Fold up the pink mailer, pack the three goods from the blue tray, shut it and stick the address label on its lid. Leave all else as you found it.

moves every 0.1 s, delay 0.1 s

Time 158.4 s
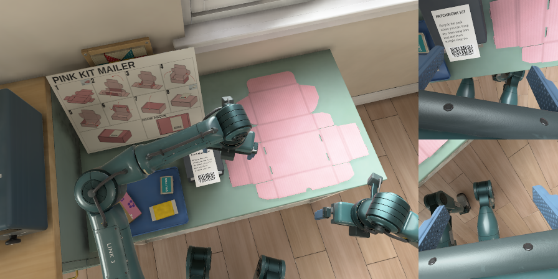C571 R587700261500600500599500485110e647657217 L514693304501600500599499484110e446650273

hold
B500499500
B501496501
B501492503
B502488505
B503485506
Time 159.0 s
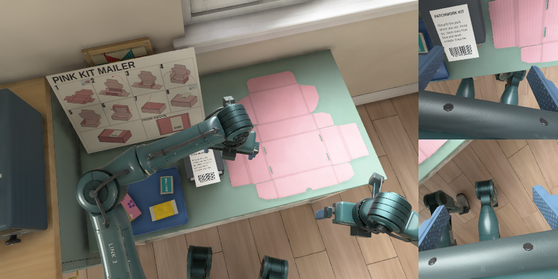C571 R588700262500600500599500486110e650657218 L515693304501600499599499484110e448650273

B503482507
B504478509
B504475510
B505472511
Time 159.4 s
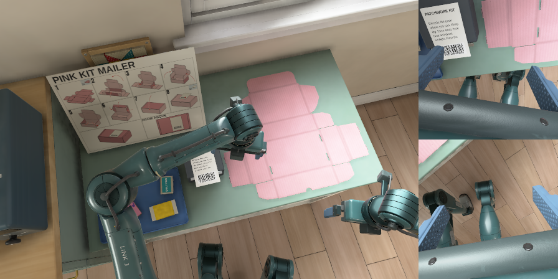C571 R595700264500600500599500488110e658657222 L521693304501600500599499487110e455650271

B505469512
B506467513
B506466513
B506464514
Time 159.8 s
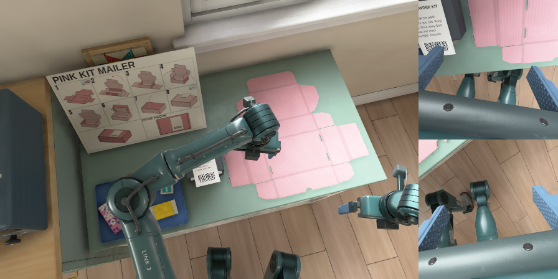C571 R606700267500600500600500492110e670657227 L530693304501600500600499490110e466650269

B507463514
B507462515
B507461515
B507461515
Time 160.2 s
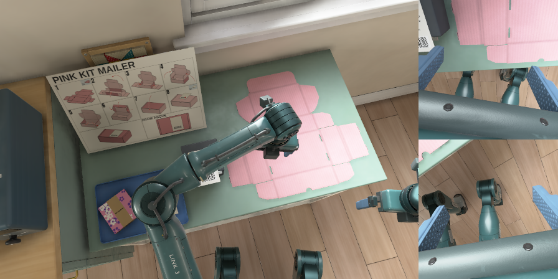C571 R619700271500600500600500496110e685657234 L541693305501600500600499495110e479650267

B507462515
B507463515
B506463514
B506465513
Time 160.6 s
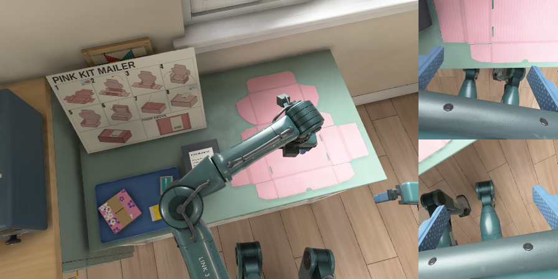C571 R631700276500600500600500500110e699657242 L553693307501600500600499499110e492650266

B506467513
B506469512
B505472511
B504475510
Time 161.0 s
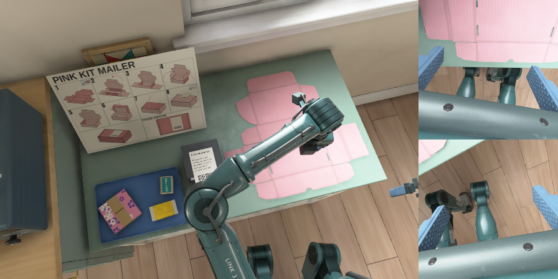C571 R642700280500600500600500504110e711657249 L562693308501600500600499503110e503650265

B503477509
B503480508
B503484506
B502488505
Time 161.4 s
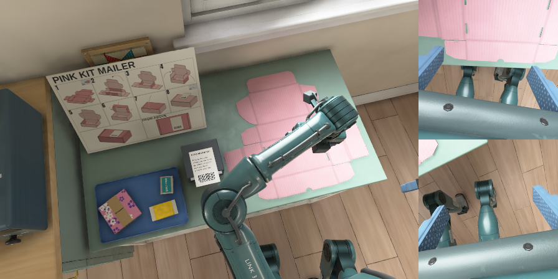C571 R649700283500600500600500507110e718657254 L569693309501600500600500506110e510650265

B502492503
B501496502
hold
hold
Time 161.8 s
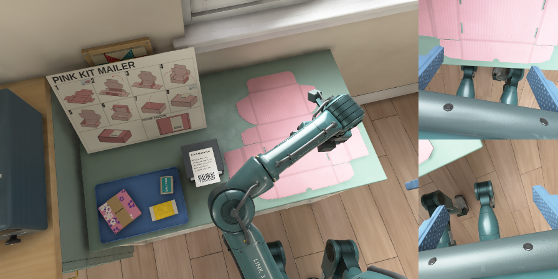C571 R651700285500600500600500508110e720657255 L571693310501600500600500507110e512650264

hold
hold
R484507513504499500460 L491515520505499501460
R468515527507498501460 L483529540511497501460
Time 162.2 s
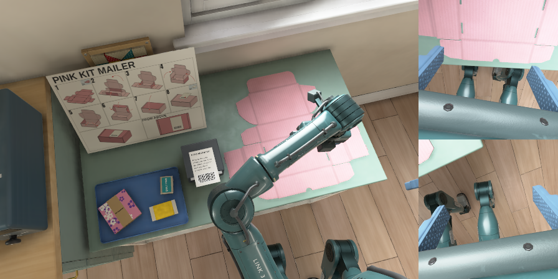C571 R651700285500600500600500508110e718657257 L570693311500600501600499507110e511651265

R460519533508498501460 L478537549513497501460
R461517532509498501460 L479535548513497502460e498516504
R462516531509498501460 L479534548513497502460e501515505
R462517532509498502460 L479534549514497502460
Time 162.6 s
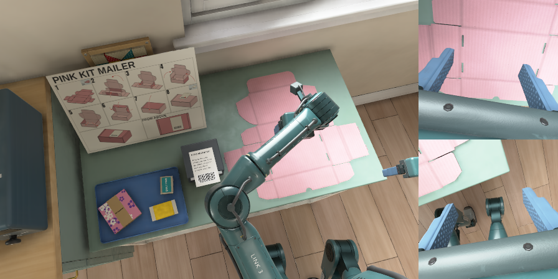C571 R634708298499599512599500511077e705657269 L561708331498598518599500512077e511658267

R461518532509498502460 L479535548514497502460
R461517532509498501460e466502520 L481532545513497502460
R461517532509498501460 L488520528508498501460
R462516532510498501460 L496506510504500500460
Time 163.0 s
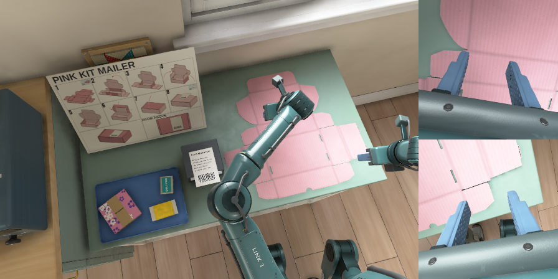C571 R617716312497597524599500514041e690658278 L553722350494593535599500516041e513666270

R462517531510498502464 L500499502502500500464
R464515529509499502500
R478510519 L500500500500500500500
R492503507502499500500
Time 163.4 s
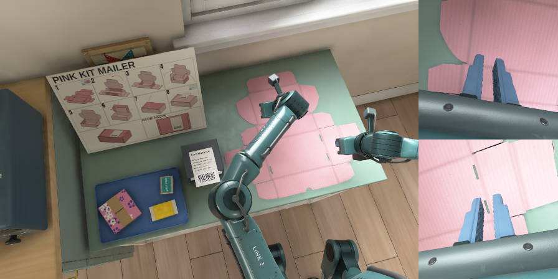C571 R601722324494593536599500516005e676662283 L552723351494593537599500516005e512666270

hold
hold
R499523500 L501524500
R497545499 L502545500e502519503
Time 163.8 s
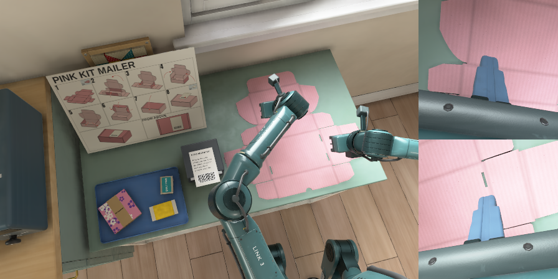C571 R600723325494593537599500516000e676664284 L553723351494593537599500516000e512668270

R497545499500501500500 L501545500e503517503
R499529500 L500529500
R500518500 L500518499
R500512500 L500513500500501500500
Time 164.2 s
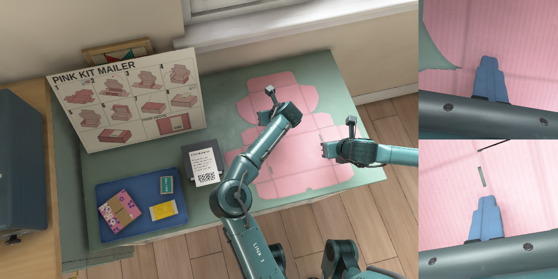C571 R600740325494593537599500516000e674672285 L553740351494593537599500516000e513674271

R500507499 L500507500
hold
hold
R509505492 L510505495
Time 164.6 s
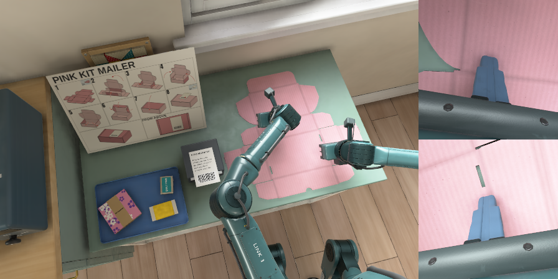C571 R600741325494592538599500516000e674672285 L553741351494593537599500516000e513675271

R519506485 L521506489
R525506481 L528506485
R526506481 L528506485
R525506481e522496493 L528506485
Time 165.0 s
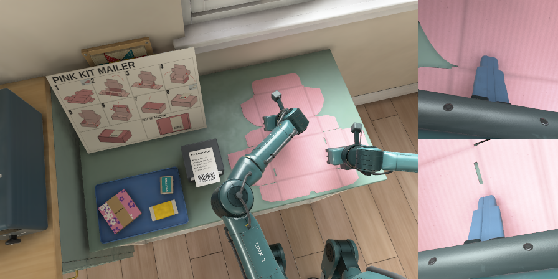C571 R607741319493592539599501516000e683671283 L561741347494592538599500516000e516674272

R525506481498500499500 L528506485
R525506480 L526506484
R524506480 L524506485
R517506487 L515506490
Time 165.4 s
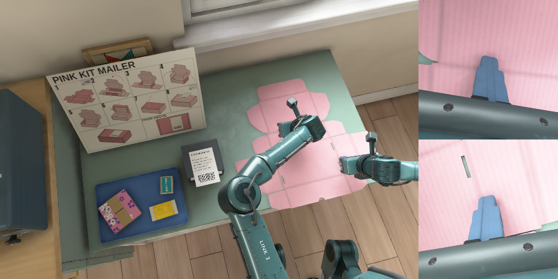C571 R616741312493592538599501516000e693669279 L572741341494592538599500516000e520673273

L506506494
hold
hold
R511506492 L513506498
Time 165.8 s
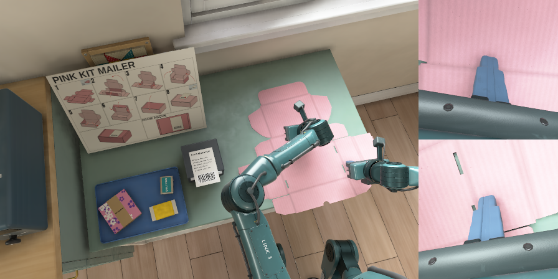C571 R618741310493592538599501516000e694669278 L575741340494592538599500516000e521673274

R519506486 L526506499
R523506482 L532506498e528502508
R521506483 L530506498499500500500
R515506487 L521506498
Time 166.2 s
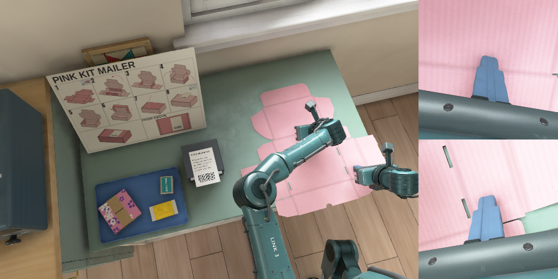C571 R626741304493592538599501516000e702669274 L585741340493592538599501516000e530674276

R508504491 L512505498497500499540
R502493484500501497500 L502500498488500498540
R495482474502502496500 L493494496478500496540
R487483464505503495500e477486512 L483494491475500495540
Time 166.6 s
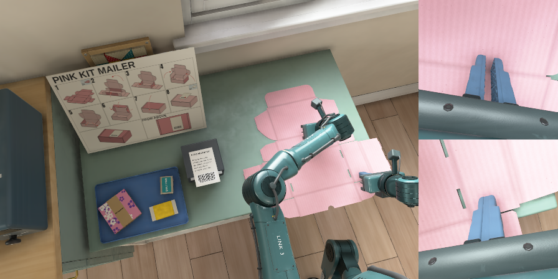C571 R627738297496592540599498515000e702667274 L587740339496598522599501516018e534675277

R482495456507504494500e458491521 L478501488477500496540
R480502454508504493500 L484507492486500498540
R480503455508504494500 L495508498495500499540
R483509460507504495500 L500511500499500500540
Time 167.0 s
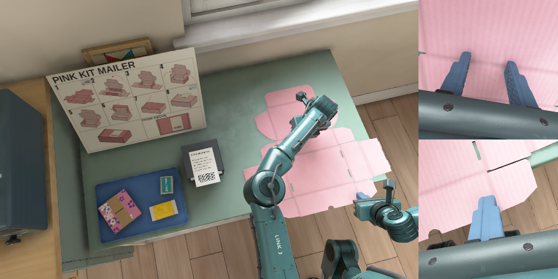C571 R619737278507586550599487508000e679666283 L581742336500600500599500516054e534678277

R485515470505503495500e439510511 L500512500500500500540
R490523490503502497500e457502504 L501513500500500500540
R495528508 L502513499500500501539
R498527517
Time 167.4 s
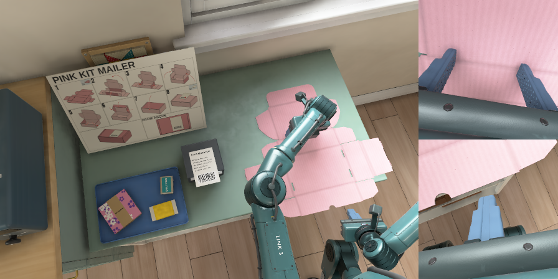C571 R615745272513582555598482504000e661669286 L581742336500600500599500516090e535678277

R498522519
R499513513
R499505505
hold
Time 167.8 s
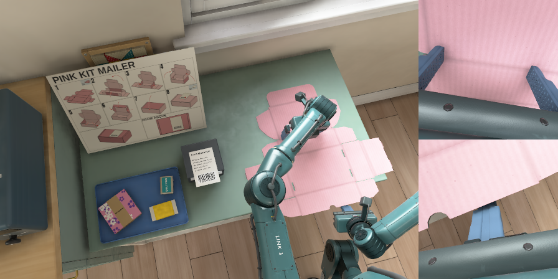C571 R614752277512583555598483504000e662672286 L581742336501600500599499516110e534678277

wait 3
R500500502
hold
R499501501
hold
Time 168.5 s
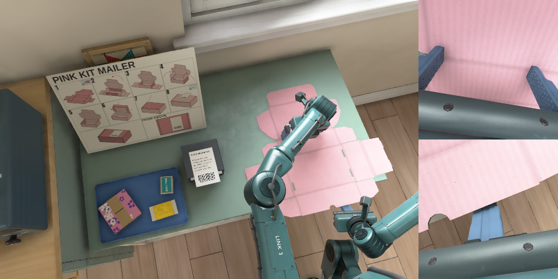C571 R614751277512583555598483504000e662672286 L581742336501600500599499516110e534678277

R500501501
R501499501
R502490501500497500500
R503479501500494500500
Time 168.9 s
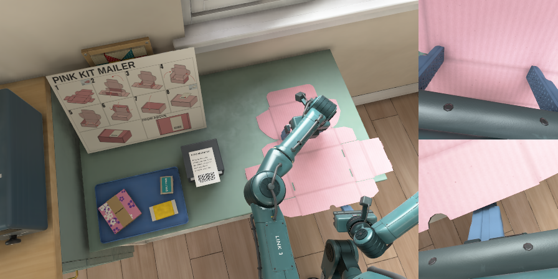C571 R614751277512583555598483505000e662672286 L581742336501600500599499516110e534678277

R503470502499494501500
R501465505499496502500
R499460509499497504500
R497457513499497505500
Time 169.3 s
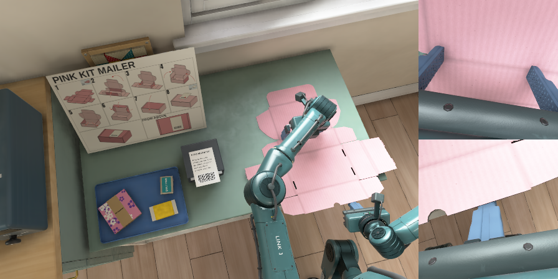C571 R615735279505584555598486513000e672659283 L581742336501600500599499516110e534678277

R496457519499497505500
R495460523499497504500
R494462528499497505500
R493465532499497505500
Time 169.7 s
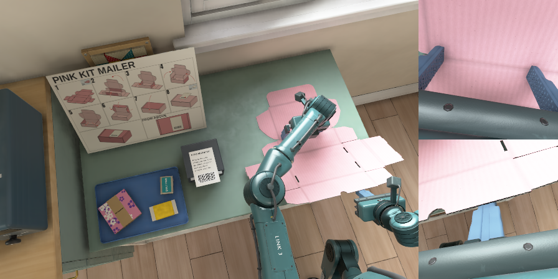C571 R613717287496585553598493518000e685650277 L581742336502600500599498516110e534679277

R493469536499497505500
R492473538499497505500
R492478539499497505500
R493484534500497504500
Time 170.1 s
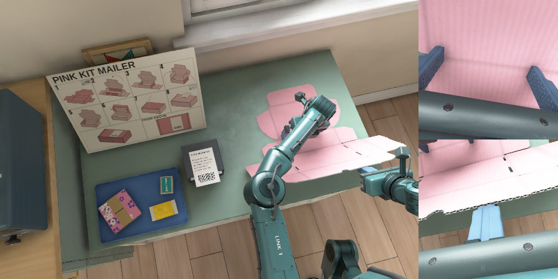C571 R609706300488585551597500522000e690649275 L581742336502600500599498516110e534679277

R499498504500500500500
R506512472501502497500e497494499
R509522458502503495500e492494501
R509528458501504495500e486498505
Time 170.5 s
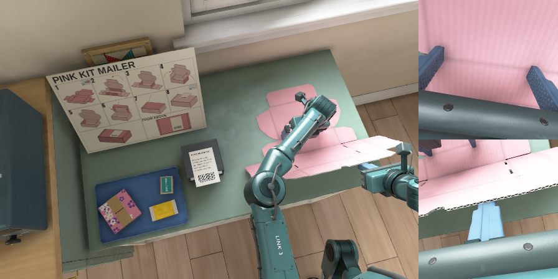C571 R611708295490585552598498522000e690648275 L581742336501600500599499516110e534678277

R509532461501504495500e480502509
R509535463501503495500
R508537465500503495500
R507536468500503496500
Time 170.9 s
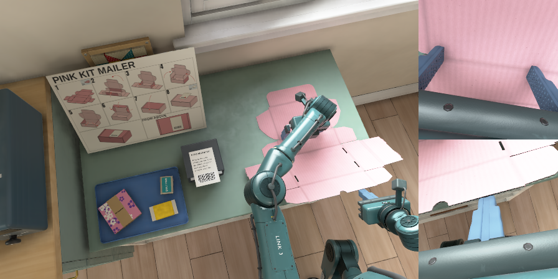C571 R614720280498584554598491517000e683649278 L581742336501600500599499516110e534678277

R504522481500502497500
R501508494
hold
hold
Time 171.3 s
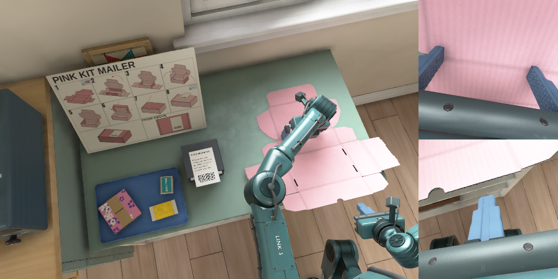C571 R616728273503584555598487514000e673654282 L581742336501600500599499516110e534678277

hold
R501515495500501499500 L500493492503496502500
R503529489500501498500 L501476483506493502500e475478494
R502533490500501497500 L502473469506495501500e469476492
R501531497501502497500 L503485456e470485491
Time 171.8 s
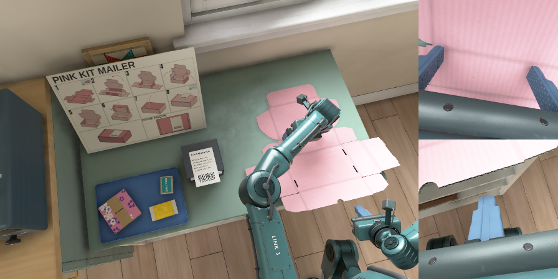C571 R617736271505584555598485513000e667660284 L581736331499600506598500522110e526672275

R499529505 L503497452e474491491
R498526510500501499500 L503503455e481495493
R497523514 L504512464
R496519516 L504520476
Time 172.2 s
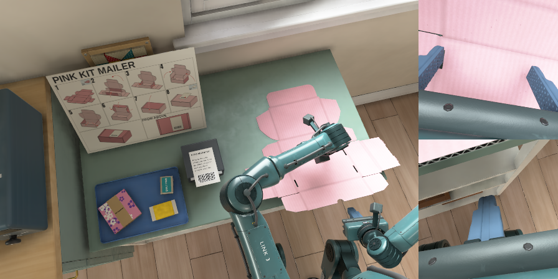C571 R616746273508583555598483511000e663666286 L582734313498600507598500522110e518670273

R498512511 L503520487
L502514494500500500500
L501512498
R500498500 L500514499
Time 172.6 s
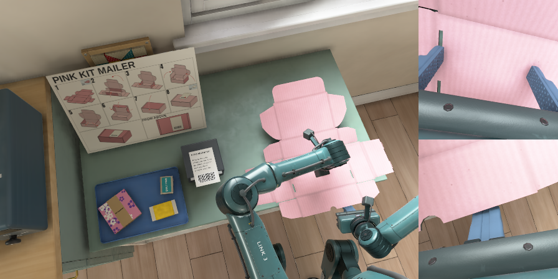C571 R615752277508583555598483511000e664669286 L584742306498600507597500522110e517673272

R499490501499498503500 L500514499
R499481502498495507500
R499476504498494510500
R499475507498493511500
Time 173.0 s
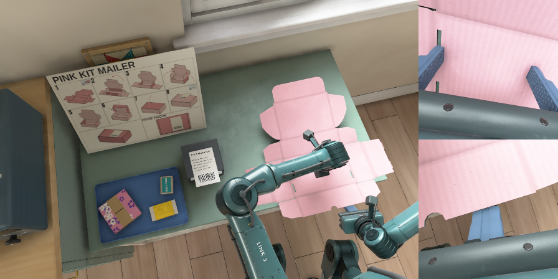C571 R615748277502584554598488515000e668665285 L584742306499600508597500522109e517673272

R499475510498492513500
R499476513497491514500
R496478518498492512500
R494482522499495509500
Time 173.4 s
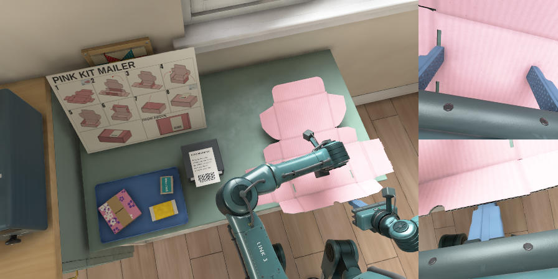C571 R615736281478585548596509528000e693658277 L584742306499600508597499523110e517673272

R492487525500497505500e512491491
R491492527
R491499528
R493505528
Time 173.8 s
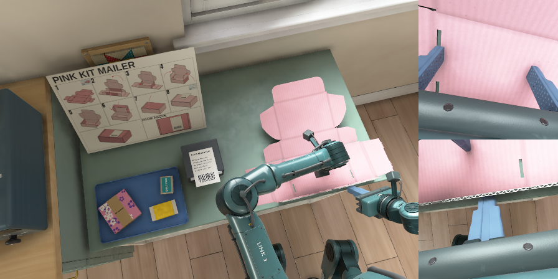C571 R611732290471584547594515531000e695656275 L584742306499600508597499523110e517673272

R494508525
R495509520
R499501505
R504493488
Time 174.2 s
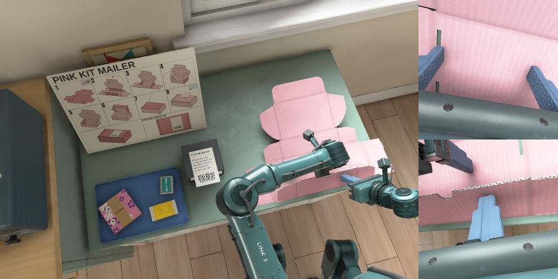C571 R609734298471584547594515531000e694657276 L584742306499600508597499523110e517673272

R507493479
R508497476e505495496
R508503477
R508507479
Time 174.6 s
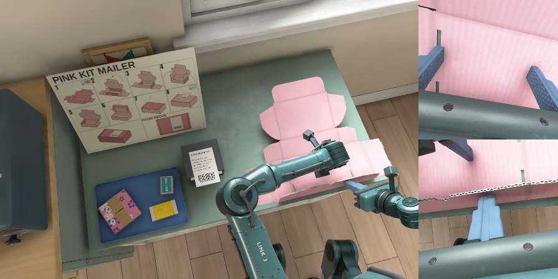C571 R612731288471583547594515531000e696656275 L584742306499600508597499523110e517673272

R506506487
hold
R500501500
hold
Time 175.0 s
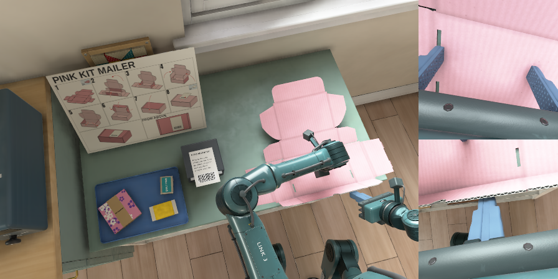C571 R614733284471583547594515531000e697657275 L584742306499600507597499523110e517673272

hold
R507490502487507503500 L499514499502500501500
R513478503476515507500 L500513498506500502500
R515472503472518509500 L500513498508500502500
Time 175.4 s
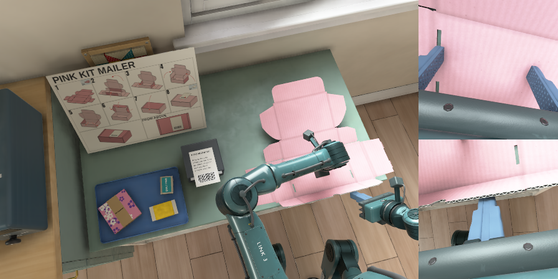C571 R615732284472586542595518526000e699656273 L584742306498600509597499523110e517673272

R515474504473518510500 L500513498507500502500
R517481511477521512500 L500513498506500502500
R520490518481525514500 L500513498506500502500e503499501
R523496522485528514500 L500513499507500502500
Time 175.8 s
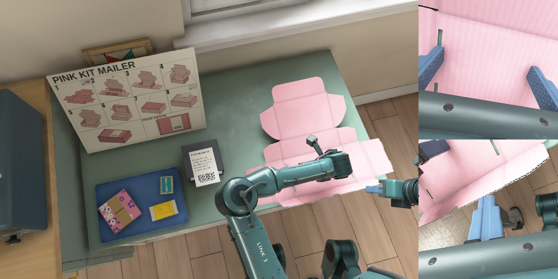C571 R623720287465592515591537482000e716656259 L584741306495597523597499523110e517671272

R524498523486529514500e524515477 L499513499507500502500
R524499524487528514500e520513478 L499513499506500502500
R524499526487528514500e517513480 L500513498506500502500
R521501529486528514500e513513485 L500513498506500502500
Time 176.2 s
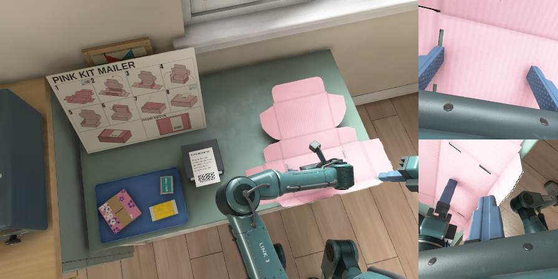C571 R633719297451586514565546439000e725663250 L584741306492593535597499523110e518669272

R517504534485527515500e506511494 L500513499505500502500
R508511542484524517500e497512508 L500513499502500501500
R500517550484522518500e489513520
R495520554483521518500
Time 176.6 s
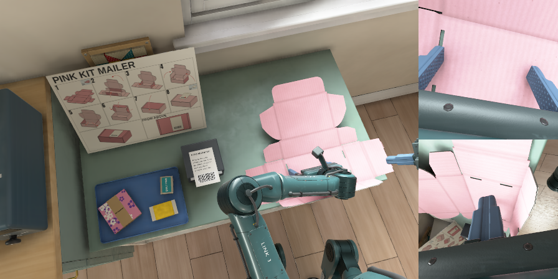C571 R638721313438576516525539411000e724668253 L584741306490590543597500523110e518669272

R493520556483520518500 L500514499498500500500
R492521556484519518500
R491521555484519518500
R488521550487515516500
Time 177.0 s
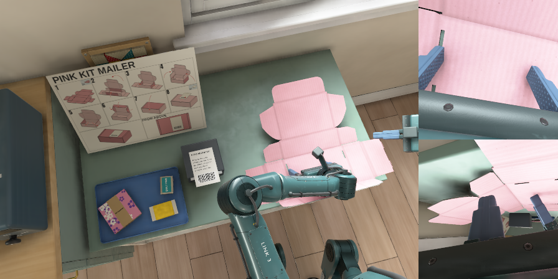C571 R635728334425564518493519402000e717676262 L584741306490590543597500523110e518669272

R483521544490510514500
R475520532495503510500
R468518520499497506500
R465511508501492505500
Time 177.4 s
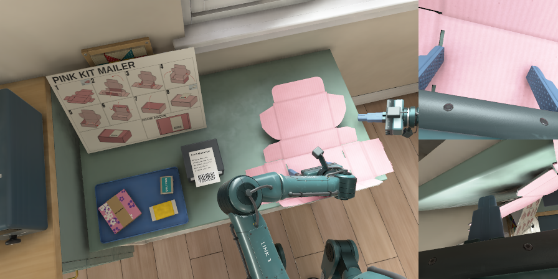C571 R627737353416550520477500403000e698691275 L584741306490590543597500523110e518669272

R468505501501490505500
R480502499501493503500
hold
hold
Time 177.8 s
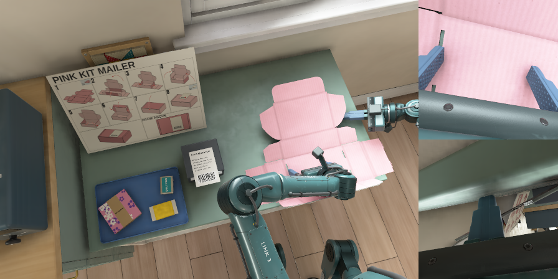C571 R616739353412545511488500401000e689695279 L584741306490590543597500523110e518669272

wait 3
R500502501
hold
hold
R500502501
hold
hold
R489500500500495503500
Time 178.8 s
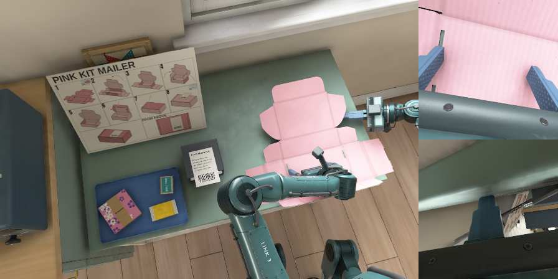C571 R616739353412545511488500401000e689695279 L584741306490590543597500523110e518669272

R479498497500490507500
R477492491500487510500
R483485485500486512500
R484478476499486513500
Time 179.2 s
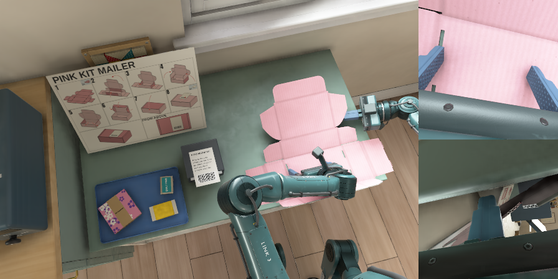C571 R610736351406535499502500400000e680697281 L584741306490590543597500524110e518669272

R488475470499487512500
R496475467499489508500e527493494
R500478464499491504500
R501483462499494502500
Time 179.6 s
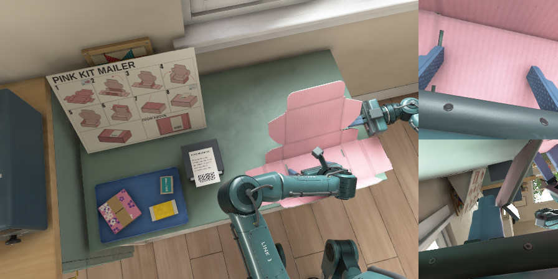C571 R609727339404522482518500402000e684697280 L584741306490590543597500524110e518669273

R501487461499496501500
R501493462500497500500
R500498463500498499500 L500514498
R499502466500498498500
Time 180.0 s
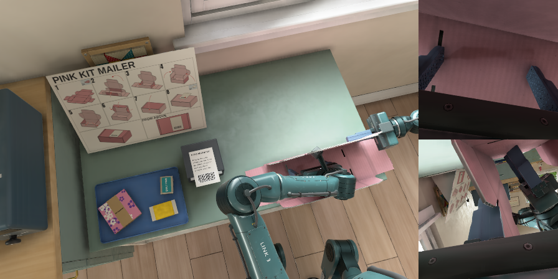C571 R613725323405523480521501402000e703695271 L584741306492590543597498523109e517669272

R498503473500498497500
R495498494499497496500
R492492518499498496500
R490493534500499495500e470488524
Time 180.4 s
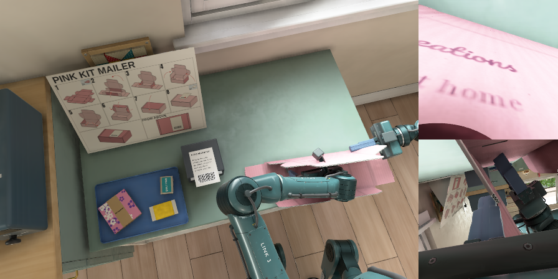C571 R613725321406528479522501403000e704694271 L584741305491590542597499522110e518669272

R491499539501500494500
R494506540502505488500
R500513538502512483500
R512516531502519480500
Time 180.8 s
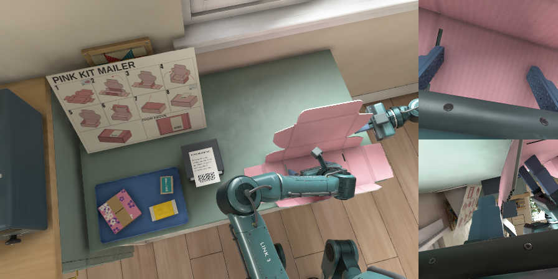C571 R611727335410541483519500402000e694690278 L584741306490590542597499525109e518669272

R522515522501521482500 L501514499
R519511511501515489500
R508506504500506496500
hold
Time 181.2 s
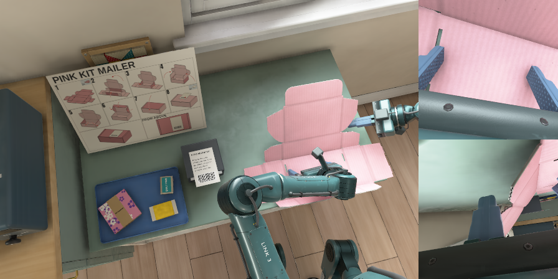C571 R618732343419558504495501400000e698684276 L584741306490590543597500525110e518669272

hold
R510513495499504491500
R519521489498506484500
R518510482499500488500
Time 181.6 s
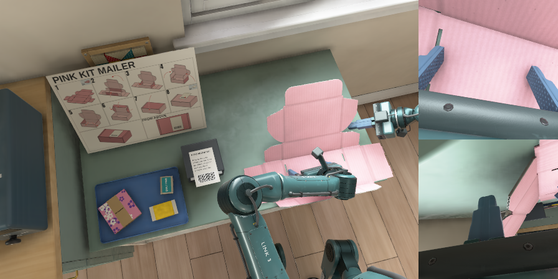C571 R622737340427568507490500400000e701680275 L584741306490590543597500525110e518669272

R509495476500491496500
R500490472500485499500e507491495 Le501507501
R491493470499483499500
R483495473499485500500
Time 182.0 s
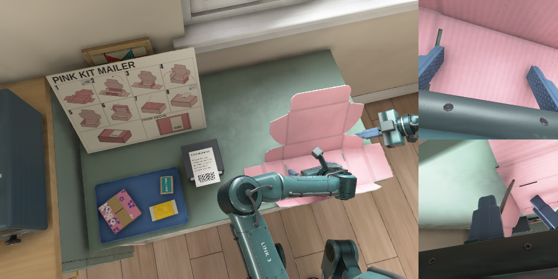C571 R623734329430571495508501400000e705676273 L584741306490590543597500525110e518669272

R479498476499489500500
R477503479499494500500
R475506483
R473506491
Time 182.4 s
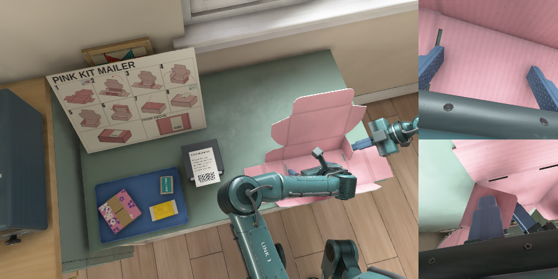C571 R615734320431571487518500402000e703675273 L584741306490590543597500525110e518669272

R471506499
R473509507
R478512511
R487510509
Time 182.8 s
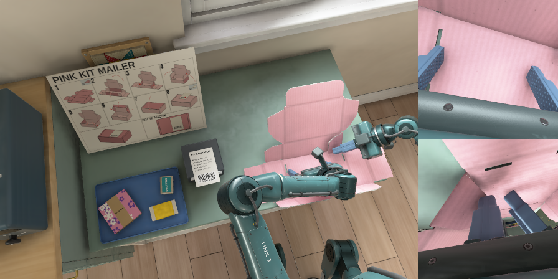C571 R603737320431571487518500402000e694678279 L584741306490590543597500525110e518669272

R496506504
R508498495e510494496
R521489488e523489488
R532489488e529490483
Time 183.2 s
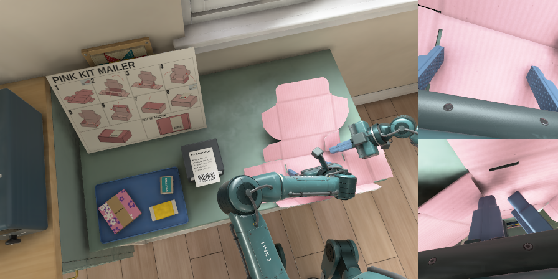C571 R606735319431571487518500402000e698676277 L584741306490590543597500525110e518669273

R536494492e528494482
R535500503500499500500
R532501510
R533504493
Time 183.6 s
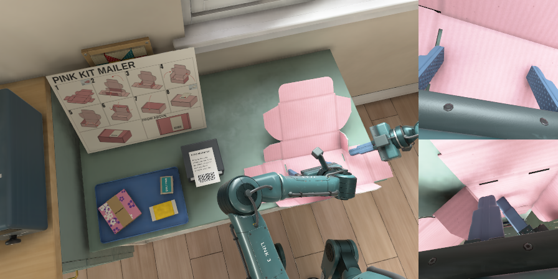C571 R621734319431571487519501402000e707675271 L584741306490590543597500524110e518669272

R534503473
R522502477
R507501492
R500501500
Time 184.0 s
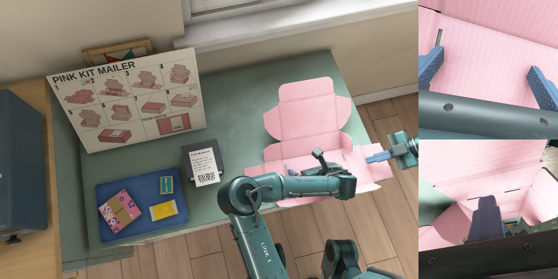C571 R630734311431571487519501402000e716675263 L584741306490590543597500524110e518669272

hold
R502501498
R514502482
R526502464e528498466
R527501452e531498457
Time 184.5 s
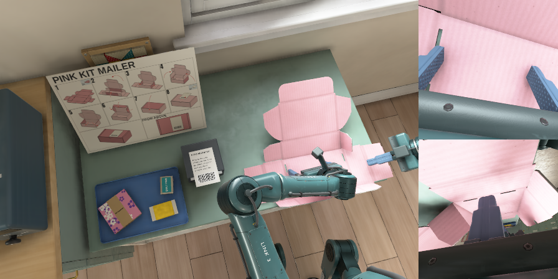C571 R634735305431571487519500402000e723675255 L584741306490590543597500524110e518669272

R517502450e525499459
R495506460
R476509475
R476509492
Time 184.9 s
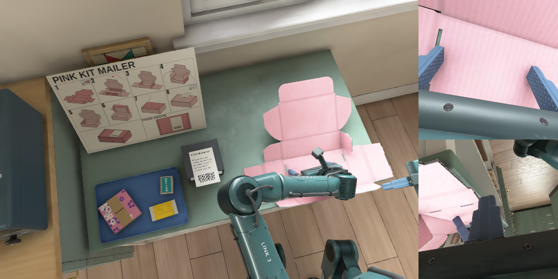C571 R637736286430571488518501402000e729675246 L584741306490590543597500524110e518669272

R486507506
R493501520
R492499527
R484500527
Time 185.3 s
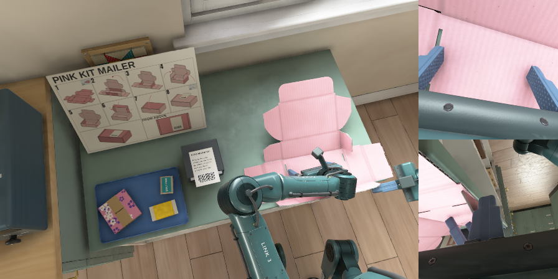C571 R632736290430571488519501402000e725675252 L584741306490590543597500524110e518669273

R474500524
R466501519e475497530
R466502513e476496526
R469504502e481497519
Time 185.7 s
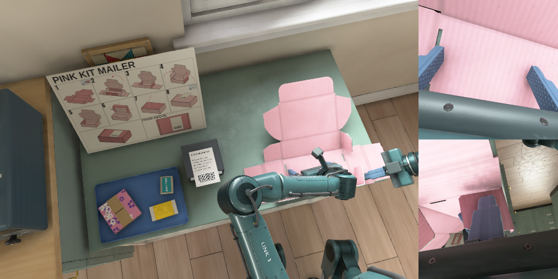C571 R622736298431571486519500402000e718675261 L584741306490590543597500524110e518669273

R471504491e486497513
R475504482e490496509
R480503479e493495506
R489503484e496496503
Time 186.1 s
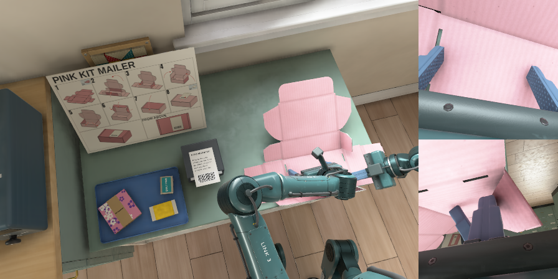C571 R609737293431571487519500402000e710672268 L584741306490590543597500524110e518669273

R498502495
R507501509
R516498522
R523496526
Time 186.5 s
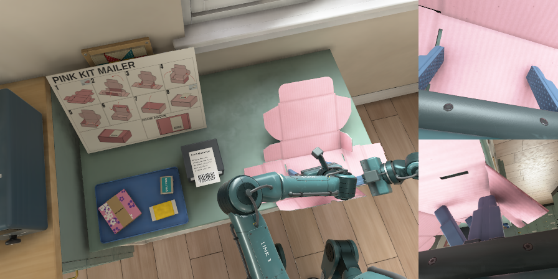C571 R609737293431571487519500402000e711673268 L584741306490590543597500524110e518669273

R526497522
R528498509
R527498496
R517499494
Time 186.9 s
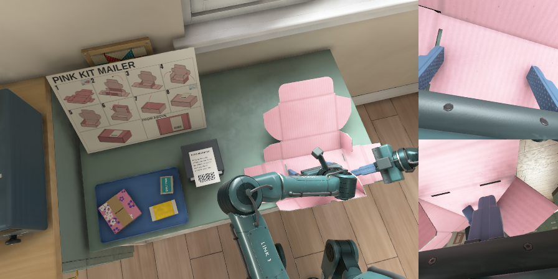C571 R621735300431571487519500402000e717675262 L584741306490590543597500524110e518669273

hold
hold
hold
R500501501
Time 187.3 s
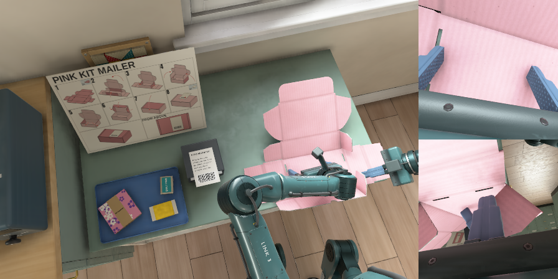C571 R623735298431571487519500402000e718675261 L584741306490590543597500524110e518669273

hold
R501501501
R517501502
R540501503
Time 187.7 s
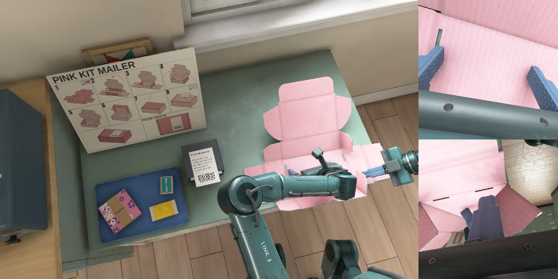C571 R626735299431571487519500402000e720675259 L584741306490590543597500524110e518669273

R554502504e521502471
R556503505e519502472
R555505507e514502476
R555509508e510503483
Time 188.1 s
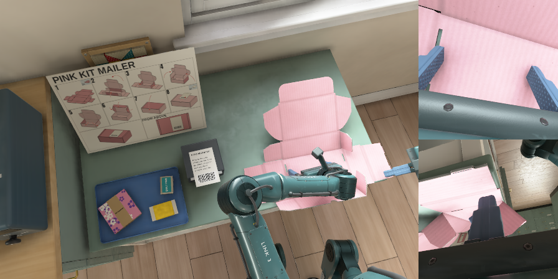C571 R650736301430571487519501402000e728676247 L584741306490590543597500524110e518669272

R538518507
R513528503
R493530500
R484525498
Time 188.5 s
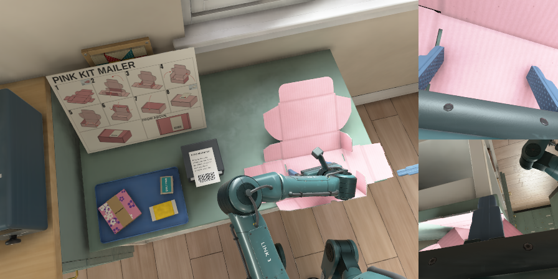C571 R659744302430570487519500402000e729678246 L584741306490590543597500524110e518669272

R485509498
R493491499
R495476501
R491468500
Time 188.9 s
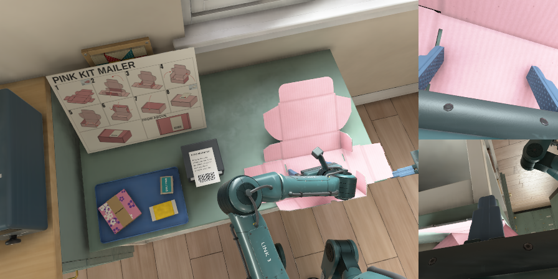C571 R654743301431571487519500402000e728678247 L584741306490590543597500524110e518669272

R484466499
R480468497
R475471496e497487504
R472475496
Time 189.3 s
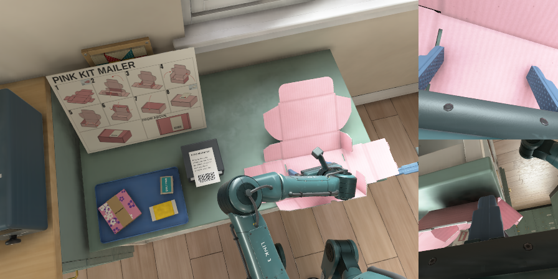C571 R646729300431571487519501402000e728674248 L584741306490590543597500524110e518669272

R468479496
R466484496
R466489495
R467493496
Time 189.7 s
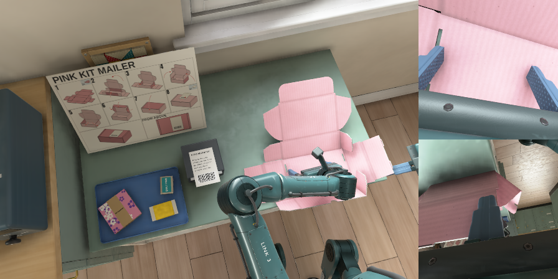C571 R634722298431571487519500402000e725671251 L584741306490590543597500524110e518669272

R487492499
R517489504
R536484507
R537481508e512497481
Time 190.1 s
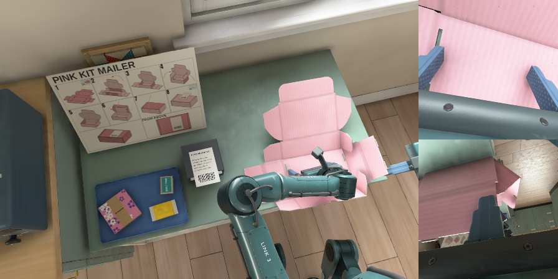C571 R633717297431571487519500402000e724670253 L584741306490590543597500524110e518669272

R525486506e507496488
R511495503
hold
hold
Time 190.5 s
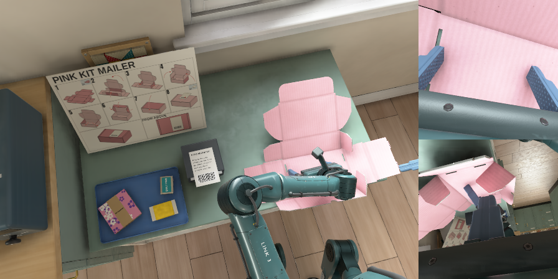C571 R642712299431571487519500402000e727669248 L584741306490590543597500524110e518669272

R493494502510491496540 L497491490494503499460
R485486503520482491540 L492471482491504497460
R480483502524478489540 L481461483492498491460
R480486503524478489540 L471468484492490484460e451491470
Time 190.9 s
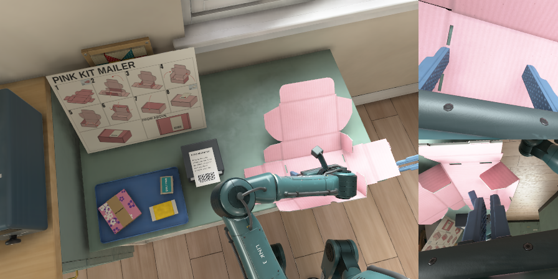C571 R638708300439578490536517408012e725666250 L581733301494593536598498522092e514666270

R479495503521476487540 L463478487492483479460e441500459
R477502503518474486540 L458484488493479477460
R476507503516474485540e470482527 L458488490493478477460
R475509504516474485540e467482526 L460489493493477477460
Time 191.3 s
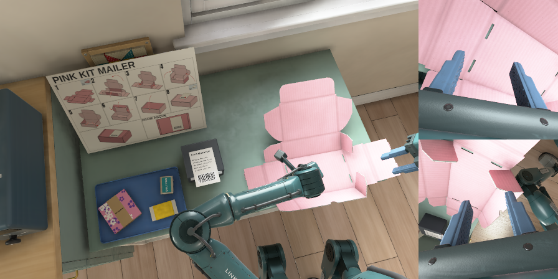C571 R629707301457590496571531436048e717659259 L565724295516595527584473548056e491666253

R475509504516473485540e465483524 L466495500491476478460
R476509505516474484535 L473502509490476480460
R476508505516474484500 L478507516489475481466
R475508505516474485500 L481509518488475482500
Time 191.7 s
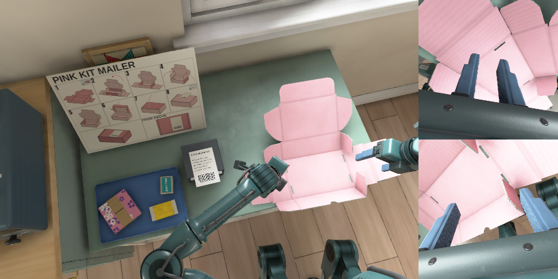C571 R617711303482598509596519482089e697651272 L550723298539589524544459580016e475673232

R472510506516474485500 L482510519488475483500
R470515506514476486500 L482510520488475483500
R469528505509484491500 L482509520488475482500
R471541505504493497500e463514515 L483510521488475482500
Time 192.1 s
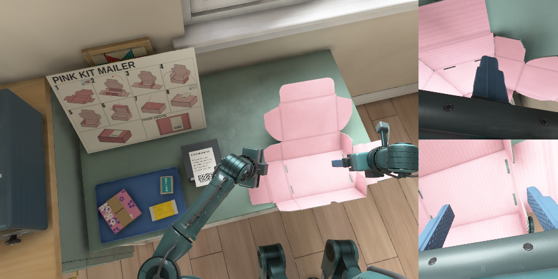C571 R606716305495597524599501516097e684648277 L544726305551582524506468595000e474676229

R481548503e475519512 L487515524487477483500
R493547501 L492520527487481484500
R500537500 L501525528487488487500
R501525499 L508526526489495490500e517511532
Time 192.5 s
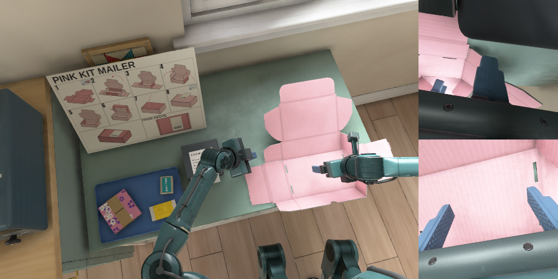C571 R599737306495597525598500519097e672657283 L539735317564572526469494595000e477682234

R500518499 L507517516494498495500e512507521
R500514500 L502505506
R500508500
hold
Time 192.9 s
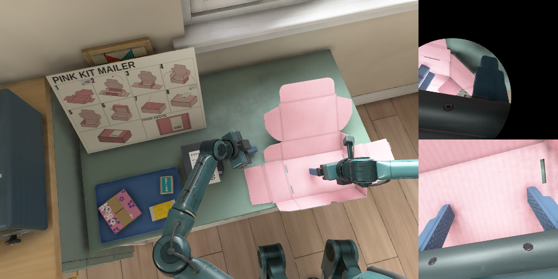C571 R599741306495596526598500519097e671660284 L541739322567571523468500595000e480684240

hold
hold
L500501501
L499501501
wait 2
L500501501
hold
L502501501
L514500500500501500500
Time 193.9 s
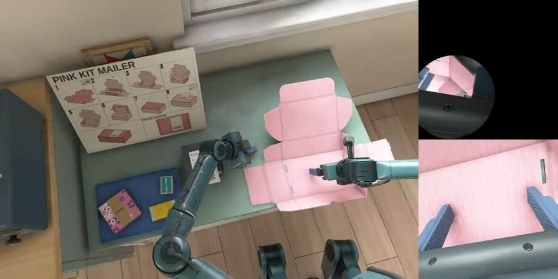C571 R599742306495596526598500519097e671660284 L541739322567571523467500595000e480684240

L525499497
L526492490500502500500
L523485483500504500500
L527485482500509500500
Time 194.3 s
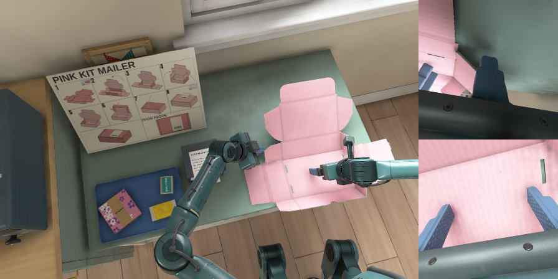C571 R599741306495596526598500519097e671660284 L549737319567571522470500595000e480683240

L531490484499512500500
L532496486500509499500e507496511
L532502488500503499500
L533506495
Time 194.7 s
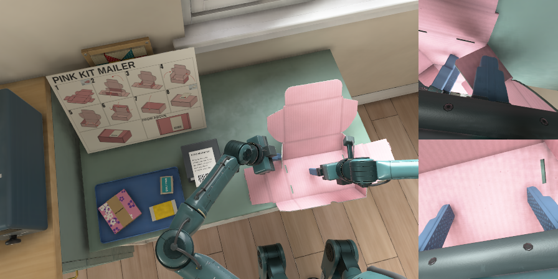C571 R599742306495597526598500519097e671660284 L561733312569571513482500598000e482681243

L533508503
L528512509
L520515512
L511513510500500500500
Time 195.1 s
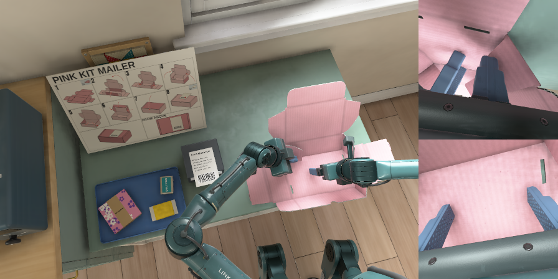C571 R599741306495596526598500519097e671659284 L575737313570571513482500598000e489683252

L503508504
L495497493
L486488484
L475487480
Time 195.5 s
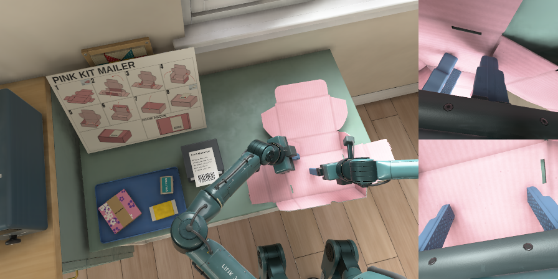C571 R599742306495596526598500519097e671659284 L576737314570571513482500598000e488683252

L469491482
L467498492
L467502498e489497483
L471504481
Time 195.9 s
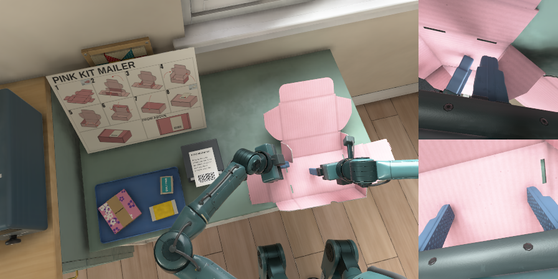C571 R599741306495596526598500519097e671660284 L562734307570571513482499598000e479681239

L477503459
L480503447
L484503446
L491503444
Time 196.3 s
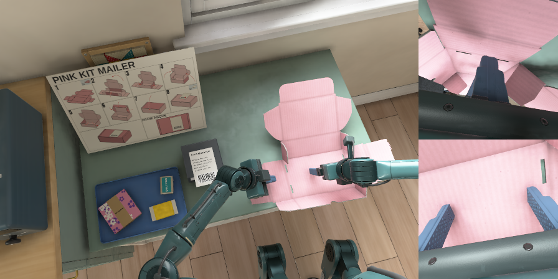C571 R599742306495596526598500519097e671660284 L552735289569571514482499598000e471680219

L500503446
L515507460
L527513477
L526513493
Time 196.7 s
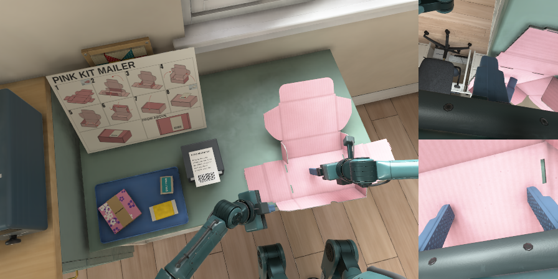C571 R599741306495596526598500519097e671660284 L553736271569571514481499598000e469680207

L517508505
L506499517
L500490526
L507489530e506498527
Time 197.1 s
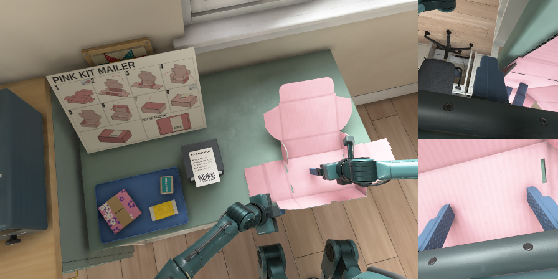C571 R599741306495596526598500519097e671660284 L560739271569571513482500598000e470681214

L516490530e509498534
L523496526e512500537
L526500523e514502536
L529503514e514501532
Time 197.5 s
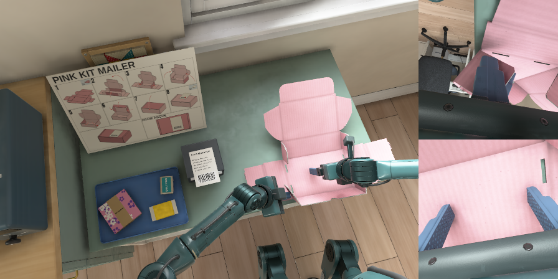C571 R599741306495596526598500519097e671659284 L566735283569571513482500598000e473681227

L531504505e513500527
L530506496
L527508490
L516507491
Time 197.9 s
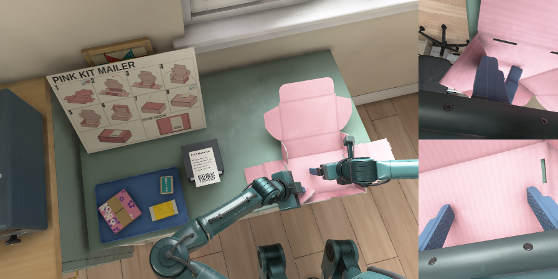C571 R599741306495596526598500519097e671660284 L580737285569571513482500598000e480682241

L505504495
L492501504
L480496513
L470495515
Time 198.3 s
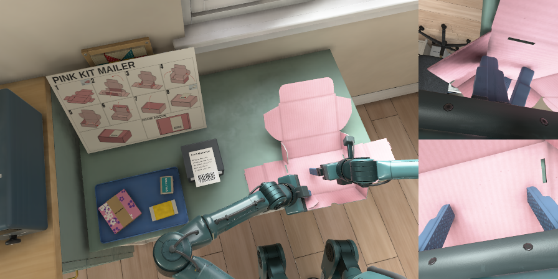C571 R599741306495596526598500519097e671660284 L580737285569571513482500598000e479682239

L468496509
L470497497
L476496487
L486498489
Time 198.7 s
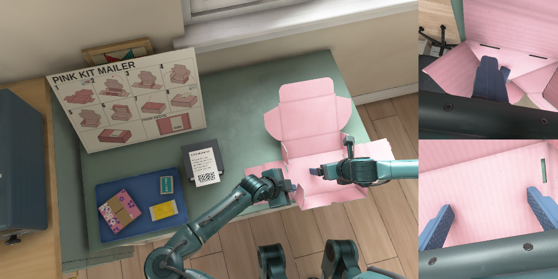C571 R599741306495596526598500519097e671660284 L567735287570571513482500598000e474681228

L496500496
hold
hold
hold
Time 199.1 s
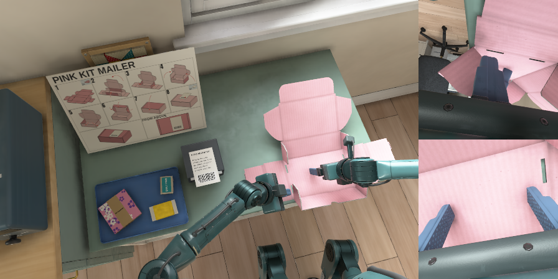C571 R599741306495596526598500519097e671660284 L565735284570571513482500598000e473681226

hold
L489480509498500510540
Re499504501 L481462517496500519540e507475518
L487464524494500522540
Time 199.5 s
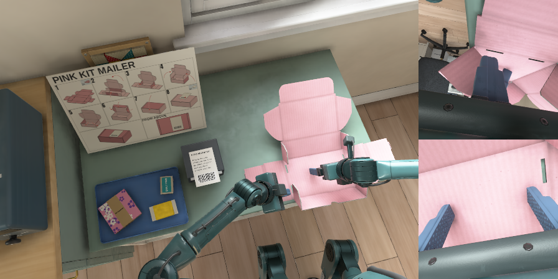C571 R599742306495596526598500519097e671660284 L563732285566575512482500598001e474679228

L498476526491500522540
L506484529490500521540
L510488529490501519540
L510490527490501518540
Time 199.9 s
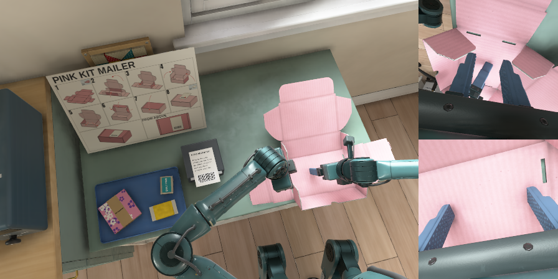C571 R599741306495596526598500519097e671659284 L561719298536593500482507598042e488666251

L510492525491501518540
L508500518492501518540
L506508510493501517540
L503508505496501511537e523494513
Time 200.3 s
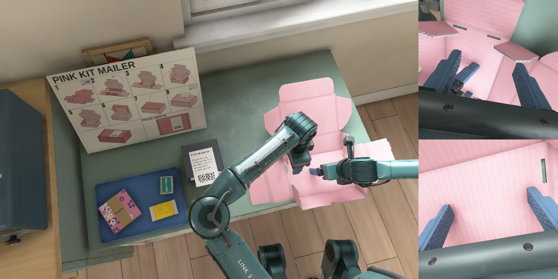C571 R599741306495596526598500519097e671659284 L565718306510599486481516597078e506661265

hold
hold
hold
L499511500
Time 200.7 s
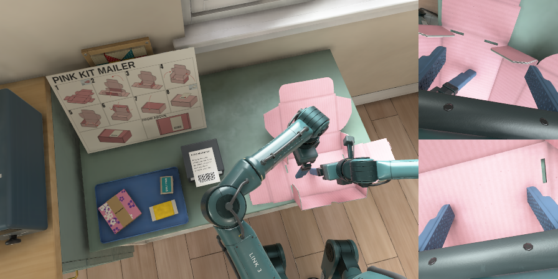C571 R599741306495596526598500519097e671659284 L566719307503599484480517597110e508660266

L498519499500501500500
L499515494
L501506489501501500500
L503502486502501500500
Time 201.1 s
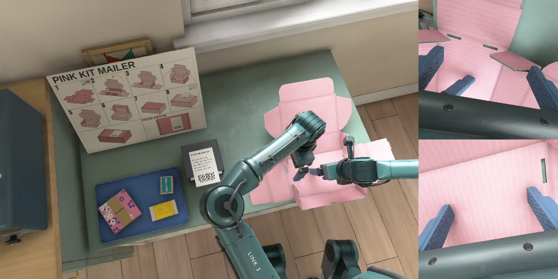C571 R599741306495596526598500519097e671659284 L566724305503599484481516597110e506662265

L503502483501501500500
L504503482
L503504482
L504505481496501499500
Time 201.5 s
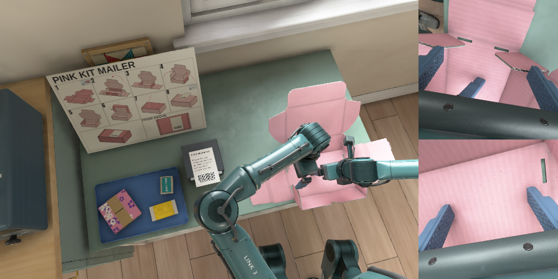C571 R599741306495596526598500519097e671659284 L567723300502599488482512598110e504661264

L503507481495501499500e499500499
L502511485502501501500
L501514490509501502488
L501512496
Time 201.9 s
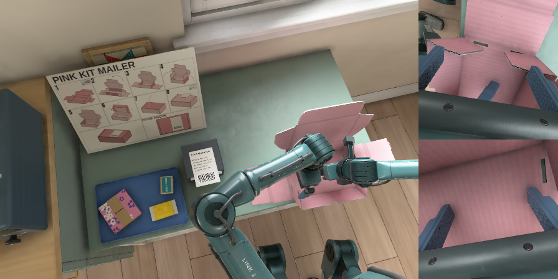C571 R599741306495596526598500519097e671660284 L568725292501600492483508598110e501660261

L500508502499500499477
L499509506497499499500
L498509505498499500483
L498509505
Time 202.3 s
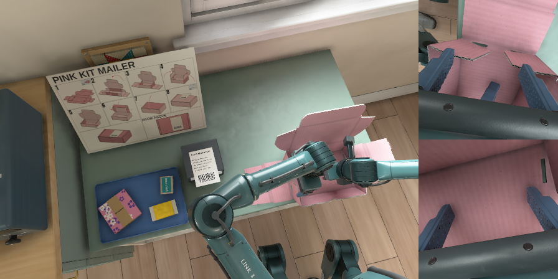C571 R599741306495596526598500519097e671660284 L569725293502600493483507598080e502660262

L498510505500500501486
L498511506502500501500
L499510505503499501488
L499511505505499501500
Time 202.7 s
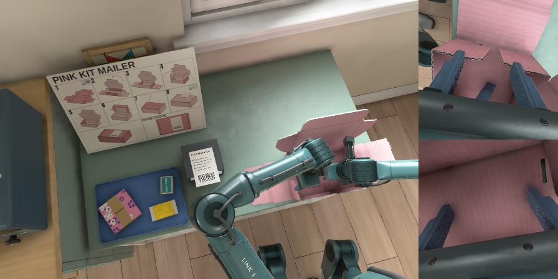C571 R599741306495596526598500519097e671660284 L568726295501600494482506598061e502661262

L499510505506499501500
L499510503504500501500
hold
hold
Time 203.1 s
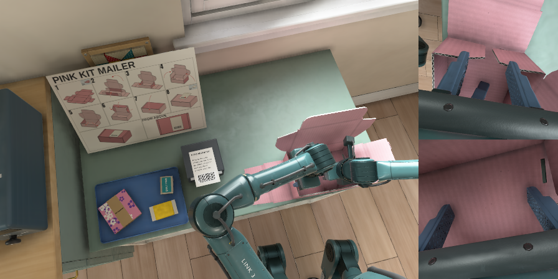C571 R599741306495596526598500519097e671660284 L568727296500600503481497598050e502660262

R503485498500500500500
R506463496502501501500
R508448498504501502500
R512450498503501502460
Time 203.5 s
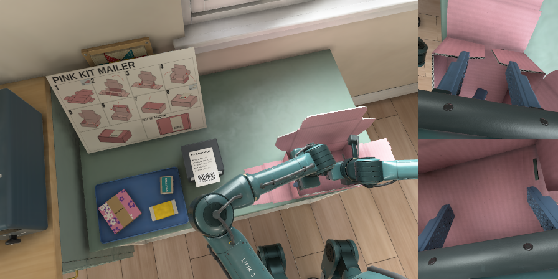C571 R601731305494596528598500518097e676652281 L568727296500600503481497598050e502660262

R526464501503501505460
R540478504504501509460e558494476
R548487507504501512460
R549490507504501513460
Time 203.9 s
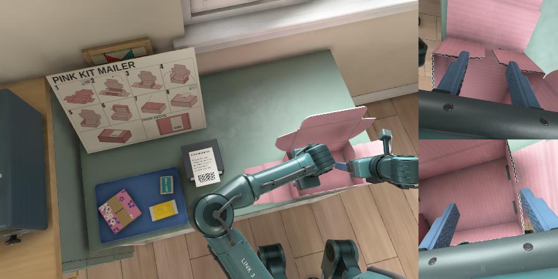C571 R611718305487593533598507517077e691648274 L568727296500600503481497598050e502660262

R550492507504501512460
R550493508504501512460
R549498511504502514460
R547505515505503515460
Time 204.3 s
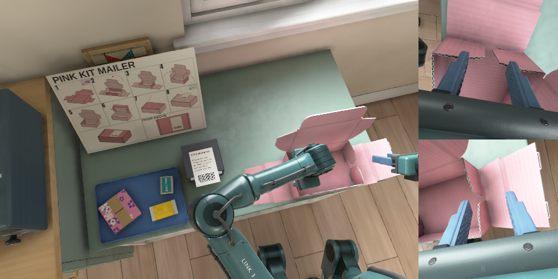C571 R635713309468586540595527517037e723661252 L568727296500600503482497598050e502660262

R543515520505503516500
R537522522504503517500
R525529521503503516500
R511534517503503514500e503511494
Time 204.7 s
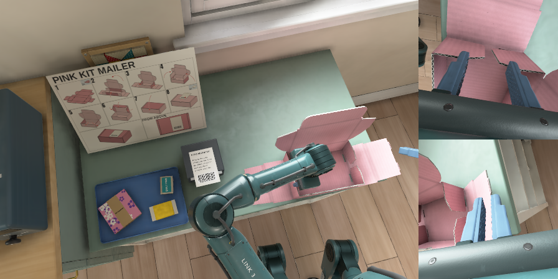C571 R652719317449572547585550516000e733672237 L568727296500600503482497598050e502660262

R497537511501502511500
R489534506500501507500
R490522503499500504500
hold
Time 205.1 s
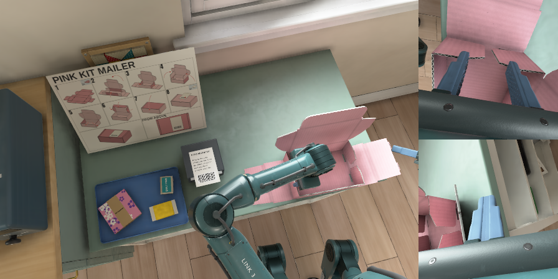C571 R651733321441564549578561515000e732675240 L568727296500600503482497598050e502660262

hold
hold
hold
hold
hold
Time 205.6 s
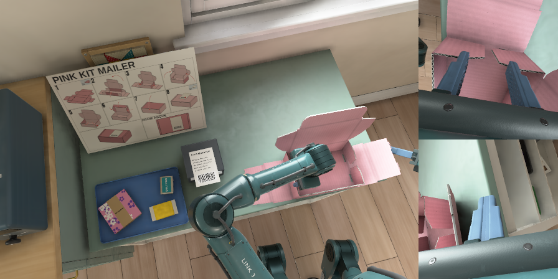C571 R650734321440563549577562514000e731675241 L568727296500600503482497598050e502660262

R499500500
hold
hold
hold
R489494499499500504510
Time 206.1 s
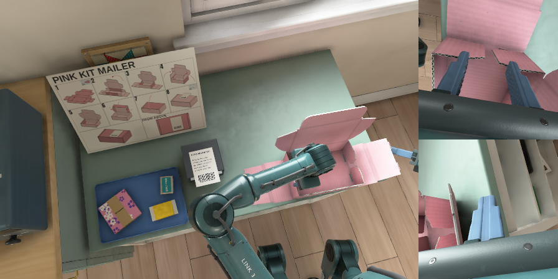C571 R650734321440563549577562514000e731675241 L568727296500600503482497598050e502660262

R477486498499500508540
R472480497498500510540
R473478496498500510540
R472479496499500506538
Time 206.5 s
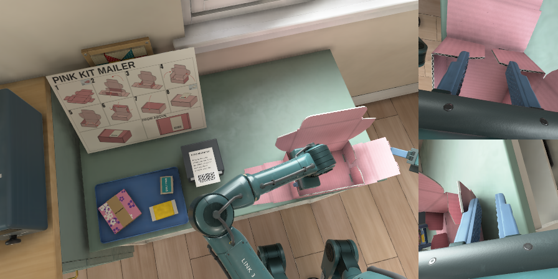C571 R641728320433557547570571513025e730675243 L568727296500600503482497598050e502660262

R471483497e490488516
R470490496
R471496496500500499516 L499510499497500499493
R472502496 L500512498491500498500
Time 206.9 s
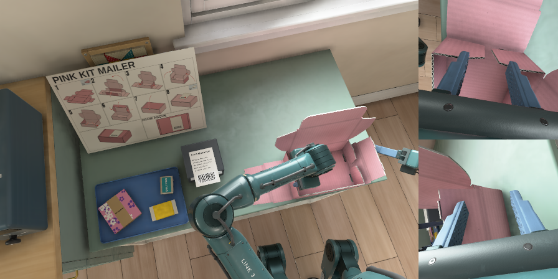C571 R628721317432556547568572513063e725671251 L568727296500600502482498598049e502661262

R472507496500500498495 L500513496485500498500
R473509496501500493500 L499511498488500498500
R476509496502500487492
R481510497503500480500
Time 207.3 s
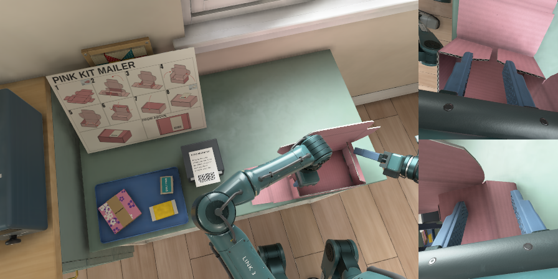C571 R617724315438561549575565514052e718673260 L568728295503599489482512598041e503663263

R487514499504500473493
R494519500505500470500e460482532
R499525501504500469489
R502527501504500469500
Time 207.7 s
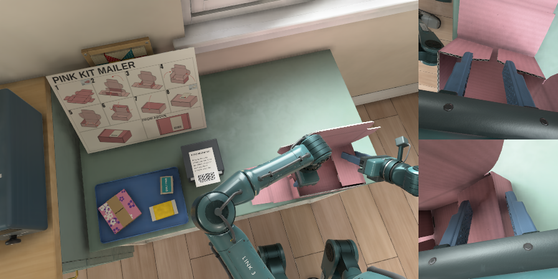C571 R614730315468577555595528517037e703666273 L568728295503599489482512598041e503662263

R502527500503500471490
R503520502501500482491
R503512502499499494490
R503507501498499503490
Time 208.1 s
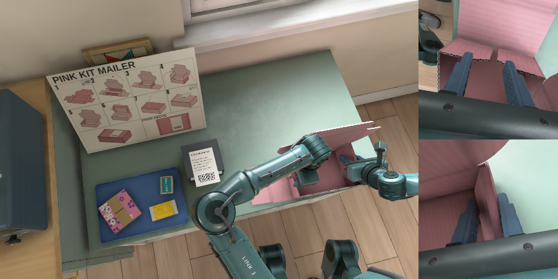C571 R615736315489580559598500518026e690664279 L568728295503599489482512598041e503662263

R504505501497500507490
R504505501497500509490
R504504501497500509490
R503504501497500505491
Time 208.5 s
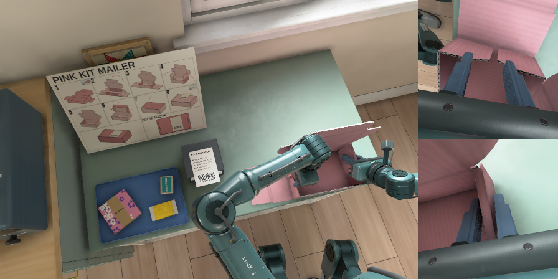C571 R616736315478579557597514518015e698667276 L568728295503599489482512598041e503663263

R502504501498500500492
R502503501499500495493
R502503501500500493493
R502503501500501491500
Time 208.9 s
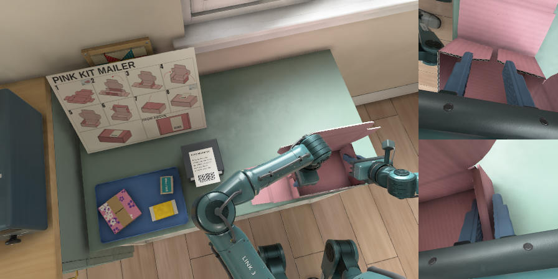C571 R616736315482580557598508519013e696666277 L568728295503599488482512598041e503663263

R502503501500501491500
R502503501500500495495
R501503501499500498495
R501503500499501499495
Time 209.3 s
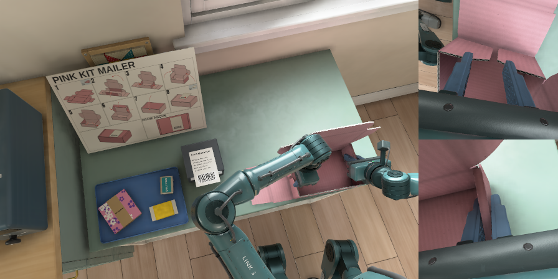C571 R616736315489580558598500519009e693664278 L568728295503599488482512598041e503663263

hold
hold
R501508501
R501513500
R501517500
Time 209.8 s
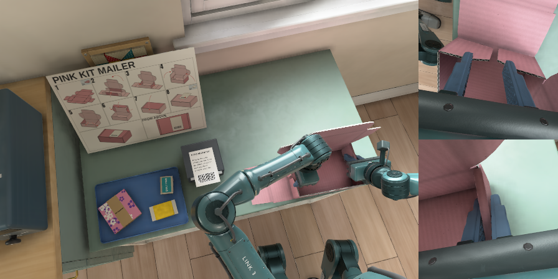C571 R616736315489580559598500519009e693664278 L568728295503599489482512598041e503663263

R501521500
R501522500
hold
hold
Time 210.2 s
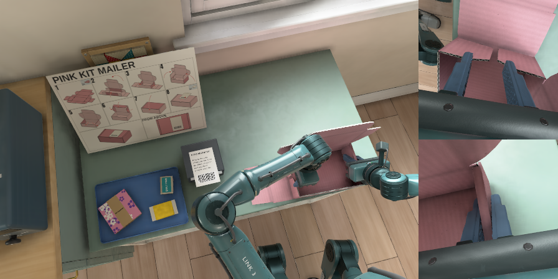C571 R616737315489580559598500519009e692665279 L568728295503599489482512598041e503663263

hold
R501515500 L498509502500499501497
R501509500e500498500 L496499503504500502500
R501503500 L493487504510502502462
R501501500 L484481502514510499500e478487480
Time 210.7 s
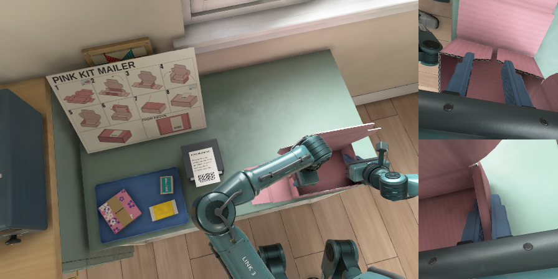C571 R616737315489580559598500518009e692665279 L568727295502600491482509598038e503662263

L475483498515518496500e465493469
L469490496515524494500e458504461
L468494495515526494500
L468494494515527494500
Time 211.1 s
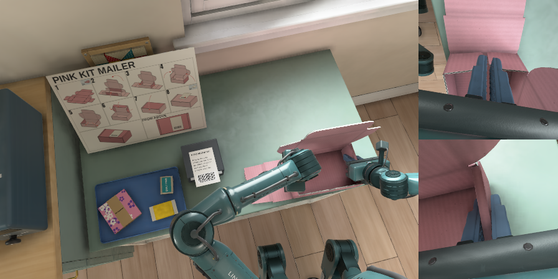C571 R616737315489581558598500518009e692664278 L556720295509598515510484598000e485662245

R501501500499500501500 L469495495516527495500
R502501500499500504500 L472497499518525497500
R502501500498500508500 L475500502521522500500
R502501501498500510500 L478501505523520502500
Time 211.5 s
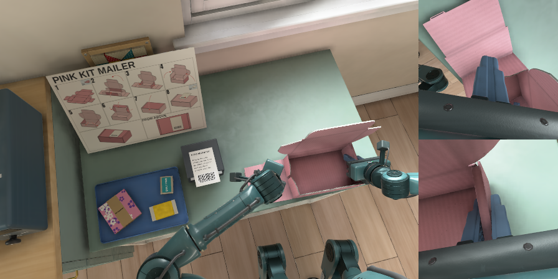C571 R617737315486580558598504518009e696665277 L544718293524591534543459580000e472670223

R502501501498500510500 L480503507524519502500
R502501501498500510500 L482503509525519502500
R502501500498500510500 L482503508526518503500
R503501500498500510500 L482502507526518503500
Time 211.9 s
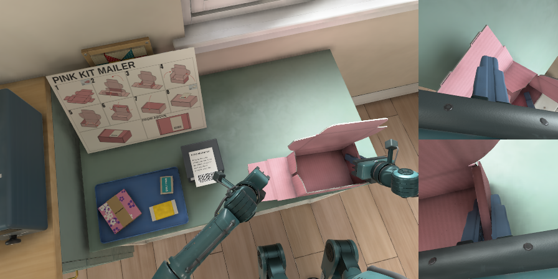C571 R618737316473579555596520518009e703668273 L535719297535575557563437545000e469676205

R503501500498501509500 L483502506524517503500
R502501501498501509500 L489501504515510502500
R502501501498500509500
R501501501498500506500 L500500500501501500500
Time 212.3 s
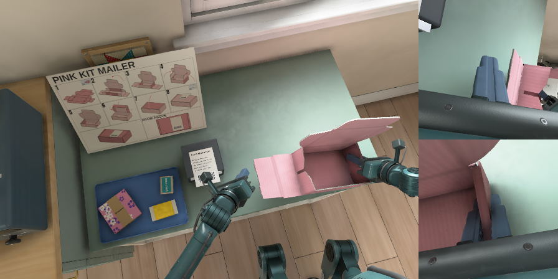C571 R618737316464576554593532517009e708671270 L530720298544559568571431514000e469678196

R501501500499500502500
hold
hold
hold
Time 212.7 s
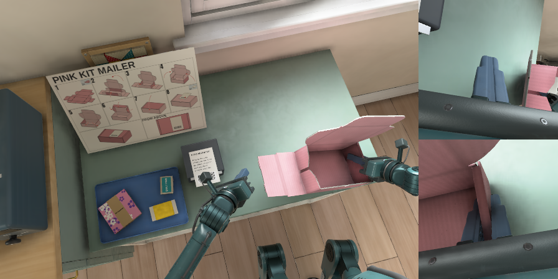C571 R619737316460575553591537517009e710672268 L530719298545558568571430513000e469678196

hold
hold
R500501499 L501500500
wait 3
L509500502
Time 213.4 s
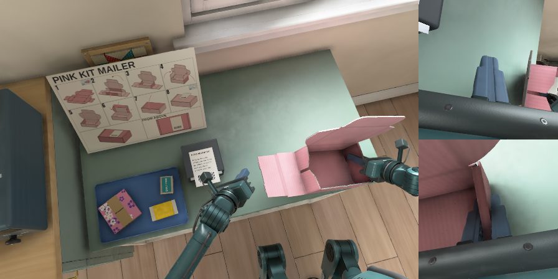C571 R619737316460575553591537517009e710672268 L530719298545558568571430513000e469678196

L519499504
L523498505
L522497505
L517493504
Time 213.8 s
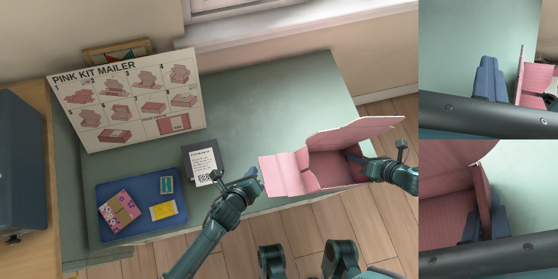C571 R619737316460575553591537517009e710672268 L539719300545558568571430513000e469677204

L512489503
R499501500500500496500
R498501499501500492500 L501499500
R498501499501500489500 L500506500
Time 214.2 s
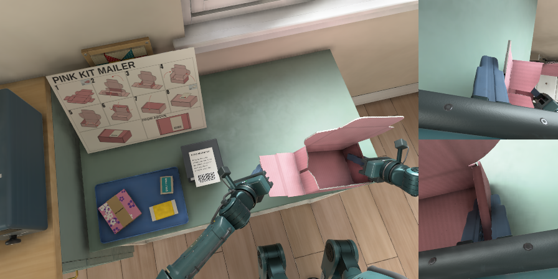C571 R619737316464576554593532517009e708671270 L542716301545558568571431513000e469677206

R497501499501500488500 L501509500500500500510
R497502500501500488500 L502511500500500500508
R497502500501500489500 L503512500500501500512
R497502500501500490500 L503514501
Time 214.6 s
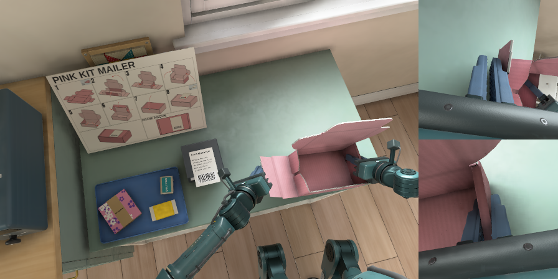C571 R618737315477580556597515518009e701667275 L542720301545558568571430513010e469677207

R497502500501500490500 L503514501500500500510
R497502500501500491500 L503513501
R498502500501500492500 L505510501500500500538
R498504500500500495500 L515498503500500497500e501497514
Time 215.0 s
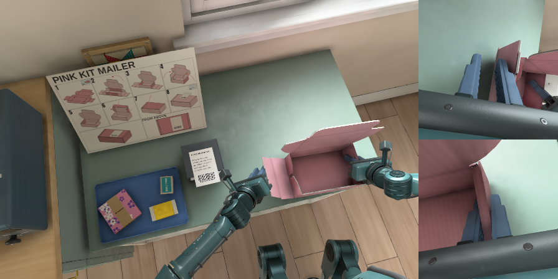C571 R617737315487580558598503518009e695666277 L543725301545558568571430513024e469678209

R499505500 L526486505501500495500e502496520
L530487505e505497526
L530495505500500500516
L529501506
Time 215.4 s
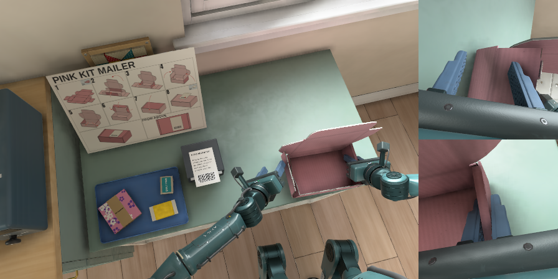C571 R617737315489580559598501518009e693665278 L555722303547556568568428512063e471677220

R500505500498500499500 L528505505500500501495
L527507505499500506500
L526507505498500512491
Re498501501 L520509504496501520500e526487547
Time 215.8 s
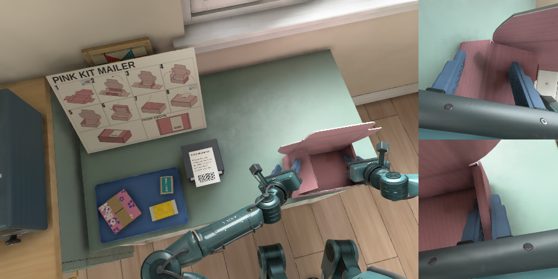C571 R617737315489580559598500518009e693665278 L567724306542561568574434513052e477678236

L513513503495500528493e532479550
L506518502494500531500
L503524500494500531488
L499528500493500531500
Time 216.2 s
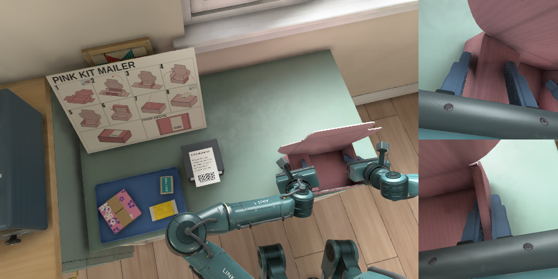C571 R617737315490580559598499518009e693665279 L570730306511577563594472518038e492670256

L499527500493501528490e545493534
L497521500495501518490
L497511499498501505471
L498506500499501496500
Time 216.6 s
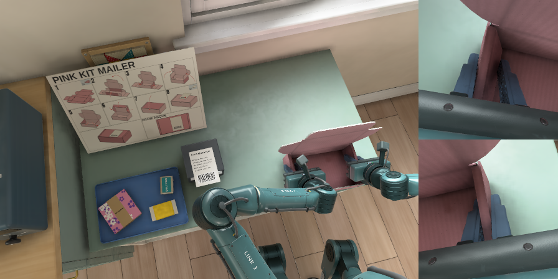C571 R617737315490580559598499518009e693665278 L569736306489580559598500518026e504668265

L497506499500500493500
L497505499500500491500
L498505499500501490500
L499504499
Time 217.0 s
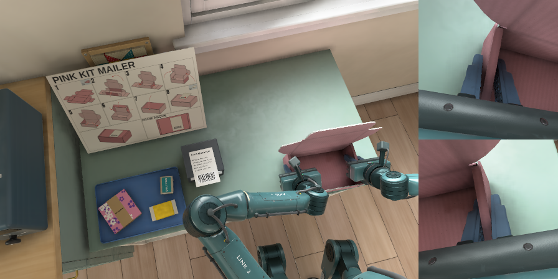C571 R617737315490580559598499518009e693665278 L567736306500579561597486518014e496670260

L499504500498500500500
L499504500498500503500
L499503500497501506500
L499503500497501508500
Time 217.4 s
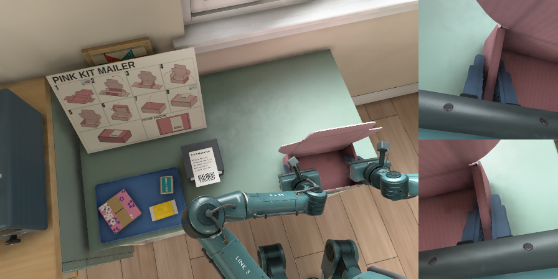C571 R617737315490580559598499518009e693665278 L567736306496580560598492518012e498670261

L499502500497500508500
L499502500498500505500
L500502500
hold
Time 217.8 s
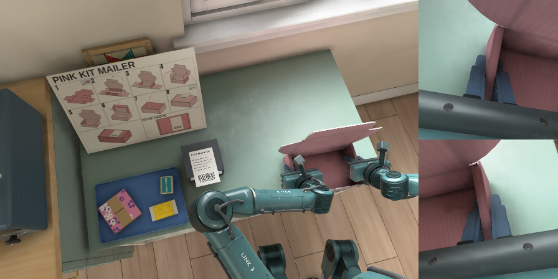C571 R617737315490580559598499518009e693665278 L567736306490580558598500518009e502668263

hold
L500507500e501500501
Re498498501 L500511500e503502502
L500516500
L500520500
L500521500
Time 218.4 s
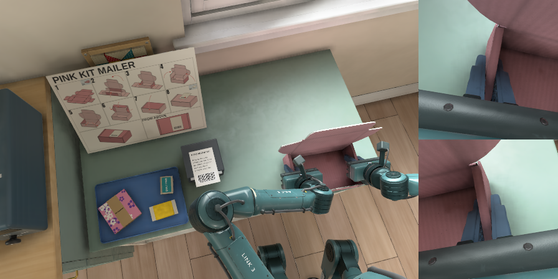C571 R617737315490580559598499518009e692664279 L567736306490580559598500517009e502668264

hold
hold
hold
R498505500499499500522 L500513500
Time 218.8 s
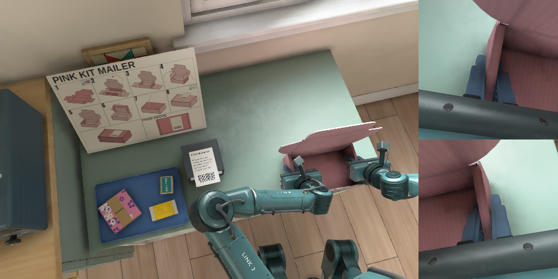C571 R617737315490580559598499518009e692664278 L567737306490580559598500517009e502669264

R498502498 L500510500
R500489490499500501500 L500507500
R504471482 L500505500
R506464477499502501500
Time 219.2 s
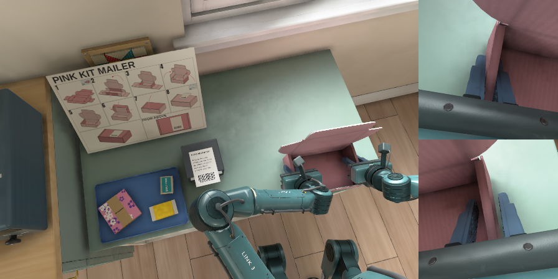C571 R618732311489581558598500518031e694661277 L567737306489580559598500518009e502669264

R507465478498503502519
R512473487492506509500
R518481497485511517500
R520486503481513522500
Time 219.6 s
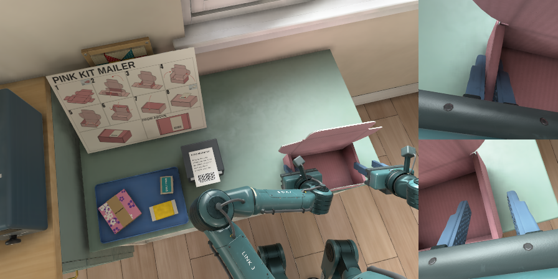C571 R622721305486584552599511510050e701656272 L567737306489580559598500518009e502669264

R520488505480514523500
R520488505480514523500
R520488505481514523500
R520487506481513523500
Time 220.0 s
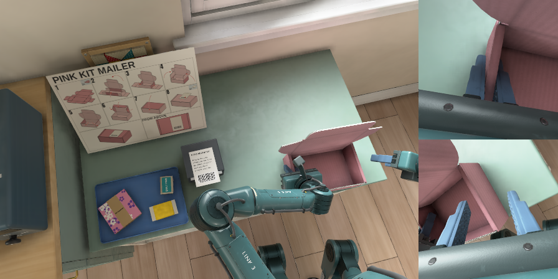C571 R632714307461588529586545478050e720664257 L567737306489580559598500518009e502669264

R518488507480513522510
R512490513478514519500
R506494520476515516500
R501497526474514514500e488502517
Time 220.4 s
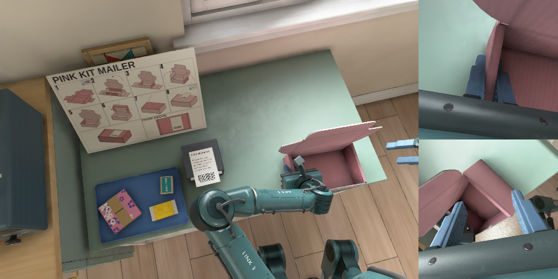C571 R637709312441580512563554445060e724668253 L567737306489580559598500518009e502669264

R498498529473514513500e482502524
R496498531473514512500e479505526
R496498531473514512500e477507526
R496497532473514512500
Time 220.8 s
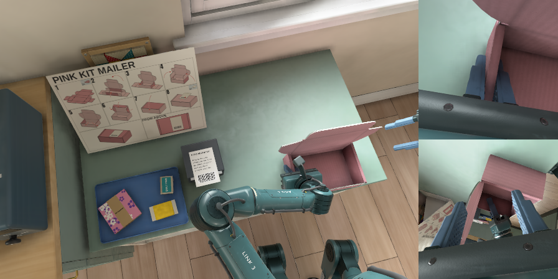C571 R636708325428569494540534415060e715670264 L567737306489580559598500518009e502669264

R495497532473514512500
R491498530475514511500
R485498525478512510500
R473498513487507506500
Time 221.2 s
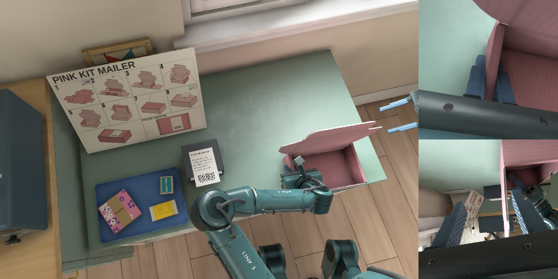C571 R631706338416552486519504402060e703675274 L567737306489580559598500518009e502669264

R465500501496503502500
R475500497500501500500
hold
hold
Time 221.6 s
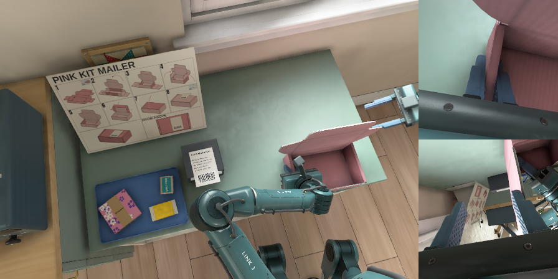C571 R622706337415550486516500401060e699676276 L567737306489580559598500518009e502669264

R500501501
R500501499
R502500487500499500500
R503500475500498500500e521495486
R498500471
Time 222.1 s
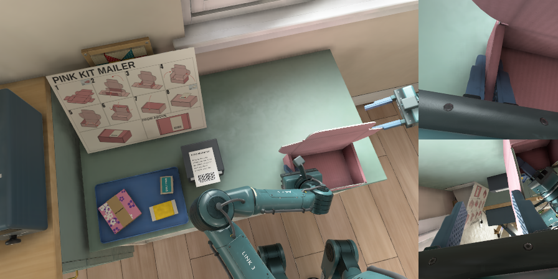C571 R622706335415550486517500401060e701675275 L567737306489580559598500518009e502669264

R491500472
R482500476
R475500480
R469500489
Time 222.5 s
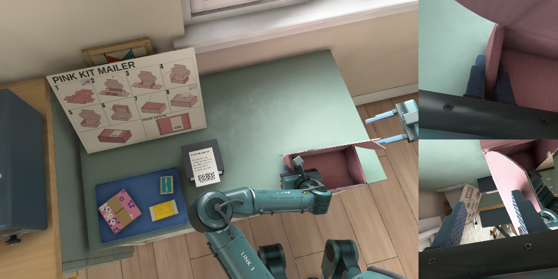C571 R618706323415550485518500402060e708674270 L567737306491580559599498517009e501669263

R469499498499500501460
R475498501500500501460
R484497501500500500460
R492496500500500500460
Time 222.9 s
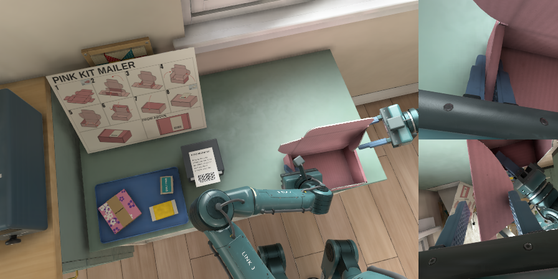C571 R607705321415550484518500402043e704673273 L567737306490580559598499518009e502669264

R497498501500501500461
hold
hold
hold
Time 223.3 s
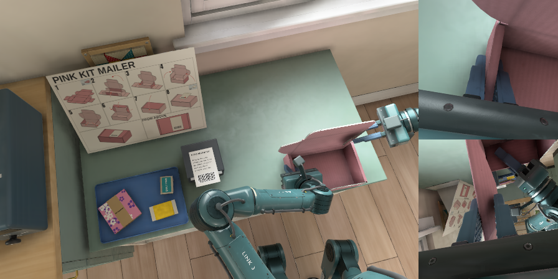C571 R606704321415550485518500402009e703673273 L567737306490580559598499518009e502669264

hold
hold
hold
L498503499498499500522
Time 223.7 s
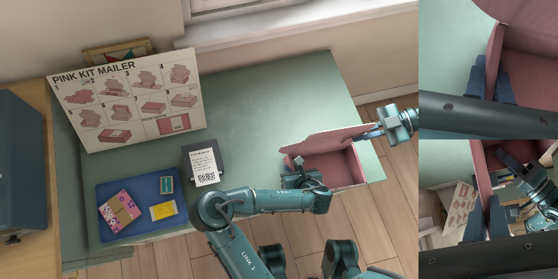C571 R606704321415550484519500402007e703673274 L567737306490580559599499517009e502669264

L499499497
L501484490
L503470481e499480496
R500502499 L503464477
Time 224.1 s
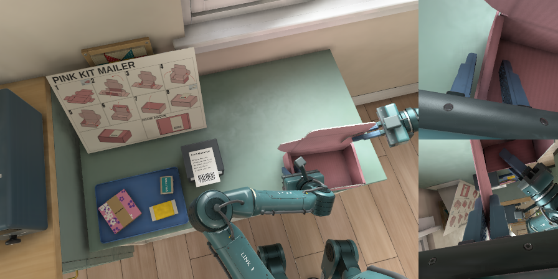C571 R606705321415550485518500402007e703673273 L568731301490581558598499518031e501665263

R500503500 L499464476499499500540
R500503500 L481466475496495499540
L461467475493492499540
L448471476491490498540e455492451
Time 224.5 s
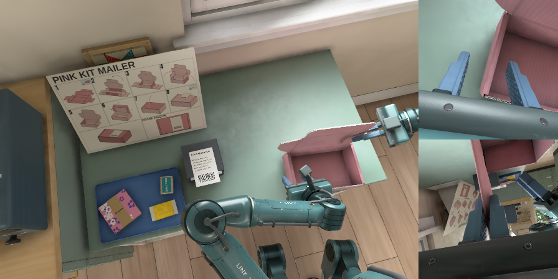C571 R606705321415550485518500402007e703673273 L563718292488583555598499522053e498659258

L443476477491490498540e454499443
L439484479492491498540e456511437
L437492482493492498534e462520434
L435498485494493498500
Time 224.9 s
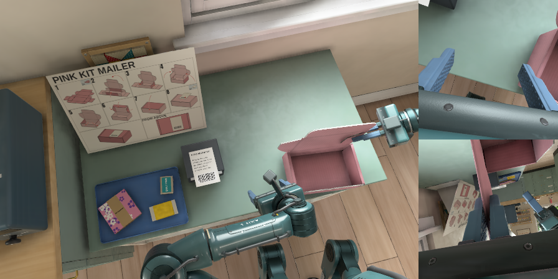C571 R606705321415550485518500402007e704674273 L535708282485590542593499536094e475661227

L434501486494494498500
L434503486495494498500
L434503486495493498500
L434503486494493498500
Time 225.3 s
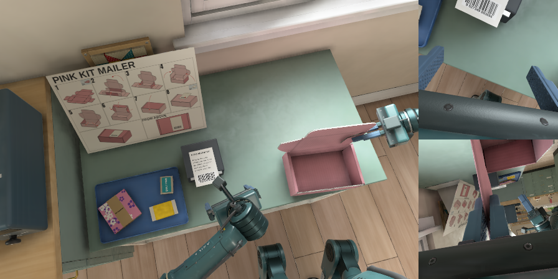C571 R606705321415550485518500402007e704674273 L507709276485593534590499544110e469675201

L434503486494494498500
L435503486495494498500
L434504486495493498500e504515476
Re499497500 L434505486495493498500e504512485
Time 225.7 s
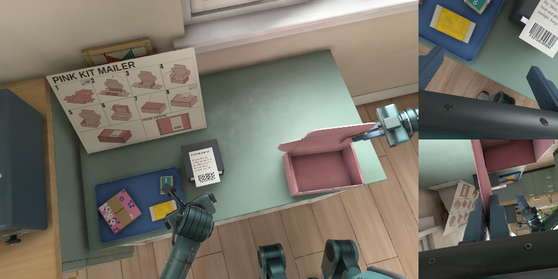C571 R606705321415550485518500402007e704674273 L480710270486596525585499552110e470682187

L434508487495494498500e502506490
L435513489495494498500e501501496
L436519491495494498500e500500501
L437522494496494498500e499496505
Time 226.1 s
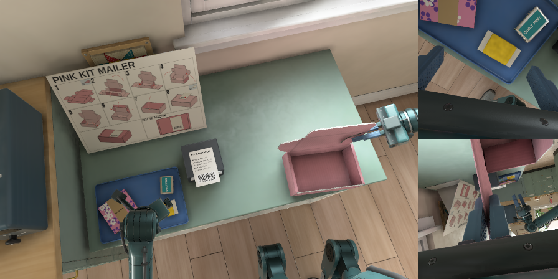C571 R606705321415550485518500402007e703673273 L453714265488598517581499559110e471683185

L442524494496495499500e498495510
L463516496
L486506498
L497502499500499501500
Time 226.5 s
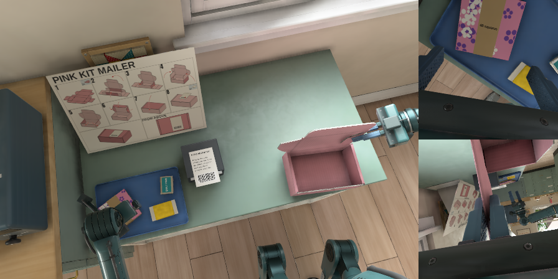C571 R606705321415550485518500402007e703673273 L437721264489598514578500562110e470682188

hold
L498503501
L494512506
L489522512
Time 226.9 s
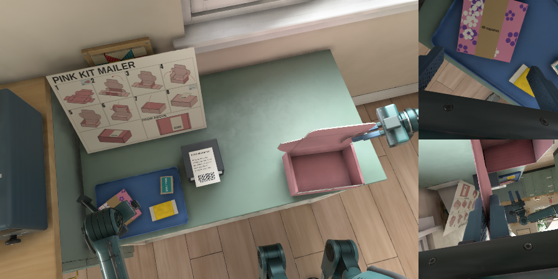C571 R606705321415550485518500402007e703673273 L436723265489598514577500563110e470682189

L486528515500501500500
L487528514
L492524510
L496519505
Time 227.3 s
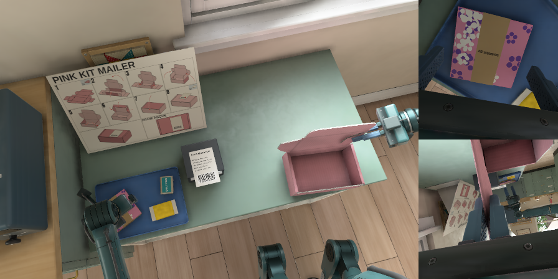C571 R606705321415550485518500402007e703673273 L431735270489599513578500563110e469679195

L499517501
L500516500
L500511500
hold
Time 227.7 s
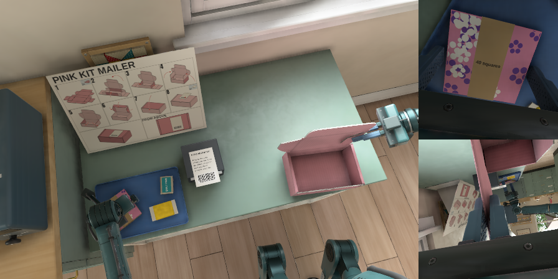C571 R606705321415550485518500402007e703673273 L431741271489598514578500563110e469679196

hold
L500500500500500500460
L500500500500500500460
L500500500500500500460
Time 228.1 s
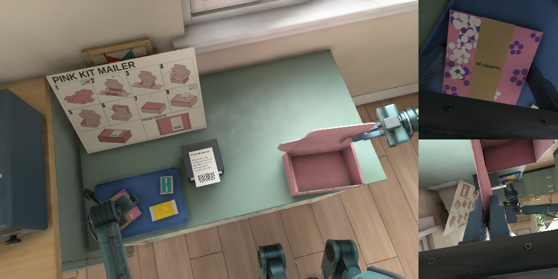C571 R606705321415550485518500402007e703673273 L431741271489598514578500563100e469679196

L500500500500500500460
L500500500500500500490
L500500500500500500490
L500500500500500500490
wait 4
L501480500
L504460501
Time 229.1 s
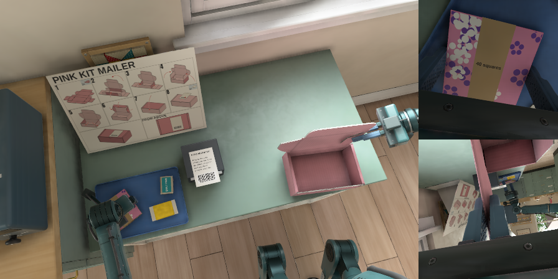C571 R606705321415550485518500402007e703673273 L431738271489598514578500563099e469679195

L519451504500503500500
L535454506499505500500
L548459507499506500500
L555466508500507499500
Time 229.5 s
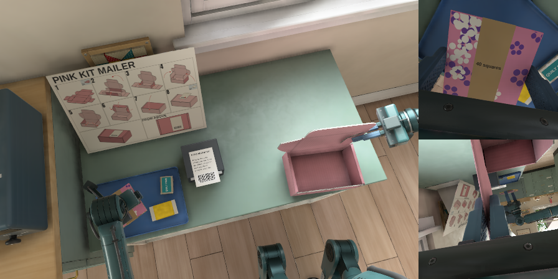C571 R606705321415550485518500402007e703673273 L444718273489598514582500558099e469678194

L561478510500508499500
L565488511500508499500
L567496510500508499500
L568499510500507499500
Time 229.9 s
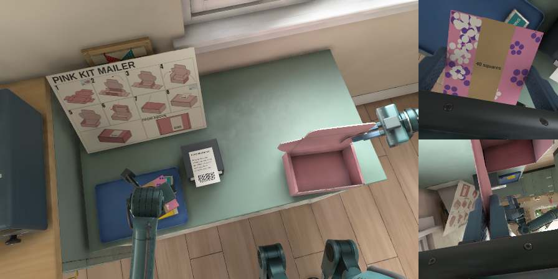C571 R606705321415550485518500402007e703673273 L471711277491598516588500548099e469677196

L568501511499507499500
L568501511499508499500
Re499500500 L568500510500508499500e503484531
L568500510500507499500e505479535
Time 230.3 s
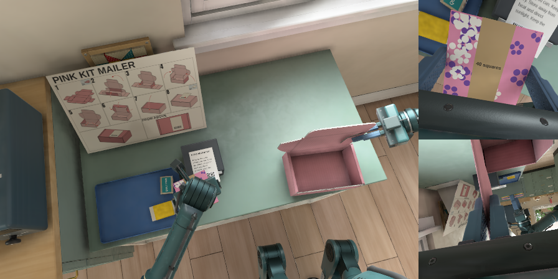C571 R606705321415550485518500402007e703673273 L499711281493598516592501539099e469672207

L568500510500507499500
L568501510500508499500
L568501510500508499500
L568501510500507499500e525477552
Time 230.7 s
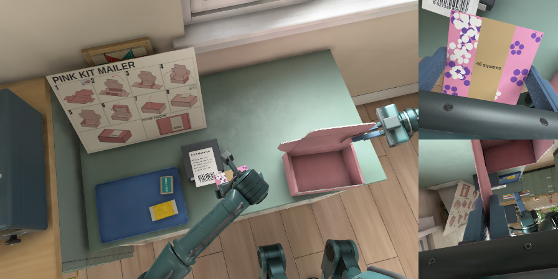C571 R606705321415550485518500402007e703673273 L524711285494598517595500530099e472665221

L568501510500507499500e532477553
L568501511500507500500e538480553
L568503513500506499500e544484551
L567504515500505499500e549488548
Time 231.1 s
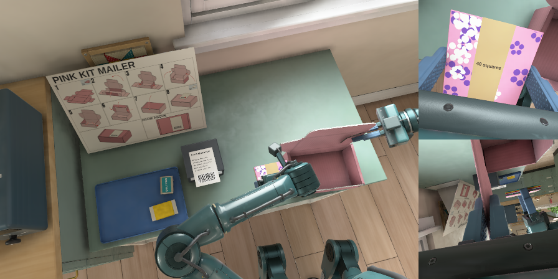C571 R606705321415550485518500402007e703673273 L556712290496598517598501519099e490654249

L566505517500504499500e553492544
L565507518500503499500e556496539
L563511518500502499500e556500533
L557518517501502499500
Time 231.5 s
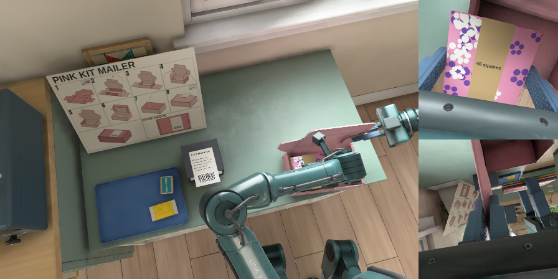C571 R606705321415550485518500402007e703673273 L584715298497599517599500515099e514652267

L537531513501502500500
L516543509
L503546506
L500542504e502519505
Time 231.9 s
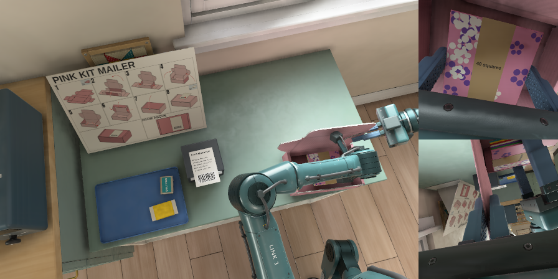C571 R606705321415550485518500402007e703673273 L593730302497598517599500513099e524661273

L500533502
L500523500
L500512500
hold
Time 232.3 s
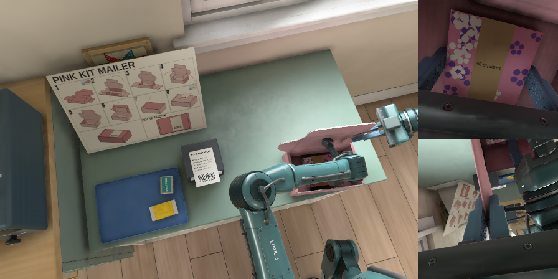C571 R606705321415550485518500402007e703673273 L594741302498598517599500513099e525666274

hold
hold
L500500500500500500511
hold
hold
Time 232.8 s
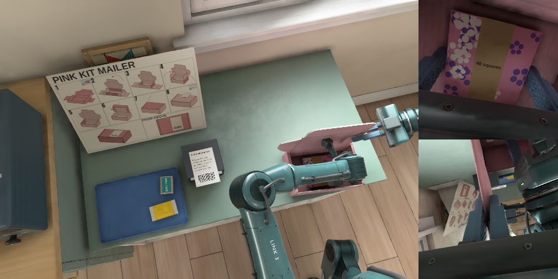C571 R606705321415550485518500402007e703673273 L594741302498598517599500513110e525666274

hold
L500499500
hold
L500487499
L500466496
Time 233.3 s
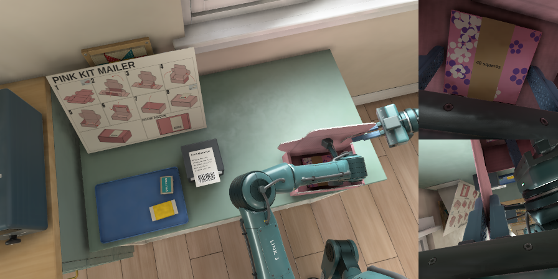C571 R606705321415550485518500402007e703673273 L594740302497598517599500513110e525665274

L497451493500500500489e492473492
L492449491e488472489
L477457489499499500500e475477484
L456471486499498500500e456486476
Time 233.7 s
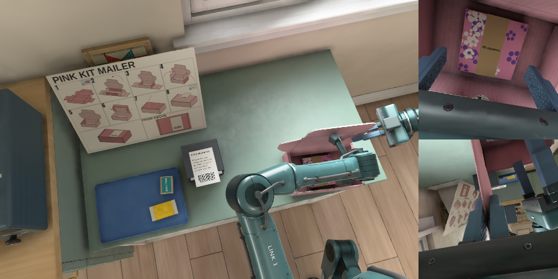C571 R606705321415550485518500402007e703673273 L591720299498598518599500513099e518654269

L441482483e445495469
L436486482500498500500e442501462
L436488483e445504457
L435489482499498500500e449508452
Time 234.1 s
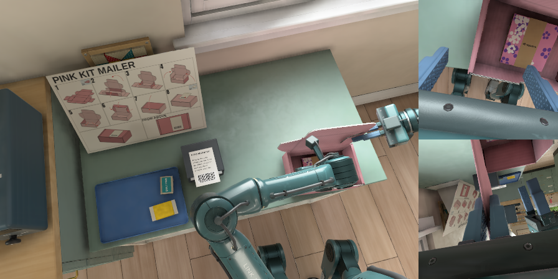C571 R606705321415550485518500402007e703673273 L566712292498598518599499516099e494653253

L435492480499497500500e453513447
L436495478499497501500e458517444
L436498476499497501500e464523441
L437501474499497501500e470527438
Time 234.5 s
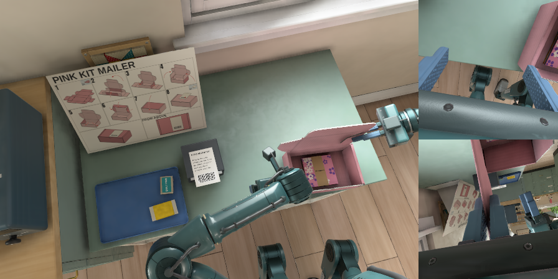C571 R606705321415550485518500402007e703673273 L538708283497598518598499520099e476660228

L437503473499496501500
L437504473499496501500
L437505473499497501500
L436507474499497500500
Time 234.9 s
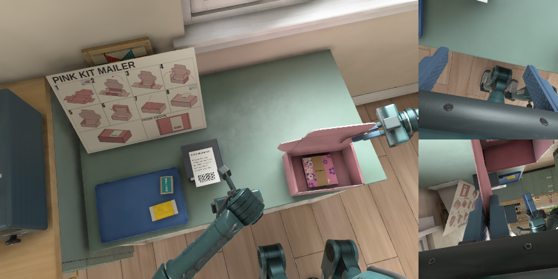C571 R606705321415550485518500402007e704673273 L512709271496598517597499524099e469675201

L436511479500496501500
L435516485500497501500e507524462
L435521490499498501500e507519472
L436526495499498501500e505511481
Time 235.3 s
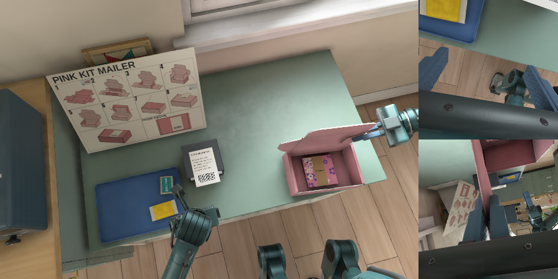C571 R606705321415550485518500402007e704673273 L485714263496598517596499528099e471685183

L450523497499498501500e503505489
L474512499
L493502500
hold
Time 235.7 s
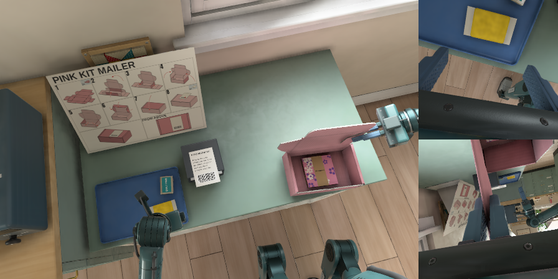C571 R606705321415550485518500402007e704673273 L468721262496599517595499530099e472687180

hold
L497512509500500501508
L494524518
L493529521
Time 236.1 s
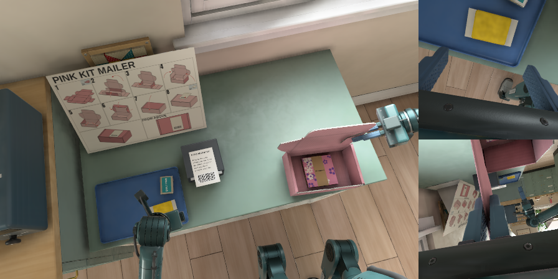C571 R606705321415550485518500402007e703673273 L468723263495598517595500530102e472686181

L494528519
L496524512
L498520506
L500518502
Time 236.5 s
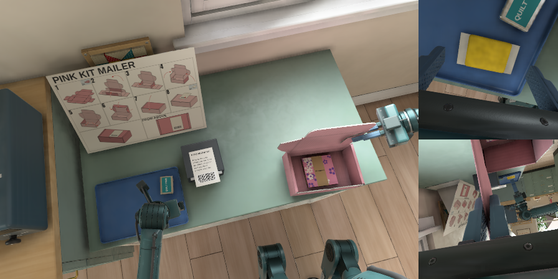C571 R606705321415550485518500402007e704673273 L465736271495599516595500530107e470682187

L500516501
L500510500
hold
hold
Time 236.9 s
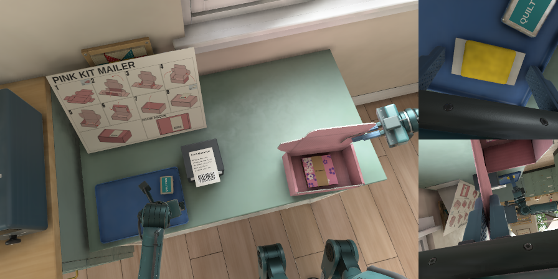C571 R606705321415550485518500402007e703673273 L465741271495598517595500530107e470682187

L500501500500501500460
L500501500500501500460
L499501500500500500460
L499501500500499500460
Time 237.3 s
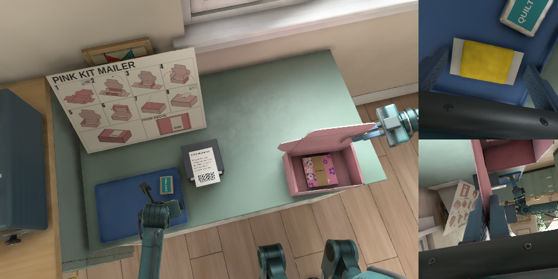C571 R606705321415550485518500402007e703673273 L466741271495598517596500529090e470682187

L500501500500500500460
L500501500499500500490
L500501500499500500490
L500501500500500501490
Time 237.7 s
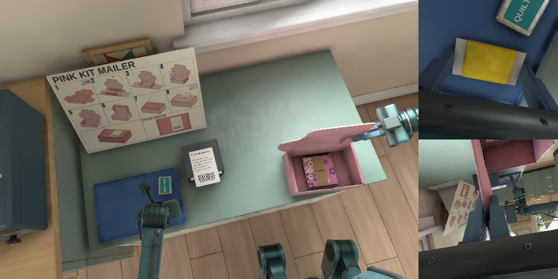C571 R606705321415550485518500402007e703673273 L466741271495599516595500530084e470682187

hold
L500501500500500500500
hold
hold
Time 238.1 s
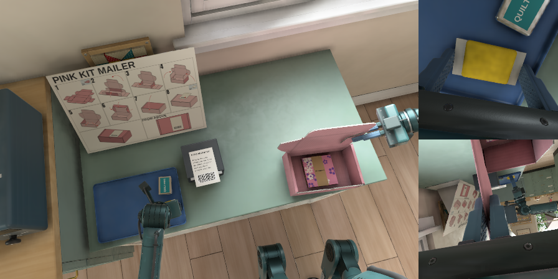C571 R606705321415550485518500402007e703673273 L466741271495598517595500530084e470682187

L501480500
L504459501
L519450505500501500500
L537453509
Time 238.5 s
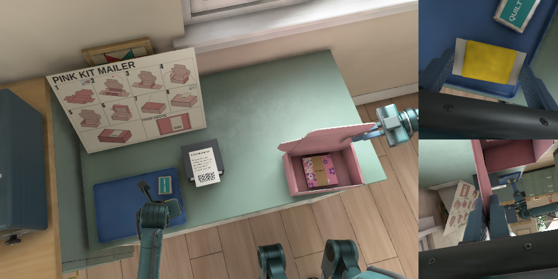C571 R606705321415550485518500402007e704673273 L467730271495598517595500530084e470681188

L549459511500502500500
L556466512500503500500
L562478513500503499500
L565489514500504499500
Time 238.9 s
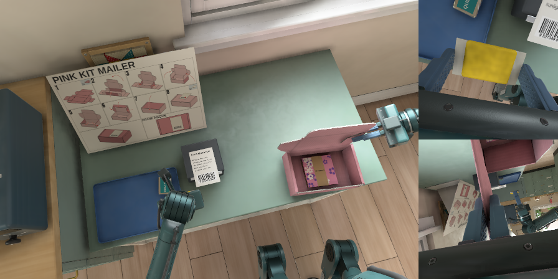C571 R606705321415550485518500402007e703673273 L489713276495598517596501526084e469676199

L567496514500504499500e504477541
L568499514500503500500e508473547
L568500514500503500500e513472551
L568501514500504499500e519473553
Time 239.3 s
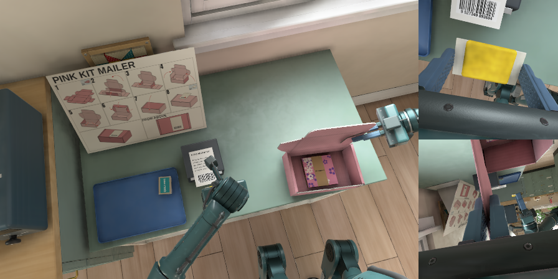C571 R606705321415550485518500402007e703673273 L518712282495598517598501522084e472665219

L568500514500504499500e526473555
L567500514500503499500e532476555
L568501515500503499500e539479555
L568503516501503499500e546484553
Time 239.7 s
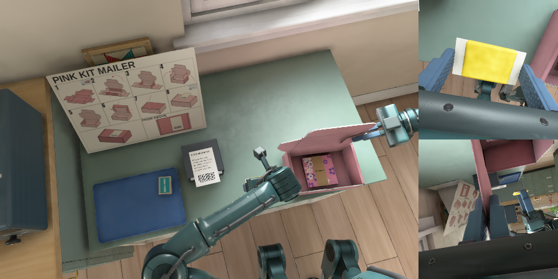C571 R606705321415550485518500402007e703673273 L546712288496599517599501517084e486654244

L568504518e551487549
L567505519500502499500e555491544
L566505520e557495538
L563509519501501499500e557500532
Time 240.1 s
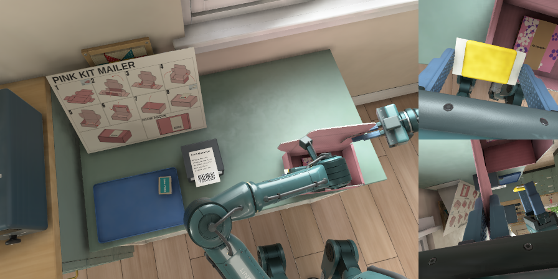C571 R606705321415550485518500402007e703673273 L575713295497599516599501514084e510650263

L549522517
L531536514
L514543511
L503542507
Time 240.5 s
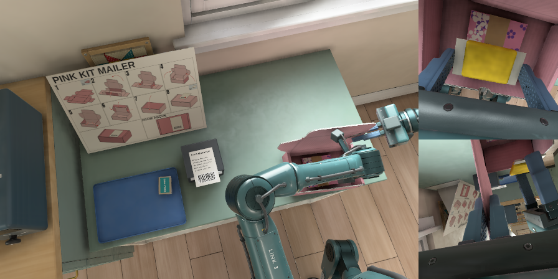C571 R606705321415550485518500402007e703673273 L593724301497599517599501513084e524657272

L499535504
L499525502e502510503
L500512501
hold
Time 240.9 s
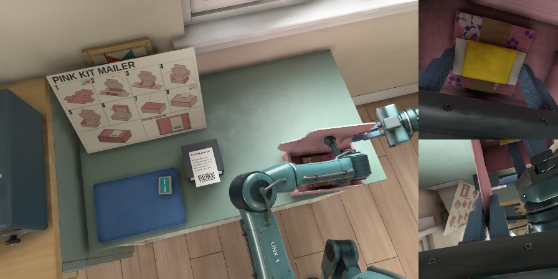C571 R606705321415550485518500402007e703673273 L593737302498598517599500513084e525662274

hold
hold
L500500500500500500515
hold
hold
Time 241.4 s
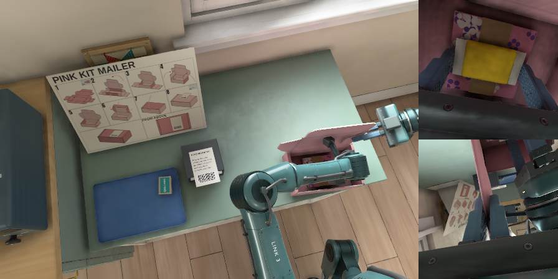C571 R606705321415550485518500402007e703673273 L593738302498598517599500513090e525662274

hold
hold
L500499500
L500487499
L501467496
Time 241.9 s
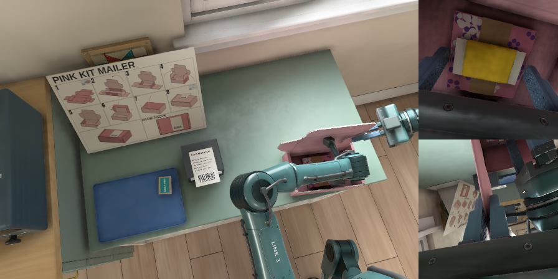C571 R606705321415550485518500402007e703673273 L593737302498598517599500513099e525661273

L495455492500500500460
L485454489500501500460e481475486
L469464487499501500463e468480481
L453476485e455490475
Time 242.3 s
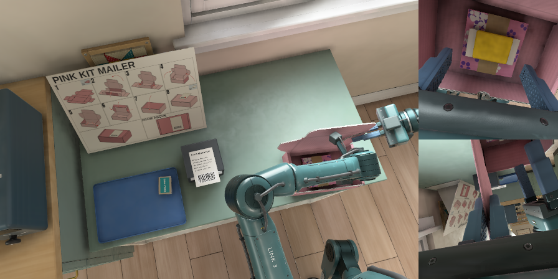C571 R606705321415550485518500402007e703673273 L589719298498598518599500512081e516651267

L442485485e447497468
L439488484e445502462
L438489484e448506458
L438490485e451510454
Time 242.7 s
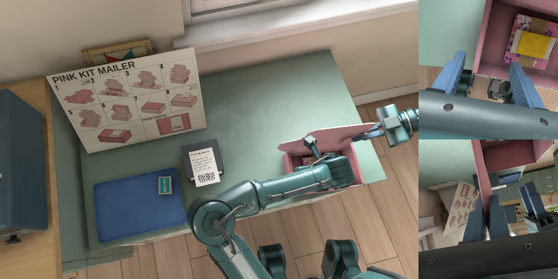C571 R606705321415550485518500402007e704673273 L565712292499598517599499512058e493652251

L437493487499501501500e456514451
L436496490e462518450
L436499492e468522451
L436501495500501501500e474523452
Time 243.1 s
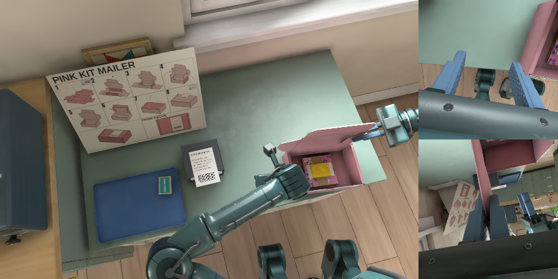C571 R606705321415550485518500402007e704673273 L541709287499598517599499511058e480657235

L435503496e480523454
L434504497
L434506498499501501500
L435508498
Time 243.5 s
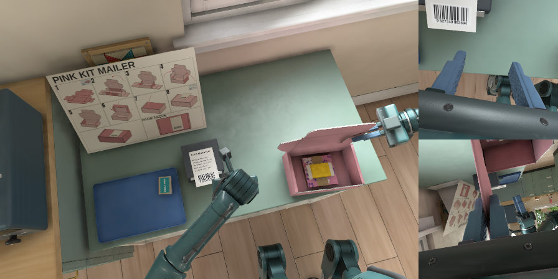C571 R606705321415550485518500402007e704673273 L510709284499598518600499510058e470669211

L436511497
L437516497
L438521498
L439524499500501501500
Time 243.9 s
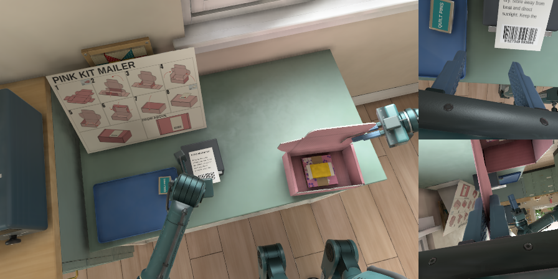C571 R606705321415550485518500402007e704673273 L483715283499598517600499509058e469675201

L453520499
L477511499
L494503500
hold
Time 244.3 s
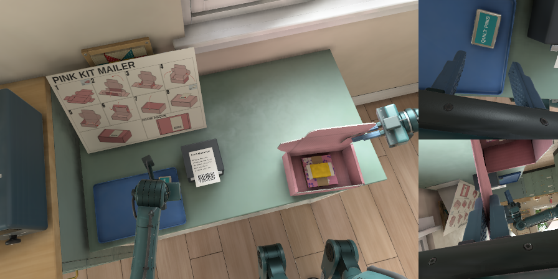C571 R606705321415550485518500402007e704673273 L468721283499598518600500508058e469677199

hold
L497516511
L494531521
L494536521499501500500
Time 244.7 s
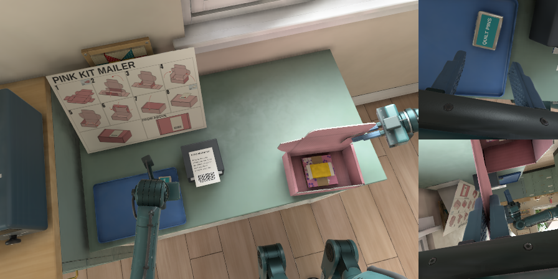C571 R606705321415550485518500402007e704673273 L467725286499598517600500508058e469676203

L496532516
L498528509
L500523503501500500500
L500513500
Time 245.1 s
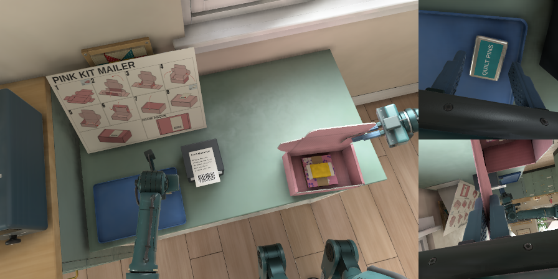C571 R606705321415550485518500402007e704673273 L465739291499599517600500507058e469676208

hold
hold
L500500500500500500460
L500500500500500500460
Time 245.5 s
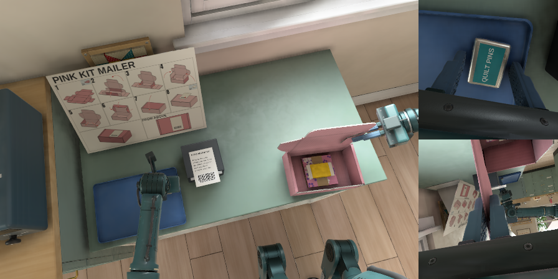C571 R606705321415550485518500402007e704673273 L465741291499598517600500507058e469676207

L500500500500500500460
L500500500500500500460
L500500501500500500490
L500500501500500500490
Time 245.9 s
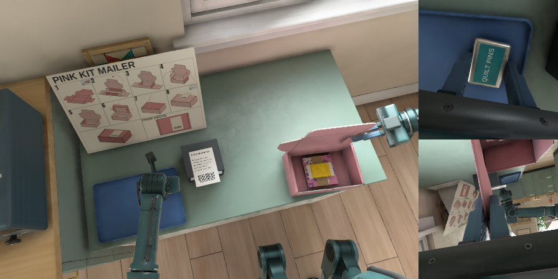C571 R606705321415550485518500402007e704673273 L465741291499598517600500507043e469676207

L500501500500500500490
hold
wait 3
L501480500
L504460500
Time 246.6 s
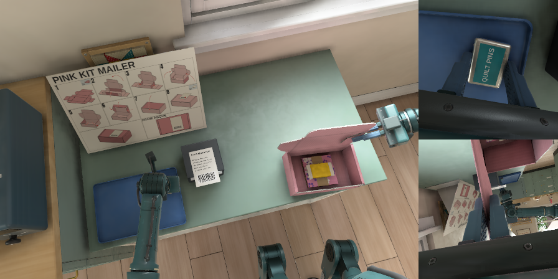C571 R606705321415550485518500402007e703673273 L465740291499599517600500507043e469676208

L519451500
L536454499
L548459499500499500500
L555466499
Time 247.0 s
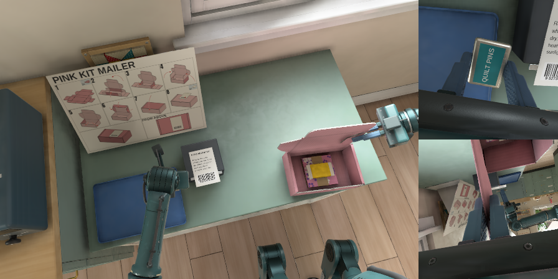C571 R606705321415550485518500402007e704673273 L476720291498598518600500508043e469674206

L561477499
L565488499499499499500e504488521
L566496499500498499500e506486525
L567499500
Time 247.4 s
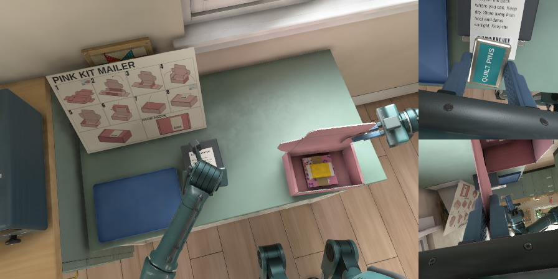C571 R606705321415550485518500402007e703673273 L506711290498598518600500510043e471669216

L567500499
L568500500500499499500
L568501499
L567501500e528481547
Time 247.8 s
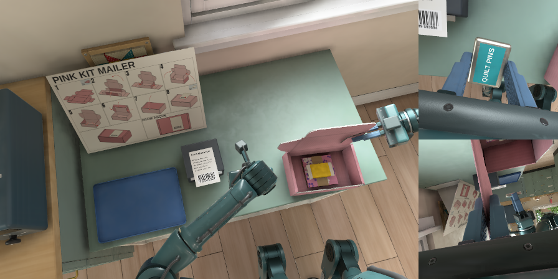C571 R606705321415550485518500402007e704673273 L535712290498598518599500511043e477663233

L566501502500499499500e535480548
L566501506e541485549
L566504511e547489548
L565505515e554491545
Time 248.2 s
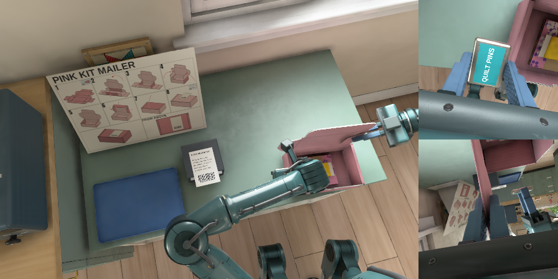C571 R606705321415550485518500402007e704673273 L563712292498599517599500512043e495656255

L564505517500500500500e557494540
L562507518e557499534
L551518517501500499500e549507526
L537530515e535513518
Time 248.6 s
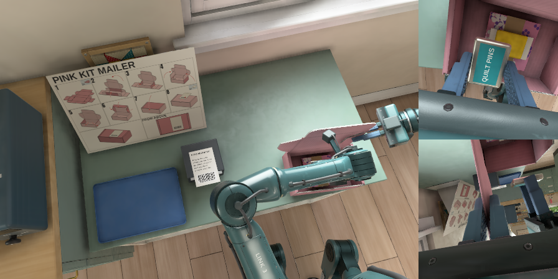C571 R606705321415550485518500402007e703673273 L589717299497599517599501513043e518656270

L519538512
L505539508
L498533504
L499523502
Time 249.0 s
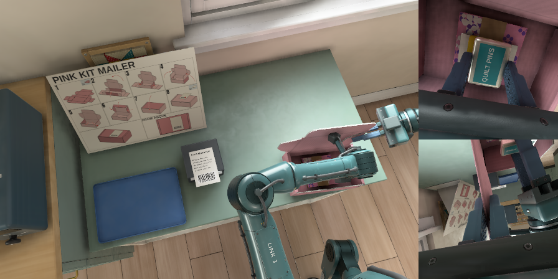C571 R606705321415550485518500402007e704673273 L594732302498599517599500513043e523664273

L499512501
hold
hold
hold
L500500500
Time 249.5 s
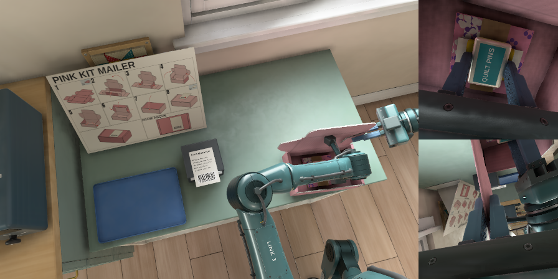C571 R606705321415550485518500402007e703673273 L593735303498598517599500513043e523665274

L500500500500500500515
hold
hold
hold
hold
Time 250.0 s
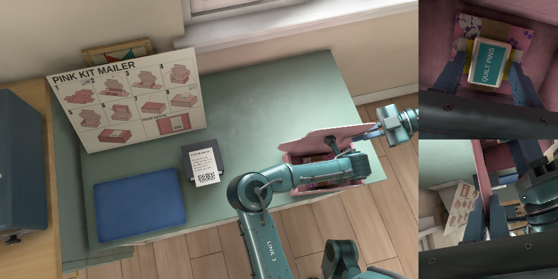C571 R606705321415550485518500402007e704673273 L593735302498598517599500513058e523665274

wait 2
L500499500
L500487498
L501467494
L494456492501500498460e486476490
L480459491502501494460
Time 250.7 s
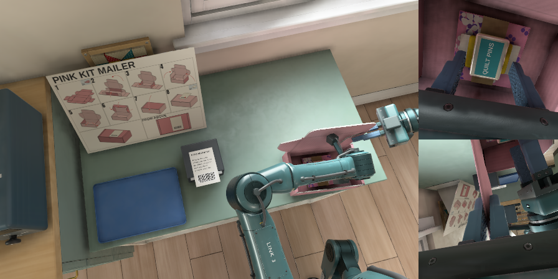C571 R606705321415550485518500402007e704673273 L594728301498598517599500513058e523662273

L466468491504503489460
L457478491505504486460
L452485492505504484463
L450487494505505483500
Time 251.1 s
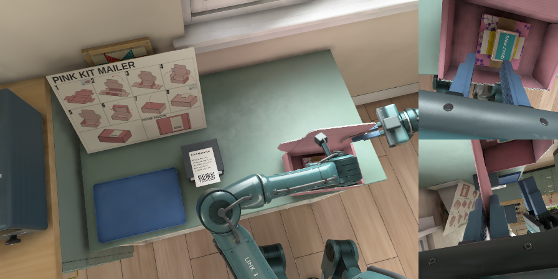C571 R606705321415550485518500402007e704673273 L578713297516596524598482508024e494661256

L450488499506505482500e443523437
L451489507506506479500e455524436
L455490518506507478500e469521446
L460491528506506480500e484517467
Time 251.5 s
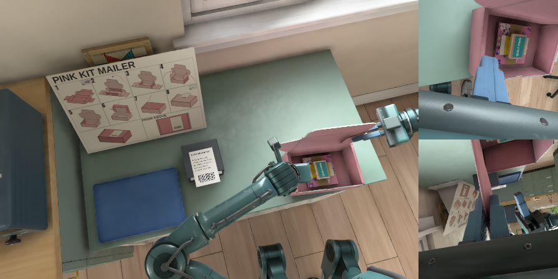C571 R606705321415550485518500402007e704673273 L557708298546584530588453497000e475670230

L473492538504504486500
L490494548502502493500
L509497544
L525499528
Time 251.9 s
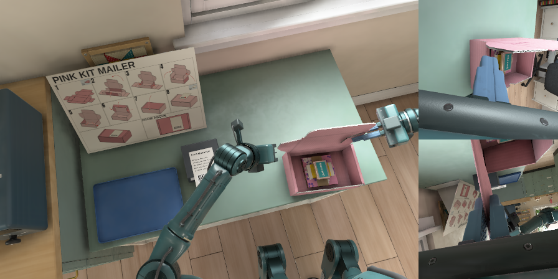C571 R606705321415550485518500402007e704673273 L548704315562572531578438490000e477673236

L526502505
L517505485e498496496
L512505475
L519504473
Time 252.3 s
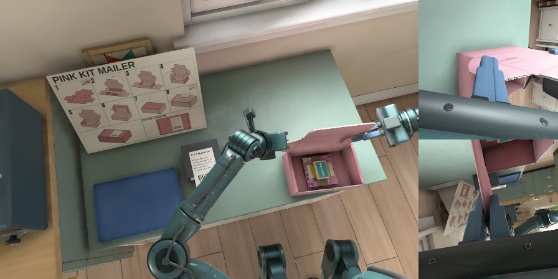C571 R606705321415550485518500402007e703673273 L556705317561573531578438490000e479672239

L527504475
L531505477
R499502499503501500500 L525507480
R500503495510502501500 L514507485
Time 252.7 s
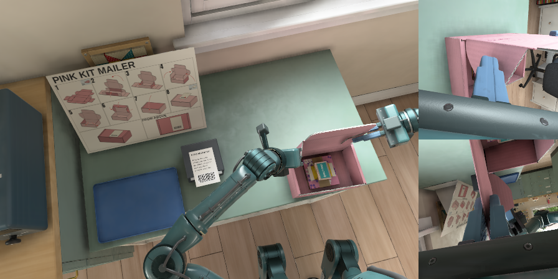C571 R606705320415550483520501402007e704673273 L567707305561573532578439490000e478672237

R501505490517502502500 L506508487
R501506487520502502500 L502510487
R501508486523502502500 L501513487
R501510485525501502500 L500514488
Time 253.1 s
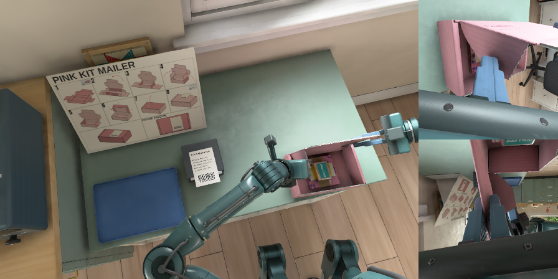C571 R606706315413549497518526405007e713675266 L569710299561573532578439490000e477673235

R501512485525501501500 L501515489
R501513485525501501500 L500516491
R500514486524500502500e513506485 L500516493
R500514488522500502500 L500516494
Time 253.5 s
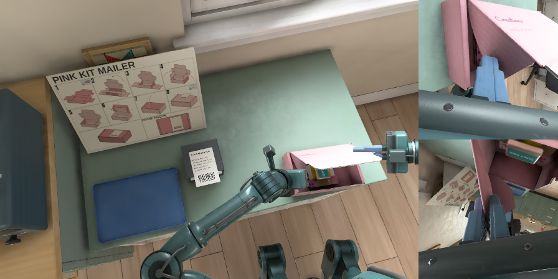C571 R607710309411542516515560422007e720678258 L569717295561573531578439490000e475675232

R500511491516500501500 L500511496
L500505499
R499503498501499499500
L500500501
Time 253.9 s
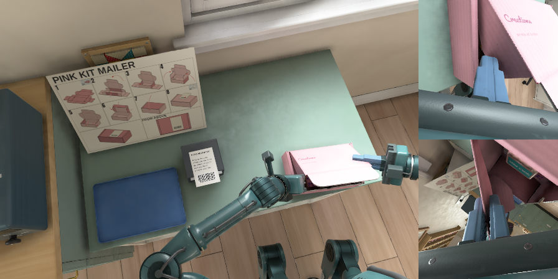C571 R607712306410536524513575435007e722680256 L569720293561573531578439490000e475676231

hold
L494489497501500500500
L483470490501499501500
L485455488504498504500e492485479
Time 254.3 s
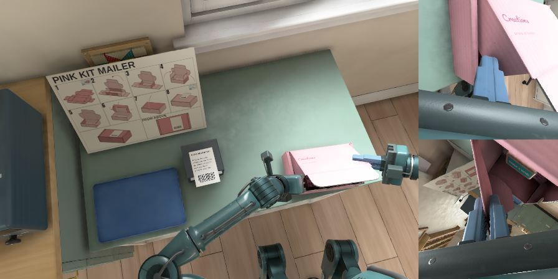C571 R607713306410537523513575435007e722680256 L566715291560573532579439490000e473675227

L498449490507496509500e500478497
R500502500 L515451495509495512500e509473519
L529459499509496511500e519469535
L541472502506498507500e529467544
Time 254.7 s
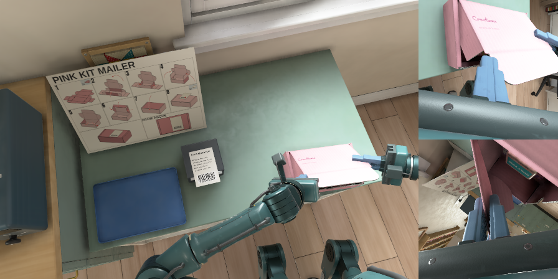C571 R607713306410537523514575435007e722680256 L570694288547576544588453488000e477664233

L550488505503499503500
L555499507
L557503508
L550506502
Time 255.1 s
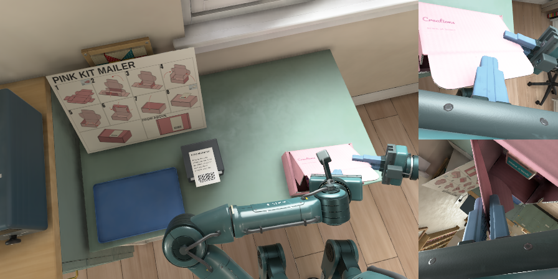C571 R607713306410537523514575435007e722680256 L593692291544577547589456488000e495654254

L537511493e533491523
L522518487
L510525487
L503532489
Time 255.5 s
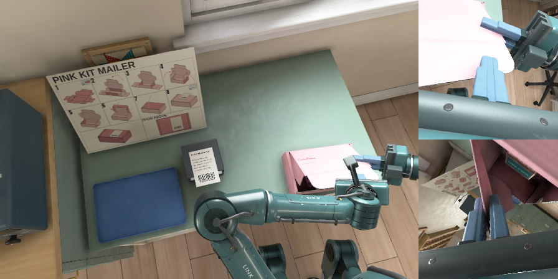C571 R607713305410537523515575435007e722680256 L604698287544576547589456488000e505653261

L501537493
L500537501
L498533510e501519505
R500499501499501502500 L498527513e499514503
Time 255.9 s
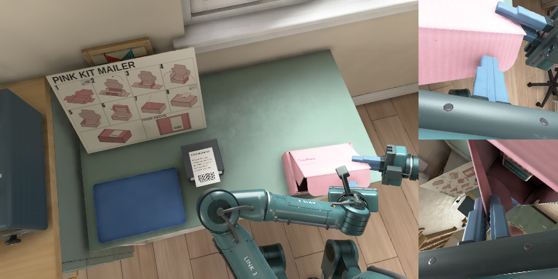C571 R608714305410538523515575436007e722680256 L604711287545576548589455487000e505660264

R499500500501501502500 L497522512
R500503498505501502500 L497517509
R500506495509500501500 L498514506
R501508494512500501500 L498512504
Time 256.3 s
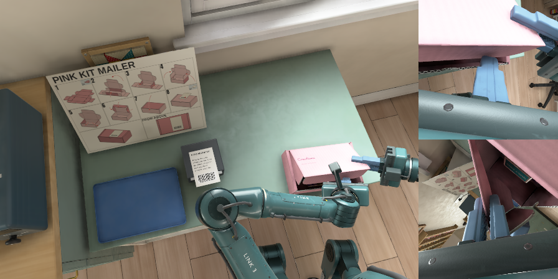C571 R607715305410534527513581443007e723681255 L604718291545576547589455488000e505665265

R501510493514499502500 L499510501
R501511492514499502500 L499508499
R501511493512499501500 L500507497
R500509494511499500500 L500506496
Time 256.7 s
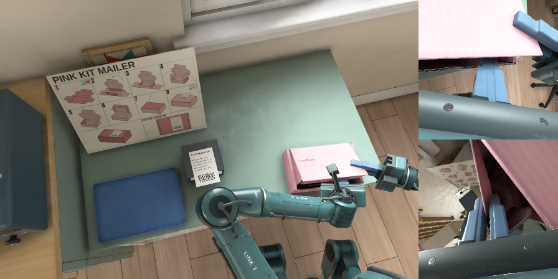C571 R608718303409524534509591460007e724689252 L604722289545576546589455488000e505667266

R499509494510499500500 L500505496
R500507495507499500500 L499503498
L499501500
hold
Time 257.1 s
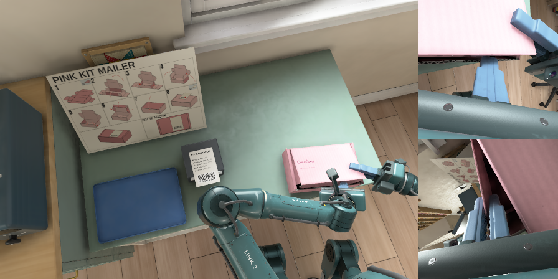C571 R608720302409519536508595471007e725695249 L604723287545576546589455488000e506668266

R499502498
hold
R499503498 L497494499501501500500
R500504498501499499500 L493483492501503500500
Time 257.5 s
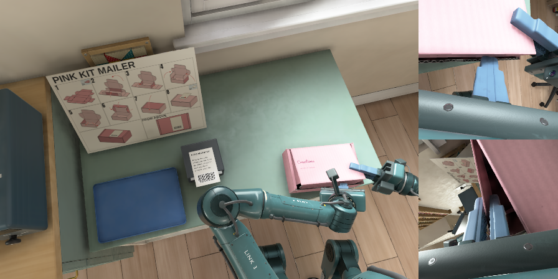C571 R608720302409519536508595471007e725695249 L604723287545577546589455488000e506668266

R500505497502499499500 L486472496499502502500
R500506498503499500500 L479468509496500503500e483472481
R500506498503499500500 L478476527493498507500e491476487
R500506499502500500500 L483492542488495512500e510485503
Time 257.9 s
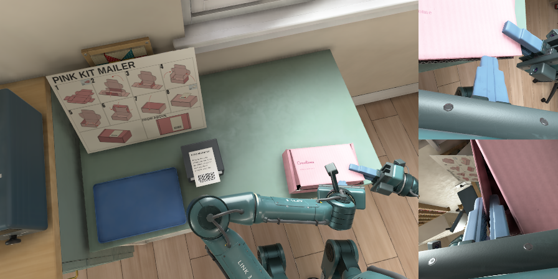C571 R608721302408517536508596475007e724699247 L598712289543579543590458488000e500660261

R500505500501500499500 L490506547485494513500e524493515
L494513546487495511500e530500519
L497519538491497508500e526507517
L501524529496498504500e519511513
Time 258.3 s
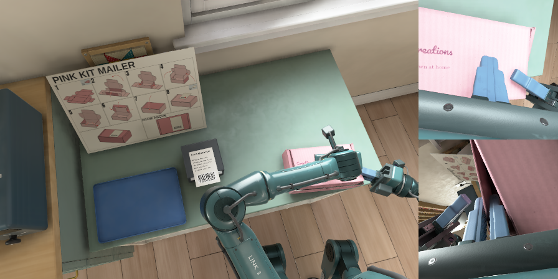C571 R608722301408516537508597477007e724701246 L594716309525593528597474501000e510658267

L503524518
L501519508
R502503500499500499510 L500512502
R503502500500500499508 L500505500
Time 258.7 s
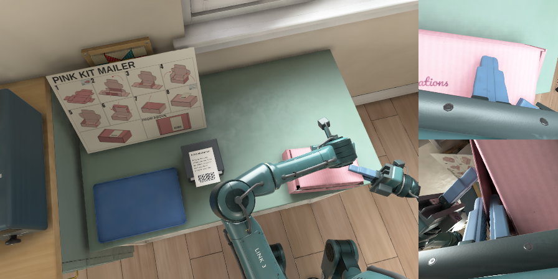C571 R608722302408516537508597477010e724701246 L594723314524593527597475502000e513662269

R510502500
R520503501
R528504502
R531505503499500499500
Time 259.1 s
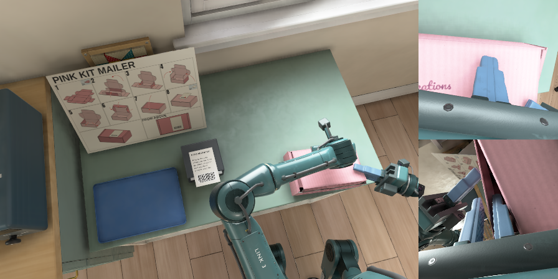C571 R614721302408516537508597477014e726705238 L595723314524593528597474502000e513662269

R530503503
R530503503
R524502502
hold
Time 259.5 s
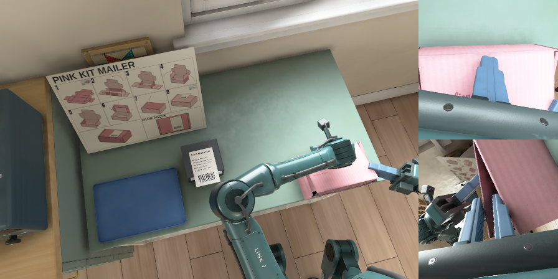C571 R625721303408516536508597477014e729706230 L595724314524593527597474502000e513662269

hold
hold
R509502502
R516502504
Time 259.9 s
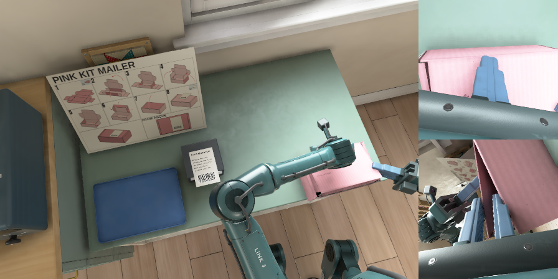C571 R627721303408516536508597477014e730706229 L595724314524593527597474503000e513662269

R520503505
R518502504498500499493 L501499499
R512496503492502494486 L505490491
R507489503485505490500 L510478482
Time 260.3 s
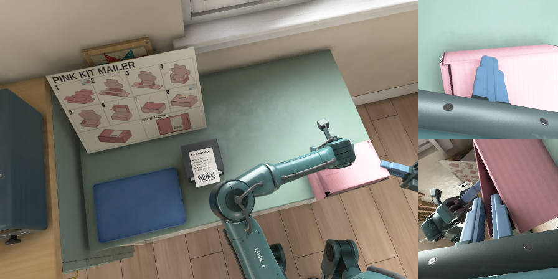C571 R633721305409521536511596473005e732702228 L595722313524593527597475503000e513661269

R505484501482507488500 L508473477501501501533
R503485500481508488500 L494477478502504505500
R501487500481508488500 L480482480503506508500
R498489499479508487500 L471483481504508509500e482483484
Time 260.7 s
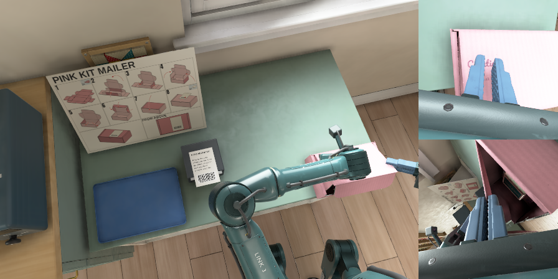C571 R634714305419546536523582447004e733690233 L593712303519594529598481497020e511654266

R493492496476509485500 L462483480505509511500e475482478
R489494494474510482500 L454483479506511514500
R488496493472510481500 L450485480507512515500
R487495493471510481500 L448488482507512516500
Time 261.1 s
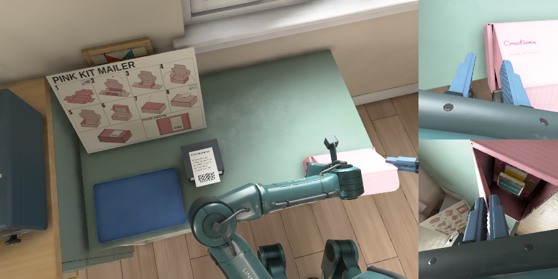C571 R631710303434570527529557423006e729689244 L577706295508593535598498483033e502649258

R486495490471509481500 L447492486508512516500
R481498488472508482500 L446495490508513517500e468503464
R469504485477506486500 L444498492508513518500e468508462
R458513482483503490500 L444500494508513518500e468516459
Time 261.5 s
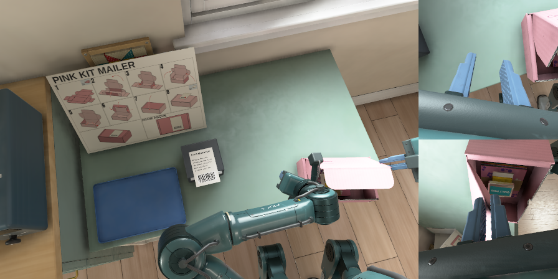C571 R622707299458591502525514404009e710685268 L551702289492587548589528464033e484650239

R451522482490501494500 L444501495508514518500e468524454
R456530485 L454500496506512515500e475524458
R473527491 L475500498503506509500
R491519496 L493499499501501503500
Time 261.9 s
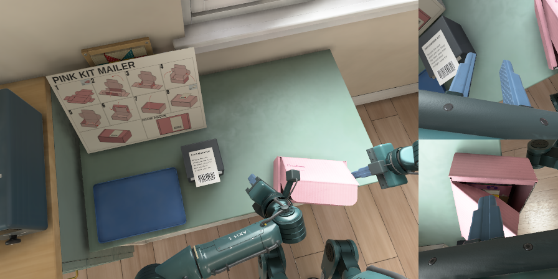C571 R606717293463593495524505403000e697688277 L533703287484580558575548454033e474659223

R498509499
hold
R500499499499500500500
R500500500 L501501501
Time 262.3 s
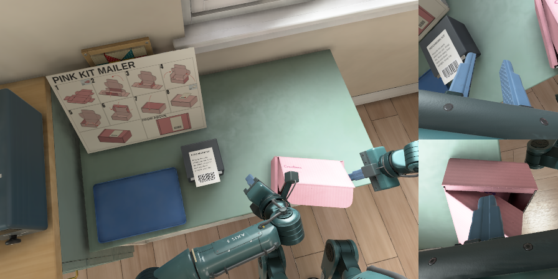C571 R606719293463593494525504403000e696689277 L533702287483580558575549454033e474659223

hold
L500500500
hold
R501500500 L501500498499499500512
R510499499 L507498486491494497500
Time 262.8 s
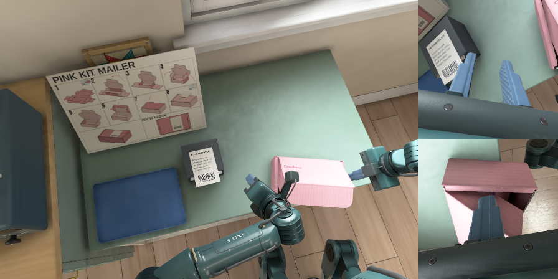C571 R606719293463593494525503403000e696689277 L533703287483580557575548454034e474659223

R519498499499501500540 L514496472481487493500
R517499503489506504540 L519494465476483491500
R508501508478511509540 L523495464475483491500
R503501512473514511540 L531501466475483492500e520478524
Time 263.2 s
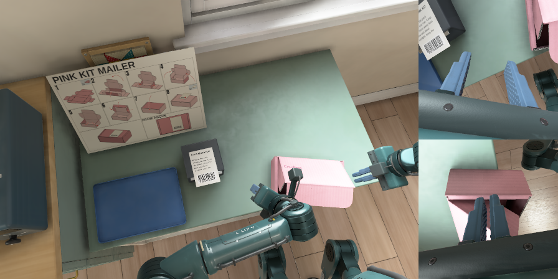C571 R611719293461591489521498402011e701690274 L538701277483592535585532458045e478653229

R502500513472515511540 L541506469476483492500
R501500513472515511540 L548510473478484492500
R501499514472515512540 L551512477479486492500
R502499514472515512533 L547512485482488494500
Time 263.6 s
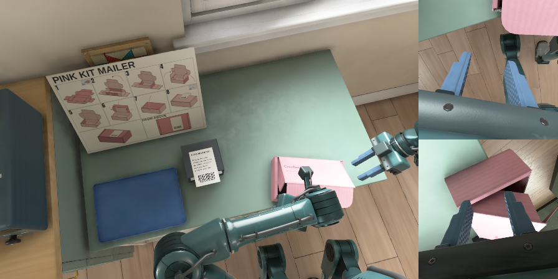C571 R612718299440570463502454411052e701698272 L557703262492600494597507476045e492645245

R500499515473514511500 L541511493486490495500e528499528
R484500512481510507500 L537510498489492495500
R466500507491506504500 L534509502491494496500
R458501503 L533509503492494496500
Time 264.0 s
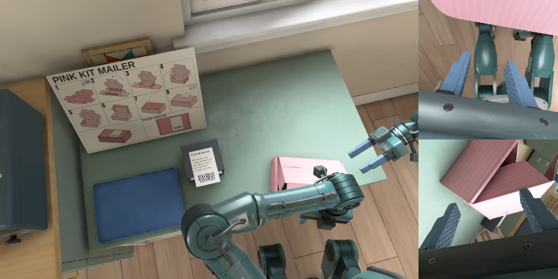C571 R608718305424547454496427432080e696704273 L574708260501597474599496489045e503646257

R461503501 L531509503492494496500
R466503498500500500500 L520506503495496498500
R472505497 L507502501
R483503498
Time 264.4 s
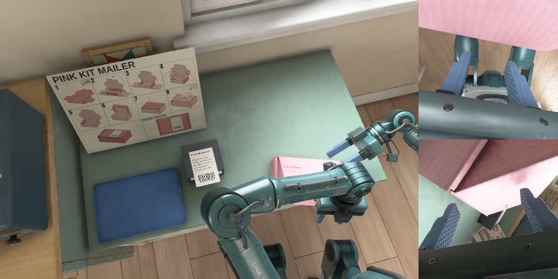C571 R592719305424546454496426433080e686705277 L585710261506594465600493496045e510648262

L500500500
hold
hold
hold
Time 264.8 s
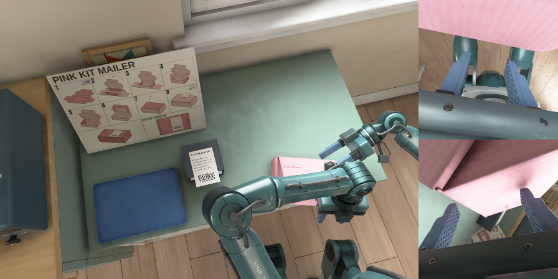C571 R589720304424546455495426433080e685705277 L585710261506594466600492496045e510648262

hold
hold
R500499500
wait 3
R499501499 L500502503498500501500
R499502498501500500500 L501503505496500502500
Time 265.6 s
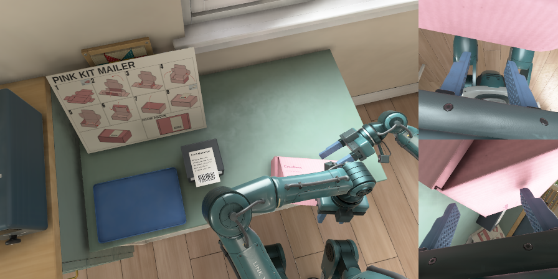C571 R589719304424546455495426433080e685705277 L585710261506594465600492496045e510648263

R498503498 L502504506495501502500
R498503498501499500500 L502504506496501502500
L500507507498501504500
L499511508501502505500e513497505
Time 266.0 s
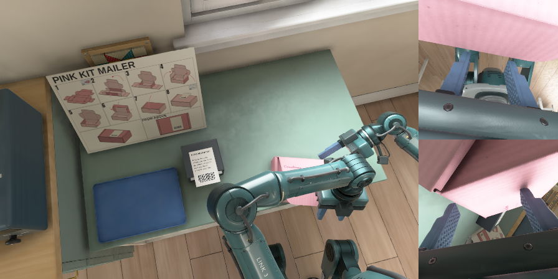C571 R588720304424547455496427432080e685705277 L586712264502591459600495496045e514650266

L500513508504502504500e509498504
L501512509506501501500e504500502
L501512510507500499500
L501511512508500499500
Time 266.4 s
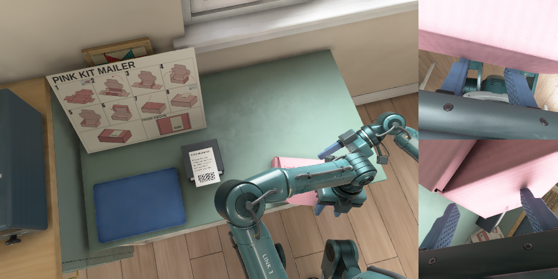C571 R588720304424546455496427432080e685705277 L586718267498594465600500493045e516650267

L501510514509499499500
L501509515511499499500
L501507516513500499500
L501506516514500499500
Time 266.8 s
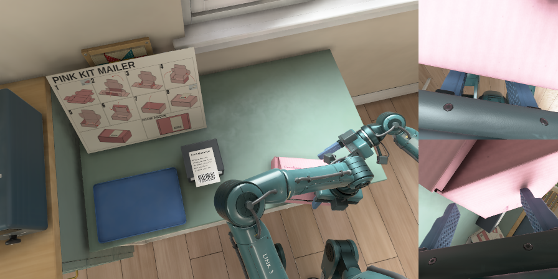C571 R588720304424546455496427432081e685705277 L586722273499598479600500493045e516649266

L500503511509500500500
L500500504504500500500
hold
hold
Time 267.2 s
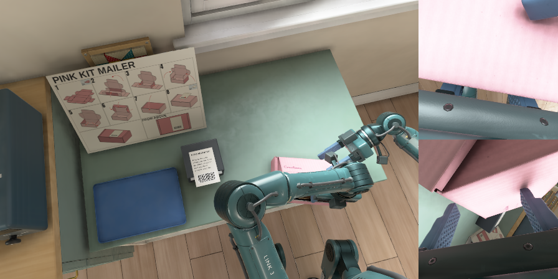C571 R588720304424546455496427432080e685705277 L586723276499599490600500493045e516648266

R501501498504501499500 L501500500504500500500
R501502496507501499500 L501501500509500499500
R501503496509500499500 L501500500512500499500e499488494
R500504496509500499500 L500500500512500499500
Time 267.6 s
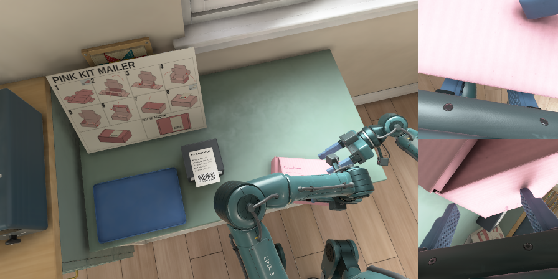C571 R589720303423549458495430428081e687705276 L587724276500600496600500493045e516647265

R500504497509500499500 L501500500512500499500
R500504497509500499500 L500500500511500499500
R500504497509499499500 L500499499511500499500
R500503497509499499500 L500500498512500499500
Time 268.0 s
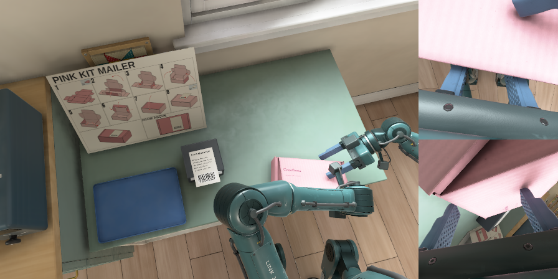C571 R589721302424555466494441419081e690704275 L587724276501599516600500493045e516642263

R500503497509500499500 L500500498511500499500
R500503498508500499500 L500500497509500499500e506489496
R500503498508500499500 L500500497507500500500
R500503498508500499500 L500500497505500500500
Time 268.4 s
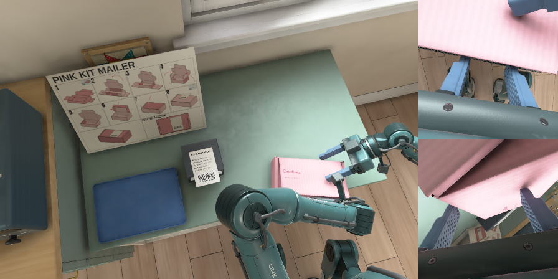C571 R589722301425560473494452413081e692704274 L586724275502595530600500493045e518637261

R500502498505500499500 L499500498503500500500
R500501499
hold
R500501500500499500500
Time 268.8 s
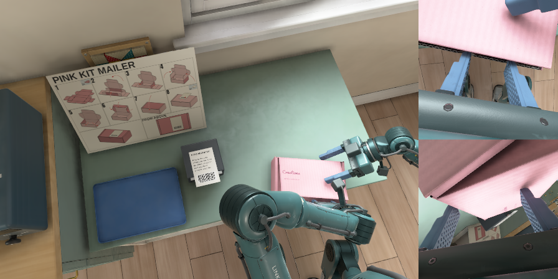C571 R589723300425562477493457410081e693703274 L586724274502594534600500493045e519637261

hold
hold
R500502498504500499500 L499502488499500500540
R500503497508500499500 L497506479497500500540
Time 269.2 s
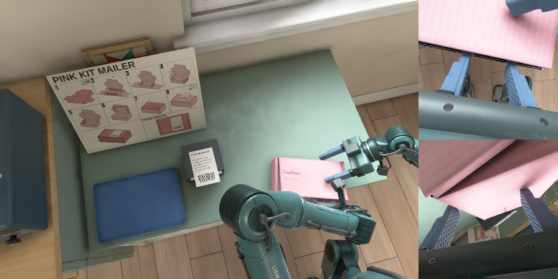C571 R589723300425562476494458410080e693703274 L586724274502594534600500493046e519637261

R500503497509500499500 L493515484491500501540
R500503498509500499500 L490524496485500501540
R500504499509500499500 L489528502482500501540
R500504499509500499500 L490526503483500501533
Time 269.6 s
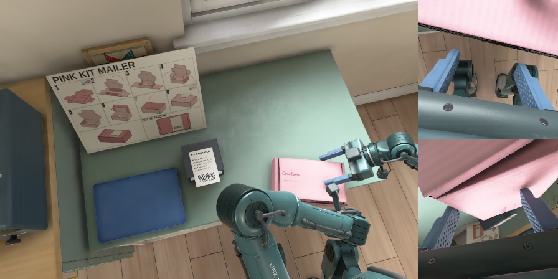C571 R589724299426565485493470405080e696703273 L583732268501598519600500493082e515644264

R500504499508500499500 L494516502489500501500
R500503499508500500500 L498506500
R500502500507500500500
R500502500506500499500 L500500500
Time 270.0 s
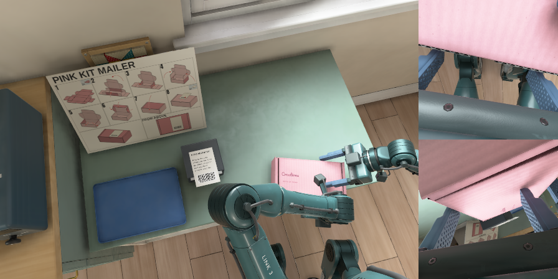C571 R589725299426567492493481402081e697703272 L581737269500600505600500493110e514649265

R500502500
hold
hold
R503490504497500500500
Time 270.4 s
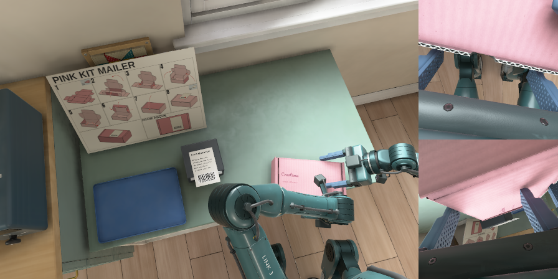C571 R589726299426567495493486401081e698703272 L581737269500600505600500493110e514649265

R507477508494500500460 L500500501
R515464515497499498460 L500500504
R522461522502496494460 L501500508
R521467524508491486460 L503500512500498500500
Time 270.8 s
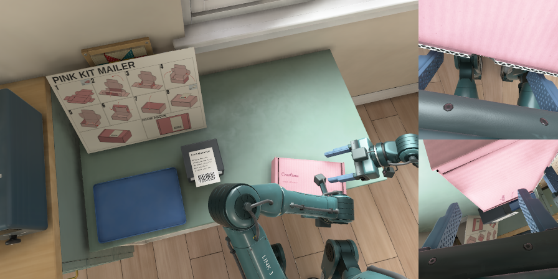C571 R593715303428569492494482402066e698695275 L581737270500600505600500493110e514649265

R516478523512486478460 L504500513500496500500
R513483522514484475460 L505500514500494500500
R512484521514484476460 L505500515500493500500
R508490513509490485466 L505500515500493500500
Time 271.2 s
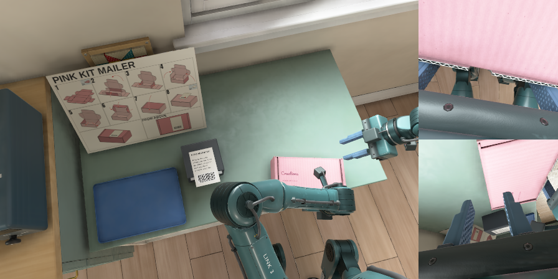C571 R600705313454589494512499401030e686679282 L583737276500600505600500500110e516650267

L505500515500493500500e507499503
R501501501501500499500 L505500514500493500500
L504499514501493500500
L503500513501493500500
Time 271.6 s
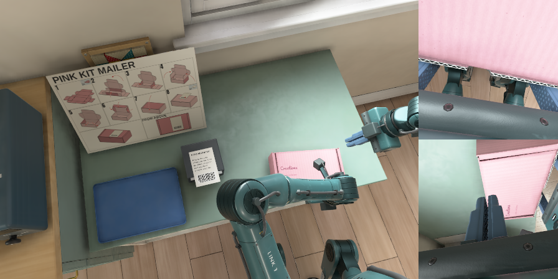C571 R602703316463593497518504402000e685677282 L585737282499600505599500510110e519650268

L502498511500494500460
L501490500500496500460
L499479489500499499460
L491464489501500500460
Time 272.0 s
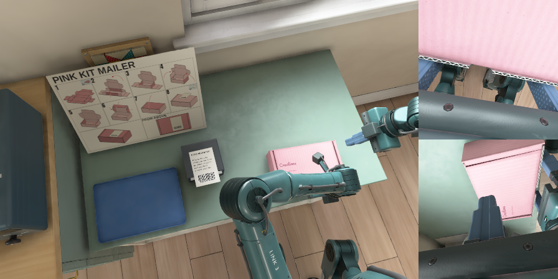C571 R602703316463593497518504402000e685677282 L586734284499600505598500518097e518648267

L480454495501501501460e477477477
L467456502502504504460e472479473
L457464508503509507460e470486473
L450472514505512510468e470492474
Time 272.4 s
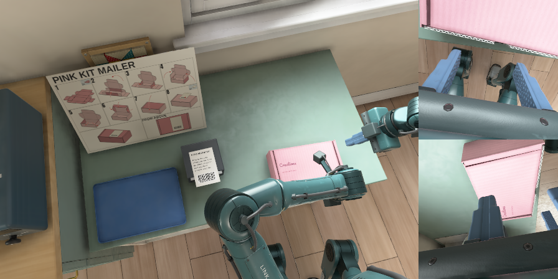C571 R602703316462593497518504402000e685677282 L578718282497600507599502515065e510641259

L446478516506514511500e471496474
L444480517506515512500
L443482517507516513500
L441486515508517514500
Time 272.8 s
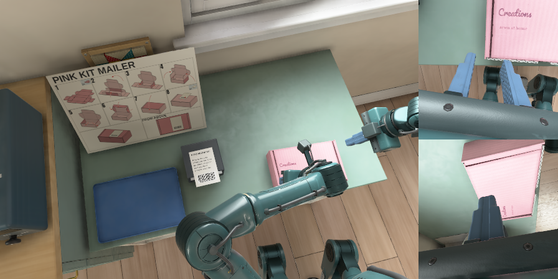C571 R602703316462593497518504402000e685677282 L552706290484597519598518493033e494640244

L440490513508517514500e471511467
L439494511508518515500
L440498509508519516500
L440500508509519516500
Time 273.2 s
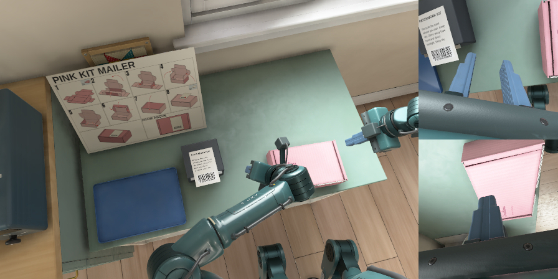C571 R602703316462593497518504402000e685677282 L530702294473590534590536474033e484645233

L444501507508517514500e471542458
L464501504505511509500
R500500500
hold
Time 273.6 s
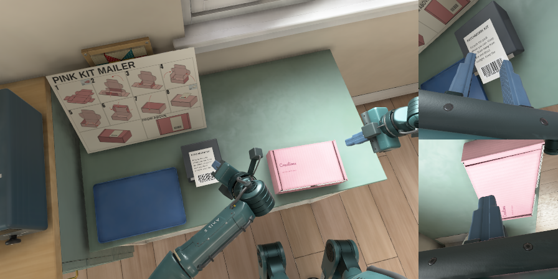C571 R601703316463593497518504402000e685677282 L508703297468580551573555460033e472660216

hold
B499500501
B490501510
B475501524
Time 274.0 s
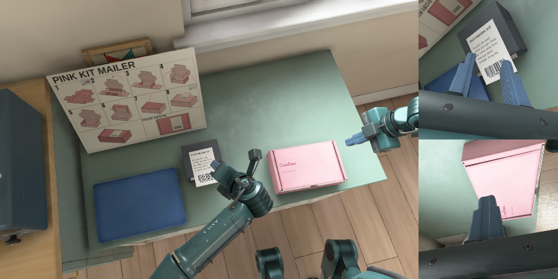C571 R601703315463593497518503402000e684677282 L508703296467580551573556460033e472660214

L499499498 B461501537
B457502542
B462502537
B476501523
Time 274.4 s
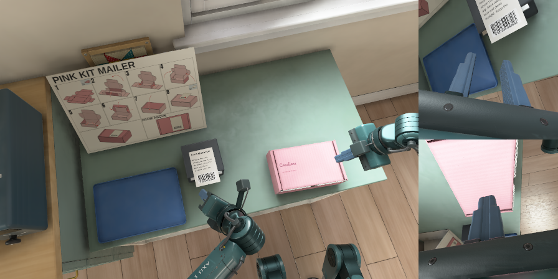C571 R590703300463593493527504404000e676677276 L499702273462580548576556467033e471660190

hold
hold
hold
hold
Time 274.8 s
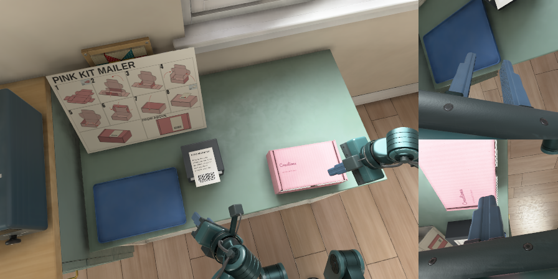C571 R586703294463593492531504405000e673677272 L496703263461580546577556470033e472660178

hold
hold
R508503515500503500500 L504505506503510506500
R516505530500506500500 L508509511506519513500e496515496
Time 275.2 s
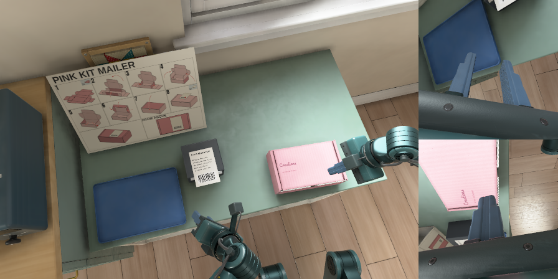C571 R586703294463593492530504405000e673677273 L496703263461579547576557469033e472660178

R520507537500507500500 L509511513508523515500
R519507536500507500500 L510511513508523515500
R518506535500507500500 L511511512508523515500
R518506533500506500500 L511511513508523515500
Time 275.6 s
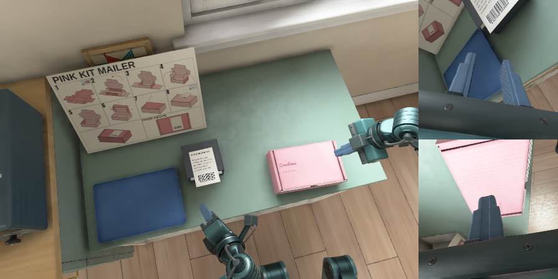C571 R595706312462593496519503402000e675678272 L501708270465562571544577454033e470668175

R511504520500504500500 L511511512507523515500e497519488
R504502507 L510513513507522514500
R500500501 L505519517506516510500
L501523520503509506500
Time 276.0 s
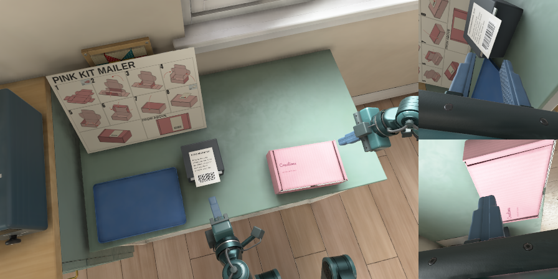C571 R598707317462592497516503401000e675678272 L505714276478548585514588454033e470674173

L500517514501504502500
hold
hold
hold
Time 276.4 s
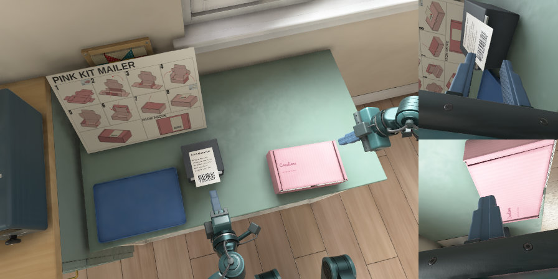C571 R598707318462593497515503401000e675678272 L505718279480547586511588454033e470674176

hold
hold
L500499501
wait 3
L495505511500500500493
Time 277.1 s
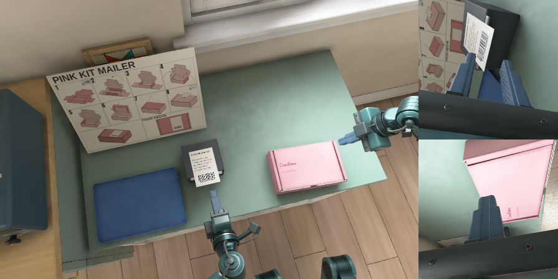C571 R598707318462593497515503401000e675678272 L505718280480547586511588454033e470673176

L490510521
L490511522
L493508518
L496505514
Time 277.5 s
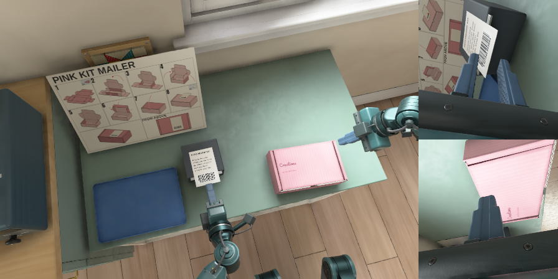C571 R598707318462593497515503401000e675678272 L502721286480547586511588454026e470673181

L497504512
L499503507
L500501502
hold
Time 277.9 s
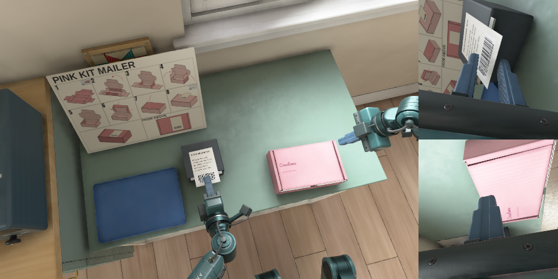C571 R598707318462593497515503401000e675678272 L500724292480547586511588454026e471673186

L499499499500499500474
L499500500
hold
hold
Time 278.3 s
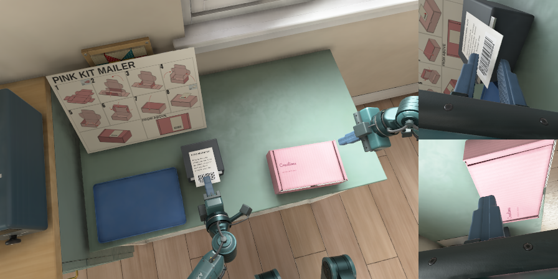C571 R598707318462593497515503401000e675678272 L500723291479547586511588454026e471673186

hold
hold
hold
hold
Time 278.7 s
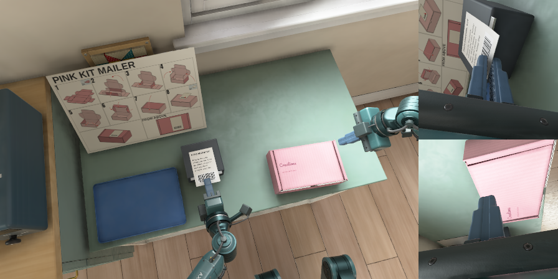C571 R598707317462593497515503401000e675678272 L500722292479546586511589455003e471673186

hold
hold
hold
hold
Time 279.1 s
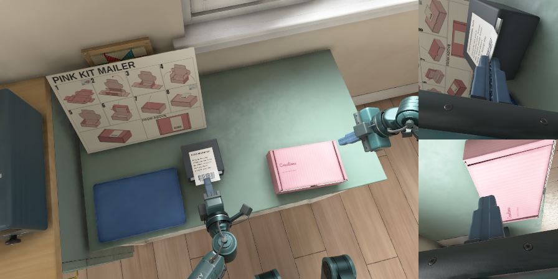C571 R598707317462592497515503401000e675678272 L500721292479545587511589457001e471673186

hold
hold
L501499496
L502489494
L503475489
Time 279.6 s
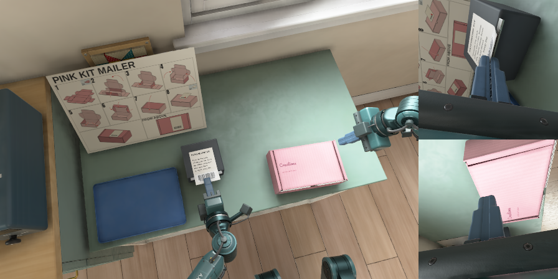C571 R598708318462593497515503401000e675678272 L500720291479546586511589455000e471672184

L505463488
L515461491
L527465494500501500500
L541477500e506482526
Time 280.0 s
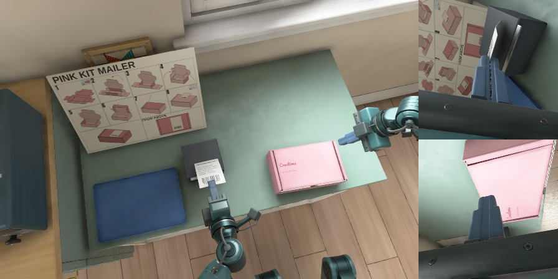C571 R598707317462593497515503401000e675678272 L505706287480547586511588454000e470670180

L551491506500502500500e512478543
L555498509
L556499509500502500500
L556499509
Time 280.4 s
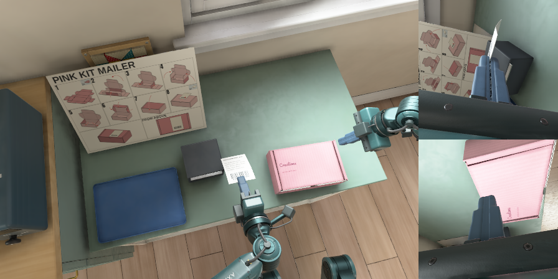C571 R598707317462593497515503401000e675678272 L530701290482547586509588454000e478660202

L555499509500502500500e534488552
L555499509e536488548
L555499509500502500500e541490545
L555500509500502500500e544493541
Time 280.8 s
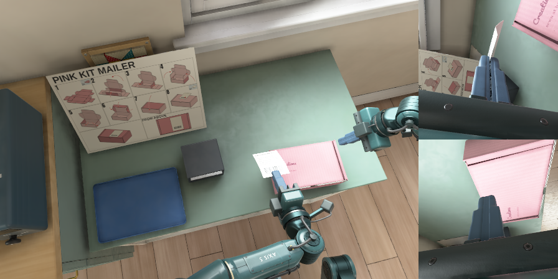C571 R598707318462593497515503401000e675678272 L554701294484547587508588453000e493655224

L555500509501502500500e545496537
L551503510e544500532
L546505512500501500500e541502526
L542507513
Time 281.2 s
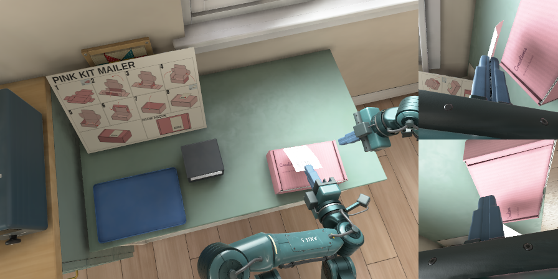C571 R598707317462593497515503401000e675678272 L573702298485547587507588454000e508654236

L537508513
L522505508
L507502503
L500500500
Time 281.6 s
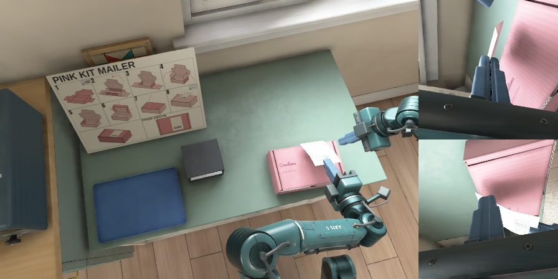C571 R598707318462593497515503401000e675678272 L586705302486547587507588453000e522657243

hold
R497502500 L500501499
R481509497 L500507495
R463517495 L501515491
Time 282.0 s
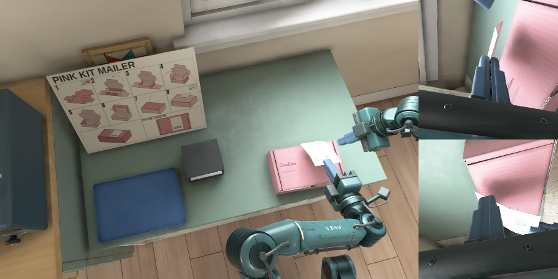C571 R597708317462592497515503401000e674678272 L586705302486547587507588454000e522657243

R457524494501499499500 L501519490
R462525495 L501519490
R477516497 L501518491e505507503
R492505499500500501500 L502520491
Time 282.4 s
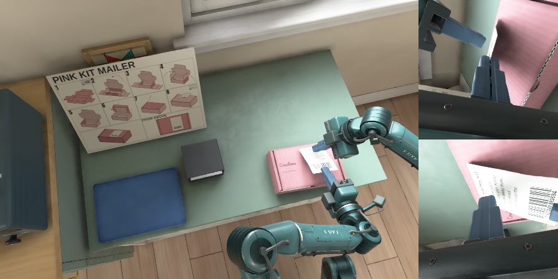C571 R580718315463593497516504401000e661682274 L586714297486547587507588454000e524662245

L502519492
R500502500 L501519492
R500511500 L501511495
R500520500
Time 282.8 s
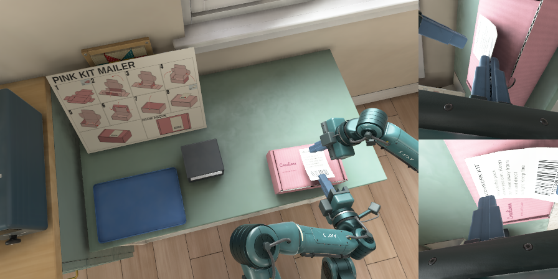C571 R579720315462593497516504401000e661683273 L587721294486547587507588454000e525666246

R500520500 L500500500
R500513500 L500500500500500500511
R501507500
hold
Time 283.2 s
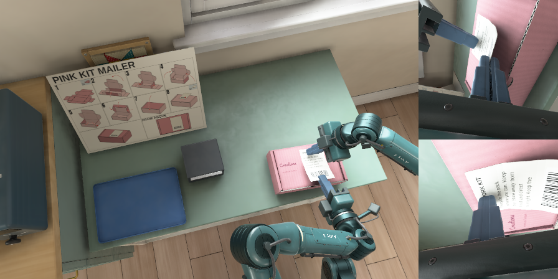C571 R579725315462592498516504401000e662685273 L587721294486547587507588454005e525666246

hold
L500500499
L501497491
L502492482499500499511
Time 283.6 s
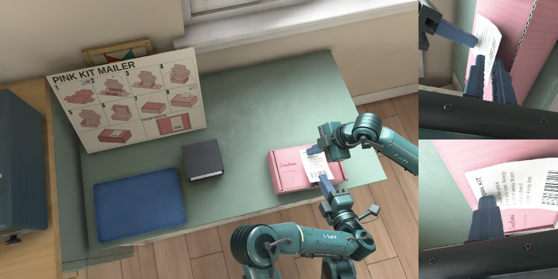C571 R579725315462592498516504401000e662685273 L587720292486547587507588454011e525666246

L497487479496500499500
L488483480492499499500
L479478481487499498500e470480485
L475476482484500497500e464478479
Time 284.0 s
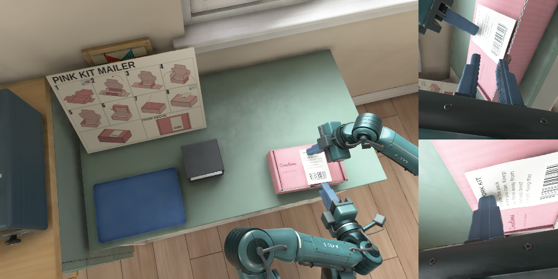C571 R579725315462592498516504401000e662685273 L583713283486557581509582444022e518660242

L484484489489500498500
L495495496
L500500501
hold
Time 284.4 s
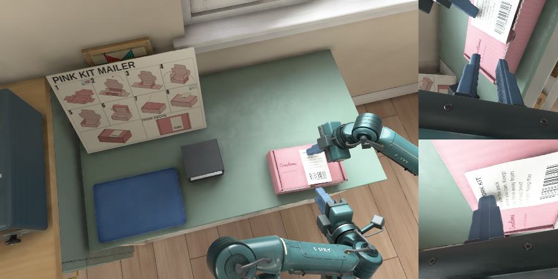C571 R579725315462592498516504401000e662685273 L579709279488564575511576436022e512657239

hold
hold
L499501501
L499502502
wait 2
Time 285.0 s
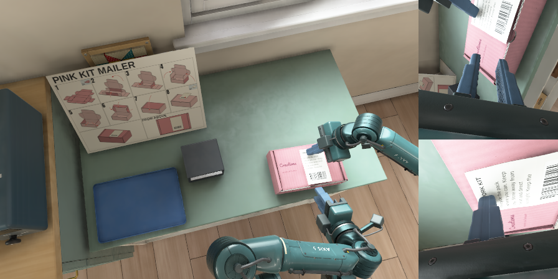C571 R579725315462592498516504401000e662685273 L578709280487564575511576437022e512657239

L500500500
hold
R501501496 L488496497497496495540
R502492488 L467489492492489486540
R503490480 L451483488489484479539
R503497476 L447481485488483477500
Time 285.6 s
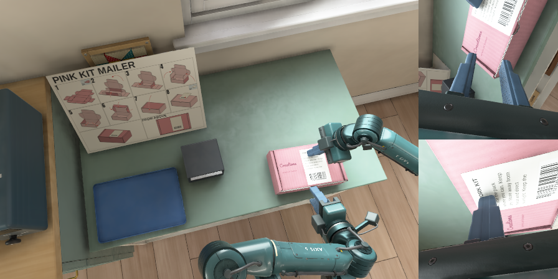C571 R580723311462593497516504401000e665685273 L569706278489572569528569433041e498658229

R503508480 L448482485487483477500e449506446
R502512490 L448481486487483478500
R500509498 L448480487487482478500
R500506500 L449481487487482477500
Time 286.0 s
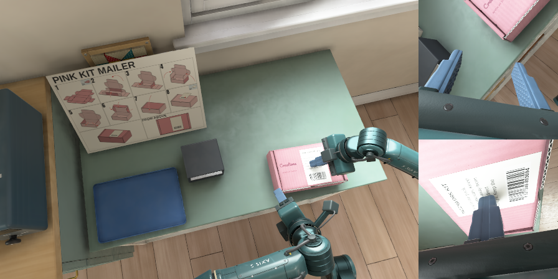C571 R581725305462593498516504401000e669687273 L547697271500585553564540435066e479662205

R501500496 L461485490490486482500
R502491488 L481493495
R503489481 L496499499499499499500
R503497477
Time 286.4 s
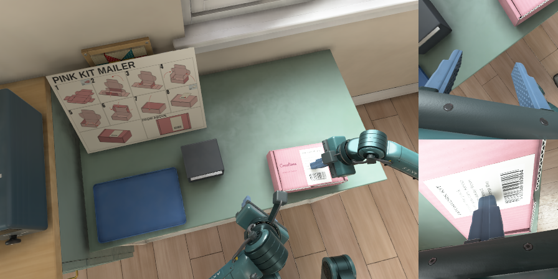C571 R582724302463593497516503401000e670686272 L533692268511589544580518443066e474665195

R503508481
R501513491
R500511498
hold
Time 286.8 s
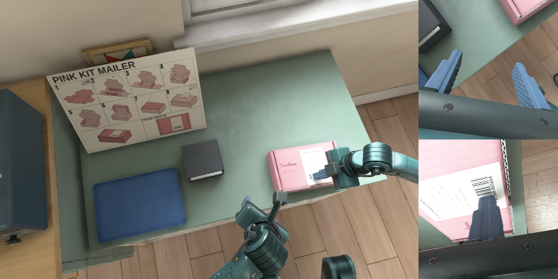C571 R583725295463593497516504401000e674688272 L534692267511589544580519443066e474665195

hold
R497484499 L491497499495490497540
R498465499500499499540 L483492498491481493540
R512458499504496499540 L479489497490478492539
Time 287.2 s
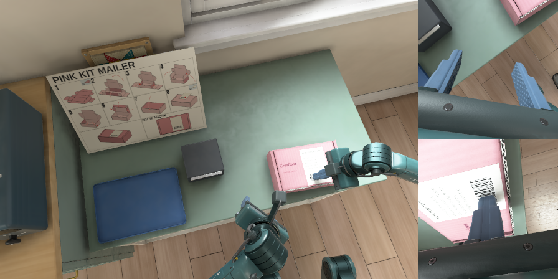C571 R582721295462593497516504401000e673684272 L531691267509591541586513450075e474664195

R531467499506494498540 L481490496490479493500
R543474500507493497540 L489494498494487495500
R546478500508492497540
R546479500508491497540 L499500500
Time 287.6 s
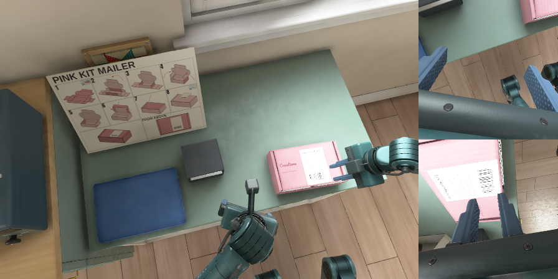C571 R593708295465594502524511403030e681679271 L525688266509594533596501471107e474663195

R547480499508491496540
R546480499508491496540
R546480500508492496540
R546479500507492497540
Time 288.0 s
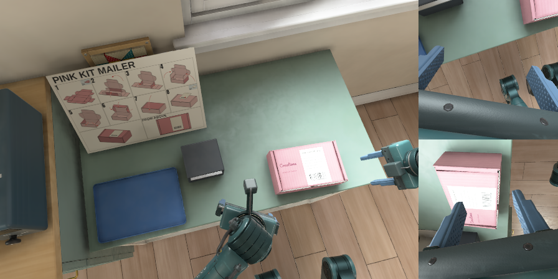C571 R614700295469595509537521410066e697676264 L525688266509594533596501471110e474663195

R543481499507492497535
R527488500504495498500
hold
R500500501500500499500
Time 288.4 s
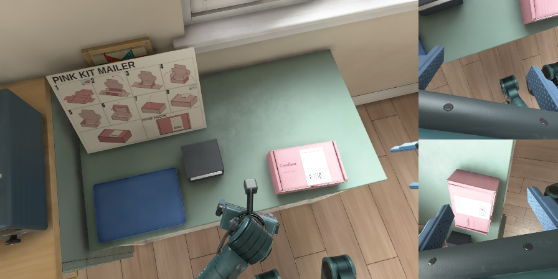C571 R631692295471594516547528417107e708673257 L525688266509594533596501471110e474663195

hold
hold
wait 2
L500499499
hold
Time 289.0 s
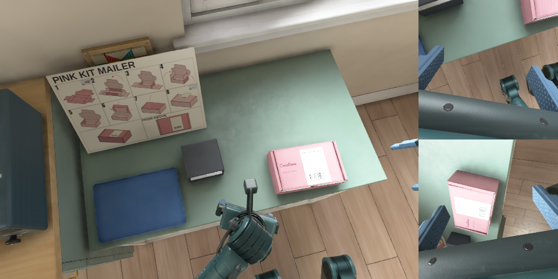C571 R631692295471595516547528417110e708673257 L525688266509594533596501471110e474663195

L500500500
hold
hold
hold
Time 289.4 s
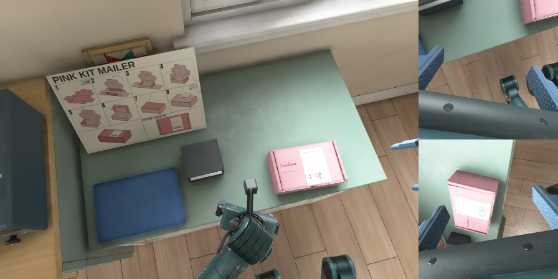C571 R631692295471595516547528417110e708673257 L525688266509594533596501471110e474663195

hold
hold
hold
hold
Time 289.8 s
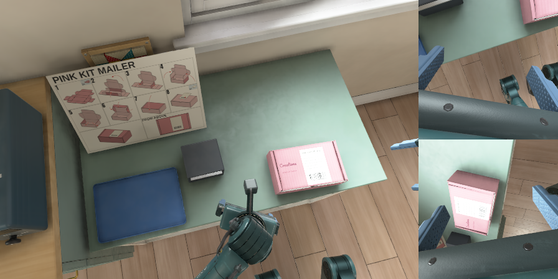C571 R630692295471595516547528417110e708673257 L525688266509594533596501471110e474663195

done
